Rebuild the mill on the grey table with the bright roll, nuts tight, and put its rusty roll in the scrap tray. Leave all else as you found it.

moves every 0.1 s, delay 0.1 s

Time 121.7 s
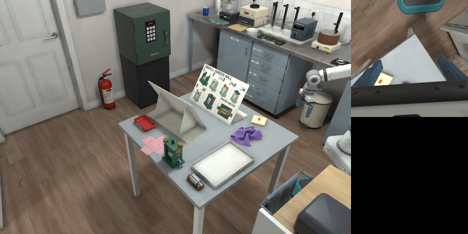C537 R692741585501600500512500401110e778656561

hold
B500500498
B500500492
B500500483
B500500472
R500500501 B500500461
B499500450
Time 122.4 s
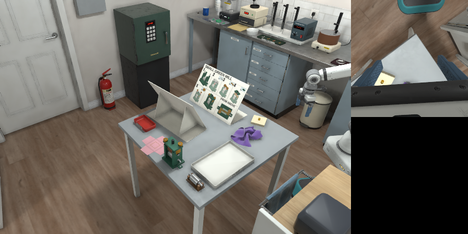C537 R692741587501600500510500400110e778656561

B500500440
B500499429
R500500501 B500500419
B500500411
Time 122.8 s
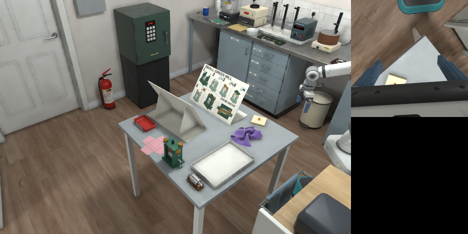C537 R696741598501600500499500400110e778656562

B500499403
B501499397
B500500391
B500498386
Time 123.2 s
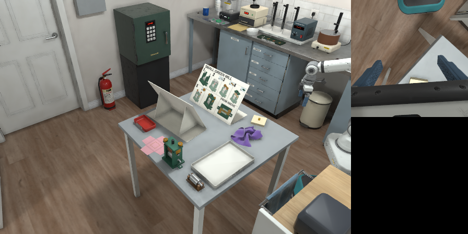C537 R704741615501600499480500402110e778656564

R500501503500501500500 B500498382
B499500378
B501497379
B501497382
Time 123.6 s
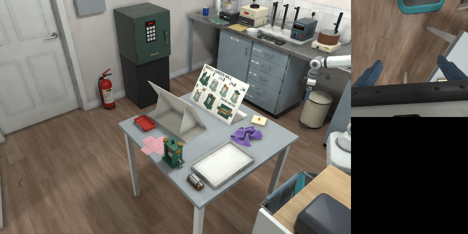C537 R720741633500600500456500410110e778656567

B498501385
B501496390
B501496395
B498500402
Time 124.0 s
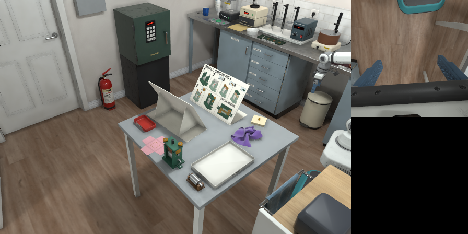C537 R741741652500600500434500425110e780656571

B500496407
B499495409
B495498413
R499497494 B498493422
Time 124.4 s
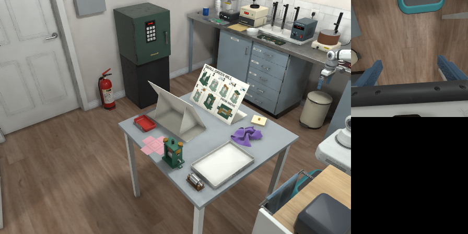C537 R760742661500600499419499442110e781656573

B498493424
B497495429
R499498497 B499492439
R501502504 B500492447
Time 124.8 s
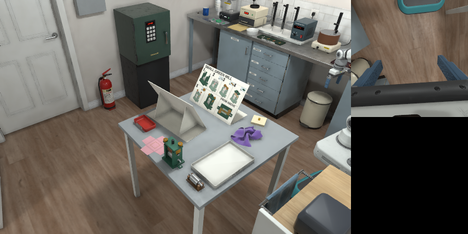C537 R775741661500600500411500454110e782656573

R499500500500499500500 B501493457
B502492468
R500501502
hold
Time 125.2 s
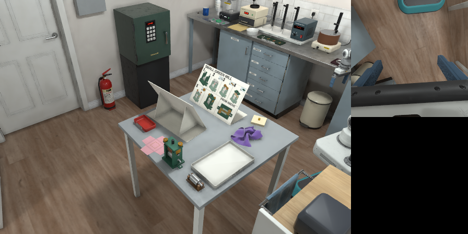C537 R784741663500600499408500462110e783656574

R499499499
hold
R499500500
hold
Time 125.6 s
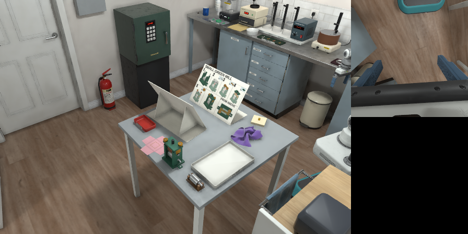C537 R785741663500600499407500463110e784656574

hold
hold
B501500500
B502500501
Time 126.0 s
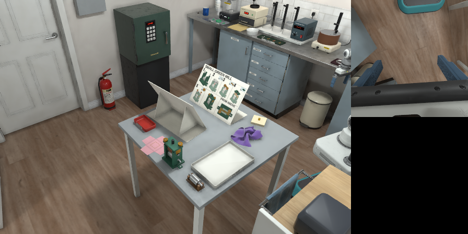C537 R785741663500600499407500463110e784656574

B506500501
B510500502
B512500503
B514500504
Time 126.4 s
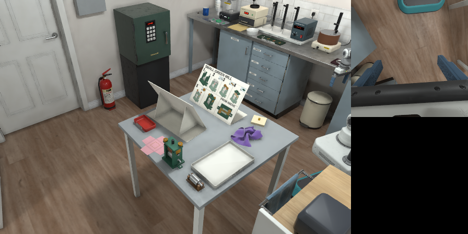C537 R784741665500600499407500463110e783656575

B516500505
B519500507
B522500509
B524501511
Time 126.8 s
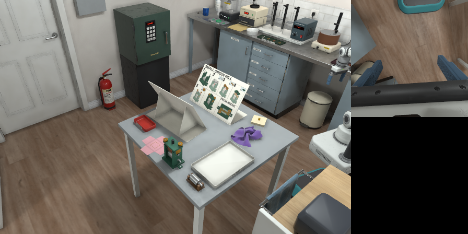C537 R782741672500600500407500463110e780656582

B526501513
B529501515
B532502517
B534502519
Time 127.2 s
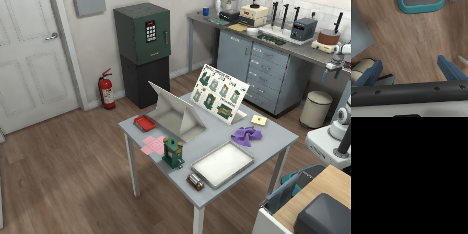C537 R777741683500600500407500463110e776656592

B536502519
B539502519
B541503518
B543503518
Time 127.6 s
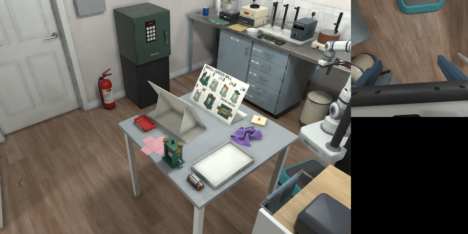C537 R768741698500600499408500461110e770656607

B545503516
B547503515
B548503514
B550503512
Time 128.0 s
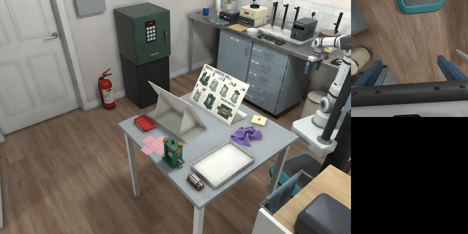C537 R756741715500600500410500457110e762656624

B552503511
B553503510
B554503509
B555503508
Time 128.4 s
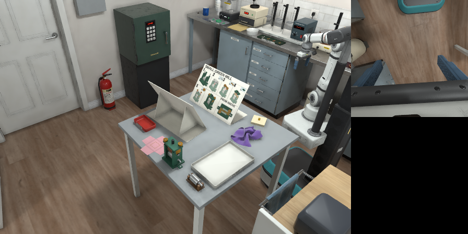C537 R743741735500600499411500454110e752656644

B557503506
B558503506
B558502505
B559502506
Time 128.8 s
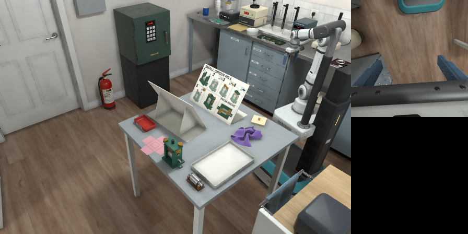C537 R728741757500600499413500451110e740656665

B560502506
B560502507
B561502507
B561502507
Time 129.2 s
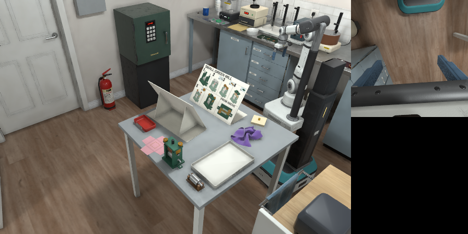C537 R712741779500600500414500448110e726656688

B561502507
B561501507
B561501507
B561501508
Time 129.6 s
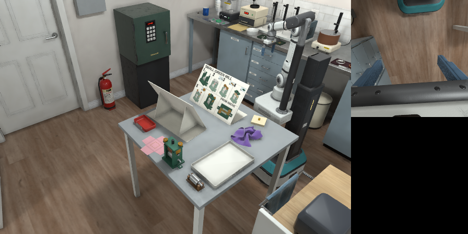C537 R695741801500600500416500446110e712656710

B560501509
B559501509
B559502509
B558502509
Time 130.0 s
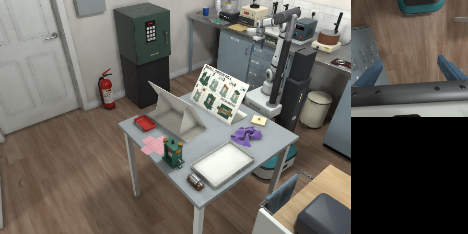C537 R677741822500600500418500443110e698656732

B557501508
B556501507
B555502507
B554501507
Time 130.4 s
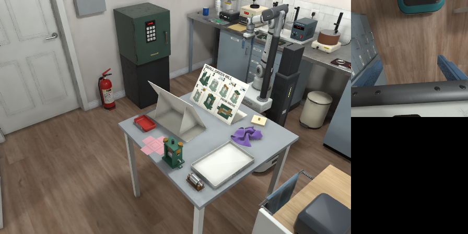C537 R660741841500600499419500441110e683656752

B553501506
B551501507
B549501507
B547502507
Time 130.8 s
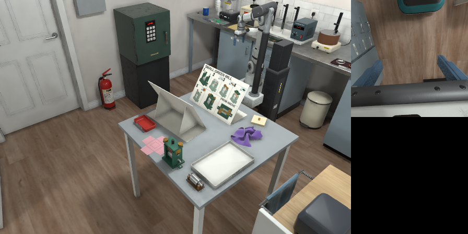C537 R644741859500600499421500439110e669656771

B546502506
B544502504
B542501503
B539501502
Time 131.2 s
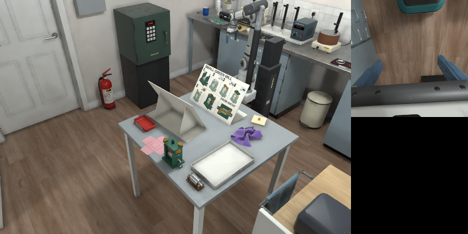C537 R629741873500600499423500436110e656656786

B537501503
B536502503
B534502502
B531501500
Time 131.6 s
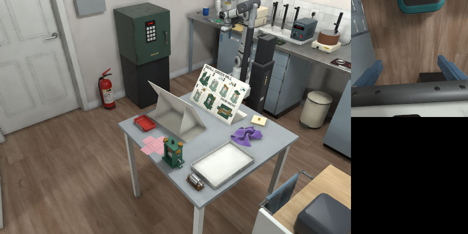C537 R617741885500600499424500435110e646656799

B528501499
B525502500
B523502500
B521502499
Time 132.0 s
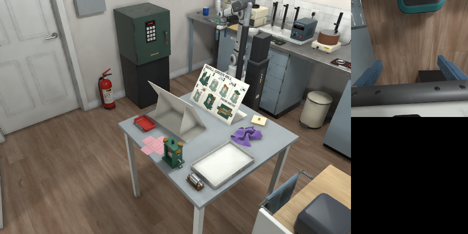C537 R608741894500600499425500434110e638656808

B518502499
B515502500
B512502501
B509502501
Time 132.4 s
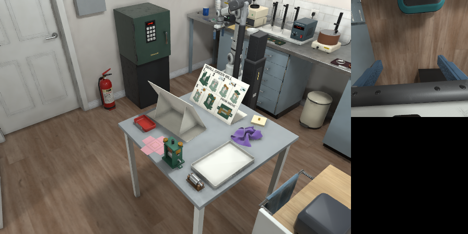C537 R603741899500600499425500434110e632656814

B507502502
B504502502
B502502503
B503502506
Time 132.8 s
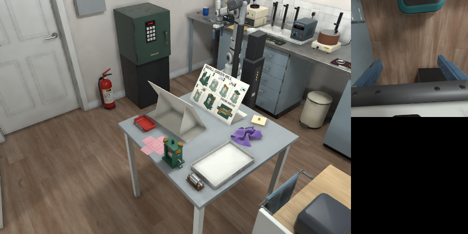C537 R601741901500600499425500434110e630656817

B507502513
B512502522
B516502529
B521502535
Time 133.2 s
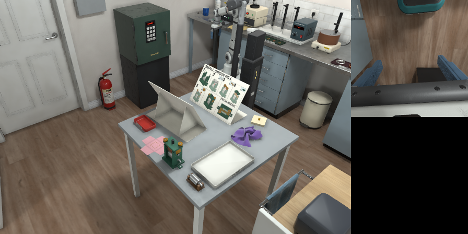C537 R595741902500600500428500431110e628656818

R499500500 B526502541
B530502548
B533502555
B537503563
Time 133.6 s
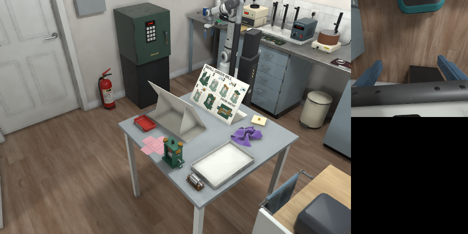C537 R577741905500600500436500423110e619656825

B541503570
R499500500 B544504577
B547505583
B549505588
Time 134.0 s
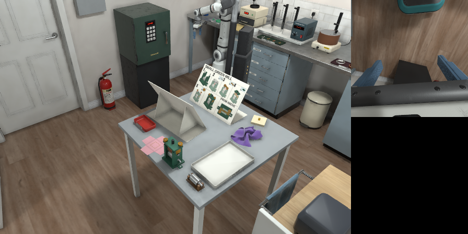C537 R547741904500600500450500413110e604656833

R501500500 B550506592
B553508598
B553508601
R501500501 B555510606
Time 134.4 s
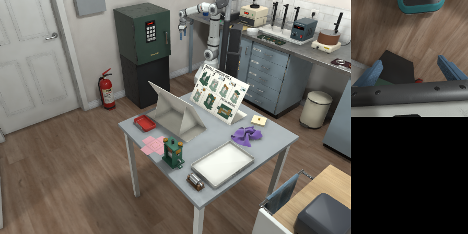C537 R511741897501600500471500404110e583656840

B557513603
B557512600
B556511595
B558516588
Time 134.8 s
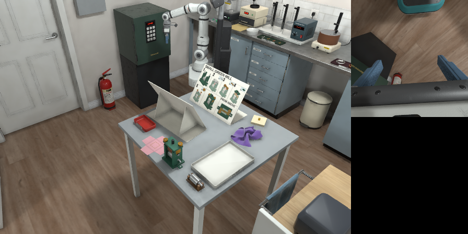C537 R474741877500600500499500400110e559656842

B555514586
B554514583
B556519572
B551515571
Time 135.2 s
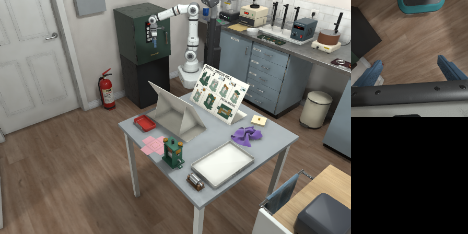C537 R443741848500600500525500403110e535656837

R503499506 B548515570
B547519563
B542517561
B538518557
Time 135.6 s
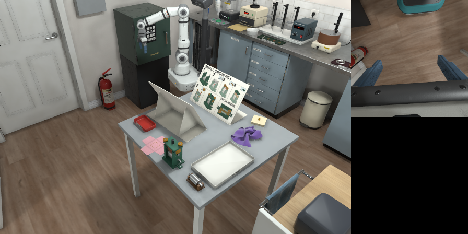C537 R423742819501600501545500411110e514656828

B534521549
B528520549
B525522542
B522524532
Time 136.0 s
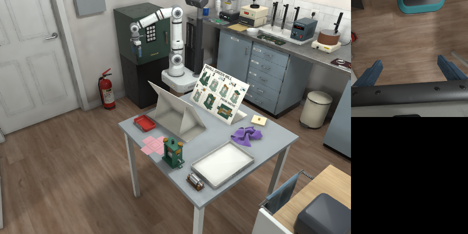C537 R412741799500600500558500419110e500656819

B516523528
B512524518
B508525509
R500500501 B504525502
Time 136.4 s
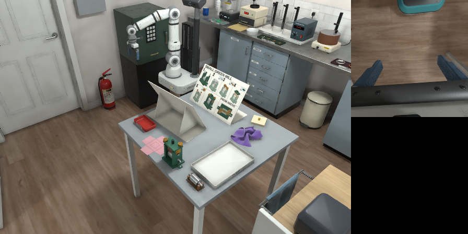C537 R408741785501600500565500424110e493656813

hold
hold
hold
hold
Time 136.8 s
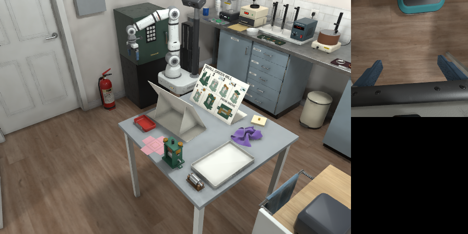C537 R408741785501600500565500424110e492656813

hold
B501500500
B503500500
B507500500
B512500500
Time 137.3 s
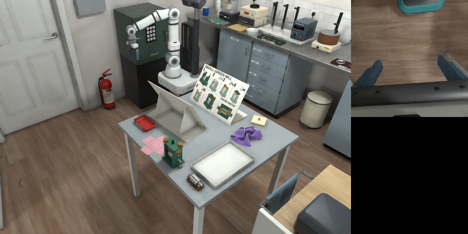C537 R407741785500600500565500424110e492656813

B515500499
B518500499
B522500499
B526500498
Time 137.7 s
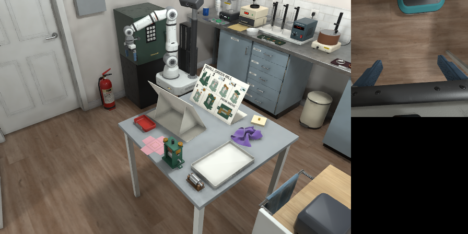C537 R402741780500600500565500424110e488656809

B529500498
B532500497
B535500497
B539500496
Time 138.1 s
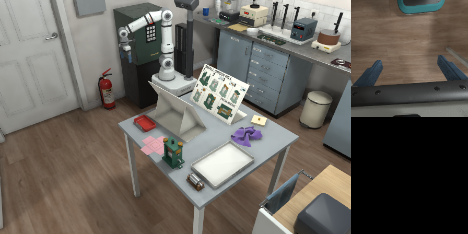C537 R392741772500600500565500424110e478656801

B542499496
B544499495
B546499494
B549499494
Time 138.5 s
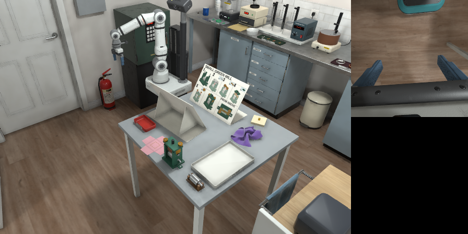C537 R378741760500600500565500424110e465656789

B551499493
B553498492
B555498492
B556498492
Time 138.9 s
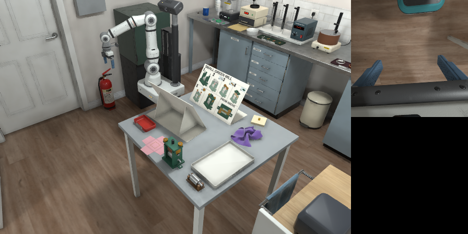C537 R361741746500600500565500424110e448656775

B557498492
B559497493
B560497495
B560498497
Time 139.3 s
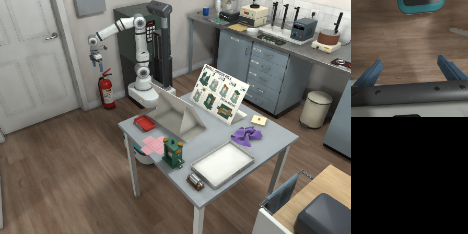C537 R341741731500600500564500423110e429656759

B560498498
B560498499
B560498500
B559498501
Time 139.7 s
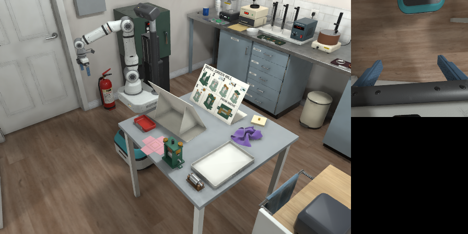C537 R320741715501600500563500422110e408656743

B558498502
B557498503
B557498503
B555498503
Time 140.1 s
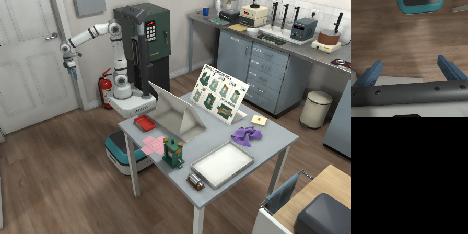C537 R300741700500600500562500422110e388656727

B553498503
B551498503
B549499504
B547499505
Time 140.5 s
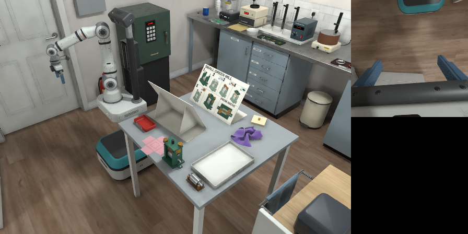C537 R282741687501600500562500421110e370656712

B545499505
B542499505
B539499505
B536499505
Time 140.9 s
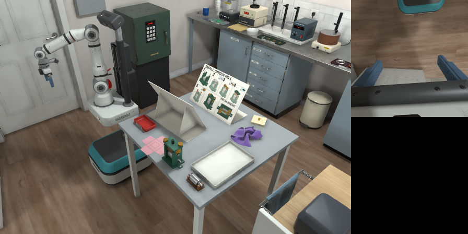C537 R267741675501600500561500421110e355656700

B533499504
B529499504
B526499505
B522499505
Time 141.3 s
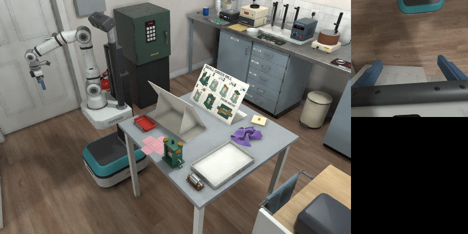C537 R256741667501600500561500421110e343656692

B519499505
B515499505
B511499505
B508499505
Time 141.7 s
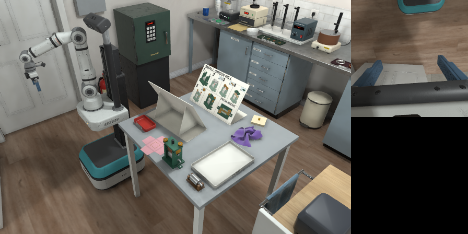C537 R250741663501600500561500421110e337656687

hold
B502499506
B503500507
B506500511
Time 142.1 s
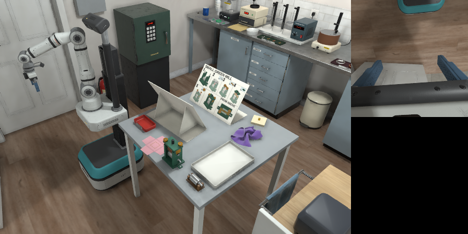C537 R249741661500600500561500421110e335656685

B508500516
B511500522
B515500527
R500500499 B518500534
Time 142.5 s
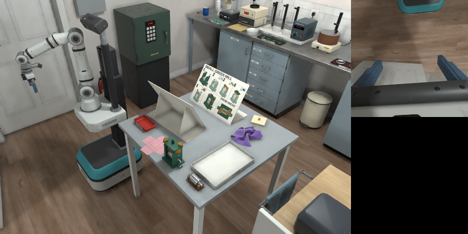C537 R246741657500600500563500422110e332656683

B521500541
B523501547
B526502552
B529502557
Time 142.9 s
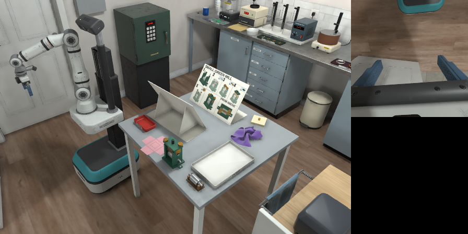C537 R241741645501600500567500426110e326656677

B533503562
B535504566
R500500499 B537504570
B539506573
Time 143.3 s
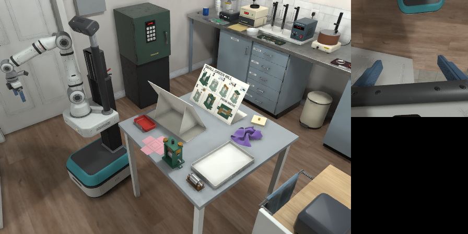C537 R236741625500600500575500434110e317656666

B542507574
B545508575
B546508576
B547508575
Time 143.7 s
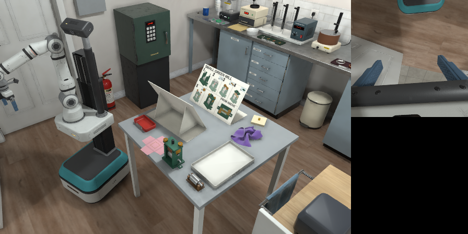C537 R235741597500600500585500447110e308656651

B550510575
B551510573
B551509571
B554511569
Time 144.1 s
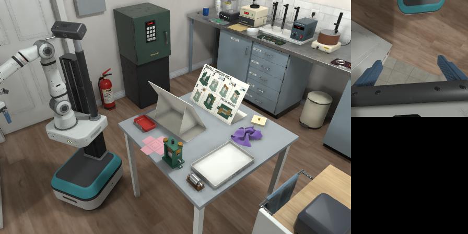C537 R239741563500600500594500465110e300656631

B555512571
B556511573
B560514573
B562514573
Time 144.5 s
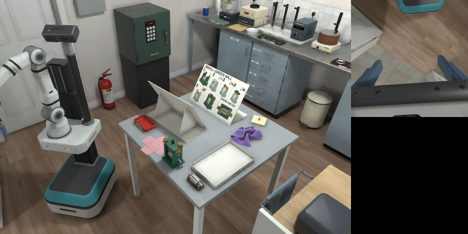C537 R249741530500600500599500484110e296656608

B561511569
B563513569
B564514569
B562511570
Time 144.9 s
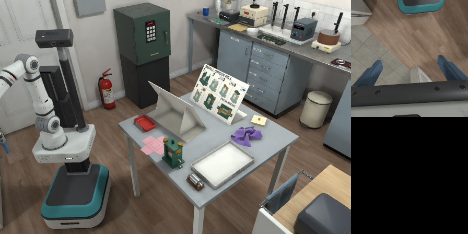C537 R269741494500600501600500505110e297656582

B564514570
B564515570
B561510566
B562514566
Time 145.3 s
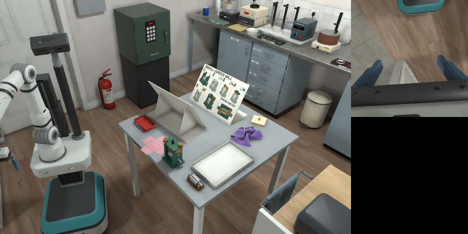C537 R294741463500600501596500528110e302656555

B560515568
B557512570
B559517566
B558517568
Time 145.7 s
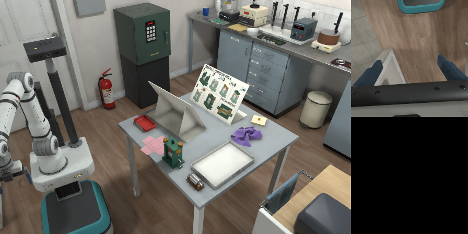C537 R324741439500600500588499547110e314656531

B556516570
B557519568
B554519567
B551518566
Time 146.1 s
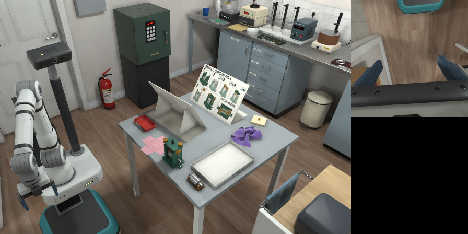C537 R359742422499600501577500564110e330656510

B551522558
B549521558
B547521558
B548524553
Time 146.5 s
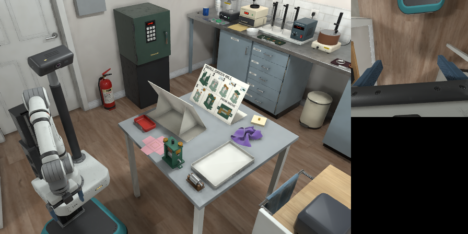C537 R389741413500600500564500577110e346656493

B545523555
B545524553
B545526547
R502501501 B543524545
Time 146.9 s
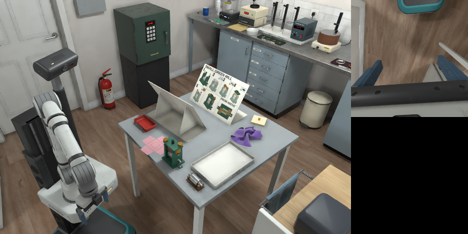C537 R419741411500600500551500586110e363656483

B542525542
B540526537
B536525536
B534526531
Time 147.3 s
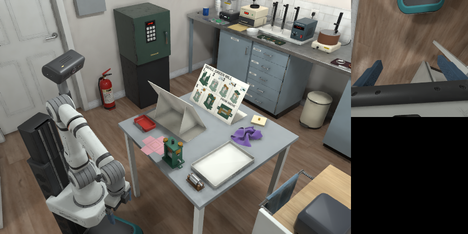C537 R442741412499600500539500592110e378656476

B532526528
B528526524
B525526520
B522526517
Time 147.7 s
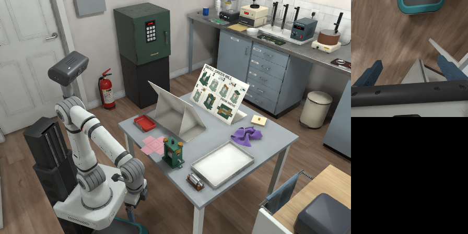C537 R460741415499600500530500595110e390656472

B519526512
B517527508
R500500500 B514527503
B510527498
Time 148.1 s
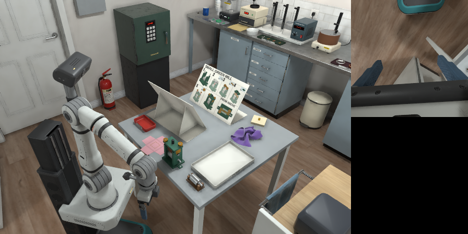C537 R470741418499600500524500597110e397656471

B506527493
hold
hold
hold
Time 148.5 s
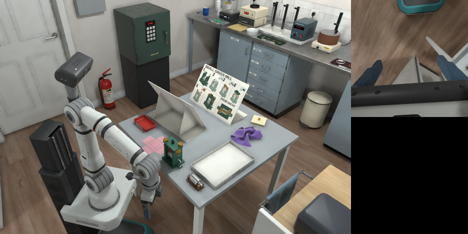C537 R472741418499600500524500597110e400656470

hold
hold
hold
R501500511500504500500 B500500500
R502500525500510500460
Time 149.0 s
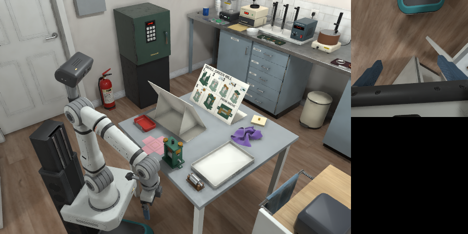C537 R472741418500600500524500597110e400656470

R502499540500517500460
R504499550500524500460
R505499557501529500460
R505499560501531499460
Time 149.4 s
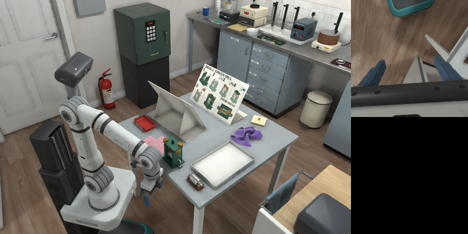C537 R473741433499600500547501588092e393657473

R505499561501532499460
R505498561501532500463
R505498561502532500500
R506498561502532500500
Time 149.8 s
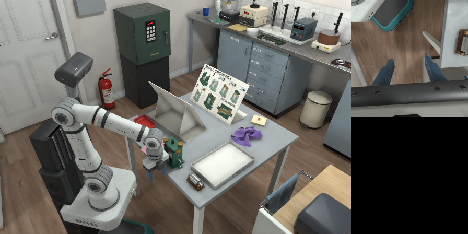C537 R475741459500600499582501557056e386657471

R505498562501532500500
R505498562501532500500
R505498561502532499500
R506498561502532499500
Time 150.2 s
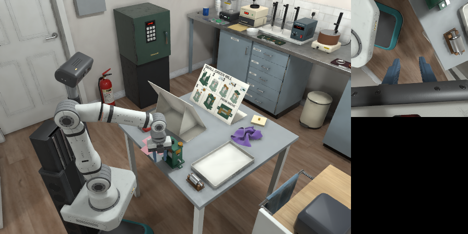C537 R477740485499600499599501513037e390657466

R506498561501532500500
R506498561501532501500
R505499560502530500500
R505500557501528500500
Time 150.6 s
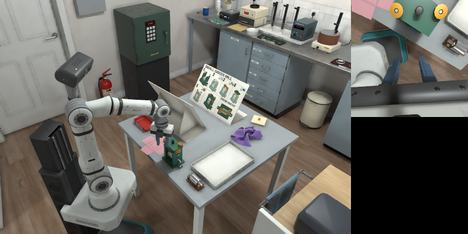C537 R480739511500600499594500466037e401656469

R504500546501521500500
R503501534501513500500
R502501518501506500500
R501501506501502500500
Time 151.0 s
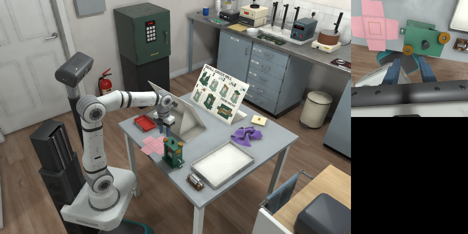C537 R481739531500600499579500438037e410657476

hold
hold
R501509499
R502519497
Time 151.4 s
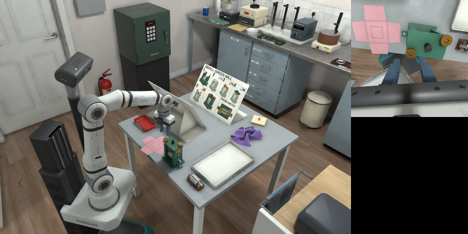C537 R482739533500600500578500437037e411657476

R502525498
R501526499
R500522500
R500515500
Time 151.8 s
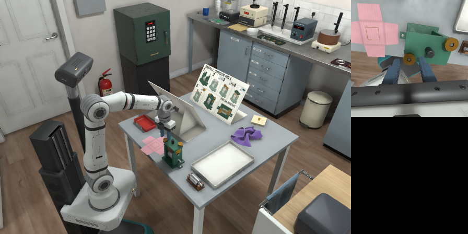C537 R482749532500600500578500437037e414657478

R499507500
hold
hold
R500500500500500500463
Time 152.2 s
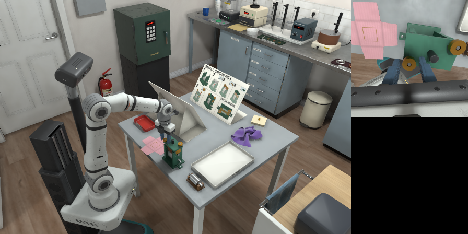C537 R482753532500600500578500437037e415657479

hold
hold
hold
hold
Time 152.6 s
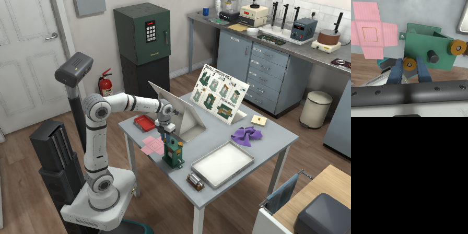C537 R482753532500600500578500437025e415658479

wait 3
R501500500500475500500
R501499500500450500500
R501499500500441500500
R501499500500440500500
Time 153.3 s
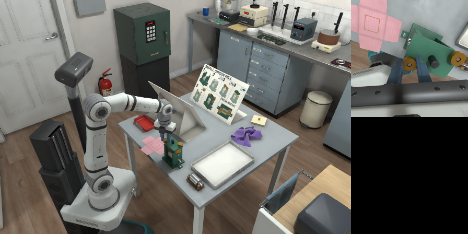C537 R482753532499600500595501468025e415658479

R500499500500440500500
R500499500500440500500
R500499500500440500500
R500499500500440500500
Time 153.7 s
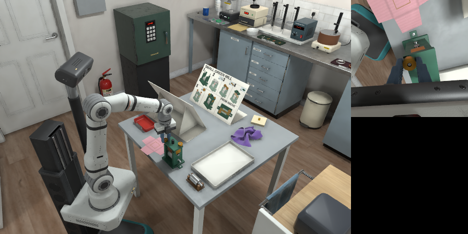C537 R482753532499600500584501554025e415658479

R500499500500440500500
R500499500500440500500
R500499500500440500500
R500499500500440500500
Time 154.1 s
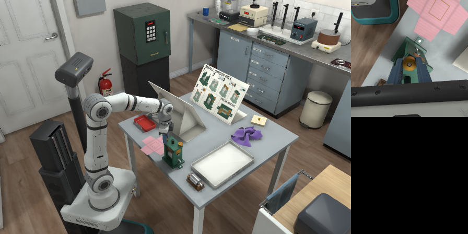C537 R482753532499600499510501600025e415658479

R500499500500440500500
R500499499501440500500
R500499499501440500500
R500499499500440500500
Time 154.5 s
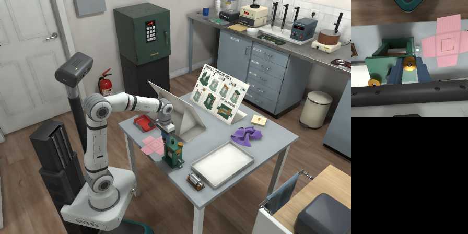C537 R482753532499600499428500570025e415658479

R500499499500440500500
R500499499500440500500
R500499499500440500500
R501499499500441500500
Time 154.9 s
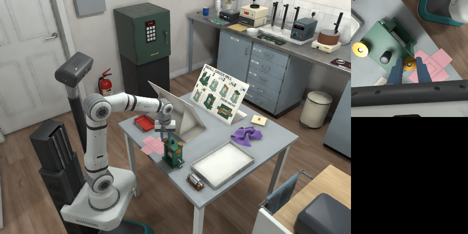C537 R482753532499600499401499487025e415658479

R501499499500441500500
R501499499500440500500
R501499499500440500500
R501499499500440500500
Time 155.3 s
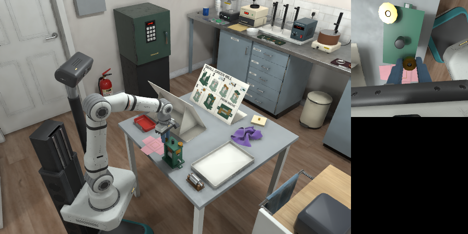C537 R482753532499600499448499415025e415658479

R501499500500440500500
R501499500501444500510
R501499500501465500508
R501499500500487500500
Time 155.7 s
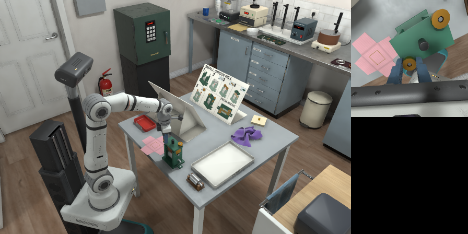C537 R482753532499600500532500405025e415658479

hold
hold
hold
R500501500500525500500
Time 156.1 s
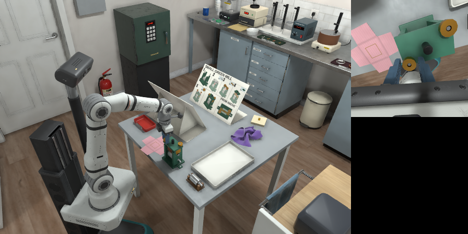C537 R482753532499600500543500410033e415658479

R500501500500550500500
R500500500500560500500
R500500500500560500500
R500500500500560500500
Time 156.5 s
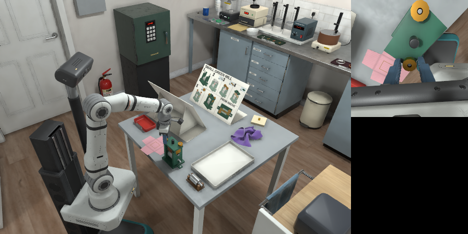C537 R482753532500600500474500403033e415658479

R500500500500560500500
R499500500500560500500
R499500500500560500500
R500499500500560500500
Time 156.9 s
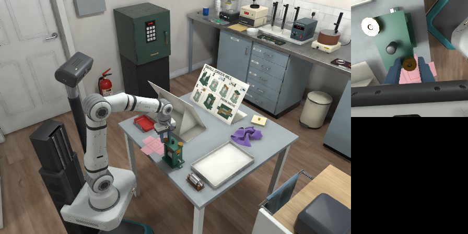C537 R482753532500600500408500460033e415658479

R500499500500560500500
R500500500500560501500
R500500500500559501500
R500500500500559500500
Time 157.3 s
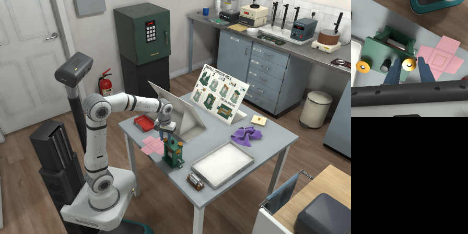C537 R482753532499600499412500547033e415658479

R500500500500560500500
R500500500500560500500
R500500500500560500500
R500500500500560500500
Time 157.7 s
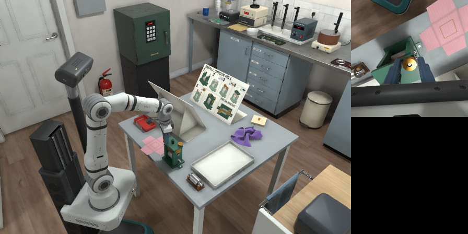C537 R482753532499600499481501598033e415658479

R500500500500560500500
R500500500500560500500
R500499500501560500500
R500499500501560500500
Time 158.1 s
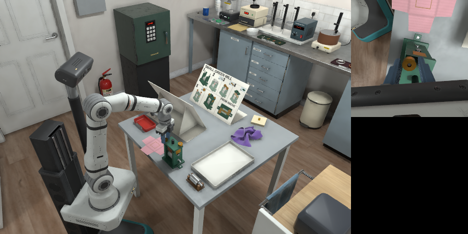C537 R482753532499600499565501576033e415658479

R500500500500560500500
R500500500500560500500
R500500500500560500500
R500500499500560500500
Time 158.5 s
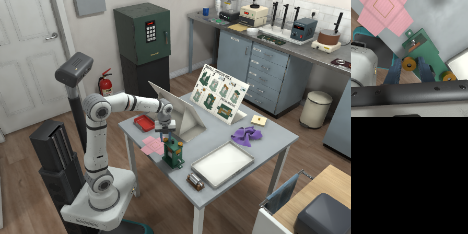C537 R482753532500600500600500496033e415658479

R500500500500555500467
R500500500500535500500
hold
hold
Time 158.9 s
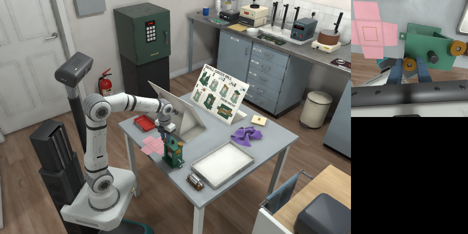C537 R482753532500600500577500437026e415658479

hold
R500500500500500500500
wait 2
R500500500500475500500
R500499500500450500500
R500499500500441500500
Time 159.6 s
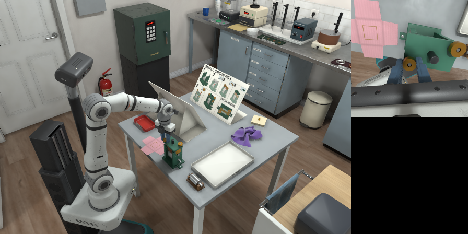C537 R482753532500600500586500448025e415658479

R500499500500440500500
R500499500500440500500
R500499500500440500500
R500499500500440500500
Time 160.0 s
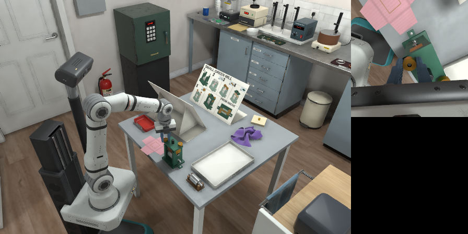C537 R482753532499600500594501534025e415658479

R500499500500440500500
R500499500500440500500
R500500500500440500500
R500500500500440500500
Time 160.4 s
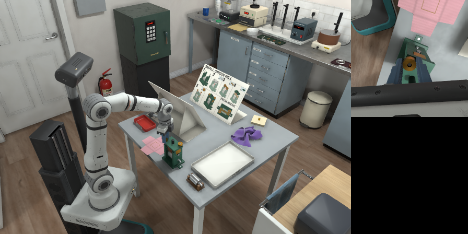C537 R482753532499600499532501595025e415658479

R500500500500440500500
R500500500500440500500
R500499500500440500500
R500499500500440500500
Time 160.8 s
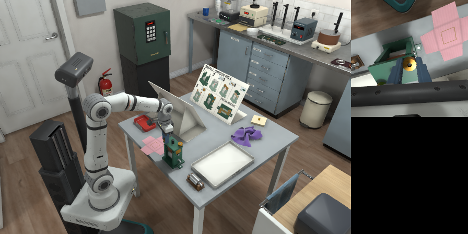C537 R482753532499600499446500584025e415658479

R500499500500440500500
R500499500500440500500
R500499500500440500500
R500499500500441500500
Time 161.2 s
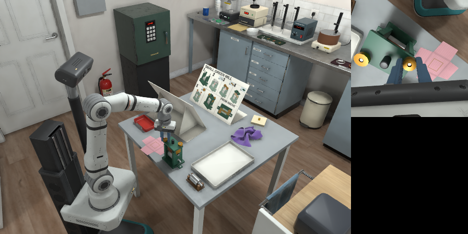C537 R482753532500600499400500510025e415658479

R500499500500441500500
R500499500500440500500
R500499500500440500500
R500499500500440500500
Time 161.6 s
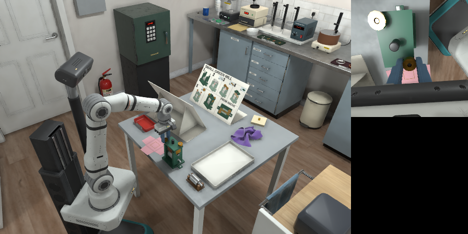C537 R482753532500600499430499429025e415658479

R500499500500440500500
R500499500500440500500
R500499500500444500510
R500499500500465500508
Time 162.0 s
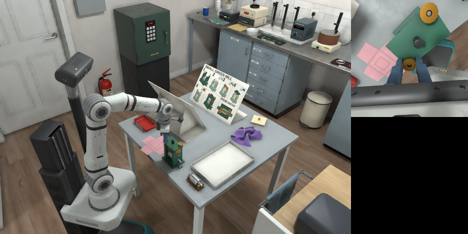C537 R482753532500600499512500401025e415658479

R500500500500487500500
R500500500
hold
hold
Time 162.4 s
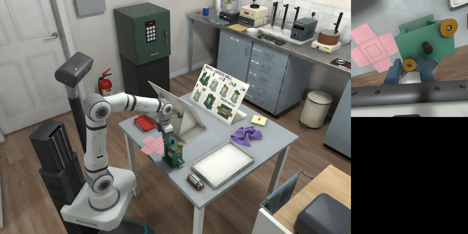C537 R482753532500600500543500410033e415658479

hold
R500500500500525500500
R500500500500550500500
R500500500500559500500
R500500500500560500500
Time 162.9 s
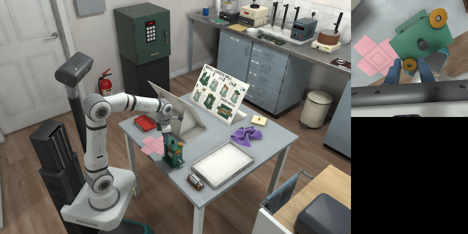C537 R482753532500600500508500400033e415658479

R500500500500560500500
R500500500500560500500
R500500500500560500500
R500500499500560500500
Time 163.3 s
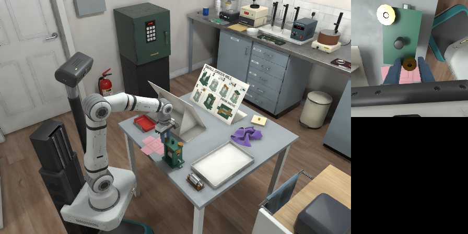C537 R482753532500600499427500432033e415658479

R500500499500560500500
R500500500500560500500
R500500500500560500500
R500499500500560500500
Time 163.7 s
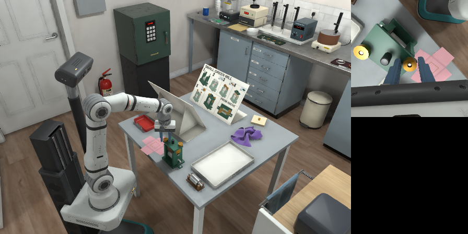C537 R482753532500600499401500515033e415658479

R500499500500560500500
R500500500500560500500
R500500500501559500500
R500500500501559500500
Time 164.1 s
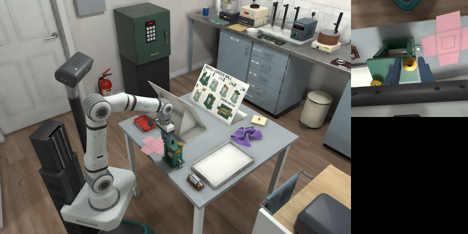C537 R482753532500600499450501587033e415658479

R500500500500560501500
R500500500500560501500
R500500500500560500500
R499500500500560500500
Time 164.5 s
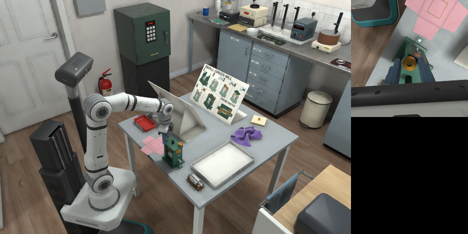C537 R482753532499600500536501593033e415658479

R500500501500560500500
R500500500500560500500
R500499500500560500500
R500499500500560500500
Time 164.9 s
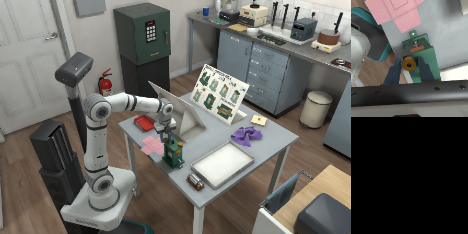C537 R482753532499600500596501529033e415658479

R500500500500560500500
R500500500500556500467
R500500500500535500500
hold
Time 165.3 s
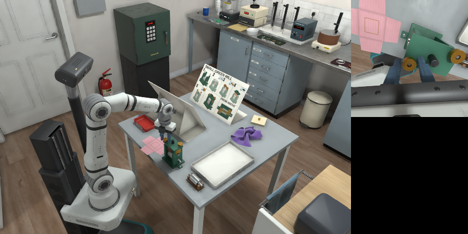C537 R482753532499600500584501445033e415658479

hold
R500500500500500500500
hold
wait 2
R500500500500475500500
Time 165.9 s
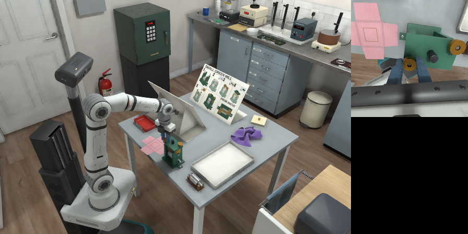C537 R482753532499600500577501436025e415658479

R500500500500450500500
R500500500500441500500
R500500500500440500500
R500500500500440500500
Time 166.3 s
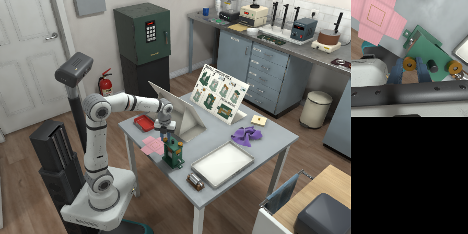C537 R482753532499600500599501490025e415658479

R500500500500440500500
R500500500500440500500
R500500500500440500500
R500500500500440500500
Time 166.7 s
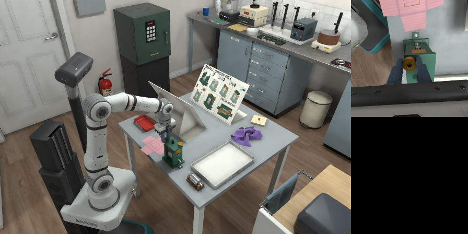C537 R482753532499600499570501571025e415658479

R500500500501440500500
R500500500501440500500
R500500500500440500500
R500500500500440500500
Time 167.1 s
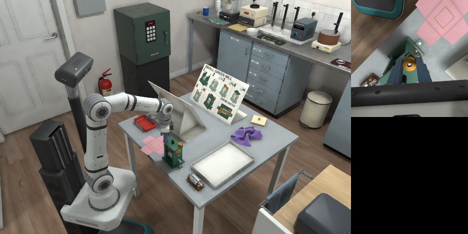C537 R482753532499600499488501599025e415658479

R500500500500440500500
R500500500500440500500
R500500500501440500500
R500500500501440500500
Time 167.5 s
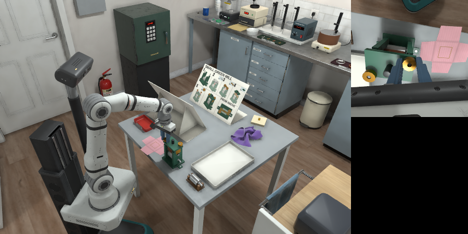C537 R482753532499600499415500552025e415658479

R500500500500440500500
R500500500500440500500
R500500500500440500500
R500500500500440500500
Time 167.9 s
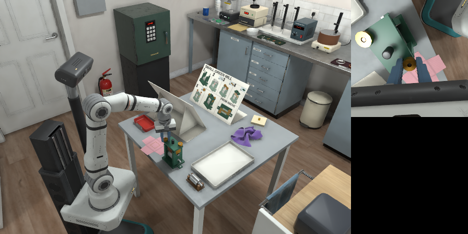C537 R482753532500600499406499466025e415658479

R500500500500440500500
R500500500500440500500
R500500500500440500500
R500500500500440500500
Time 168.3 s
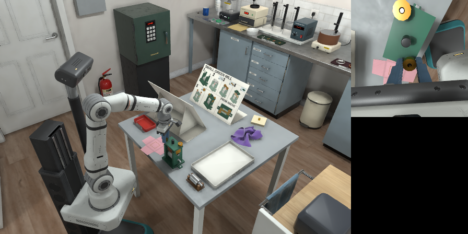C537 R482753532500600500468499405025e415658479

R500500500500444500510
R500500500500465500508
hold
hold
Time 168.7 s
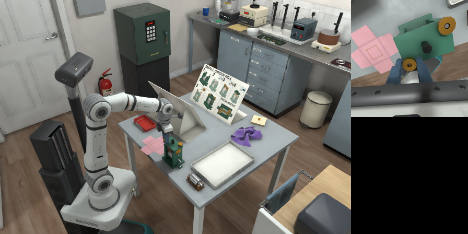C537 R482753532500600500541500409031e415658479

hold
hold
R500499500501525500500
R500499500500550500500
R500500500500559500500
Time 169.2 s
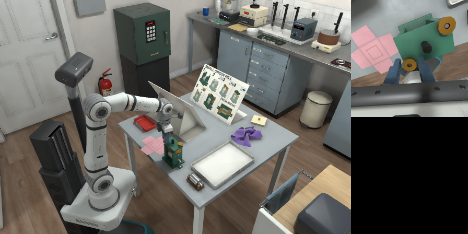C537 R482753532500600500529500404033e415657479

R500500500500559500500
R500500499500560500500
R500500500500560500500
R500500500500560500500
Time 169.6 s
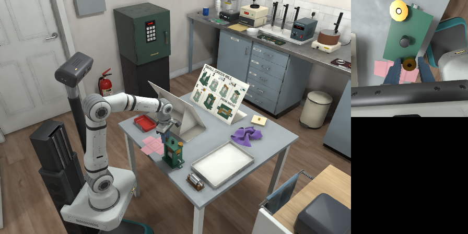C537 R482753532500600500444500417033e415657479

R500500500500560500500
R500499500500560500500
R500500500500560501500
R500500500500560501500
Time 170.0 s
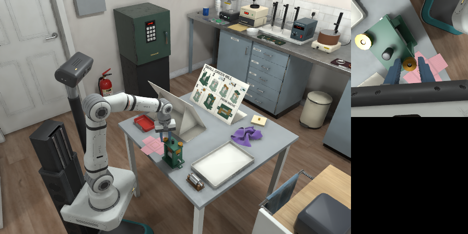C537 R482753532500600499400500493033e415657479

R500500500500560500500
R500500500500560500500
R500500500500560500500
R500500500500559500500
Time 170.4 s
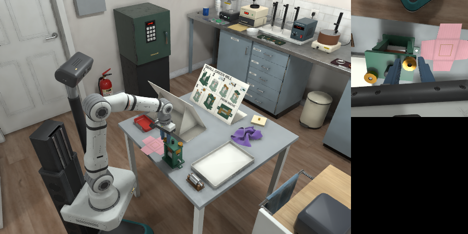C537 R482753532500600499432500573033e415658479

R499500500500559500500
R500499500500560500500
R500499500500560500500
R500500500500560500500
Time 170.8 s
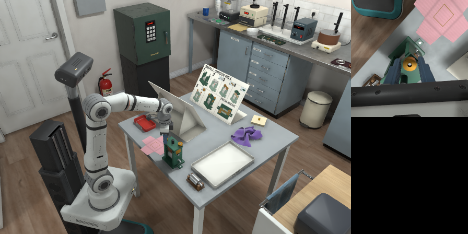C537 R482752532499600499515501599033e415658479

R500500500501560500500
R500500500501560500500
R500500500500560500500
R500500500500560500500
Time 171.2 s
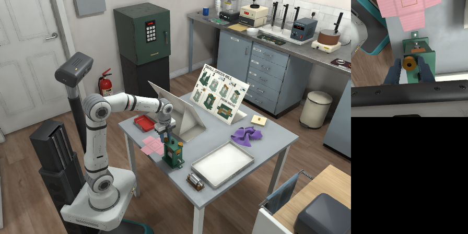C537 R482753532499600500587501550033e415658479

R500500500500560500500
R500500500500560500500
R500500500500555500467
R500500500500535500500
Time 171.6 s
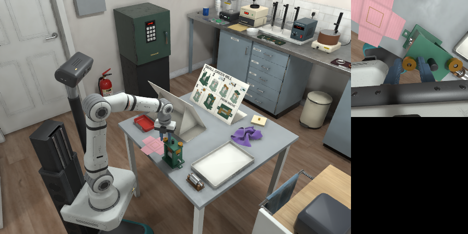C537 R482753532499600500593500463033e415658479

hold
R500499500500502500500
hold
hold
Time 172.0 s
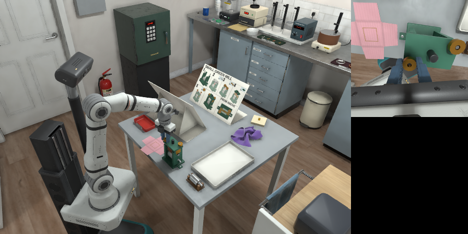C537 R482753532499600500577500436025e415658479

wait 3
R500498500
hold
hold
R500498500500475500500
R500498500500450500500
R500498500500441500500
R500498500500440500500
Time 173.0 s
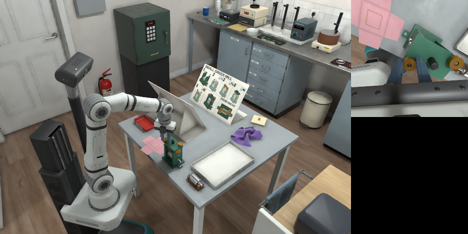C537 R482753532499600500598501479025e415658479

R500498500500440500500
R500498500500440500500
R500498500500440500500
R500498500500440500500
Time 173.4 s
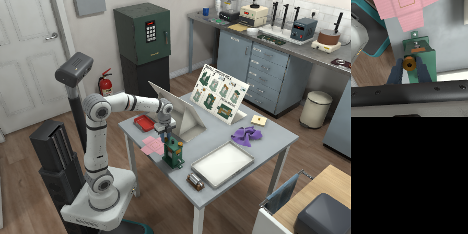C537 R482753532499600500578501563025e415658479

R500498500500440500500
R500498500500440500500
R500498500500440500500
R500498500500440500500
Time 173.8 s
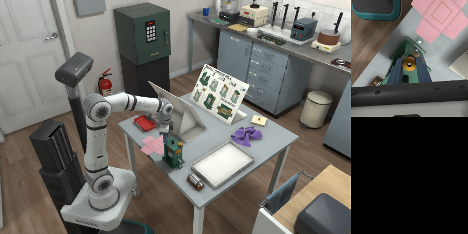C537 R482753532499600499499501600025e415658479

R500498500500440500500
R500498500500440500500
R500498500500440500500
R500498500500440500500
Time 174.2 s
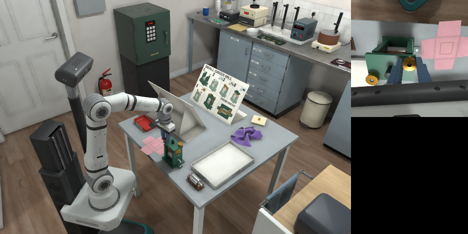C537 R482753532499600499421500561025e415658479

R500498500500440500500
R500498500500440500500
R500498500500440500500
R500498500500440500500
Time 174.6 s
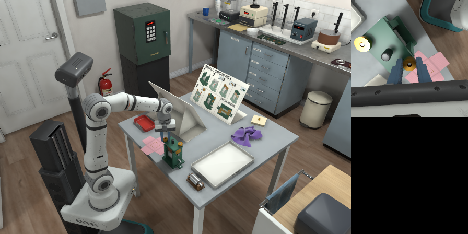C537 R482752532500600499403499477025e415658479

R500498500500440500500
R500498500500440500500
R500498500500440500500
R500498500500440500500
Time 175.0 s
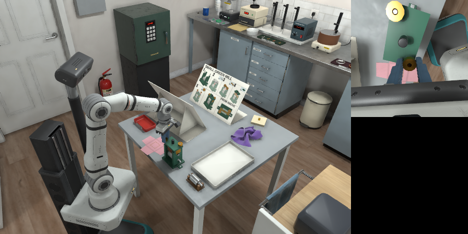C537 R482752532500600499458499409025e415657479

R500498500500440500500
R500498500500444500510
R500498500500465500508
hold
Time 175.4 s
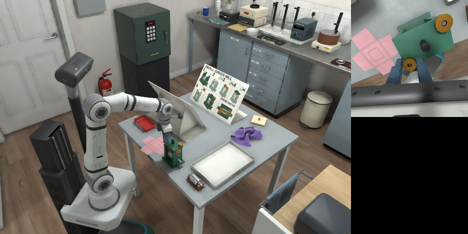C537 R482752532500600500538500408031e414657479

hold
R500501500500500500500
hold
R500500500
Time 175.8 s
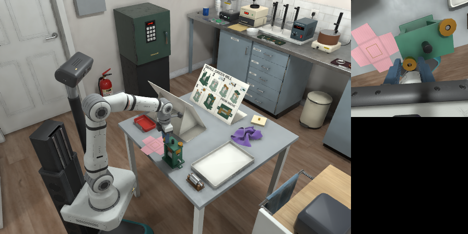C537 R482752532500600500542500409033e414657479

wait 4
R500500500500525500500
R500500500500550500500
R500500500500559500500
R500500500500560500500
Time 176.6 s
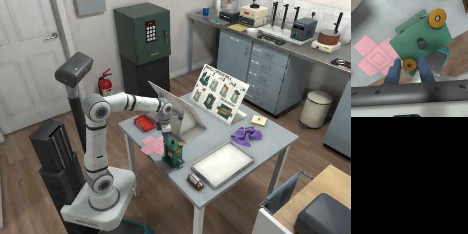C537 R482752532500600500507500400033e414657479

R500500500500560500500
R500500500500560500500
R500499499500560500500
R500499499500560500500
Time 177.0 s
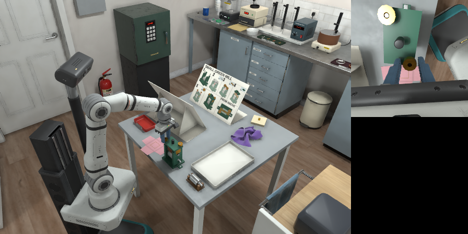C537 R482752532500600499427500432033e415657479

R500500500500560500500
R500500500500560500500
R500500500500559500500
R500500500501555500467
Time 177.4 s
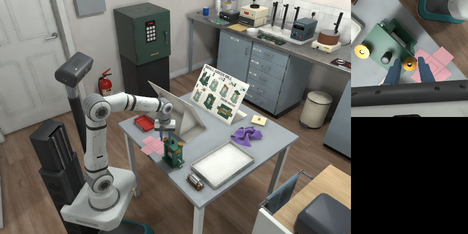C537 R482752532500600499401500515033e415657479

R500500500501535500500
R500500500500513500500
hold
hold
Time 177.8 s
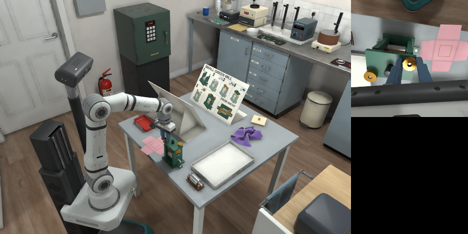C537 R482752532500600499423500564026e414657479

hold
hold
hold
R500499500500475500500
R500499500500450500500
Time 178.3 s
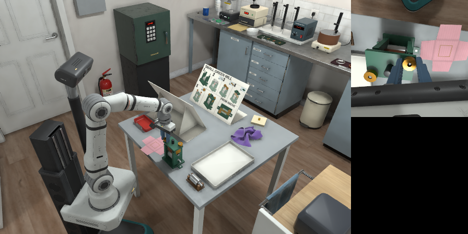C537 R482752532500600499420500560025e415657479

R500499500500441500500
R500499500500440500500
R500499500500440500500
R500499500500440500500
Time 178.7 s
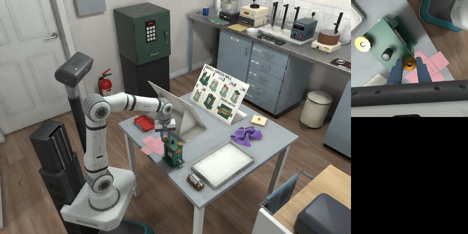C537 R482752532500600500403500476025e414657479

R500499500500440500500
R500499500500440500500
R500499500500440499500
R500498500500440499500
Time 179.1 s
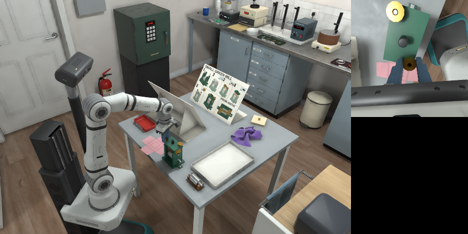C537 R482752532499600500458500409025e415657479

R500497500500440500500
R500497500500444500500
R500497500500465500500
hold
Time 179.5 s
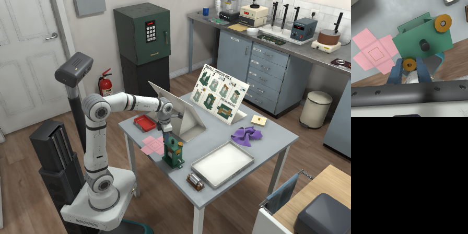C537 R482751532500600500538500408025e414657479

hold
R500500499500500500500
hold
R500498500
R499490500
R501481499500502500500
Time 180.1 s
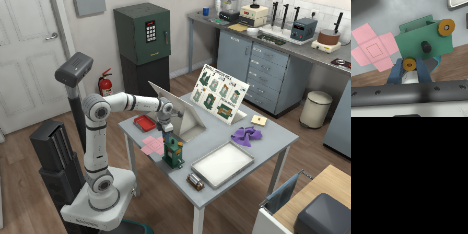C537 R482751532499600500542500409025e414657479

R509472497500512500500
R521470494500525500500
R539479488500540500500
R553492483500553500500
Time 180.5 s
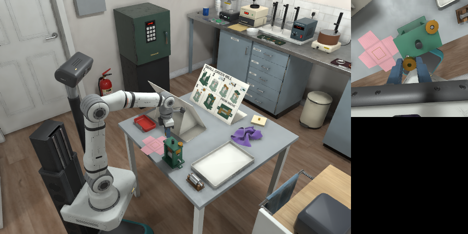C537 R487740531500600500525500403025e414657478

R560506482500558500500
R559516482500559500500
R556526482499559500500
R553533483499559500500
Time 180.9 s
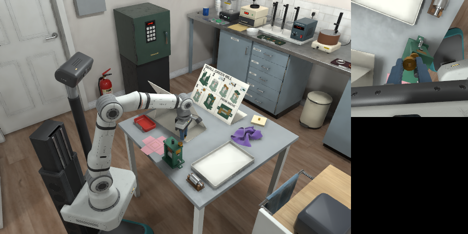C537 R510741523499600501445500417025e429661483

R549541485499559499500
R543547487500559499500
R535553489500559499500
R527557492500557499500
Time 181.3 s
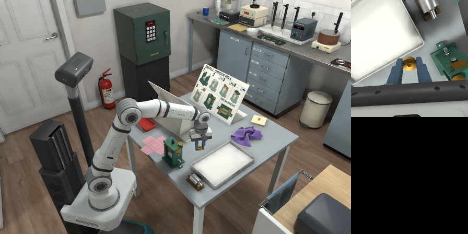C537 R531758516499600500401499490025e449670486

R517554495500547499500
R508548498500535500500
R502535499500519500500
R500522500
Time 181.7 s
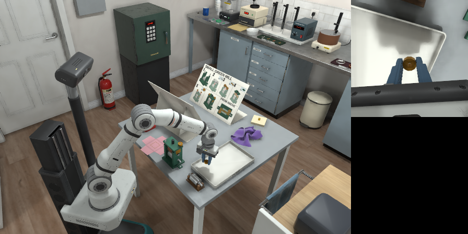C537 R540781513499600500418499557025e462678488

R500510500
hold
hold
R500501501500500500510
hold
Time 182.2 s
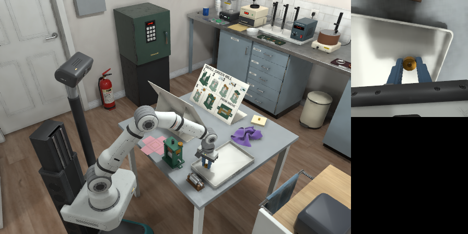C537 R540787513499600500421500561025e464680489

hold
R499501500
hold
hold
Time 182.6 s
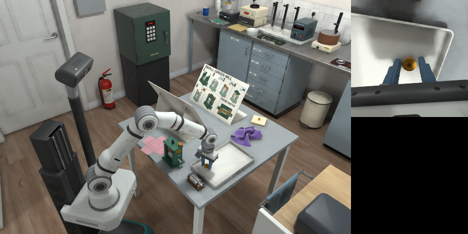C537 R540787513499600500421500562035e464680489

R500494500
R500486500
R499476500500505500500
R499469500500513500500
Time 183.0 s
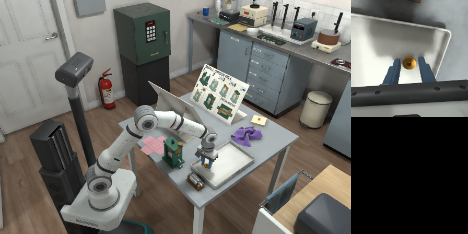C537 R540784513499600500421500561035e463679489

R496465501500527500503
R493465502500543500500
R489465503500553500500
R486466504500557500500
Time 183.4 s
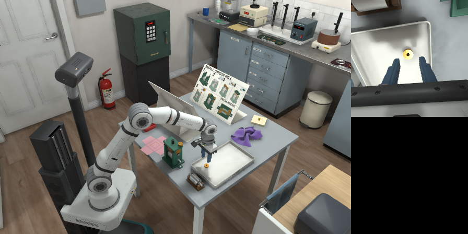C537 R538770514500600500451500587038e457675487

R483468504500558501500
R480470504500558501500
R478472505500558500500
R475474507500558500500
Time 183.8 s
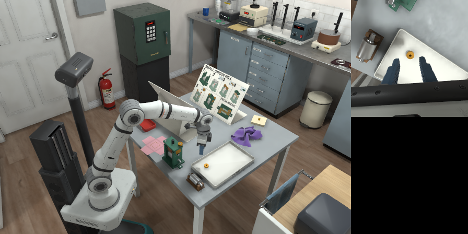C537 R531756516499600499534501594038e448669486

R474476507501558500500
R472478507501558500500
R470481508500558501500
R468484508500558501500
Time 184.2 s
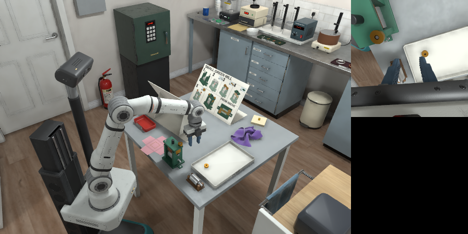C537 R520746519500600500594500535038e437664484

R468491508500557501500
R469499508500557500500
R476511507500549500500
R487523504500535500500
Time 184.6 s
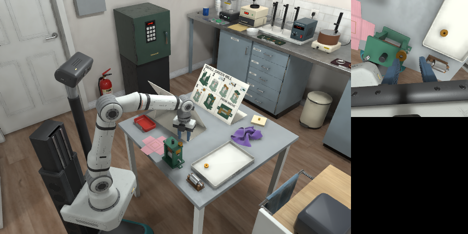C537 R506742522500600500587500451038e426660481

R496528501500520500500
R500524500500508501500
R500514500501502500462
hold
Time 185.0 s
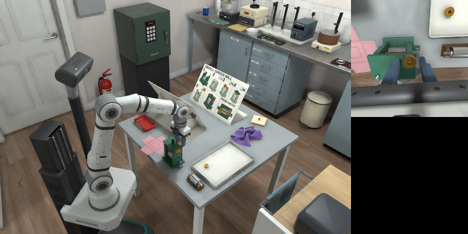C537 R503752523499600500565500424038e426660482

R500500499
hold
R500500500
hold
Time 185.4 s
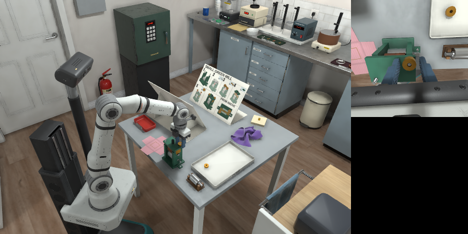C537 R503753523500600501565501424038e426660482

hold
hold
hold
hold
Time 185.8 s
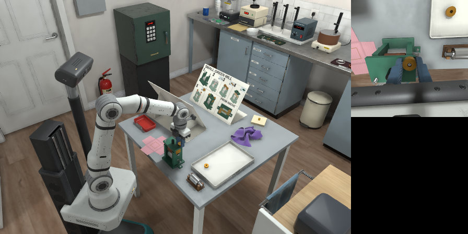C537 R503753523500600500565501424026e426660482

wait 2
R500500500499475500500
R500500500499450500500
R500500500500441500500
R500500500500440500500
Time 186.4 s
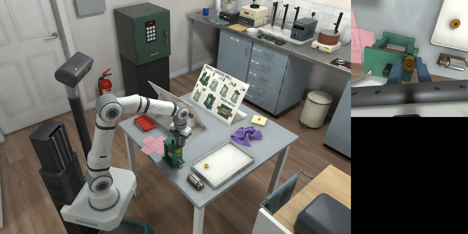C537 R503753523499600500588501452026e427660482

R500500499500440500500
R500500499500440500500
R500500499500440500500
R500500499500440500500
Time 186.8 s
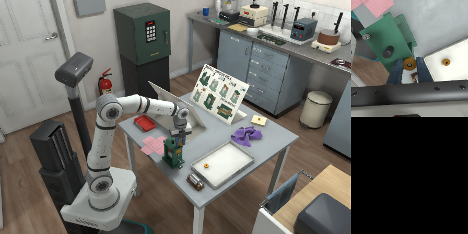C537 R503753523499600500592501539026e427660482

R500500499500440500500
R501500499500440500500
R501500500500440500500
R501500500500440499500
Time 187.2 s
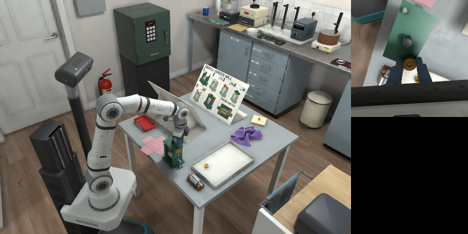C537 R503753523499600499527501596026e427660482

R501500500500440500500
R501500500500440500500
R501500500500440500500
R501500500500440500500
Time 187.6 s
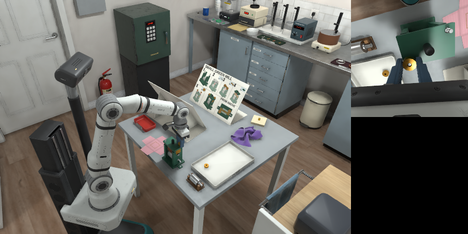C537 R503753523499600499441500581026e427660482

R501500500501440500500
R501500500501440500500
R500500500500440500500
R500500500500440500500
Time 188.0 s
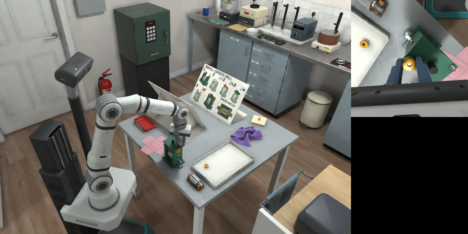C537 R503753523499600499400500505026e427660482

R500500500500440500500
R500500500500440500500
R500500500500440500500
R500500500500440500500
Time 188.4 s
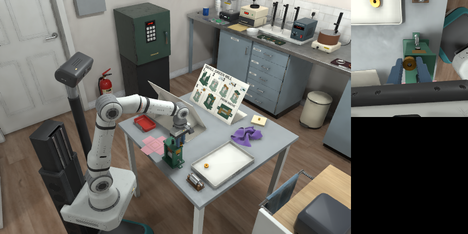C537 R503753523500600500434499425026e426660482

R500500500500440500500
R500500500500444500510
R500500500500465500507
hold
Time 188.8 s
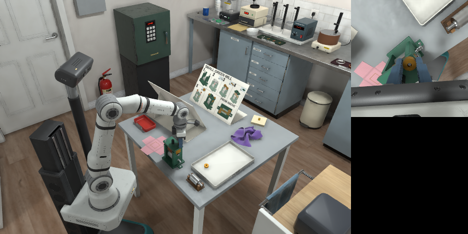C537 R503753523499600500516500401026e426660482

hold
R500500500500500500500
hold
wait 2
R500500500500525500500
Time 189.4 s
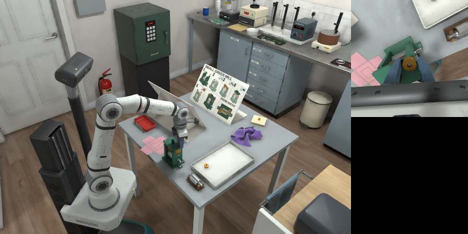C537 R503753523499600500526500404033e427660482

R500500500500550500500
R500500500500559500500
R500500499500560500500
R500500499500560500500
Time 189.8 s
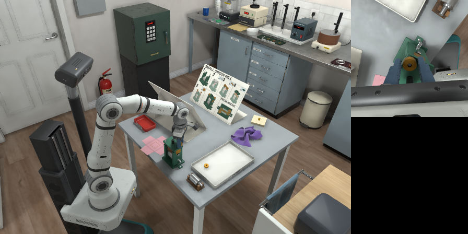C537 R503753523500600500458500409033e427660482

R500500500500560500500
R500500500500560500500
R500499500500560500500
R499499500500560500500
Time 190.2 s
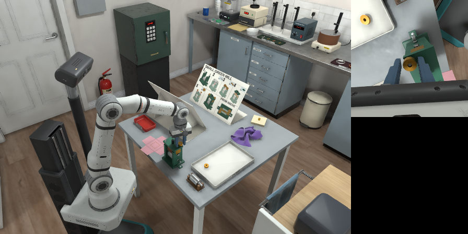C537 R503753523500600500403500476033e426660482

R499500500500560500500
R500500500500560500500
R500500500500560500500
R500500500500559500500
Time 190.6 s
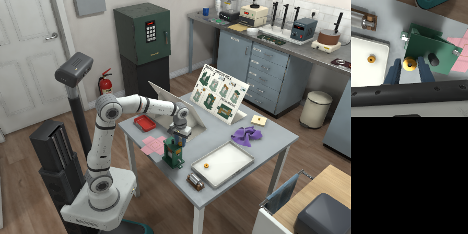C537 R503753523500600499421500561033e426660482

R500500500500559500500
R500500500500560500500
R500500500501560500500
R500500500501560500500
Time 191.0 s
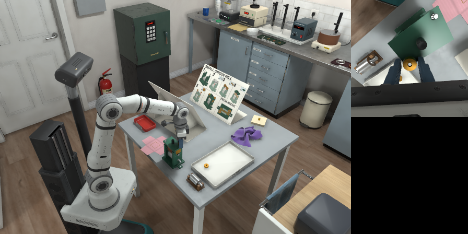C537 R503753523500600499498501600033e427660482

R500499500500560501500
R500499500500560501500
R500500500500560500500
R500500500500560499500
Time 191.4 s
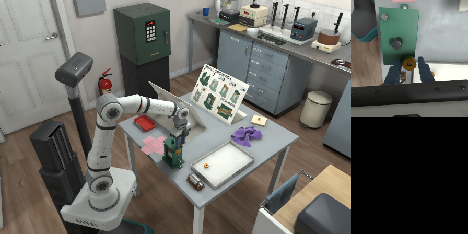C537 R503753523499600500577501564033e427660482

R500500500500560500500
R500500500500560500500
R500500500500560500500
R500500500500560500500
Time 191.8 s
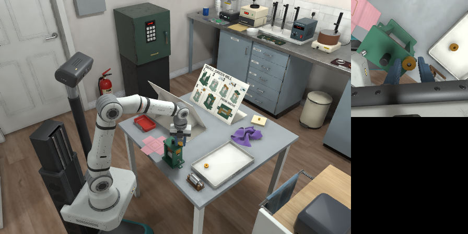C537 R503753523499600500598501479033e427660482

R500500500500555500467
R500500500500535500500
hold
hold
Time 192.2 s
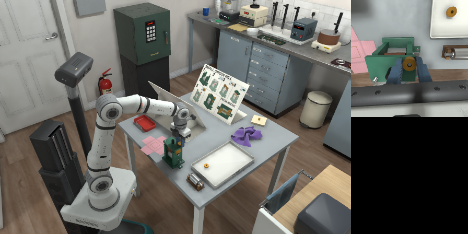C537 R503753523499600500565501424026e427660482

hold
hold
R500499500500475500500
R500499500500450499500
R500499500500441499500
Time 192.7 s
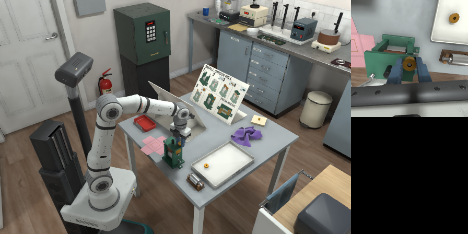C537 R503753523499600500582501443026e427660482

R500499500500441500500
R500499500500440500500
R500499500500440500500
R500499500500440500500
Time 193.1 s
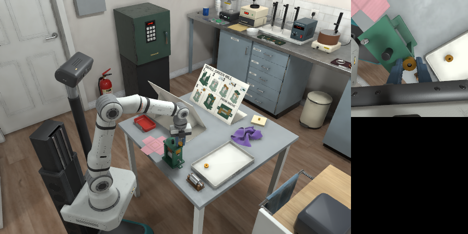C537 R503753523499600500596501528026e427660482

R500499500500440500500
R500499500500440500500
R500499500500440500500
R500499500500440500500
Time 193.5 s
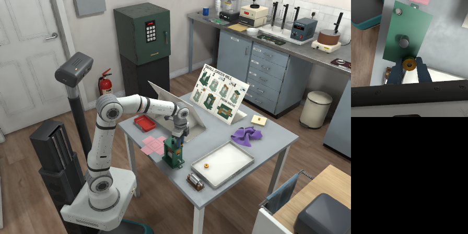C537 R503753523499600499538501593026e427660482

R500499499500440500500
R500499499500440500500
R500499500500440500500
R500499500500440500500
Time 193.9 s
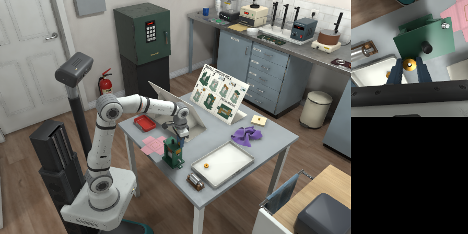C537 R503753523499600499451500587026e427660482

R500499500500440500500
R500499500500440500500
R500499500500440500500
R500499500500440500500
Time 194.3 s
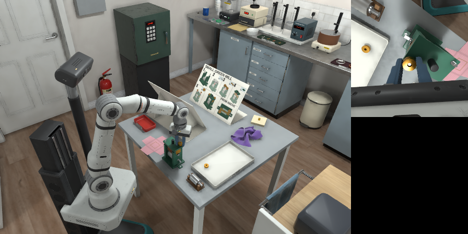C537 R503753523500600499401500516026e427660482

R500499500500440500500
R500499500500440500500
R500499500500440500500
R500499500500440500500
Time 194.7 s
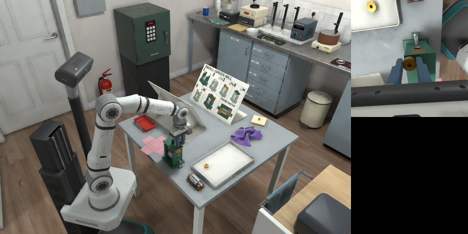C537 R503753523500600499426500433026e426660482

R500499500500440500500
R500499500500440500500
R500499500500444500510
R500499500500465500507
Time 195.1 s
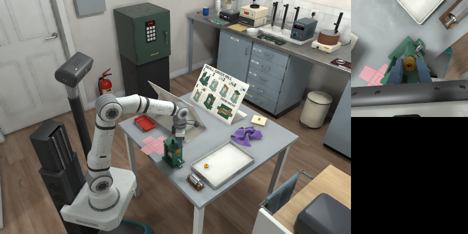C537 R503753523500600500506500400026e426660482

hold
hold
R500500499500500500500
hold
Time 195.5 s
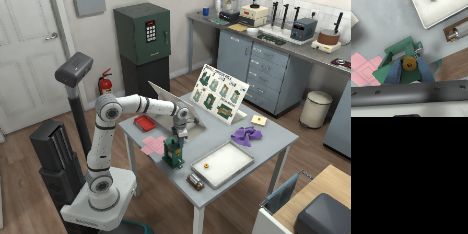C537 R503753523500600500526500404033e426660482

R500500500
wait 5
R500501500
hold
hold
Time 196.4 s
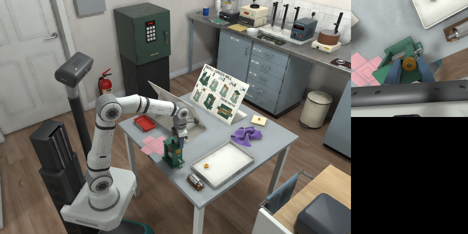C537 R503753523500600500526500404033e426660482

hold
R500499500500525500500
R500499500500550500500
R499500500500559500500
R499500500500559500500
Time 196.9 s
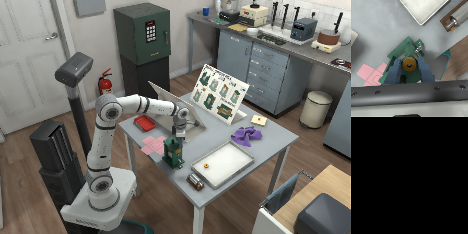C537 R503753523500600500490500400033e426660482

R500500500500560500500
R500500500500560500500
R500500500500560500500
R500500500500560500500
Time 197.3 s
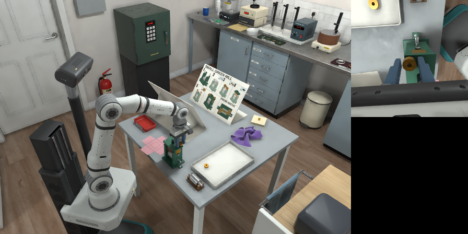C537 R503753523500600499416500445033e426660482

R500500500500560500500
R500500500501560500500
R500499500501560500500
R500499499500560501500
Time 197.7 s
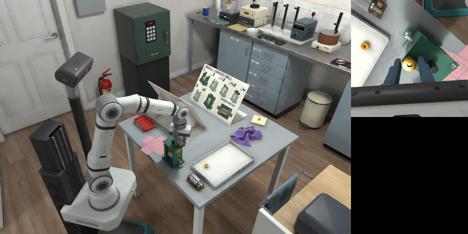C537 R503753523500600499405500531033e426660482

R500500500500560501500
R500500500500560500500
R500500500500560500500
R500500500500560500500
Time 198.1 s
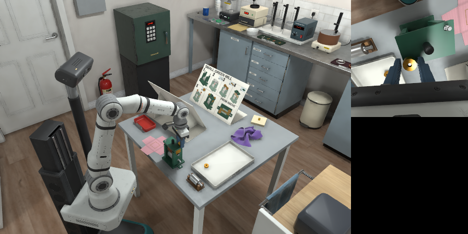C537 R503753523499600499466500594033e427660482

R500500500500560500500
R500499500500559500500
R500499500500559500500
R500500500500560500500
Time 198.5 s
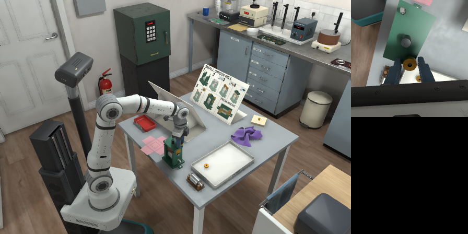C537 R503753523499600499552501586033e427660482

R500500500500560500500
R500500500500560500500
R500500500500560500500
R500500500500560500500
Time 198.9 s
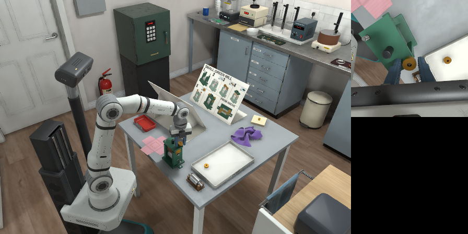C537 R503753523499600500599501513033e427660482

R500500500500560500500
R500500500500556499467
R500500500500535499500
R499499500500512500500
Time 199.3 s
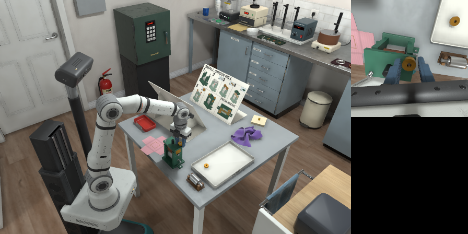C537 R503753523499600500573500432033e427660482

hold
R500499500500500500500
hold
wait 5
R500499500500475500500
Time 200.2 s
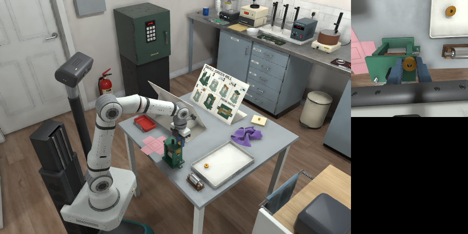C537 R503753523500600500565500424026e426660482

R500499500500450500500
R500499500500441500500
R500498500500440500500
R500498500500440500500
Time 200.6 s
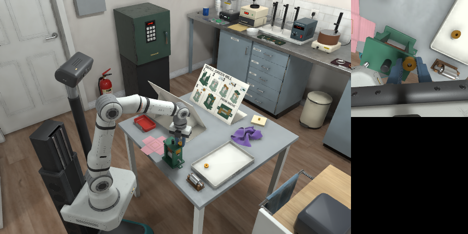C537 R503753523499600500596501473026e426660482

R500498500500440500500
R500498500500440500500
R500498500500440500500
R500499500500440500500
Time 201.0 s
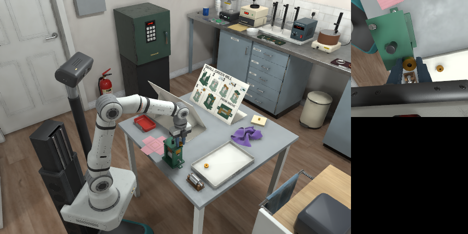C537 R503753523499600500581501559026e427660482

R500499500500440500500
R500499500500440500500
R500499499500440500500
R500499499500440500500
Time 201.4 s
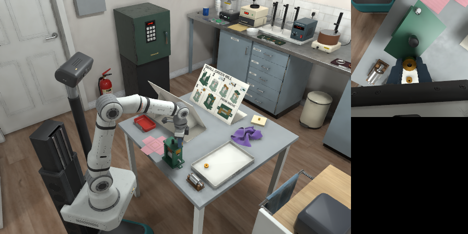C537 R503753523499600499505501600026e427660482

R500499499500440500500
R500499499500440500500
R500499499500440500500
R500499499500440500500
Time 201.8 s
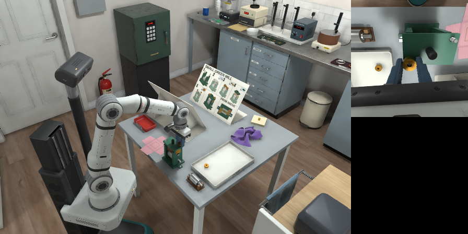C537 R503753523499600499425500566026e427660482

R500499499500440500500
R500499499500440500500
R500499499500440500500
R500499499500440500500
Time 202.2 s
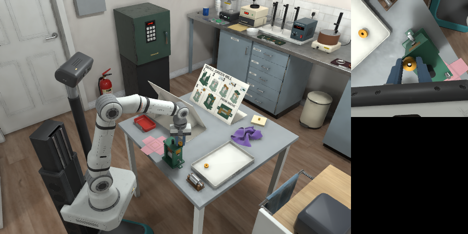C537 R503753523500600499402499482026e426660482

R500499499500440500500
R500498499500441500500
R500498500500441500500
R500498500500440500500
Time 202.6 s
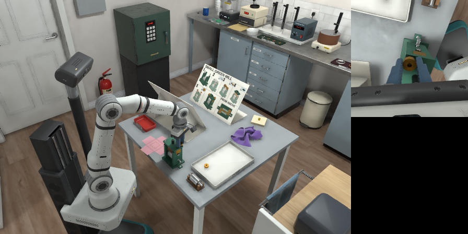C537 R503753523500600500452499412026e426660482

R500498500500444500510
R500499500500465500507
R500499500500487500500
hold
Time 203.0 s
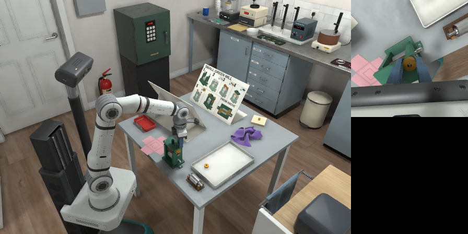C537 R503753523500600500524500403027e426660482

hold
hold
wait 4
R500501499500525500500
R500501499500550500500
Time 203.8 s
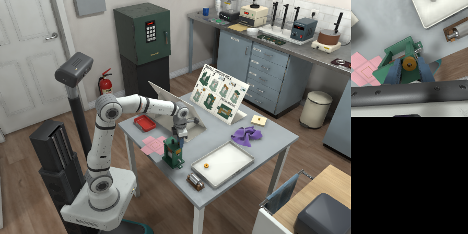C537 R503753523500600500526500404033e426660482

R500500500500559500500
R500499500500559500500
R500499500500560500500
R500500500500560500500
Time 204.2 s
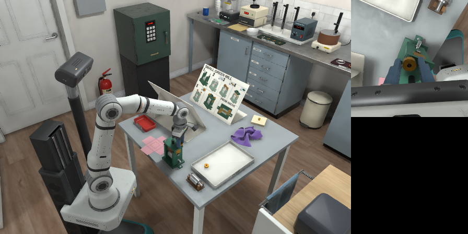C537 R503753523500600500449500414033e426660482

R500500500500560500500
R500500500500560500500
R500500500500560500500
R500500500500560500500
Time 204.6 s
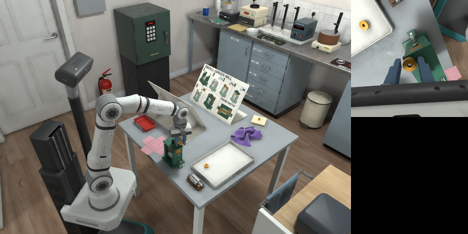C537 R503753523500600499401500487033e426660482

R500500500500560500500
R499499500500560500500
R499499500500560500500
R500500500500560500500
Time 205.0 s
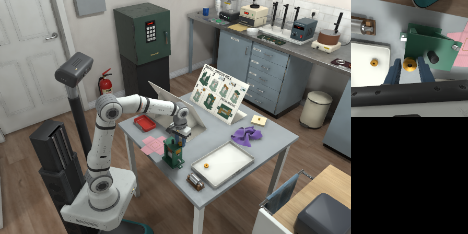C537 R503753523500600499428500570033e426660482

R500500500501560500500
R500500500501560500500
R500500500500559500500
R500500500500559500500
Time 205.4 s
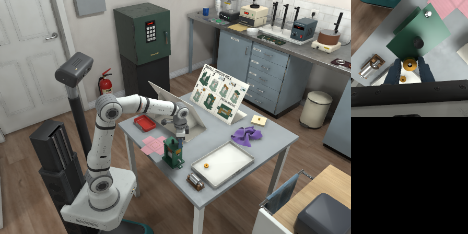C537 R503753523499600500510500600033e426660482

R500500500500560500500
R500499500500560500500
R500500500500560500500
R500500500500560500500
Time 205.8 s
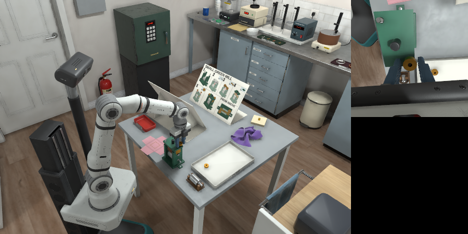C537 R503753523499600499584501555033e426660482

R500499500500560500500
R500500500500560500500
R500500500500560500500
R500500500500556500467
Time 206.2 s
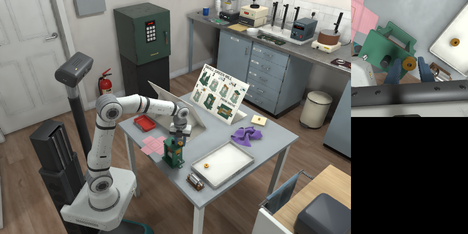C537 R503753523499600500595501468033e427660482

R500500500500535500500
hold
R500500500500502499500
hold
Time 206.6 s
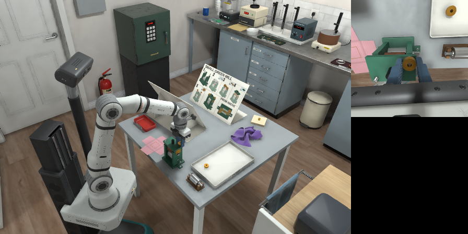C537 R503753523499600500566501424026e427660482

hold
R500500500500475500500
R500499500500450500500
R500499500500440500500
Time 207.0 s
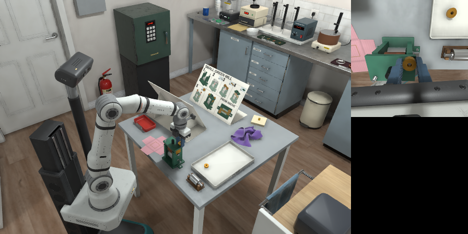C537 R503753523499600500575500434026e426660482

R500499500500440500500
R500499500500440500500
R500499500500440500500
R500499500500440500500
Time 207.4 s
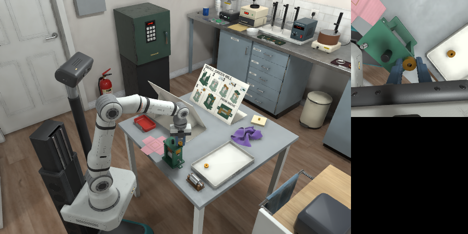C537 R503753523499600500598501518026e426660482

R500499500500440500500
R500499500500440500500
R500500500500440500500
R499500500500440500500
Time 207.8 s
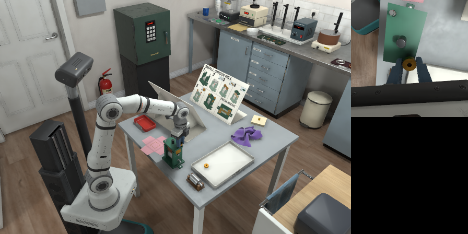C537 R503753523499600499548501588026e427660482

R499500499500440500500
R499500499500440500500
R499500499500440500500
R499499499500440500500
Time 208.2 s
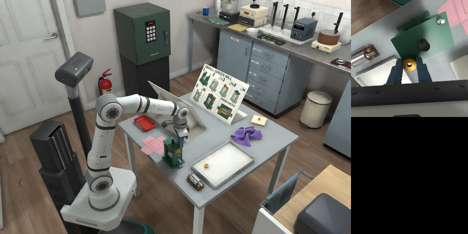C537 R503753523499600499461500592026e426660482

R500499499500440500500
R500499499500440500500
R500499499500440500500
R500499499500440500500
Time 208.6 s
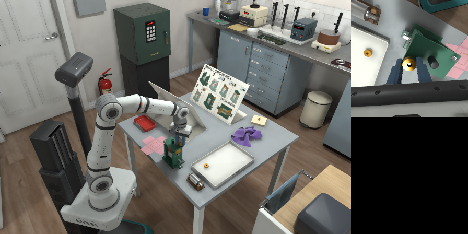C537 R503753523500600499404500527026e426660482

R500499499500440500500
R500499499500440500500
R500499499500440500500
R500499499500441500500
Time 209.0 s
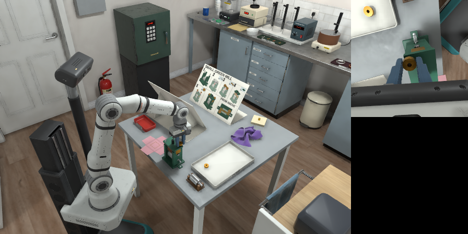C537 R503753523500600500419500441026e426660482

R500499499500441500500
R500499499500440500500
R500499499500444500510
R500499499500465500507
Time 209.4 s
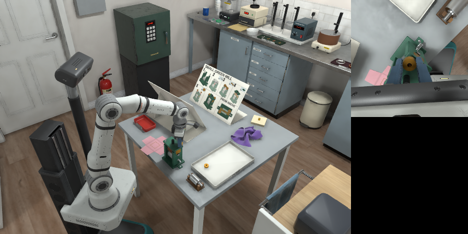C537 R503752523500600500495500400026e426660482

R500500500500487500500
hold
R500500500
hold
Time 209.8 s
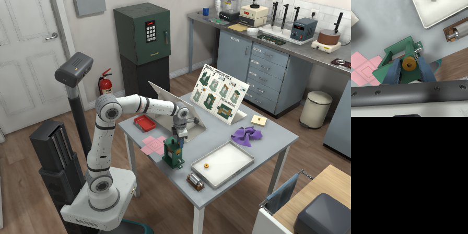C537 R503752523499600500527500404036e426660482

hold
hold
hold
hold
R500500500500525500500
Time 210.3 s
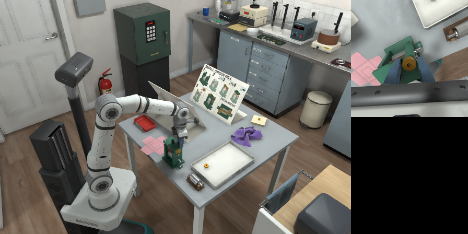C537 R503752523499600500526500404033e426660482

R500500500500550500500
R500500500500559500500
R500500500500560500500
R500500500500560500500
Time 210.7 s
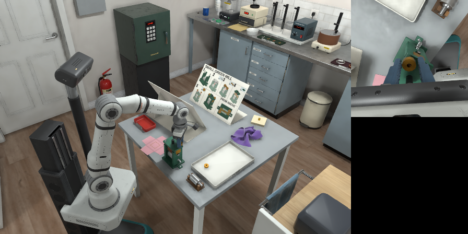C537 R503752523500600500458500409033e426660482

R500500500500560500500
R500499500500560500500
R500499500500560500500
R500500500500560501500
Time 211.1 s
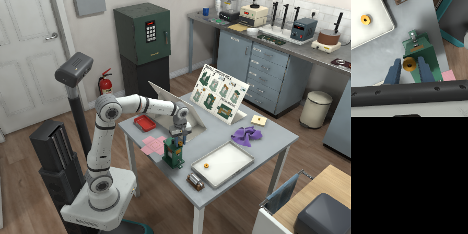C537 R503752523500600500403500476033e426660482

R500500500500559501500
R500500500500559500500
R500500500500556500467
R500500500500535500500
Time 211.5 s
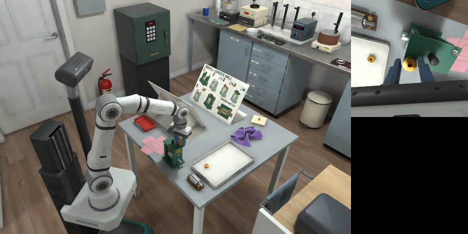C537 R503752523500600499420500560033e426660482

R500500500500513500500
hold
hold
hold
R500500500500475500500
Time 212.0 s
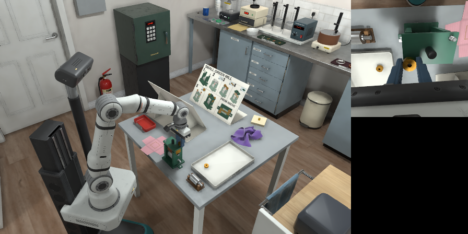C537 R503752523499600499435500576025e426660482

R500500500500450500500
R500500500500441500500
R500500500500440500500
R500500500500440500500
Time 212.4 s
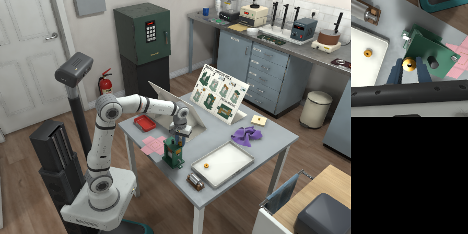C537 R503752523499600499404500527025e426660482

R500500500500440500500
R500500500500440500500
R500499500500440500500
R500499500500440500500
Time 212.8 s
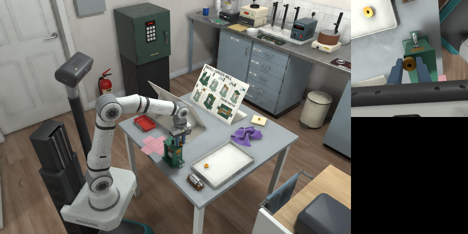C537 R503752523500600499419499441025e426660482

R500498500500440500500
R500497500500440500500
R500497500500444500500
R499497500500465500500
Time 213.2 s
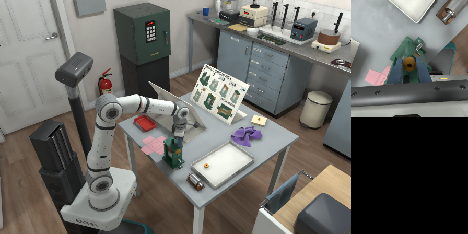C537 R503752523499600500495500400025e426660482

R500499500500487500500
hold
hold
R499492500
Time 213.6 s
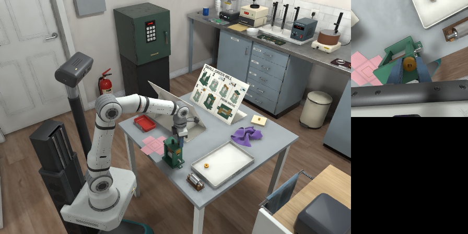C537 R503751523500600500527500404025e426660482

R500483499500501500500
R506482496500504500500
R515489492500509500500
R528504486500519500500
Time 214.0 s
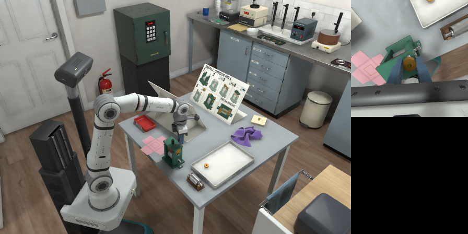C537 R504746522500600500524500403025e425660481

R537518482500528500500
R542530479500533500500
R544535478500536500500
R543538478500537499500
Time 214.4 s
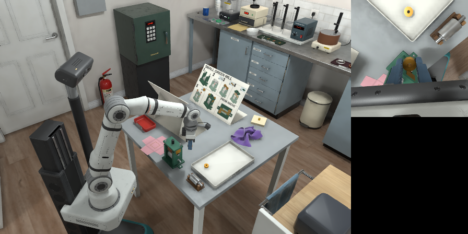C537 R518753515499600500487500401025e437663483

R542540479500536499500
R540541480500535499500
R538542481499532499500
R530540484499523500500
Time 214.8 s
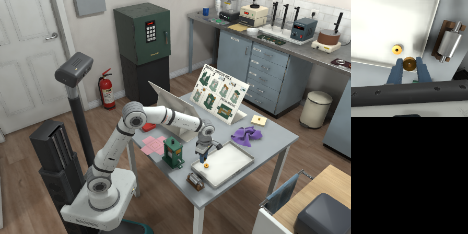C537 R536770506499600500438500422025e455672483

R521536489500514500500
R511527494500507499500
R503518499
R500508501
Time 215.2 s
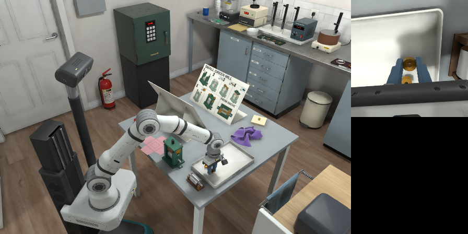C537 R546785501499600500420499440025e467681483

hold
hold
R500502500500500500510
hold
hold
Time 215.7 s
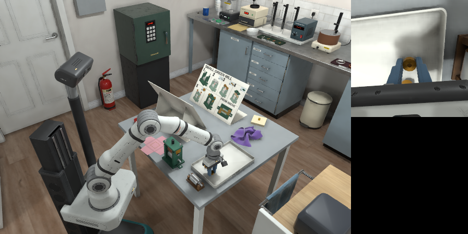C537 R546787501500600500420499440025e467682483

hold
R499495500
R499486500
R497474501
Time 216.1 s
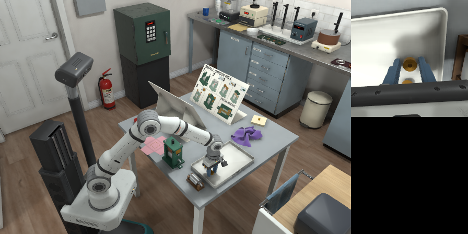C537 R546787501499600500420499440035e467682483

R493463503
R484456508500500500496
R472452514
R461454519
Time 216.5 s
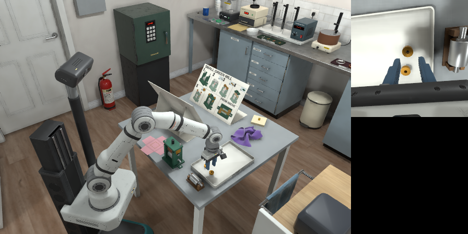C537 R543772502500600500420500440035e460676483

R455459522
R452464523
R450467524
R448470526
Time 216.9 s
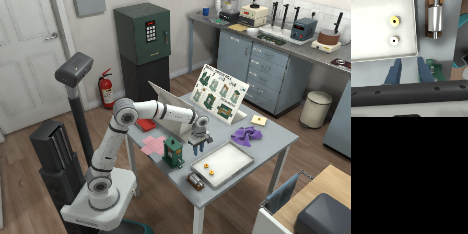C537 R524754511500600500420500440031e441665483

R447475527
R449482525500499501500
R453492522
R466505517
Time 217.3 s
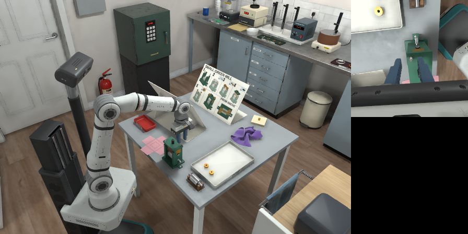C537 R502743523500600499421500439031e423659480

R482519510
R494526504
R499523501
R500514500501500500469
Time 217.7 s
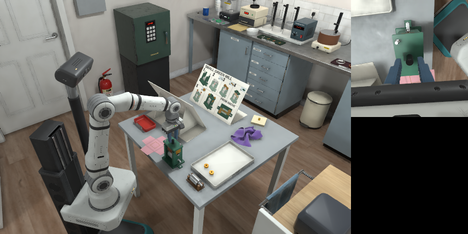C537 R493749527500600499421499439031e419658480

R500506500
hold
hold
hold
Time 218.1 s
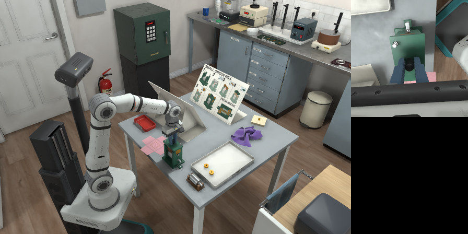C537 R492753527500600500421500439016e420659481

hold
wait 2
R500491500
R500482500
R501471499
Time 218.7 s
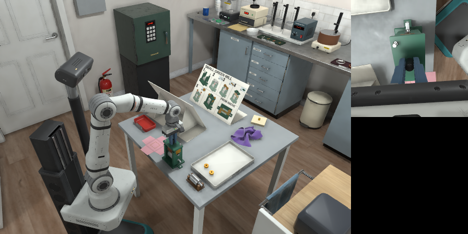C537 R492752528500600500421500439015e420659481

R504466499
R517471498
R532482496
R546499494
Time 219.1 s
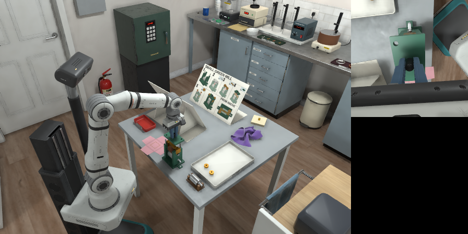C537 R496740527500600500421500439015e419658479

R554511493
R556519492
R555524492
R553528493
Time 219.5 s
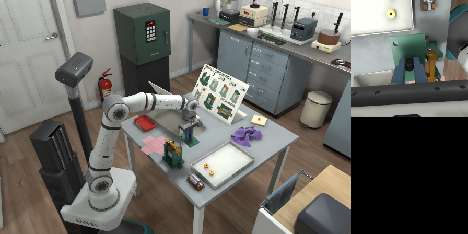C537 R517743524499600500421499439015e436663485

R551531493
R549534494
R547537494
R543541494
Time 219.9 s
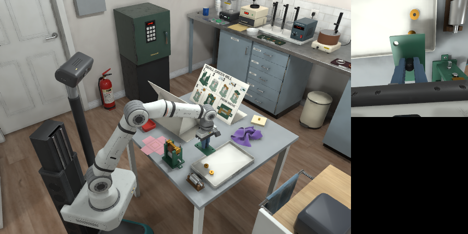C537 R540757521499600500421499439015e456674489

R538543495
R527541496
R516536498
R507526500
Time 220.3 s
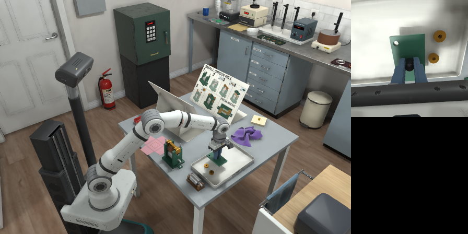C537 R556776519499600500421499439015e472688491

R502517500
R499508500
hold
hold
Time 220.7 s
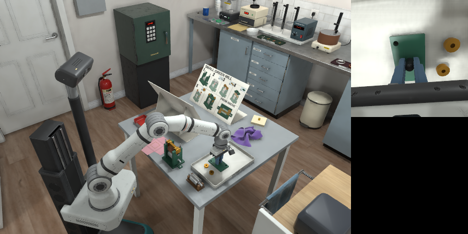C537 R558784518500600500421500439015e475692492

R499502500500500500513
hold
hold
hold
hold
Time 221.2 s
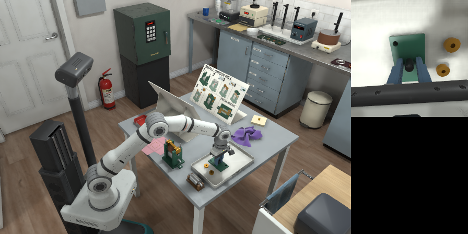C537 R557785518499600500421500439028e475692492

R500499500
R500495500
R500487500
R499476500
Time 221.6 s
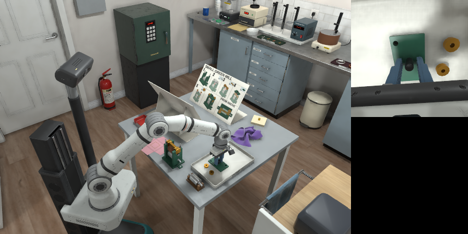C537 R557783518499600500421500439028e475692492

R498467500
R492458501500500500503
R481452503
R469452505
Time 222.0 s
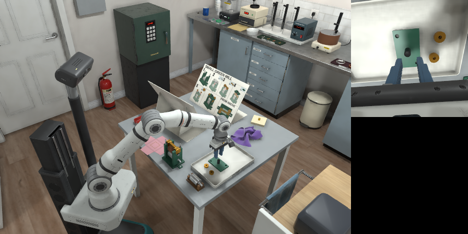C537 R555768519500600500421500439028e471687491

R459457506
R452464506
R447471506
R443478507
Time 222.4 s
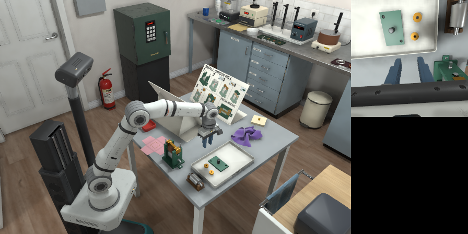C537 R537750521500600500421500439031e454673489

R441483508
R441489508
R440496508
R443506508
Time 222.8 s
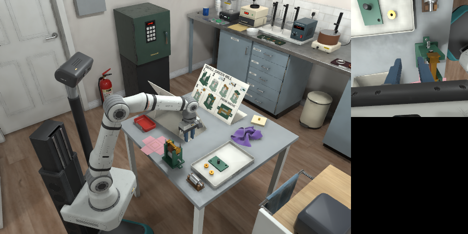C537 R512744525500600500421500439031e434663484

R450517507
R464527505
R482532502
R494530501
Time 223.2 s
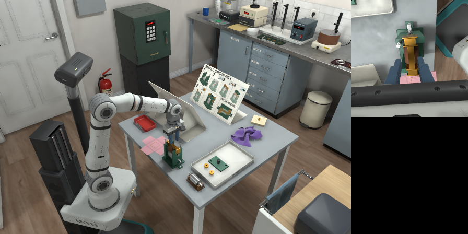C537 R493752527500600500421500439031e420659481

R499523501
R499513500500500500469
R500505500
hold
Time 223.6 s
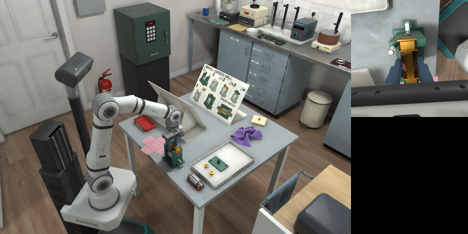C537 R492761527500600500421500439025e423659482

hold
hold
hold
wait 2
R500491500
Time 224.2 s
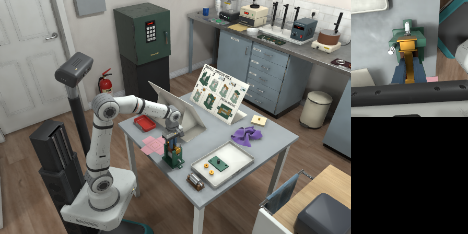C537 R492761527500600500421500439013e423659483

R500480500
R500468499
R500459500
R503456501
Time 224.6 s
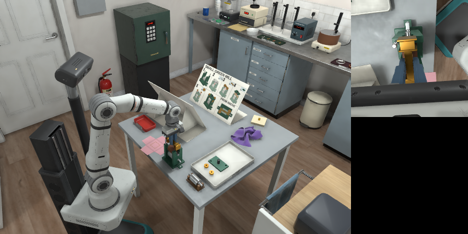C537 R492752527500600500421500439013e420659481

R508460504
R520480510
R531501516
R540521519
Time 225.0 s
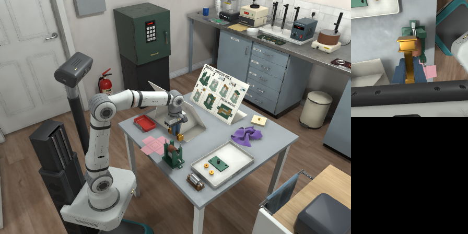C537 R498739530500600500421500439013e420659481

R542534520
R540543519
R537548518
R532551515
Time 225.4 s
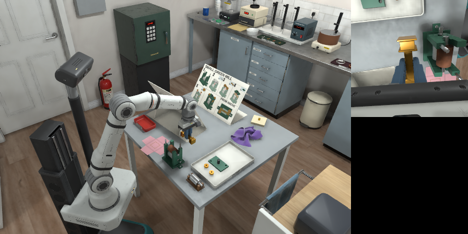C537 R516755539499600500421499439013e438666491

R528552513
R519549509
R511542506
R504530502
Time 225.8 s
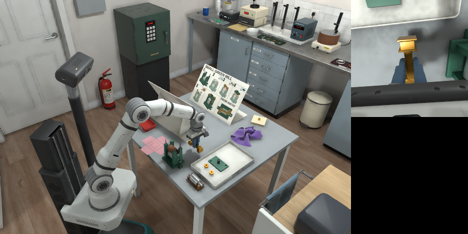C537 R526777544499600500421499439013e454676500

R501519501
R500508500
hold
hold
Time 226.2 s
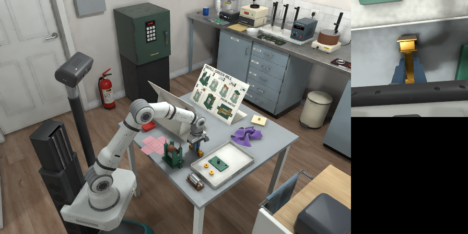C537 R527784544500600500421500439013e457680502

R500502500500500500515
hold
hold
hold
hold
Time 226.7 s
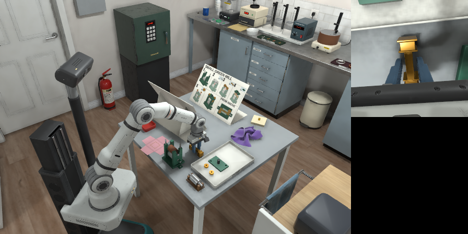C537 R527785544500600500421500439028e458680502

hold
R499495500
R499487499
R499477499
R499467499
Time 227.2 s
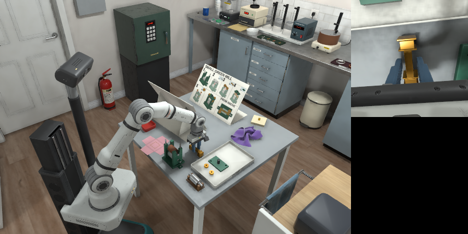C537 R527782544500600500421500439028e457679502

R495458498500500500526
R488450495
R479448490
R470452485
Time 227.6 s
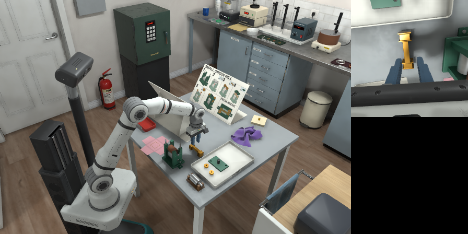C537 R525765543500600500421500439034e450673498

R461461481
R454470478
R452485477
R454502477
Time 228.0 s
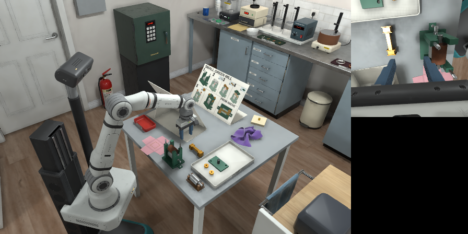C537 R509748535500600500421500439054e432663488

R464520482
R478534490
R491541496
R497539499
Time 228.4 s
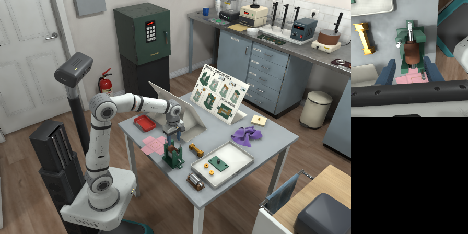C537 R493754528500600500421500439054e421659481

R499530499
R500521500
R500513500500500500460
R500505500500500500460
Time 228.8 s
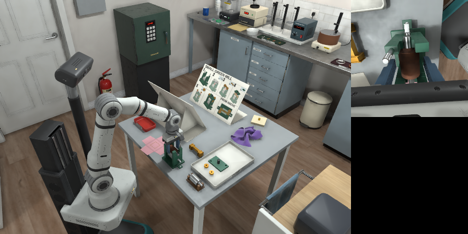C537 R492768527500600500421500439054e426660484

R500501500500500500460
R500500500500500500460
R500500500500500500490
R500500500500500500490
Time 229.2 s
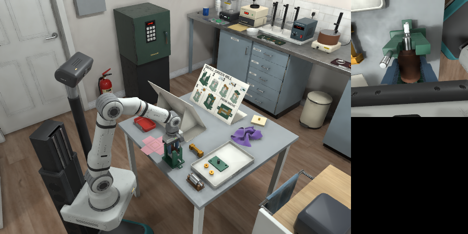C537 R492769527500600500421500439039e426661485

R500500500500500500490
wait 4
R500491500
R500482500
R500470500
R500460500
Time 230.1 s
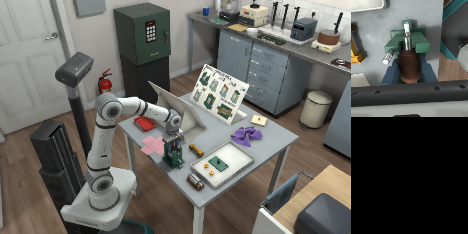C537 R492766527499600500421499439039e425660484

R500452500
R499450501
R495458508
R489471518
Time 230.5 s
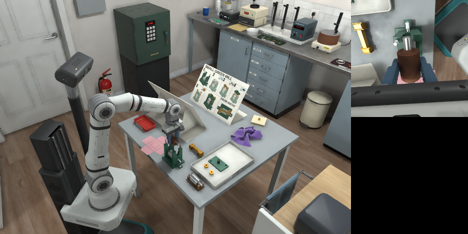C537 R492748528500600500421500439039e419658480

R481486533
R474497544
R471506550
R470512550
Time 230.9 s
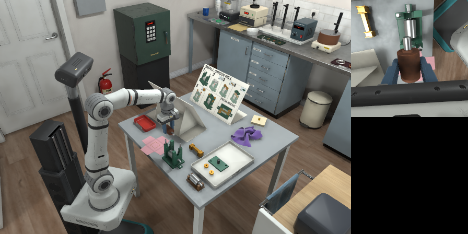C537 R485741541500600499421499439039e417658482

R470516550
R470517550500499500500
R471519550
R471520549
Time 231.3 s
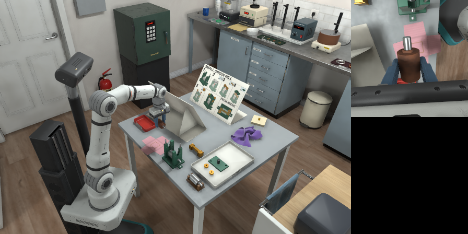C537 R472748562500600499421499439039e419660492

R471521548
R471521549
R472523548
R472523548
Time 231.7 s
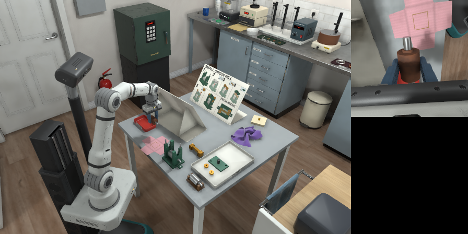C537 R460757583500600499421499438039e420665506

R473523546
R474523543
R479520535
R485514525501499500500
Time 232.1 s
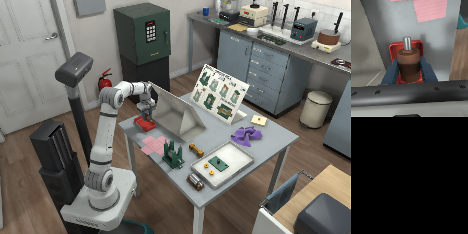C537 R448768603500600498421499438039e420674522

R493506513
hold
R501498500
hold
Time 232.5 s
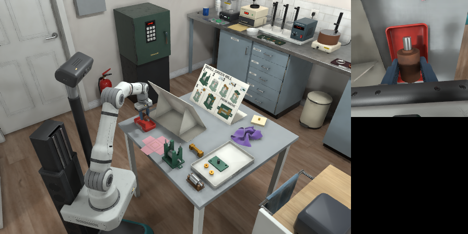C537 R444772610500600499422500438039e419677528

R499500500
R497507504
R494515507
R496519505500499501500
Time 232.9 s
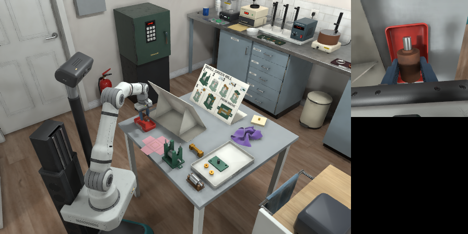C537 R444774611500600499422500438039e419678529

R498519501
R500516500
R500513500
R500507499
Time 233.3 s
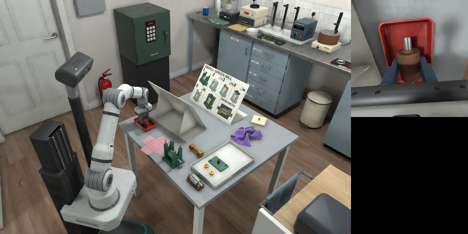C537 R443783612499600499422499437039e420681533

R500503499
hold
hold
R500502500500500500510
R500502500500500500509
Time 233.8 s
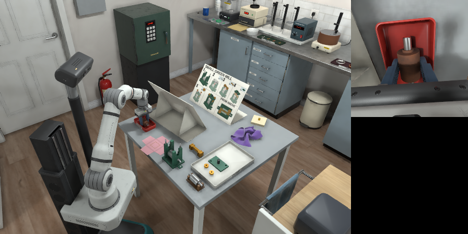C537 R443785612500600499422499437039e420682534

hold
hold
R500495499
R500487500
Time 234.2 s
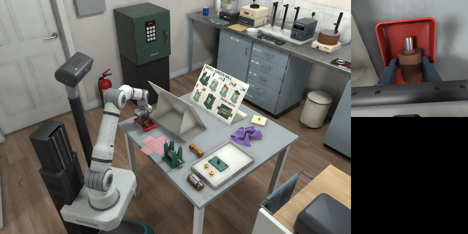C537 R443786612500600499422499437048e420682534

R500476500
R500466499
R505459491500500500507
R513456479
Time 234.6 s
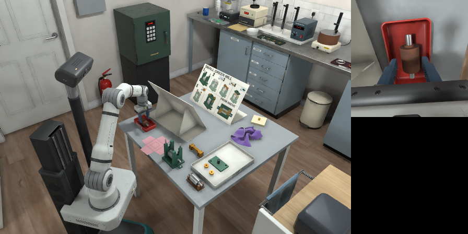C537 R443776612500600499422499437048e419679530

R521459467
R527465458500501500500
R530473453
R531477451
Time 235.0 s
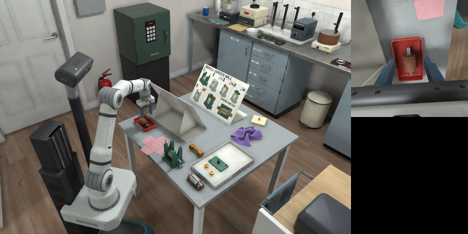C537 R451759599500600500422500438055e420670517

R532481449
R532484448
R533487448
R533489448499501500500
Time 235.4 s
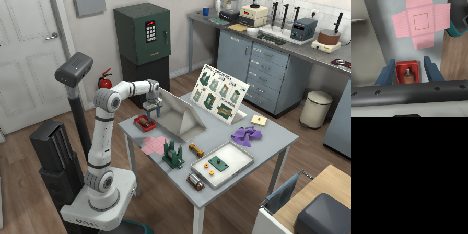C537 R464750577499600500422500438055e420663500

R534491447
R534492447
R534495447
R534497447
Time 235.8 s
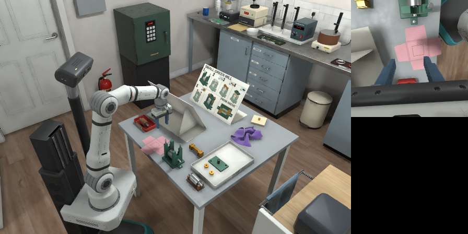C537 R478746555499600500421499438055e419660488

R534498446
R534500446499501499500
R535503447
R535505447
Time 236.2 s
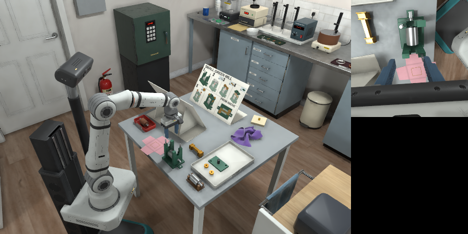C537 R492745531499600500421499439055e420659481

R534508447
R534511447
R534516448
R533521450
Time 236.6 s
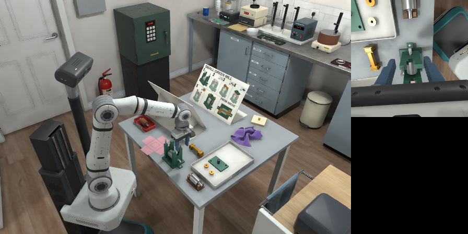C537 R507748509499600500421499439055e425659477

R530529454
R525537461500501500500
R519539471
R511536483
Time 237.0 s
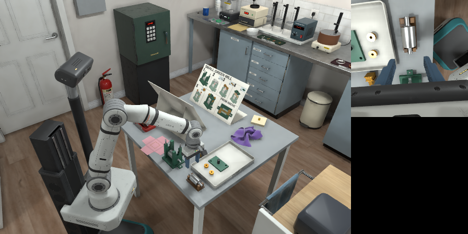C537 R519760489498600501420499440055e436662475

R505526493499500499500
hold
R500503500
hold
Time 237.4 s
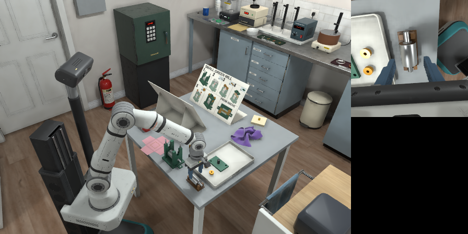C537 R522771485499600500420499440055e442665474

hold
hold
R501508500
R502516499500499500500
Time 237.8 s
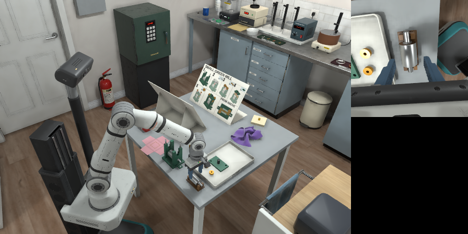C537 R522771485499600500420499440055e442665474

R502520499
R501519500
R500517500
R500513500
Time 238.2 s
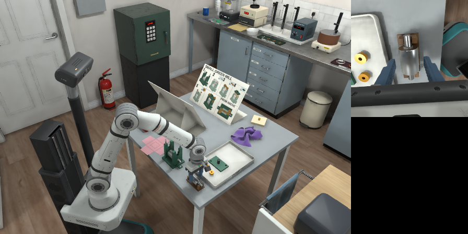C537 R522779484499600500421499439055e447667475

R500509500
R500505500
R500502500
hold
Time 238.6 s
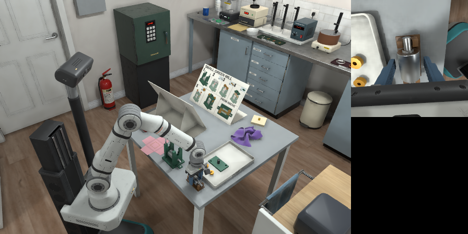C537 R523783484499600500421499439055e449668475

R500500500500500499460
R500500500500500499460
R499499500500500500460
hold
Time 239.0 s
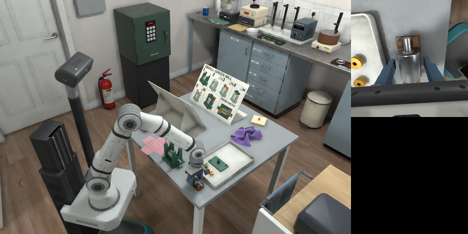C537 R523783484500600500421500439055e449668475

R500500500500500500460
R500500500500500500461
hold
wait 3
R500491500
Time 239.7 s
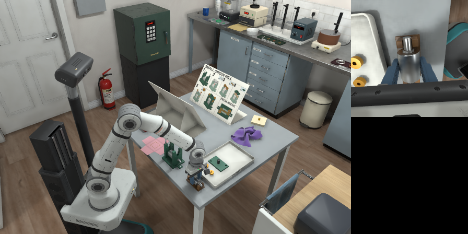C537 R522783484499600500421500439039e449668475

R500481501
R499468502
R496458506
R488453516
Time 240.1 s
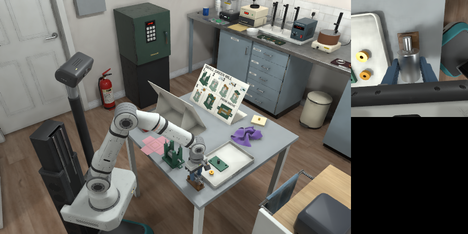C537 R522774485499600500421500439039e445666475

R480452527
R475455535
R472458539
R470461542
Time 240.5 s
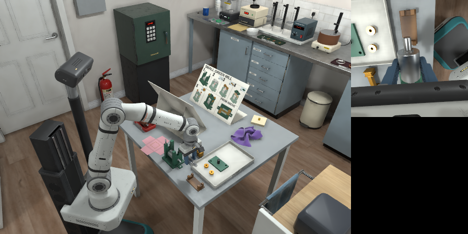C537 R514755497500600500421500439039e432661476

R468464544
R468470546
R468478546
R472493540
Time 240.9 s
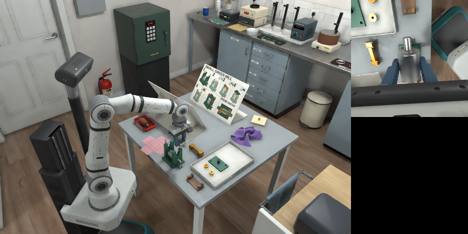C537 R500741516500600500421500439039e420658477

R478508530
R487523517
R495532507
R499530502
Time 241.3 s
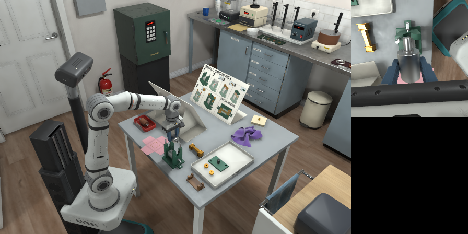C537 R492747527500600500421500439039e418658479

R500522500
R499510499
hold
R500498500
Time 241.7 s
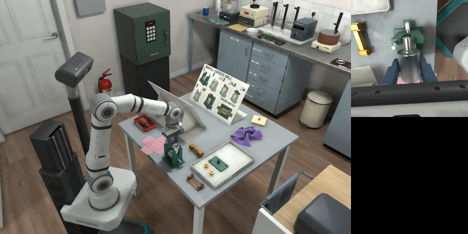C537 R492756527500600500421500439039e421659481

hold
hold
hold
R499507500
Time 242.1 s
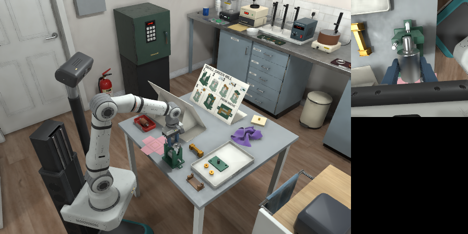C537 R493756527500600500421500439039e421659481

R499515500499500500500
R499519499
R500518500
R499517499
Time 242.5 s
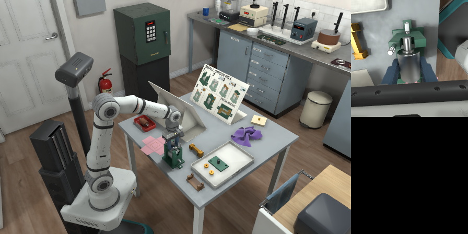C537 R492763527500600499421499439039e423659483

R500516500
R500511500
R499506500
hold
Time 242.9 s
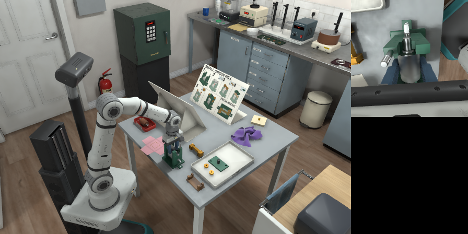C537 R492769527500600499421499439039e426661485

hold
R499502500500500500514
hold
hold
hold
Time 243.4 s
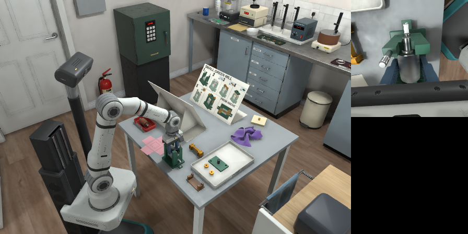C537 R492770527500600499421500439047e426661485

hold
hold
R500495500
R500488500
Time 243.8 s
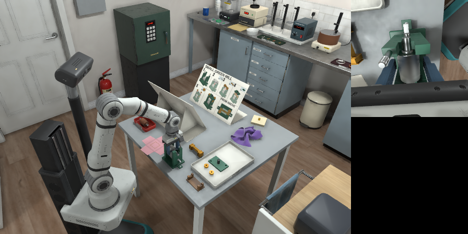C537 R492770527500600499421499439053e426661485

R500478500
R500470500
R502463501
R507459503
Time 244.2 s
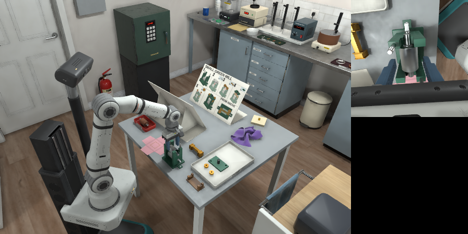C537 R492759527500600499421500439053e423659483

R518463508500500501478
R532475515
R543492521
R547508523
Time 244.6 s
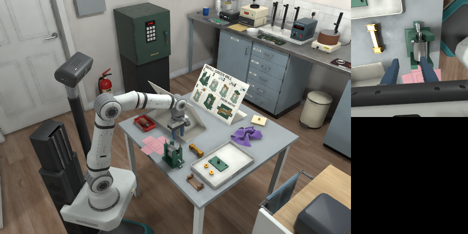C537 R502746532499600499421499439037e425660484

R546523522
R542535520
R534543517
R525548512
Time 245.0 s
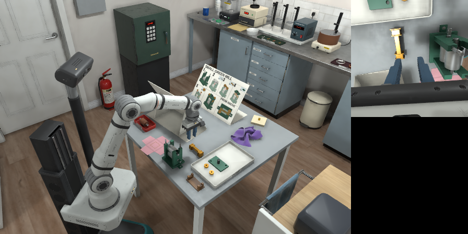C537 R521757541499600499421498439031e444669494

R516545508
R508537504
R503524501
R500510500
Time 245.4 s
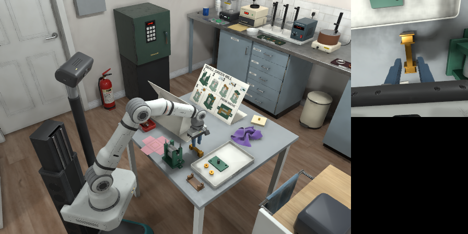C537 R527774544499600499421498439031e454677500

hold
hold
R500500500
R500502500
R500509500
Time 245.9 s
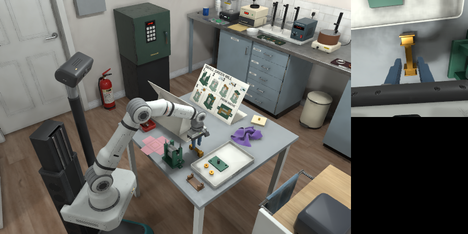C537 R527775544499600499421499439031e455677501

R501517500
R501519500
R500516500
R499510500
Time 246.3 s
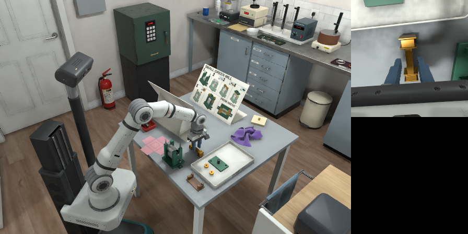C537 R527781544499600499421499439031e457679502

R500506500
hold
hold
R500500500500500499469
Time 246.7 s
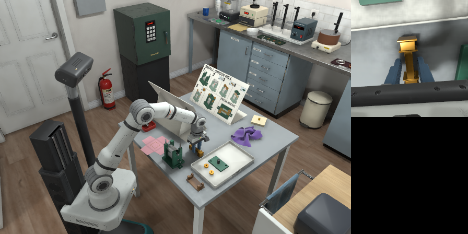C537 R527784544499600499421499439031e458680502

hold
hold
hold
hold
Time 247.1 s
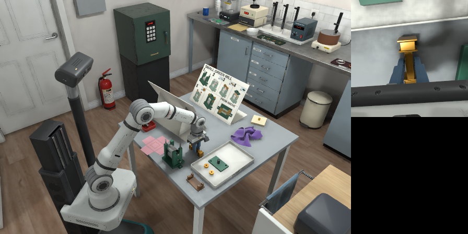C537 R527784544500600499421499439014e458680502

hold
hold
hold
R499490500
R499480499
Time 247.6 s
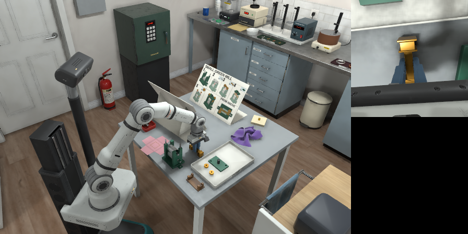C537 R527784544500600499421499439013e458680502

R496466498
R493455496
R485448493
R478446490
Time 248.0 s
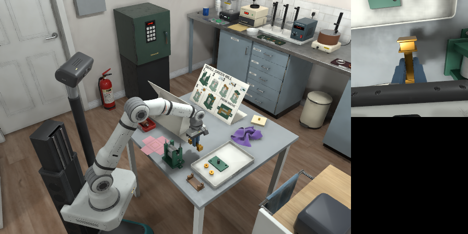C537 R525769543500600499421500439013e452675499

R470449486
R465453483
R459459480
R456465479
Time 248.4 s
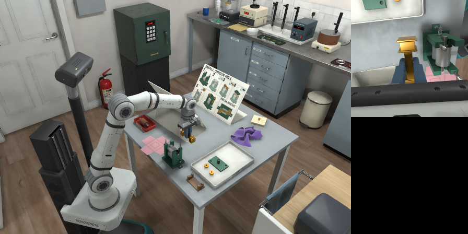C537 R512748536500600499421500439013e437665491

R457478479
R461491481
R474508488
R487521494
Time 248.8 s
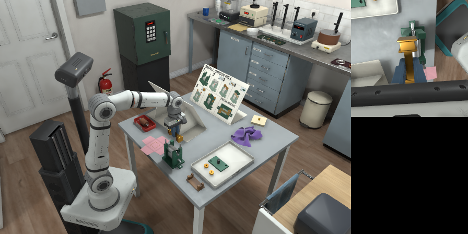C537 R494741528500600499421500439013e420658480

R496525498500500501500
R499519499
R500510500
hold
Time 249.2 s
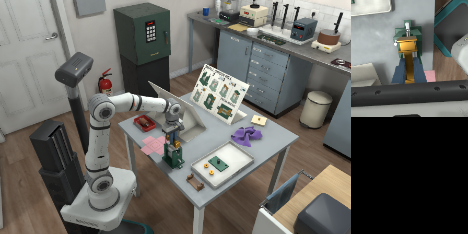C537 R492751527500600499421499439013e419658480

hold
hold
hold
R499504499
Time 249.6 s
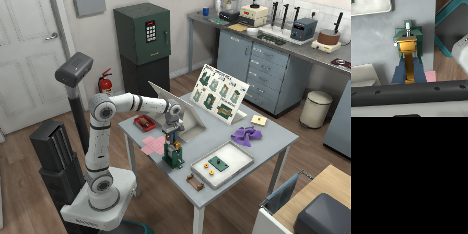C537 R493751527500600500421499439013e420658481

R499510499
R499513499
R500513500
R499513500
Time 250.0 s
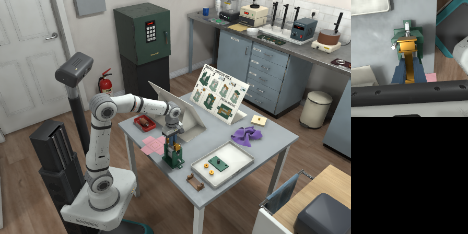C537 R492756527500600500421500439013e421659481

R499513500
R499509500
R499505499
hold
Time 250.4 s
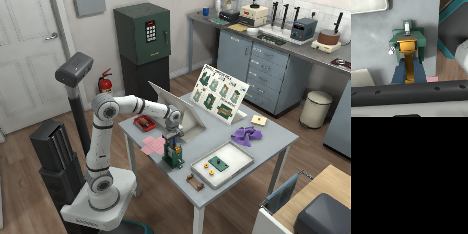C537 R492761527500600500421500439013e423659482

R500500499
hold
hold
R499501499500500500515
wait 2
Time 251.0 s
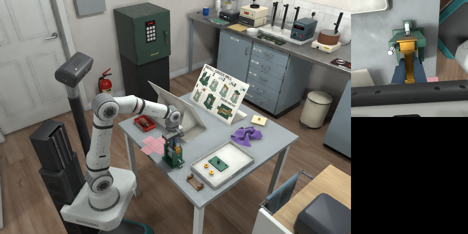C537 R492761527500600500421500439019e423659483

hold
hold
hold
R500495500
R500486500
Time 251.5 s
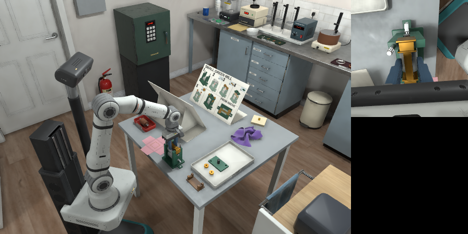C537 R492761527500600500421500439028e423659483

R502476500
R506468500
R519469498500500501503
R538476495
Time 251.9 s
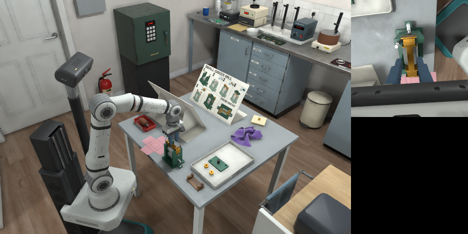C537 R494750527500600500421500439028e420659481

R554489493
R561502492
R563511491
R563518491
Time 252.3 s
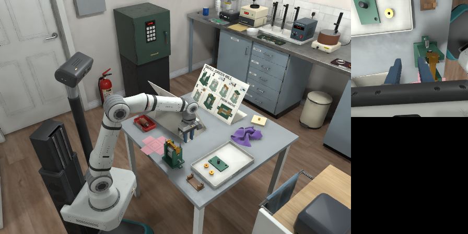C537 R517747524499600500421499439031e434663485

R561523492
R559528492
R555533493
R550539493
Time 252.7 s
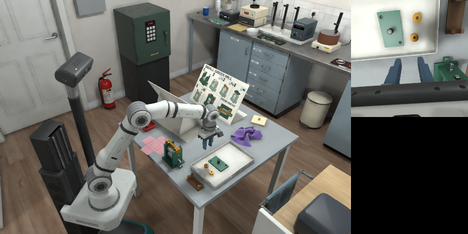C537 R543757520498600500421498439031e456675489

R538540495
R524536497
R511525499
hold
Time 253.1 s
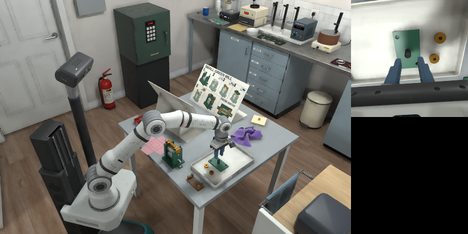C537 R557773518498600500421499439031e472688491

R500503500
hold
hold
R500510501
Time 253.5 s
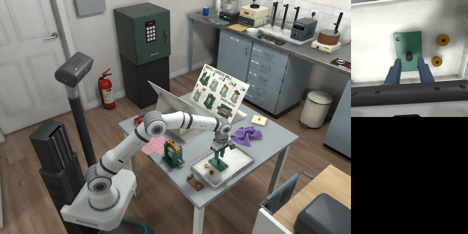C537 R558774518499600500421499439031e473689491

R500519501500500499500
R500522501
R500517500
R500511500
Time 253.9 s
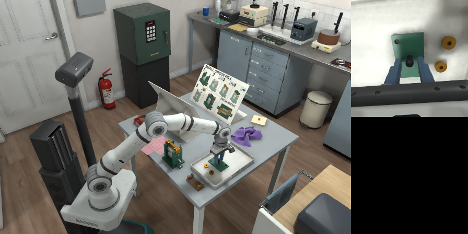C537 R558782518500600500421500439031e474691492

R500507500
hold
hold
R500500500500499500468
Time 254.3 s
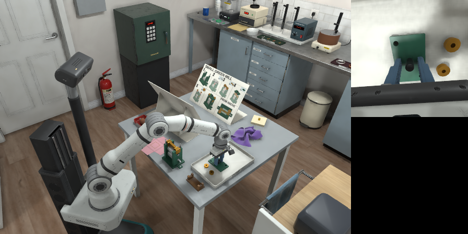C537 R558784518500600500421500439031e475692492

hold
hold
hold
hold
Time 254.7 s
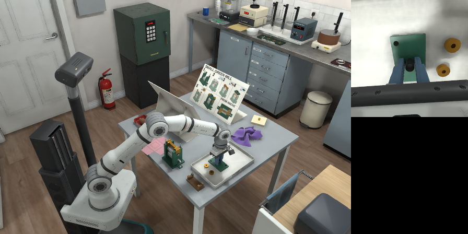C537 R558785518500600500421500438016e475692492

R500499500
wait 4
R500498500
hold
hold
R499488500
R498476500
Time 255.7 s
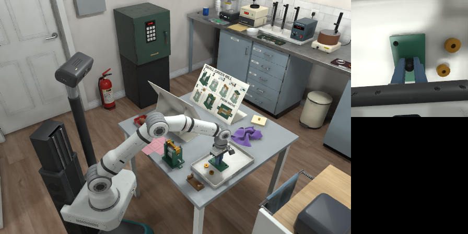C537 R558784518499600500421499438015e475692492

R492462501
R483453502
R471448504
R460450506
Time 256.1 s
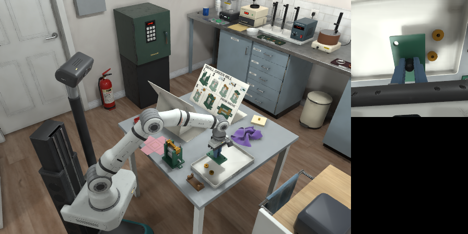C537 R553768519500600500421500438015e469686491

R452455507
R447461506
R444466507
R442470508
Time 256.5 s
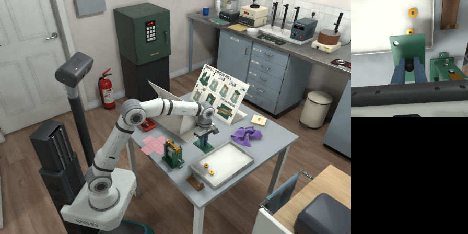C537 R532750522500600500421500438015e450671488

R439475508
R438481507
R440489507
R447497507
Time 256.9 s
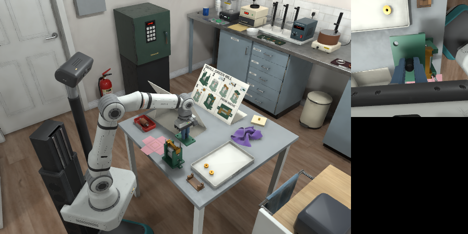C537 R506741526500600500421500438015e429661483

R463507505
R481514503
R494511501
R498503500
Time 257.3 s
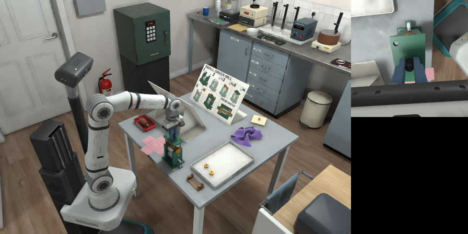C537 R493745527500600499421500438015e418658479

hold
hold
hold
hold
R499504500
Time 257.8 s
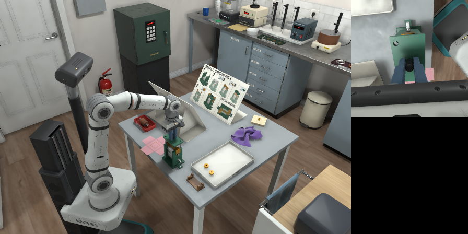C537 R493745527500600500421500438015e418658479

R499509500
R499511500
R500511500
R500508500
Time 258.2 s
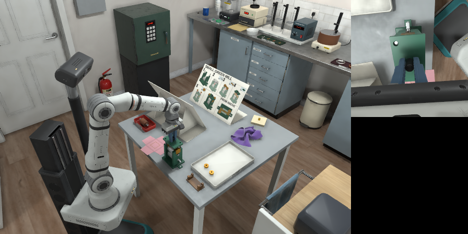C537 R492749527500600500421500438015e419658480

R500505500
hold
hold
hold
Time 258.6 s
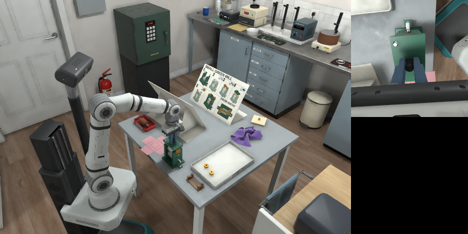C537 R492752528500600500421500438015e420658481

R499501499
R500504499
R500504500
R500502500
hold
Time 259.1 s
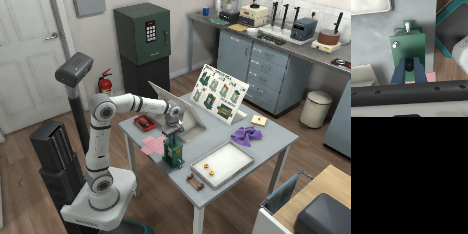C537 R492753527500600500421499438015e420659481

hold
R500500500500500500513
hold
hold
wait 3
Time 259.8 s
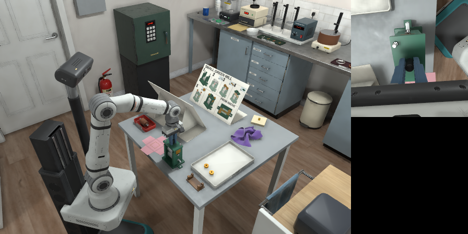C537 R492754527500600500421499438018e420659481

hold
hold
R500495500
R500487500
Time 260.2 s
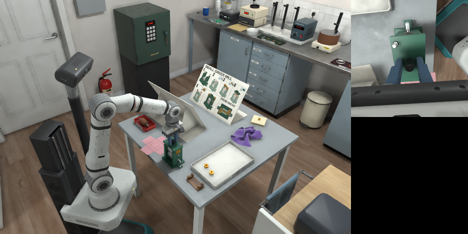C537 R492753527500600500421499438028e420659481

R500479500
R501473499
R509476497500500500509
R523486493500499500500
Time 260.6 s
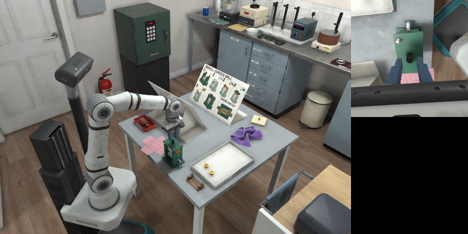C537 R493744527500600500421500438028e418658479

R537500490
R547513487500498500500
R550522485500498500500
R550528485500498500500
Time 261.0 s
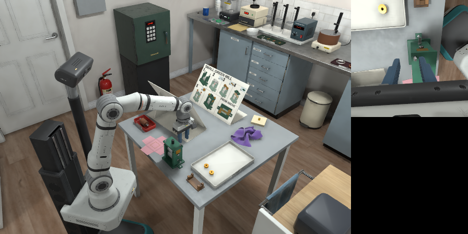C537 R510745522500600500423500437037e427660482

R548533485499498500500
R546537486499497499500
R542541488
R536544490500498499500
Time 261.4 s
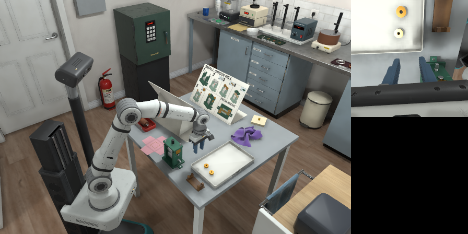C537 R530760516499600499425499434037e446668486

R526541493
R515535496500499499500
R506523498
hold
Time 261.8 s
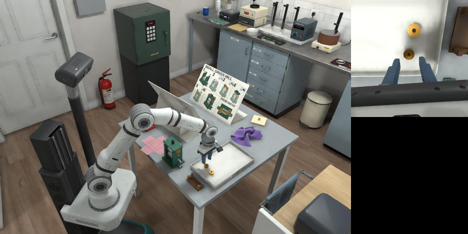C537 R540777513499600499426499433037e459677488

R500501500
hold
hold
hold
R500509501
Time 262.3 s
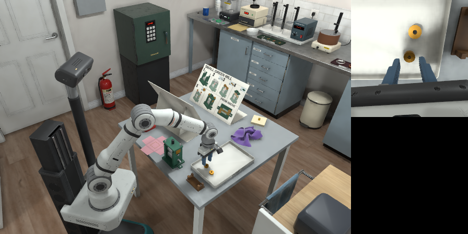C537 R540778513500600499426499433037e460677488

R500518501
R500520500
R500516500
R500510500
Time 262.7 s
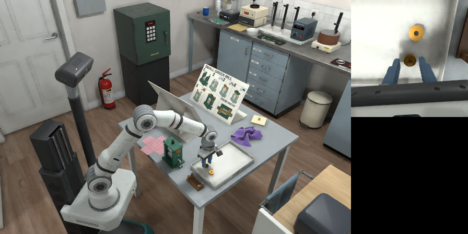C537 R540784513500600499426499433037e463679489

R500506500
hold
hold
R500500500500500500463
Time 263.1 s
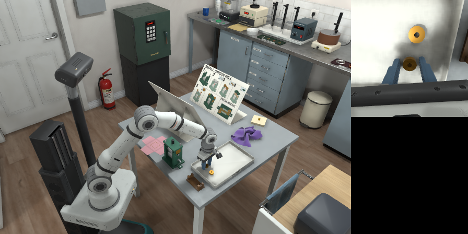C537 R540787513500600499426499433037e464680489

hold
hold
hold
hold
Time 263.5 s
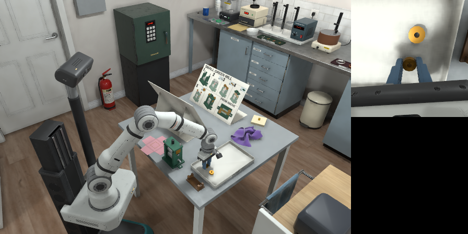C537 R540787513500600499426499433026e464680489

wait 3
R500491500
R499481500500499500500
R497469501501495500500
R494461502500491500500
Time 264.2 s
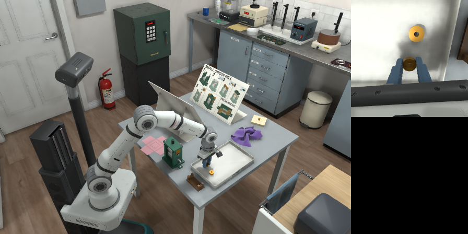C537 R540783513500600499427499432025e462679488

R488453504500484501500
R480449507500477501500
R471451509500473500500
R464456511500472500500
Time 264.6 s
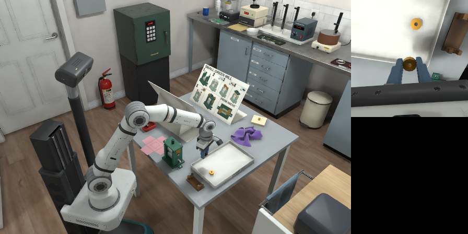C537 R535764515499600500444499417025e453672487

R458462513500472500500
R454467514500472501500
R450473515500471501500
R448480517500471501500
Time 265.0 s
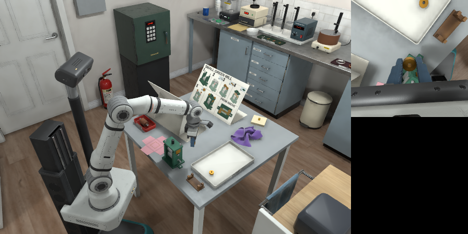C537 R517747521500600500484500401025e435663484

R446487517500472501500
R446493517500473501500
R450502516500476500500
R458511514500482500500
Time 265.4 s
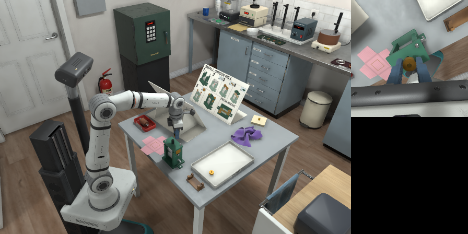C537 R494741528500600499526499403025e419658480

R474516508500490501500
R489517503500496501500
R498512501
hold
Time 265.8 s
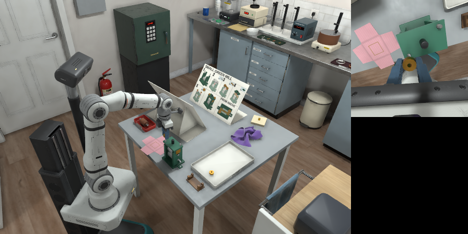C537 R482746532500600499543499410025e413657478

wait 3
R500500500
hold
R500501500
hold
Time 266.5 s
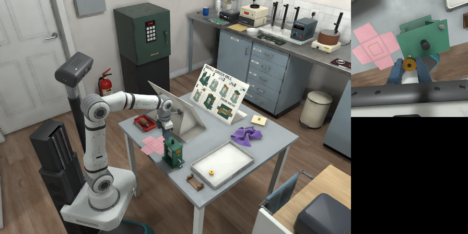C537 R482747532500600499543499410025e413657478

hold
hold
R500503500
R499507500
R499510500
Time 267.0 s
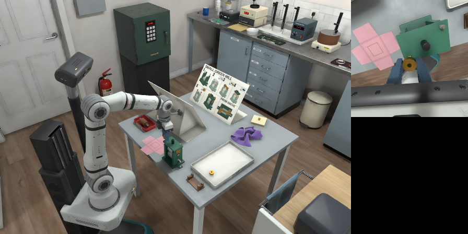C537 R482749532500600499543499410025e414657478

R500509500
R500507500
R500504499
hold
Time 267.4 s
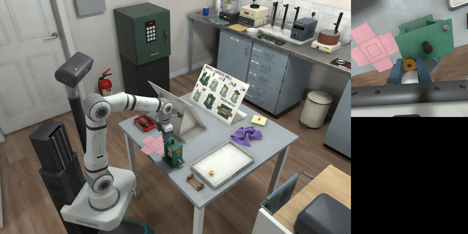C537 R482752532500600499543499410025e415657479

hold
R500500500500525500500
R500500500500550500500
R500500500500559500500
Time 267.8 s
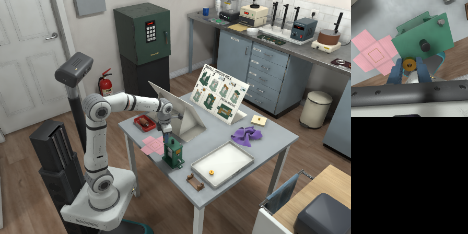C537 R482752532500600499519499402025e415658479

R500500500500559500500
R500500500500560500500
R500500500500560500500
R500500500500560500500
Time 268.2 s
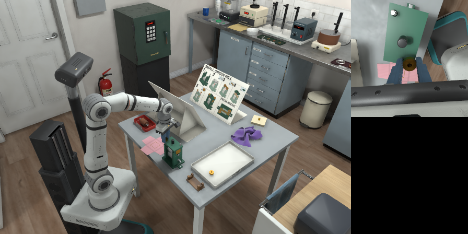C537 R482752532499600499435499424025e415658479

R500500500500560500500
R500500500500560500500
R500500500500559500500
R500500500500559500500
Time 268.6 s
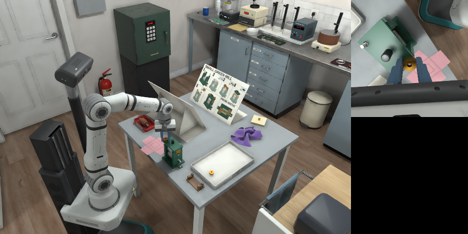C537 R482752532499600499400499503025e415658479

R500500500500560500500
R500500500500560500500
R500500500500560500500
R500500500500560500500
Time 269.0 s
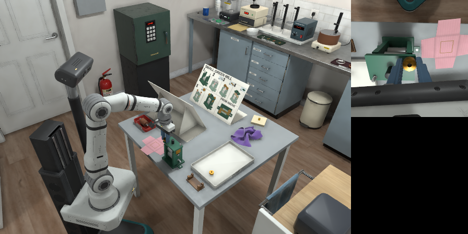C537 R482752532499600500439500580025e415658479

R500500500500560500500
R500500500500560500500
R500500500500560500500
R500500500500560500500
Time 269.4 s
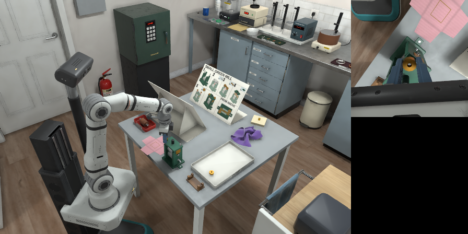C537 R482753532499600500525501597025e415658479

R500500500500560500500
R500500500500560500500
R500500500500560500500
R500500500500560500500
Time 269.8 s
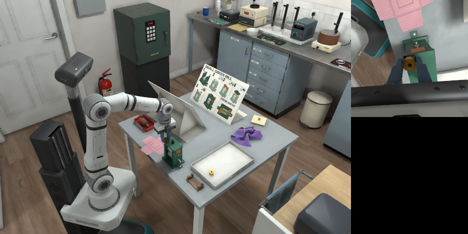C537 R482753532500600500591501541025e415658479

R500500500500560500500
R500500500500560500500
R500500500500556500510
R500500500500535500508
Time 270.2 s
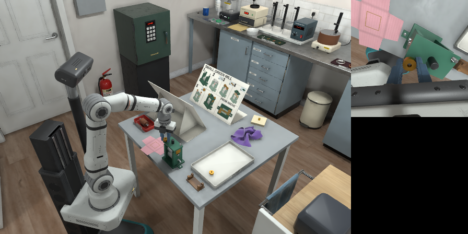C537 R482753532500600499589500455025e415658479

R500500500500513500500
hold
hold
hold
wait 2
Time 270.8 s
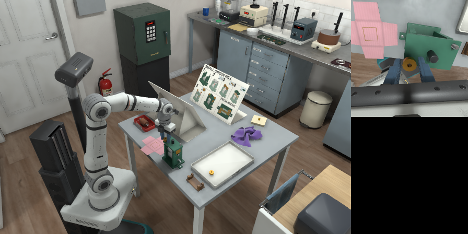C537 R482753532499600499578500437033e415658479

R500500500500475500500
R500499500500450500500
R500499500500441500500
R500499500500440500500
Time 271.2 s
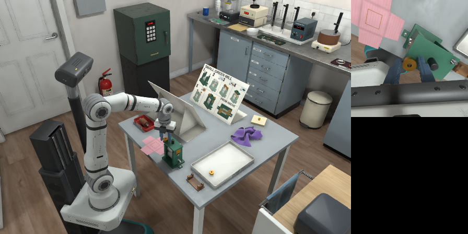C537 R482752532500600499598500480033e415658479

R500500500500440500500
R500500500500440500500
R500500500500440500500
R500500500500440500500
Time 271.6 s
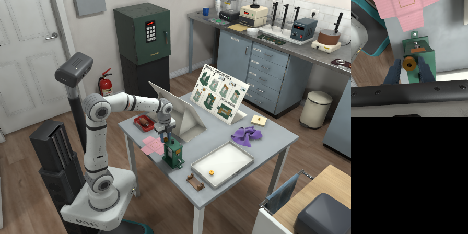C537 R482752532500600499577501564033e415658479

R500500499500441500500
R500500499500441500500
R500499500500440500500
R500499501499440500500
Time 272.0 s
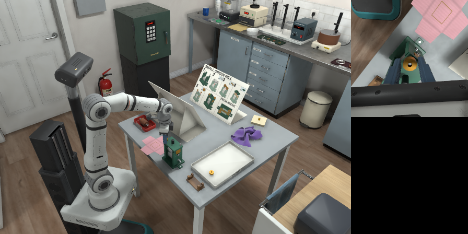C537 R482753532500600500498500600033e415657479

R500500500499440500500
R500500500500440500500
R500500500500440500500
R500500500500440500500
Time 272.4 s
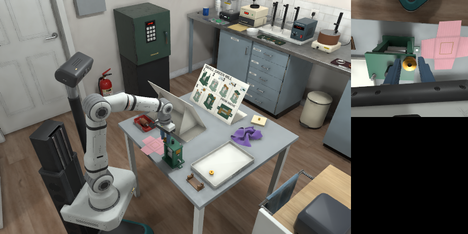C537 R482752532500600500421500561033e415658479

R500500500500440500500
R500500500500440500500
R500500500500440500500
R500500500500440500500
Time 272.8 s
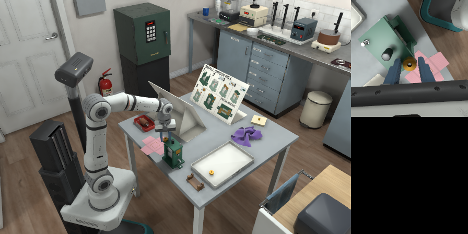C537 R482752532500600500403499476033e415658479

R500500500500440500500
R500500500500440500500
R500500500500440500500
R500499500500441499500
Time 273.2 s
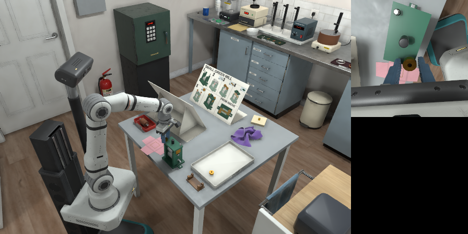C537 R482753532499600500459499409033e415658479

R500499500500441499500
R500500500500444500467
R500500500500465500500
R500500500500487500500
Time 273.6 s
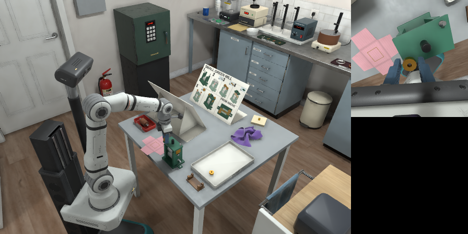C537 R482752532500600499539500408032e415658479

hold
hold
hold
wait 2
R500500500500525500500
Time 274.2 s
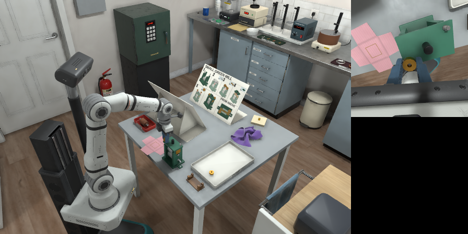C537 R482752532500600500543500410025e415658479

R500500500500550500500
R500500500500559500500
R500500500500560500500
R500500500500560500500
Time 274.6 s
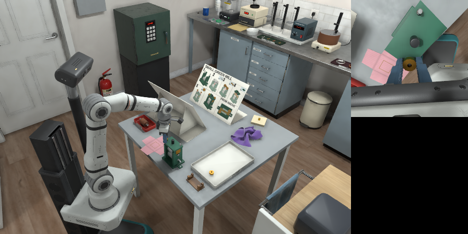C537 R482752532500600499475499403025e415658479

R500500500500560500500
R500500500500560500500
R500500500500560500500
R500500500500560500500
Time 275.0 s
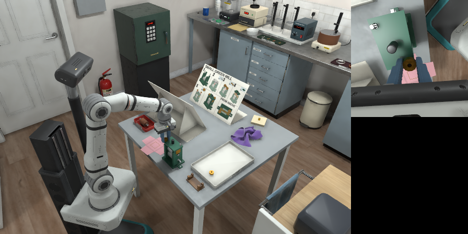C537 R482753532500600499409499459025e415658479

R500500500500560500500
R500500500500560500500
R500500500500560500500
R501500500500560500500
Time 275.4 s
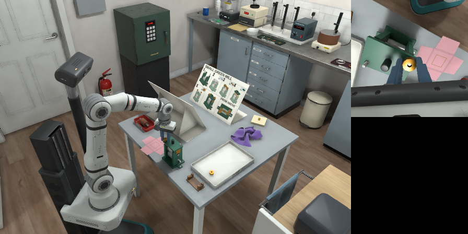C537 R482753532499600499411500546025e415658479

R501500500500560500500
R501500500500560500500
R501500500500560500500
R501500500500560499500
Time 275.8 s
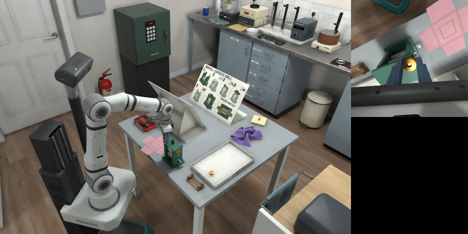C537 R482753532499600499481500598025e415658479

R501500500500560500500
R501500500500560500500
R501500500500560500500
R501500499500560500500
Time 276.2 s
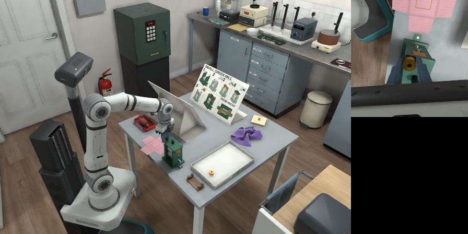C537 R482753532499600500565501576025e415658479

R501500499499560500500
R501500499499560500500
R501500499500560500500
R500500499500560500500
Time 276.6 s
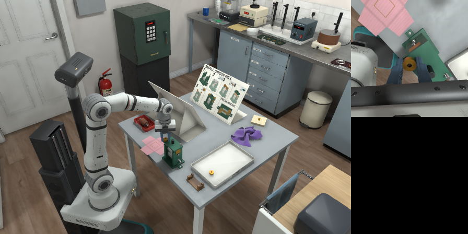C537 R482753532499600500600501497025e415658479

R500500499500556500510
R500500499500535500508
hold
hold
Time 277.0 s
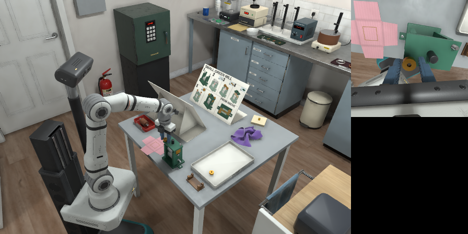C537 R482753532500600500578500437034e415658479

R500500500500500500500
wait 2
R500499500500475500500
R500499500500450500500
R500500500500441500500
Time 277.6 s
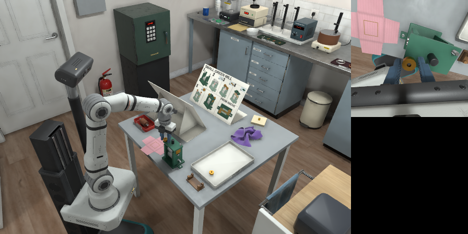C537 R482753532499600500591500458033e415658479

R500500500500440500500
R500500500500440500500
R500500500500440500500
R500500500500440500500
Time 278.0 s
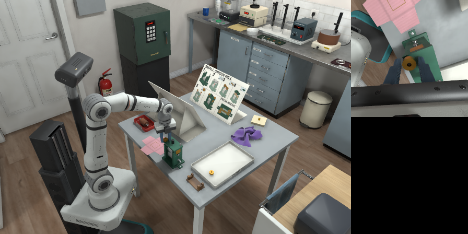C537 R482753532499600500589501545033e415658479

R500500500500440500500
R500500500500440500500
R500500500500440500500
R500500500500440500500
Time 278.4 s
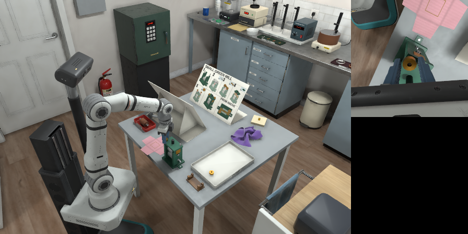C537 R482753532499600500520501598033e415658479

R500500500500440500500
R500499500500440500500
R500499500500440500500
R500500500500440500500
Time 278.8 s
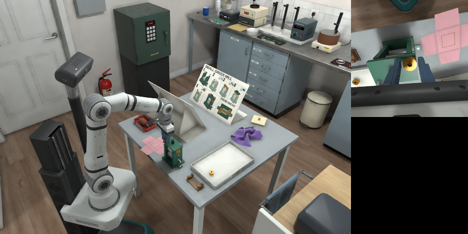C537 R482753532499600500436500577033e415658479

R500500500500441500500
R500500500500441500500
R500500500500440500500
R500500500500440500500
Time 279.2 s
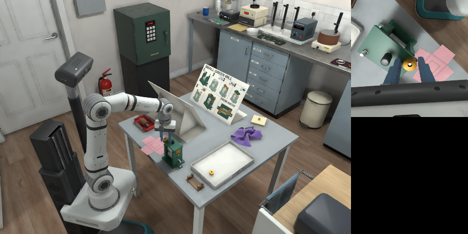C537 R482753532499600500400499498033e415658479

R500500500500440499500
R499500500500440499500
R499500500500440500500
R500500500500440500500
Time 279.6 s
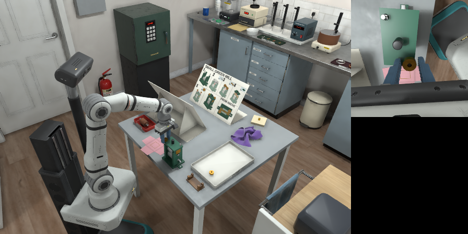C537 R482753532500600499439499421033e415658479

R501499500500440500500
R500499500500440500500
R500500500500444500467
R500500500500465500500
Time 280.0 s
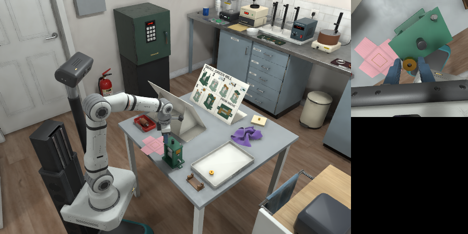C537 R482753532500600499524500403033e415658479

hold
R500500500
R500500500500500500500
hold
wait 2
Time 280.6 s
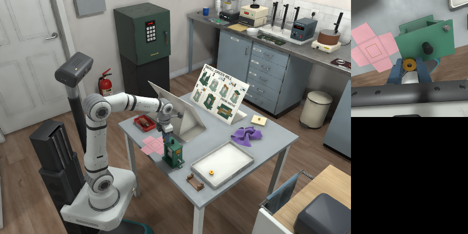C537 R482753532500600499543500410025e415658479

R500500500500525500500
R500500500500550500500
R500500500500559500500
R500500500500560500500
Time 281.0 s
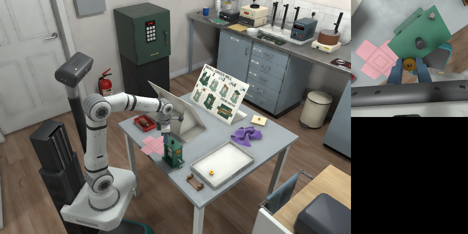C537 R482753532500600499497499400025e415658479

R500500500500560500500
R500500500500560500500
R500500500500560500500
R500500500500560500500
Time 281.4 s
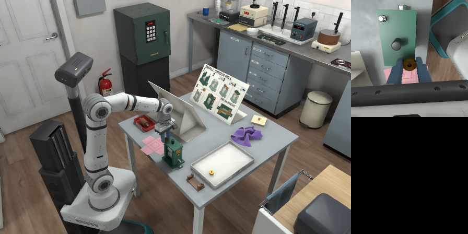C537 R482753532499600499420499440025e415658479

R500500500500560500500
R500500500500560500500
R500500500500560500500
R500500500500560500500
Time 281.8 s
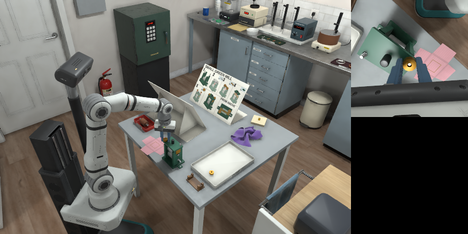C537 R482753532499600499403500525025e415658479

R500500500500560500500
R501500500500560500500
R501500500500560500500
R501500500500560500500
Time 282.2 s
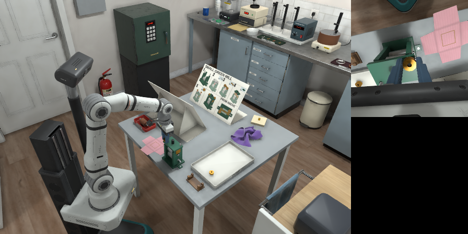C537 R482753532499600499459500591025e415658479

R501500500500560500500
R501500500500560500500
R501500500500560500500
R501500500500560500500
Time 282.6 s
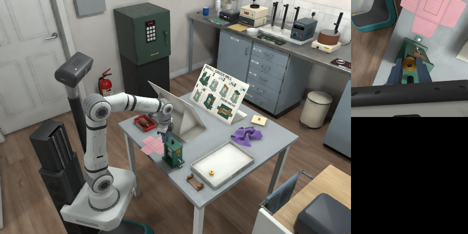C537 R482753532499600500546501589025e415658479

R501500500500560500500
R501500500500560500500
R501500499500560500500
R500500499500560500500
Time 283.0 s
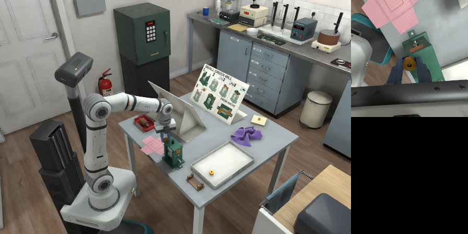C537 R482753532500600500598501519025e415658479

R500500499500560500500
R500500499500555500510
R500500499500535500508
hold
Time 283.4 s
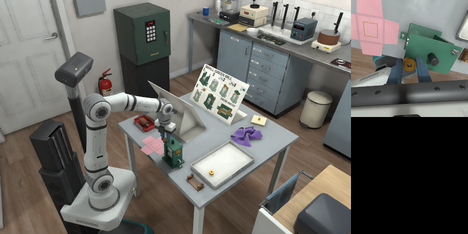C537 R482753532500600500581500441027e415658479

R500500500
hold
hold
R500500500500475500500
R500500500500450500500
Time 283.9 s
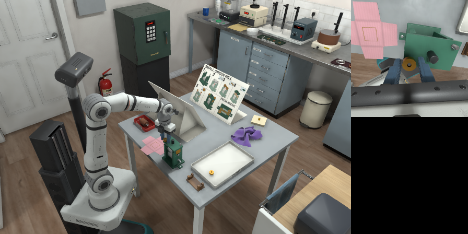C537 R482753532500600500581500441033e415658479

R500500500500441500500
R500500500500441500500
R500500500500440500500
R500499500499440500500
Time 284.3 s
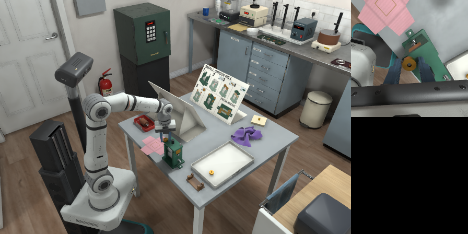C537 R482753532500600500597500524033e415658479

R500499500499440500500
R500500500500440500500
R500500500500440500500
R500500500500440500500
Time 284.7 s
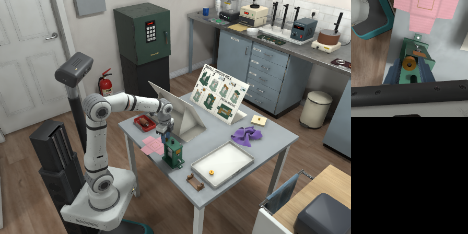C537 R482753532500600499542501591033e415658479

R500500500500440500500
R500500500500440500500
R500500500500440500500
R500500500499441500500
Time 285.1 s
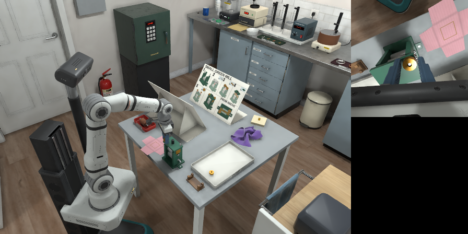C537 R482753532500600500455500589033e415658479

R500500500499441500500
R500499500500440500500
R500499500500440500500
R500500500500440500500
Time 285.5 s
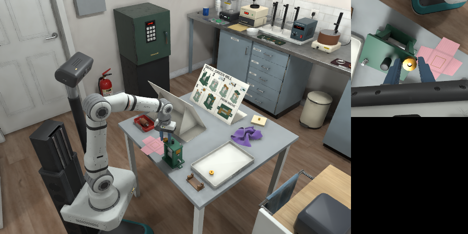C537 R482753532500600500402500521033e415658479

R500500500500440500500
R500500500500440500500
R500500500500440500500
R500500500500440500500
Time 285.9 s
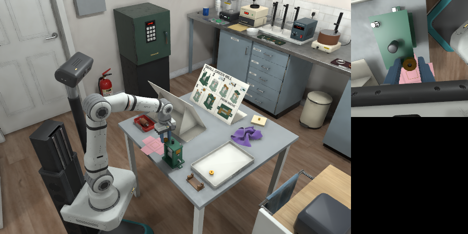C537 R482753532499600500423499436033e415658479

R500500500500440500500
R500500500500440500500
R500500500500440500500
R500500500500444500467
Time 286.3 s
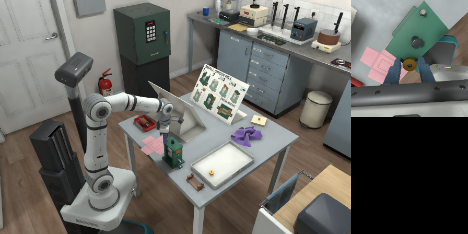C537 R482753532499600499502499400033e415658479

R500500500500465500500
hold
hold
hold
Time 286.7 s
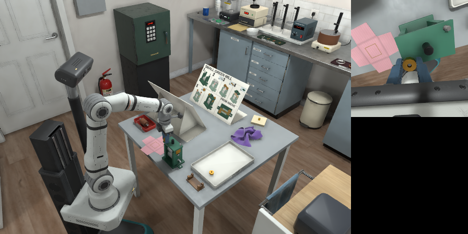C537 R482753532499600499543500410025e415658479

hold
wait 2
R500499500500524500500
R500500500500549500500
R500500500500559500500
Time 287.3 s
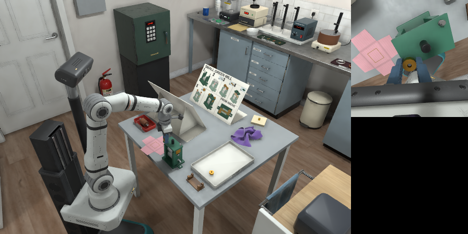C537 R482753532499600499520499402025e415658479

R500500500500560500500
R500500500500560499500
R500500500500560499500
R500500500500560500500
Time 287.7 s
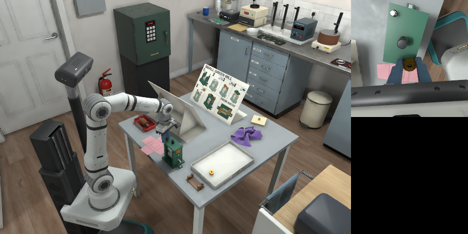C537 R482753532500600499436499423025e415658479

R500500501500560500500
R500500501500560500500
R500500501500560500500
R500500501500560500500
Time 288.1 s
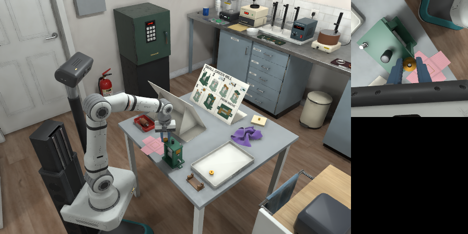C537 R482753532499600499400499503025e415658479

R500500501500560500500
R501500501500560500500
R501500501500560499500
R501500500500560499500
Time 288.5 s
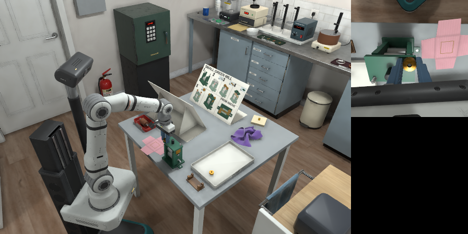C537 R482753532499600499440500580025e415658479

R501500500500560500500
R501500500500560500500
R501500500500560500500
R501500500500560500500
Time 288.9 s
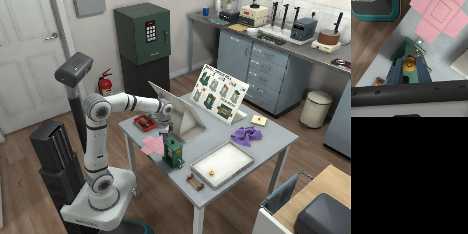C537 R482753532499600499525501597025e415658479

R501500500500560500500
R501500500500560500500
R501500499500560500500
R501500499500560500500
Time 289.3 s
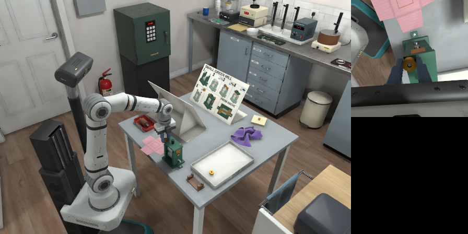C537 R482753532499600500591501541025e415658479

R501500499500560500500
R500500499500560500500
R500500499500556500500
R500500499500535500500
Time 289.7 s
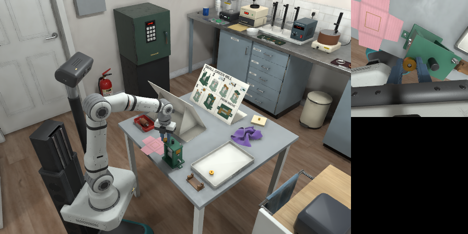C537 R482753532500600500589500455025e415658479

R500500499500513500500
hold
hold
R500499499500499500510
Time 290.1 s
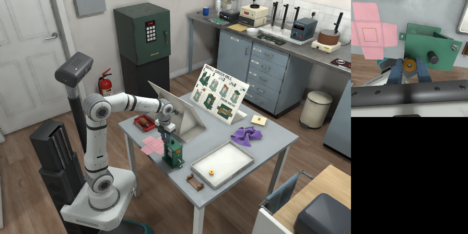C537 R482753532500600500577500437025e415658479

hold
hold
hold
R500499500
R500492500
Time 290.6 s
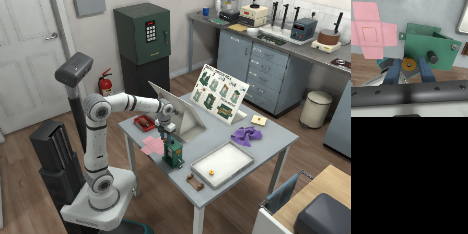C537 R482753532500600500578500437035e415658479

R500482500500499500500
R501473499500494500500
R505470497500486500503
R519478491500473500500
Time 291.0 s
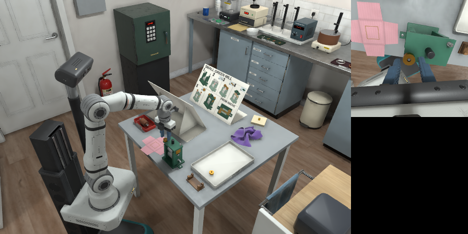C537 R482746532500600500580500440035e413657478

R533491485500461500500
R544506479499453501500
R549516476499450500500
R551523476500449500500
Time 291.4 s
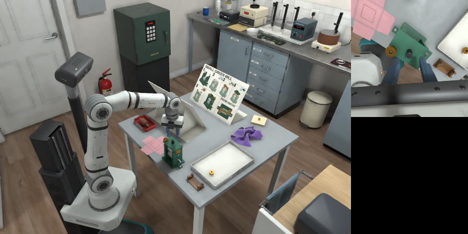C537 R495742526499600500599501489038e419658479

R551527476500448500500
R550530476500448499500
R548531477500448499500
R547533477500448499500
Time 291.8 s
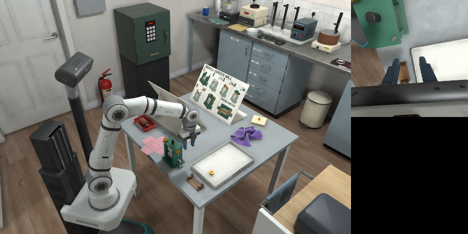C537 R517753515499600500579501561038e436663482

R546535478500449499500
R544536479500451499500
R540535481500455499500
R531532485500466499500
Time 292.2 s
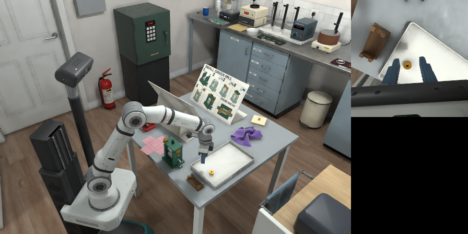C537 R536767505499600500515500599038e454672483

R520526490499478499500
R510514496499489499500
hold
hold
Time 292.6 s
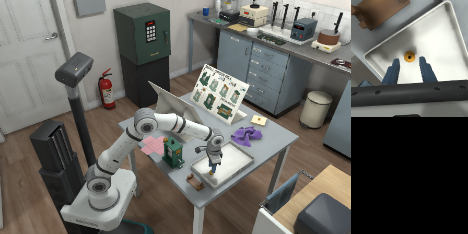C537 R546778501499600500479500598038e464679483

hold
hold
hold
R499509500
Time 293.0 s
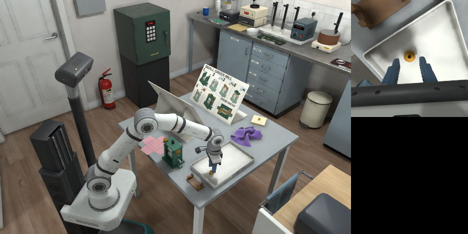C537 R546778501500600499478500598038e464679483

R500518500
R501520500
R500515500
R499510500
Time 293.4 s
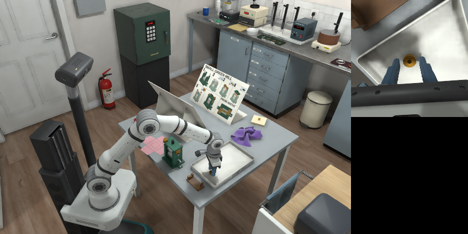C537 R546785501499600499479500598038e466681483

R500506500
R500503500
hold
hold
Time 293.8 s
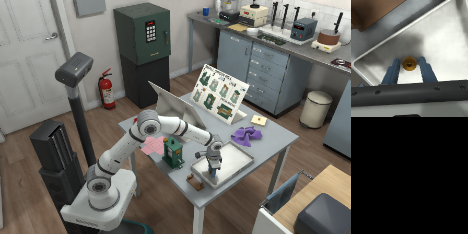C537 R546787501500600499479500598038e467682483

R500499500501500500462
hold
R500500500
hold
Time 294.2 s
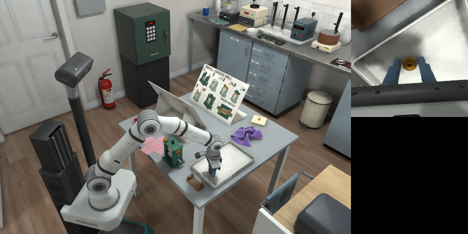C537 R546787501500600500479500598031e467682483

hold
hold
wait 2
R500491500
R498482501500497500500
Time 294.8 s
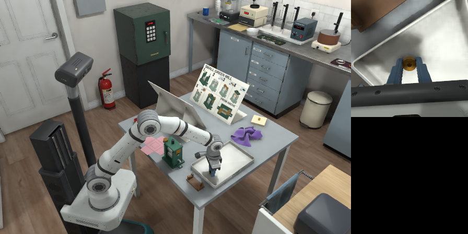C537 R546787501500600500479500598025e467682483

R493474503500487500500
R488471506499474500500
R483471509499460500500
R480472510500450501500
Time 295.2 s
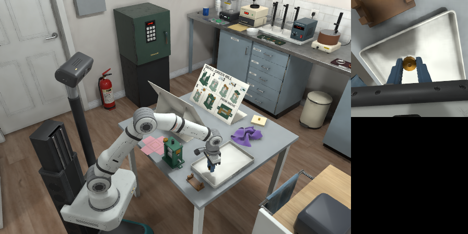C537 R543777502500600500459500591025e462678483

R478474510500445501500
R477476512500444500500
R476477513500444500500
R475478512500444500500
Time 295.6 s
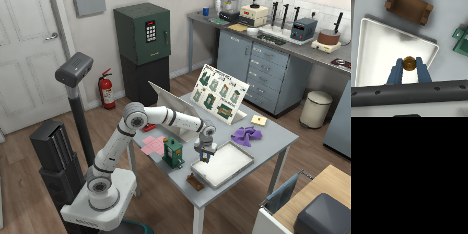C537 R534766507500600500406500535025e452671483

R475478512500444500500
R474479513500444501500
R474480513500444501500
R474481513500444500500
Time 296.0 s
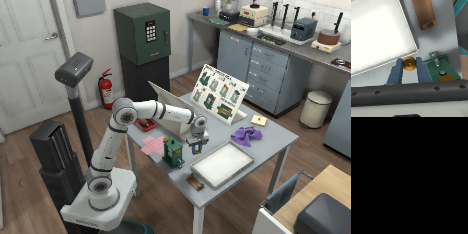C537 R523757512499600499411499454025e441665483

R473481514500444500500
R473482514500445500500
R472485514500447501500
R473488514500452501500
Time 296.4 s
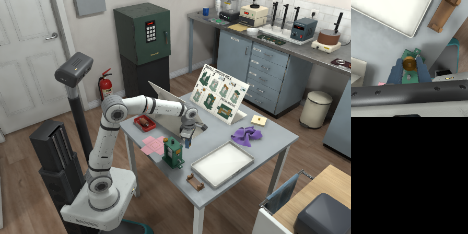C537 R512749518500600499475499403025e431661482

R480497511500467500500
R488505506500483500500
R495506502
R498502501501499500500
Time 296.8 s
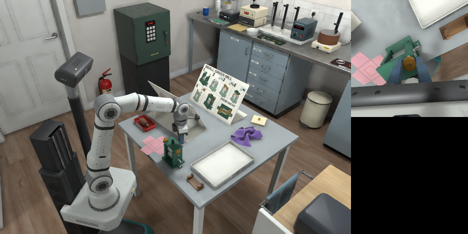C537 R503747523500600499526499403025e425660481

R500500500
R500499500500500500500
R500501500
R500504500
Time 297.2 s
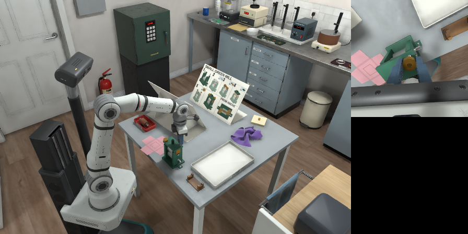C537 R503748523500600500527500404025e425660481

R500507499
R500509499
R500509500
R500507500
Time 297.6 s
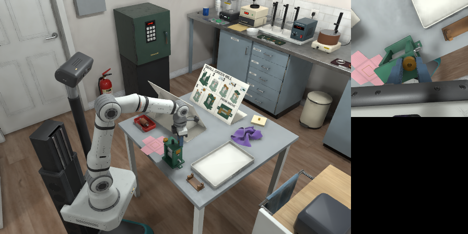C537 R503750523500600499527500404025e425660482

R500505500
hold
hold
R501501500500524500500
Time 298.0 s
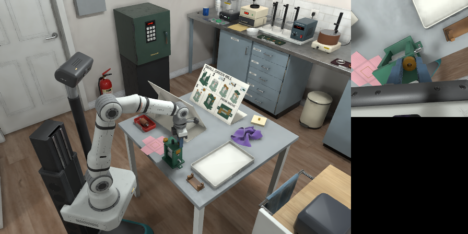C537 R502753523500600499527500404025e426660482

R501501500500550500500
R501501500500560500500
R501501500500560500500
R501501499500560500500
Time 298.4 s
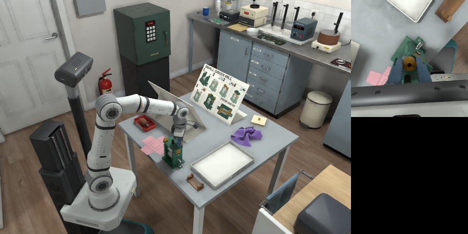C537 R502753523499600499470499405025e426660482

R501501499500561500500
R501501499500561500500
R501501499500560500500
R501501499500560500500
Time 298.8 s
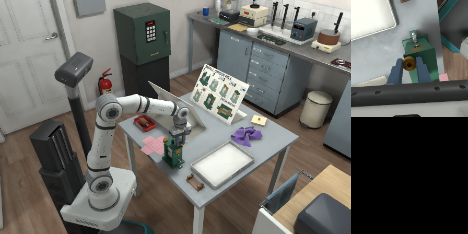C537 R503753523499600500407499464025e427660482

R500501499500561500500
R500501499500561500500
R500501499500561500500
R500501499500561500500
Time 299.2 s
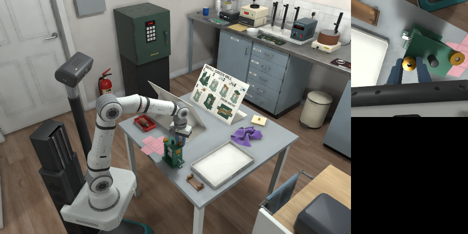C537 R503753523499600500414499551025e427660482

R500501499500560500500
R500501499500560500500
R500501499500561500500
R500501499500561500500
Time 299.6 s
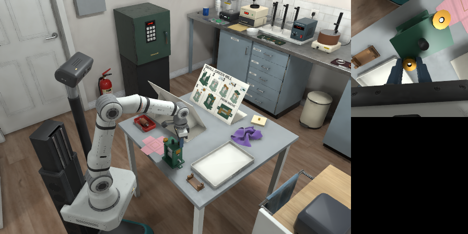C537 R503753523499600500486500599025e427660482

R499501500500560500500
R499501500500560500500
R500501500500561500500
R500501500500561500500
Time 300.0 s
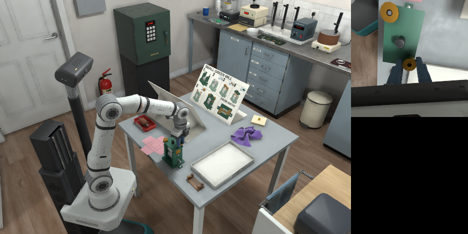C537 R503753523500600500568501573025e426660482

R500501500500561500500
R500501500500561500500
R500501500500560500500
R500501500500560500500
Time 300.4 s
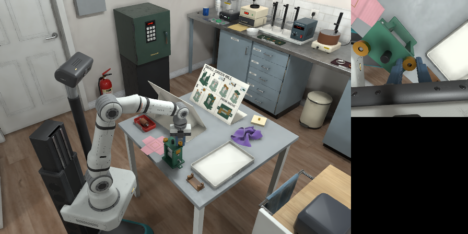C537 R503753523500600500600500491025e426660482

R500501500500556500510
R501501500500536500508
hold
R500500500500503500500
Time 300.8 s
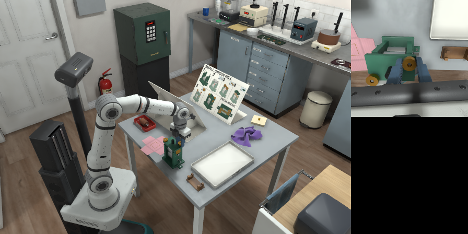C537 R503753523499600499568500426030e426660482

hold
hold
hold
hold
R500500500
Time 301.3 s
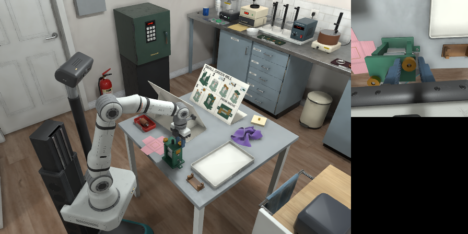C537 R503753523499600499566500425033e426660482

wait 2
R500499500500475500500
R500498500500450500500
R500498500500441500500
R500499500500440500500
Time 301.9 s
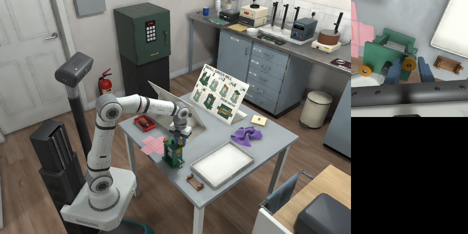C537 R503753523499600499593500463033e426660482

R500500501500440500500
R500500501500440500500
R500500500500440500500
R500499499500440500500
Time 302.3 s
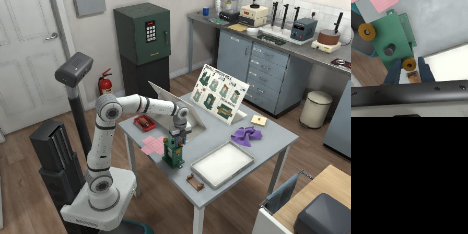C537 R503753523500600499587501550033e426660482

R500499500500440500500
R500500500500440500500
R500500500500440500500
R500500500500440500500
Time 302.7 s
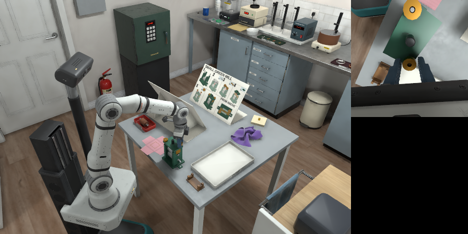C537 R503753523500600500515500599033e426660482

R500500500500440500500
R500500500500440500500
R500500500500440500500
R500500500499440500500
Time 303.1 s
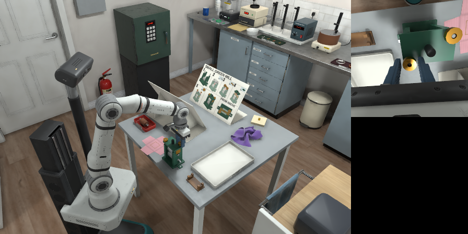C537 R503753523499600500432499573033e426660482

R500500500499441500500
R500500500500441500500
R500500500500440500500
R500499500500440500500
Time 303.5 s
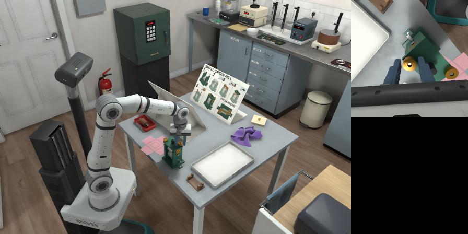C537 R503753523499600500400499493033e427660482

R500499500500440500500
R500500499500440500500
R500500500500440500500
R500500500500440500500
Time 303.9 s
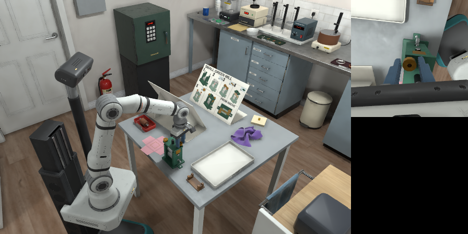C537 R503753523499600499443499418033e427660482

R500500500500440500500
R500500500500444500467
R500500500500465500500
hold
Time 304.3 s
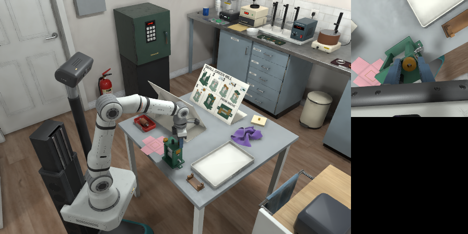C537 R503753523499600499523499403031e427660482

hold
R500499500500500500500
hold
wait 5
R500499499501525500500
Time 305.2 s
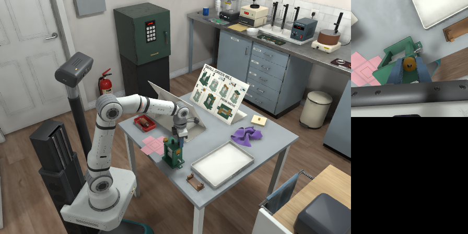C537 R503753523499600499527499404025e427660482

R500499499501550500500
R500499500500559500500
R499499500500560500500
R499499500500560500500
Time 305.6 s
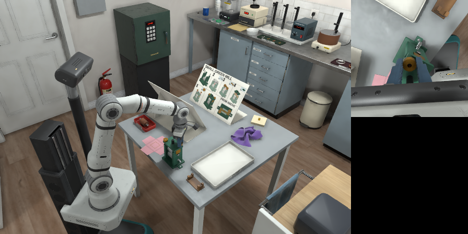C537 R503753523499600499459499409025e427660482

R500499500500560500500
R500499500500560500500
R500499500500560500500
R500499500500560500500
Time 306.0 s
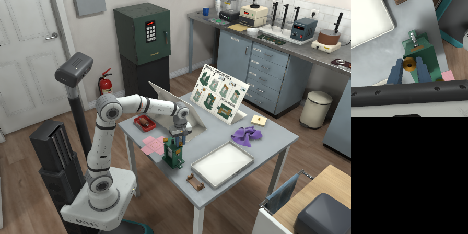C537 R503753523499600499403499475025e427660482

R500499500500560500500
R500499500500560500500
R500499500500560500500
R500499500500560500500
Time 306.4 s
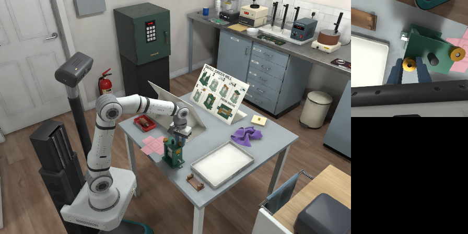C537 R503753523499600500420500560025e426660482

R500499500500560500500
R501499500500560500500
R501499500500560500500
R501499500500560500500
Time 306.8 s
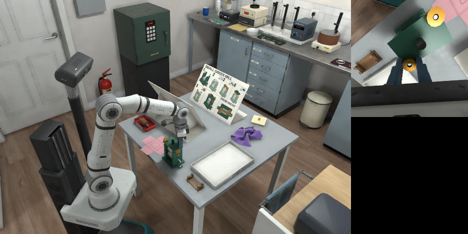C537 R503753523499600500498500600025e426660482

R501499500500560500500
R501499500500560500500
R501499499500560500500
R501499499500560500500
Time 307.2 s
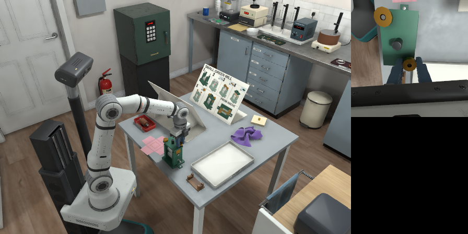C537 R503753523499600500577501564025e426660482

R500499499500560500500
R500499499500560500500
R500499499500560500500
R500499499500560500500
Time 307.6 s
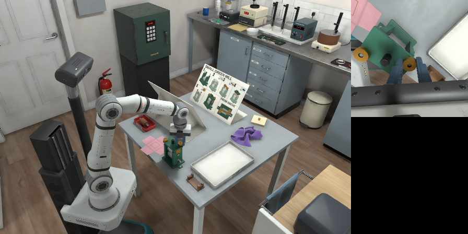C537 R503753523500600500598500480025e426660482

R500499499500556500510
R500499499500535500508
hold
hold
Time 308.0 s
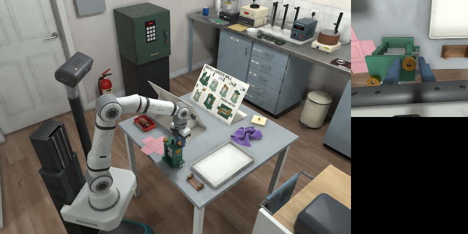C537 R503753523500600500566500425035e426660482

R500500500500500500500
hold
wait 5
R499500500500475500500
R499500500500450500500
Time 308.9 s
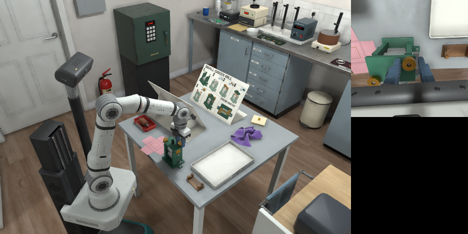C537 R503753523500600500569500428033e426660482

R500500500500441500500
R500500500500440500500
R500500500500440500500
R500500500500440500500
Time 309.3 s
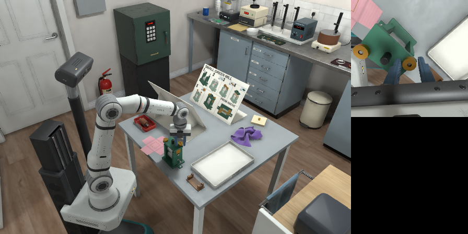C537 R503753523500600500600500507033e426660482

R500500500500440500500
R500500500500440500500
R500500500500440500500
R500500500500441500500
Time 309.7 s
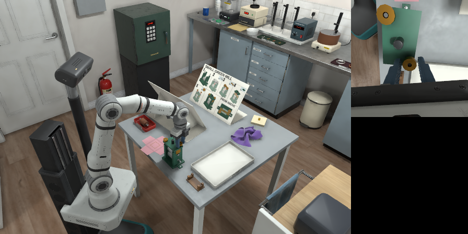C537 R503753523500600500556500583033e426660482

R500500500500441500500
R500499500500440500500
R500499500500440500500
R500500500500440500500
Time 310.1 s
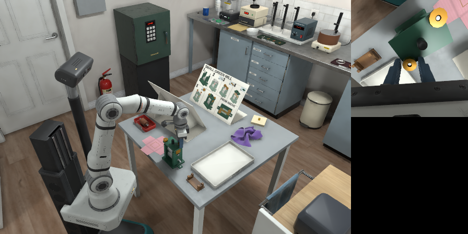C537 R503753523499600500471500596033e426660482

R500500500500440500500
R500500500500440500500
R500500500500440500500
R500500500500440499500
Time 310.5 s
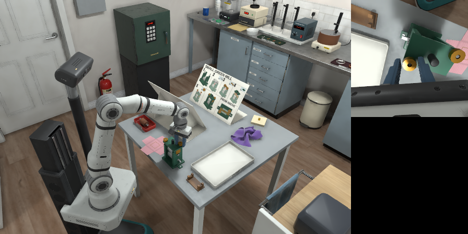C537 R503753523499600500407499537033e427660482

R500500500500440499500
R500499500500440500500
R500500500500440500500
R500500500500440500500
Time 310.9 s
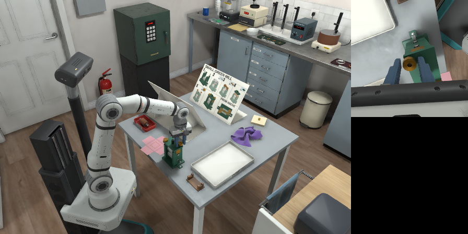C537 R503753523499600500413499450033e427660482

R499499500500440500500
R500500500500440500500
R500500500500441500500
R500500500500445500467
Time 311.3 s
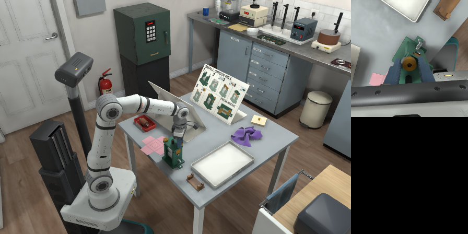C537 R503753523499600499485499401033e427660482

R500500500500465500500
R500500500500487500500
hold
hold
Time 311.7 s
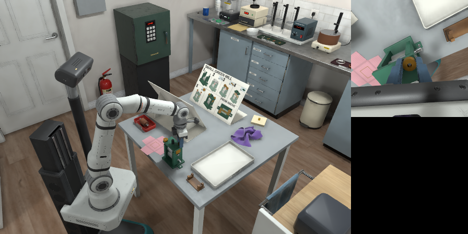C537 R503753523499600499527499404025e427660482

hold
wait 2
R500500500500525500500
R500500500500550500500
R500500500500559500500
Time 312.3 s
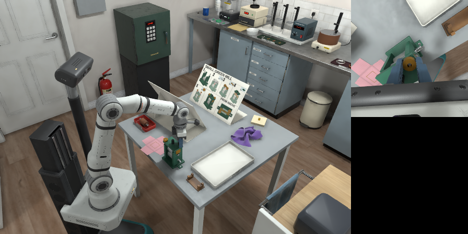C537 R503753523499600499502499400025e427660482

R500500500500560499500
R500500500500560500500
R500500500500560500500
R500500500500560500500
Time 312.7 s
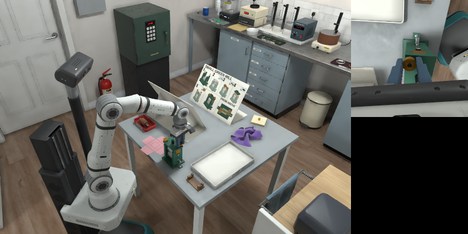C537 R503753523499600499423499436025e427660482

R500500500500560500500
R500500500500560500500
R500500500500560500500
R500500500500560500500
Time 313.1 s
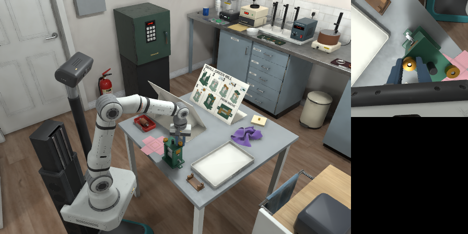C537 R503753523499600500402499520025e427660482

R500500500500560500500
R500500500500560500500
R500500500500560500500
R500500500500560500500
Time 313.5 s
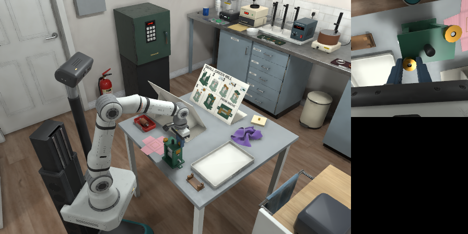C537 R503753523499600500455500589025e427660482

R500500500500560500500
R500500500500560500500
R500500500500560500500
R500500500500560500500
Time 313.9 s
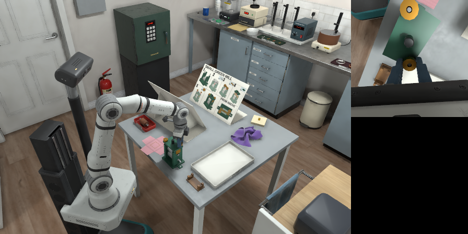C537 R503753523500600500541500591025e426660482

R500500500500560500500
R500500500500560500500
R500500500500560500500
R500500500500560500500
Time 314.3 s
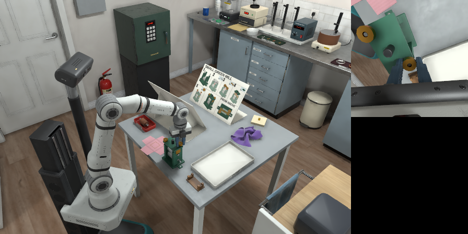C537 R503753523500600500597500524025e426660482

R500500500500560500500
R500500500500559500500
R500500500500555500510
R500500500500535500508
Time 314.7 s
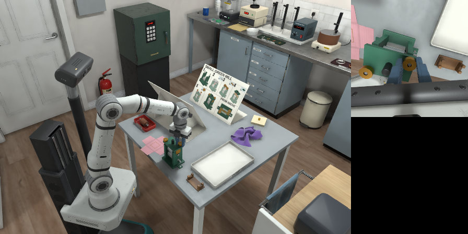C537 R503753523499600499580500440025e427660482

R500500500500513500500
hold
hold
hold
R500499500500475500500
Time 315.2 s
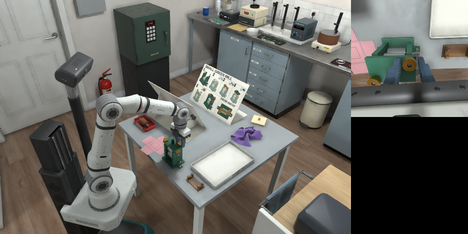C537 R503753523499600499566500425033e427660482

R500499500500450500500
R500500500500441500500
R500500500500440500500
R500500500500440500500
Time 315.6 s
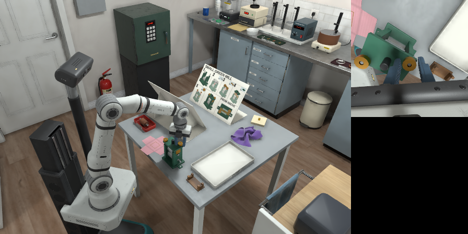C537 R503753523500600499599500485033e427660482

R500500500500440500500
R500500500500440500500
R500500500500440500500
R500499500500440500500
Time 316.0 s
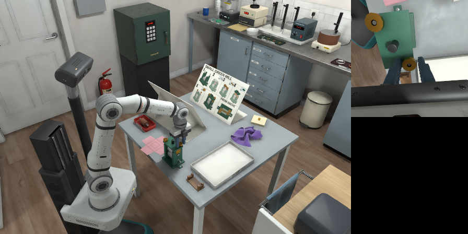C537 R503753523500600500573500568033e426660482

R499499500500440500500
R499500500500441500500
R500500500500441500500
R500500500500440500500
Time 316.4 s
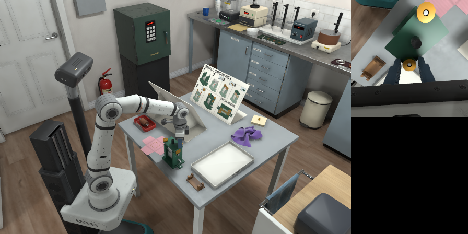C537 R503753523500600500493500600033e426660482

R500500499499440500500
R500500499499440500500
R500500500500440500500
R500500500500440500500
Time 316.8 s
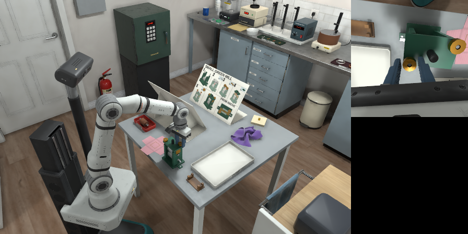C537 R503753523499600500418500557033e426660482

R500500500500440500500
R500500500500440500500
R500499500500440500500
R500499500500440500500
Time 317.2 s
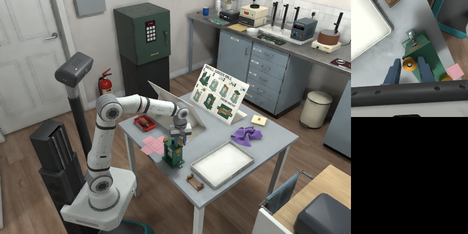C537 R503753523499600500404499471033e427660482

R500500500500440500500
R500500500500440500500
R500500500500440500500
R500500500500441499500
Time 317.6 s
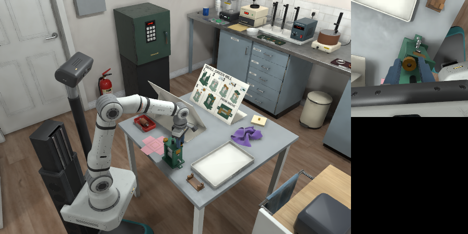C537 R503753523499600499464499407033e427660482

R500500500500445499467
R500499500500465500500
R500500500500487500500
hold
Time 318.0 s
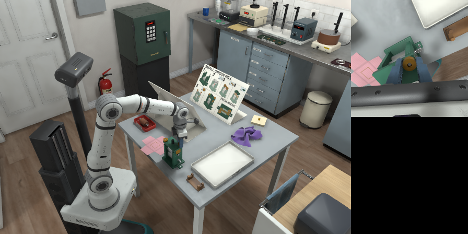C537 R503753523500600499527499404026e426660482

hold
hold
R500500500500525500500
R500500500500550500500
R500500500500559500500
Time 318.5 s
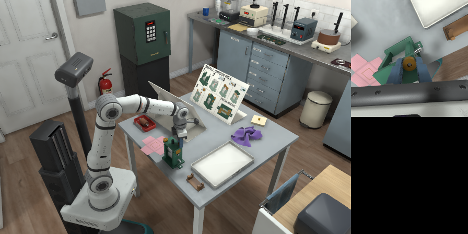C537 R503753523500600499513499401026e426660482

R500500500500560500500
R500500500500560500500
R500500500500560500500
R500500500500560500500
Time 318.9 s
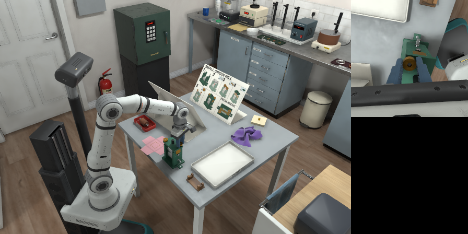C537 R503753523499600499431499428026e427660482

R500500500500560500500
R500500500500560500500
R500500500500560500500
R500500500500560500500
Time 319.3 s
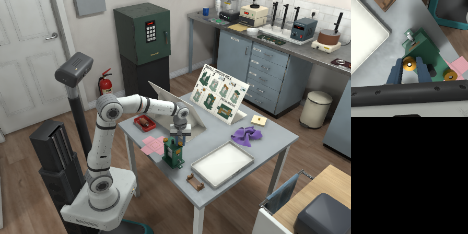C537 R503753523499600499400499509026e427660482

R500500500500560500500
R500500500500560500500
R500500500500560500500
R500500500500560500500
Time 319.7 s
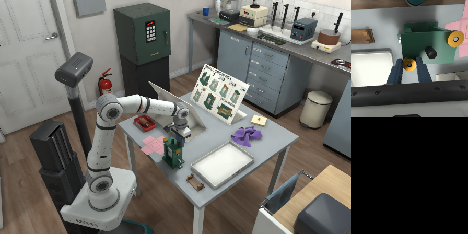C537 R503753523499600500445500583026e427660482

R500500500500560500500
R500500500500560500500
R500500500500560500500
R500500500500560500500
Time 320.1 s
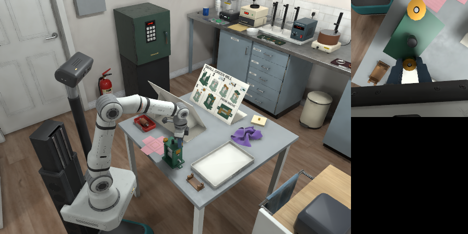C537 R503753523499600500531500595026e427660482

R500500500500560500500
R500500500500560500500
R500500500500560500500
R500500500500560500500
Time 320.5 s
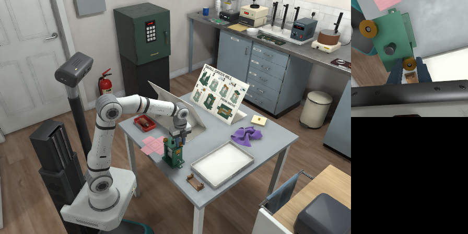C537 R503753523500600500594500535026e426660482

R500500500500560500500
R500500500500560500500
R500500500500556500510
R500500500500535500507
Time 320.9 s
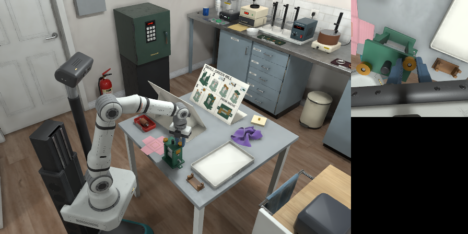C537 R503753523500600500586500449026e426660482

hold
hold
R500500500500500500500
hold
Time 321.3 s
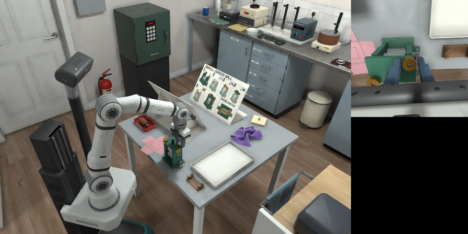C537 R503753523500600500566500425033e426660482

hold
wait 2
R500500500500475500500
R500499500500450500500
R500499500500441500500
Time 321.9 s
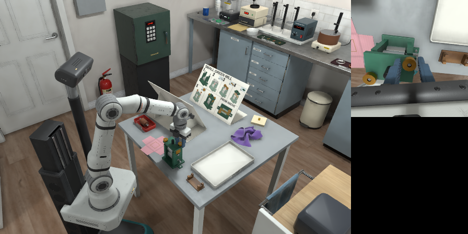C537 R503753523500600500583500444033e426660482

R500500500500440500500
R500500500500440500500
R500500500500440500500
R500500500500440500500
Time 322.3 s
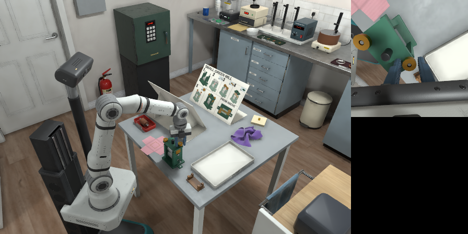C537 R503753523500600500596500529033e426660482

R500500500499440500500
R500500500499440500500
R500500500500440500500
R500500500500441500500
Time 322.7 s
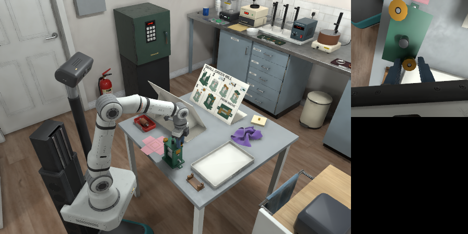C537 R503753523500600500537500593033e427660482

R499499500500441500500
R499499500500440500500
R500500500500440500500
R500500500500440500500
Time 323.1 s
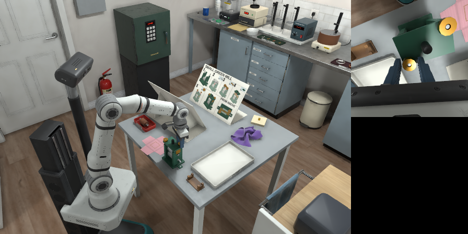C537 R503753523500600500450500587033e426660482

R500500500499440500500
R500500499499440500500
R500500500500444500467
R500500500500465500500
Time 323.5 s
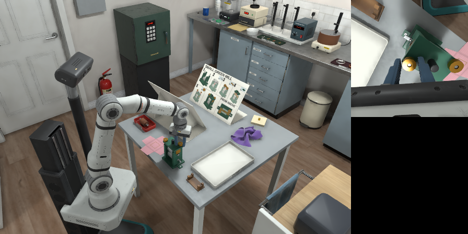C537 R503753523499600499401499516033e427660482

R500499500500487500500
hold
hold
hold
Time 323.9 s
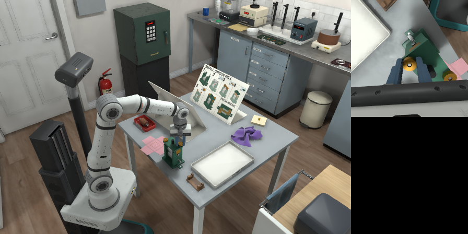C537 R503753523499600499400499495026e427660482

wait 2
R500500500500524500500
R500500500500547500500
R500500500500556500500
R500500500500556500500
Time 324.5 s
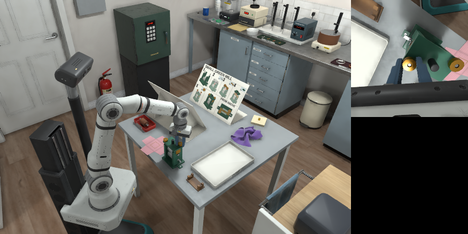C537 R503753523499600499408499538026e427660482

R500500500500556500500
R500500500500556500500
R500500500500556500500
R500500500500556500500
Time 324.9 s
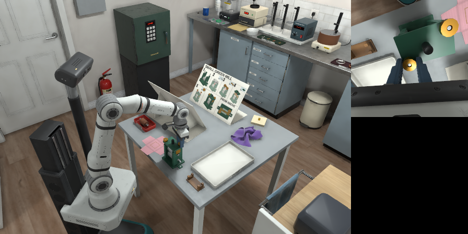C537 R503753523499600500467500594026e427660482

R500500500500556500500
R500500500500556500500
R500500500500556500500
R500500500500557500500
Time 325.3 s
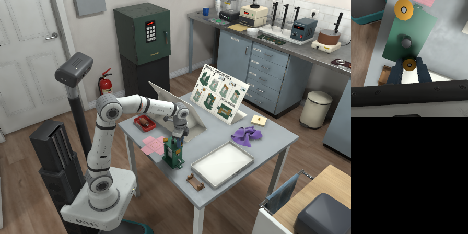C537 R503754523499600500548500588026e427660482

R500500500500557500500
R500500500500556500500
R500500500500556500500
R500500500500556500500
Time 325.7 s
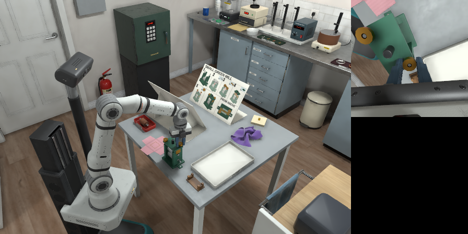C537 R503754523499600500597501522026e427660482

R500500500500552500500
R500500500500545500500
R500500500500532500500
R500500500500520500500
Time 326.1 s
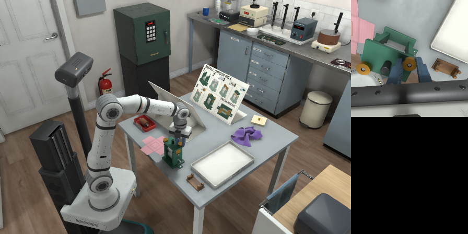C537 R503754523499600500589500455026e427660482

hold
R500500500500503500500
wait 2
R500500500500501500510
hold
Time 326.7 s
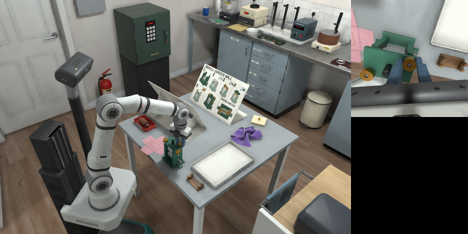C537 R503754523499600500583500445026e427660482

hold
hold
R500495499
R500486499
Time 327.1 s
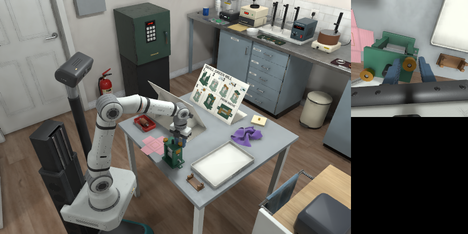C537 R503754523499600500583500444036e427660482

R500479500500494500500
R499477501500483500500
R497480501500468500500
R494484502500453500500
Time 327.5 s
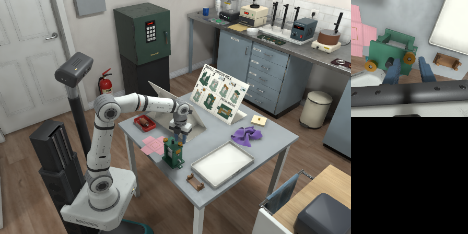C537 R503746523499600500589500454036e425660481

R491489504500444500500
R489492505500442500500
R488494505500441500500
R487496505500441500500
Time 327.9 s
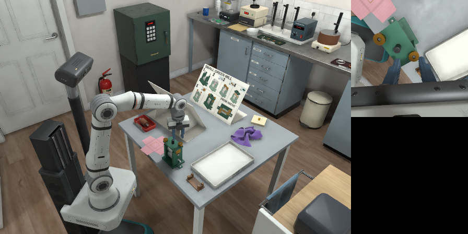C537 R499741525500600500596501529036e421659480

R486498506500441500500
R486499506500441500500
R487499505500441500500
R487500505500441500500
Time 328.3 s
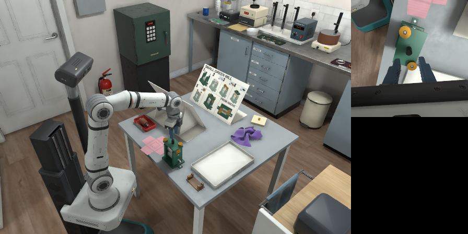C537 R493740527500600500538500593036e417658479

R487502506500441500500
R487503506500441500500
R487504505499441500500
R487505505499441500500
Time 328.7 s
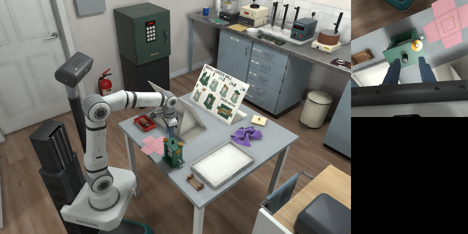C537 R488740530500600500452500588036e414657478

R489507505500441501500
R491510504500441501500
R494514502500448500500
R497519501500461500500
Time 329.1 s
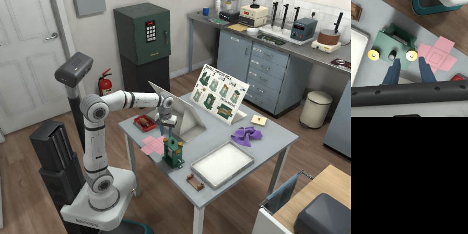C537 R483743532499600499402499518036e413657477

R499521501500476500500
R500520500500489500500
R500513500500497500464
R500506500
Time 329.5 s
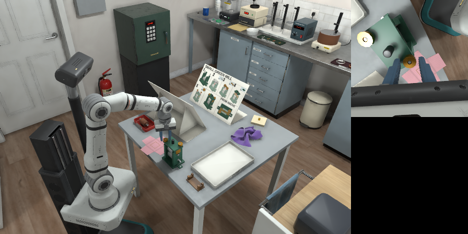C537 R482752532499600499402499478036e415658479

R500501500
hold
hold
hold
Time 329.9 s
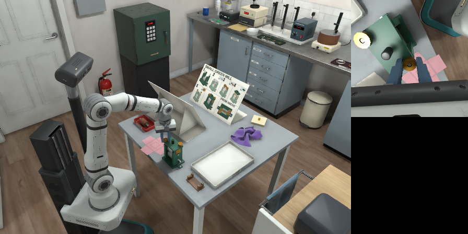C537 R482753532499600499402499478026e415658480

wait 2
R500500500500523500500
R500500500500546500500
R500500500500555500500
R500500500500555499500
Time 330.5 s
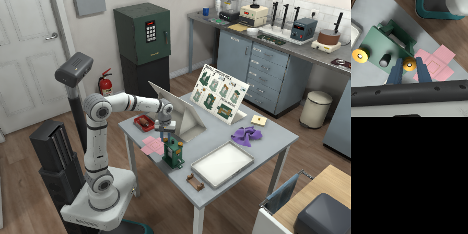C537 R482753532499600499402499521026e415658480

R500500500500555499500
R500500500500555500500
R500500500500556500500
R500500500500556500500
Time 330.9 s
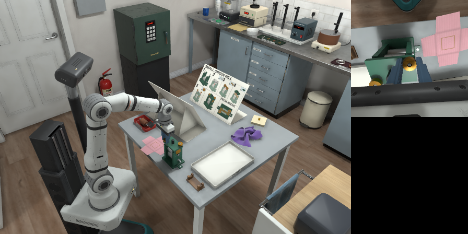C537 R482753532499600500448500586026e415658479

R500500500500556500500
R500500500500556500500
R500500500500556500500
R500500500500556500500
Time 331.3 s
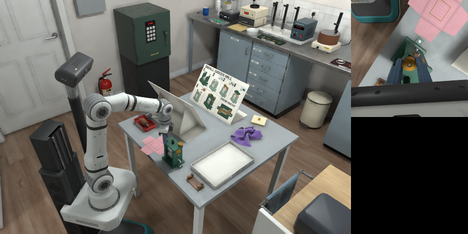C537 R482754532499600499528501596026e415658479

R500500500500556500500
R500500500500555500500
R500500500500552500500
R500500500500546499500
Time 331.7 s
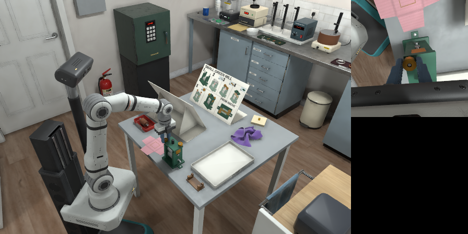C537 R482754532499600499588501547026e415658479

R500500500500531499500
R500500500500517500500
R500500500500509500500
hold
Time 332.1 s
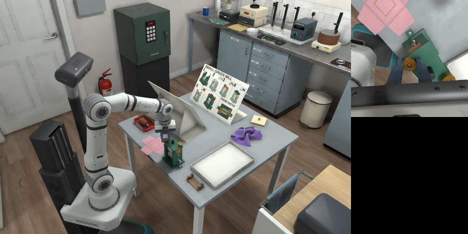C537 R482754532500600499600500510025e415658479

hold
R500500500500502500510
hold
hold
hold
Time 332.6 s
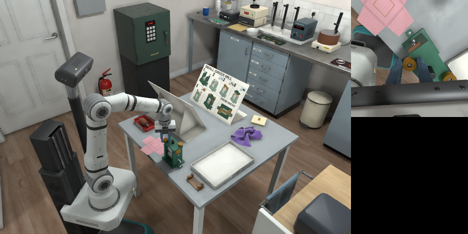C537 R482754532500600499600500508032e415658479

R500498500
R500490500
R500481500
R498470498
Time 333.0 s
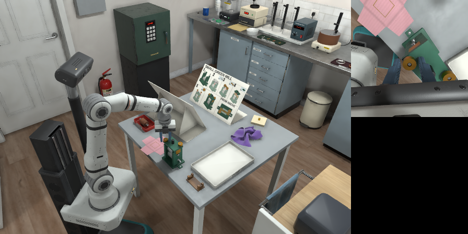C537 R482752532500600499600500507035e415657479

R495461496500500500540
R486455489500500500540
R478454483500500500540
R478461483500500500540
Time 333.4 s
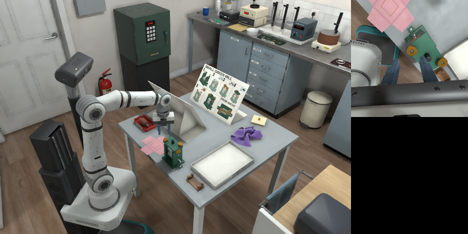C537 R479736530500600499600500507044e408656474

R484472487500500500540
R493486494500500501540
R497495498500500501539
R500500500
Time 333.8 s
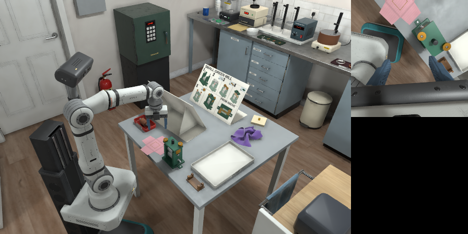C537 R472724524500600500600500507080e399656467

hold
hold
hold
hold
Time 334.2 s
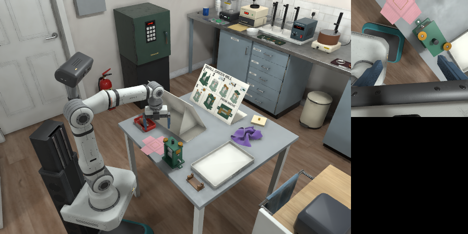C537 R472724524500600500600500507110e399656467

hold
hold
hold
hold
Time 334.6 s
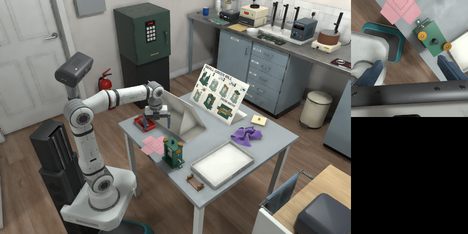C537 R472724524500600500600500507110e399656467

hold
hold
hold
hold
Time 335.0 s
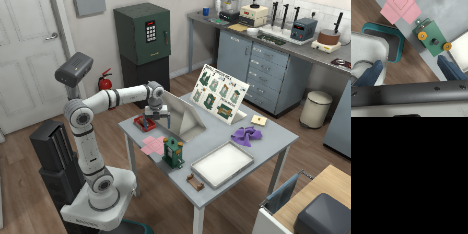C537 R472724524500600500600500507110e399656467

done
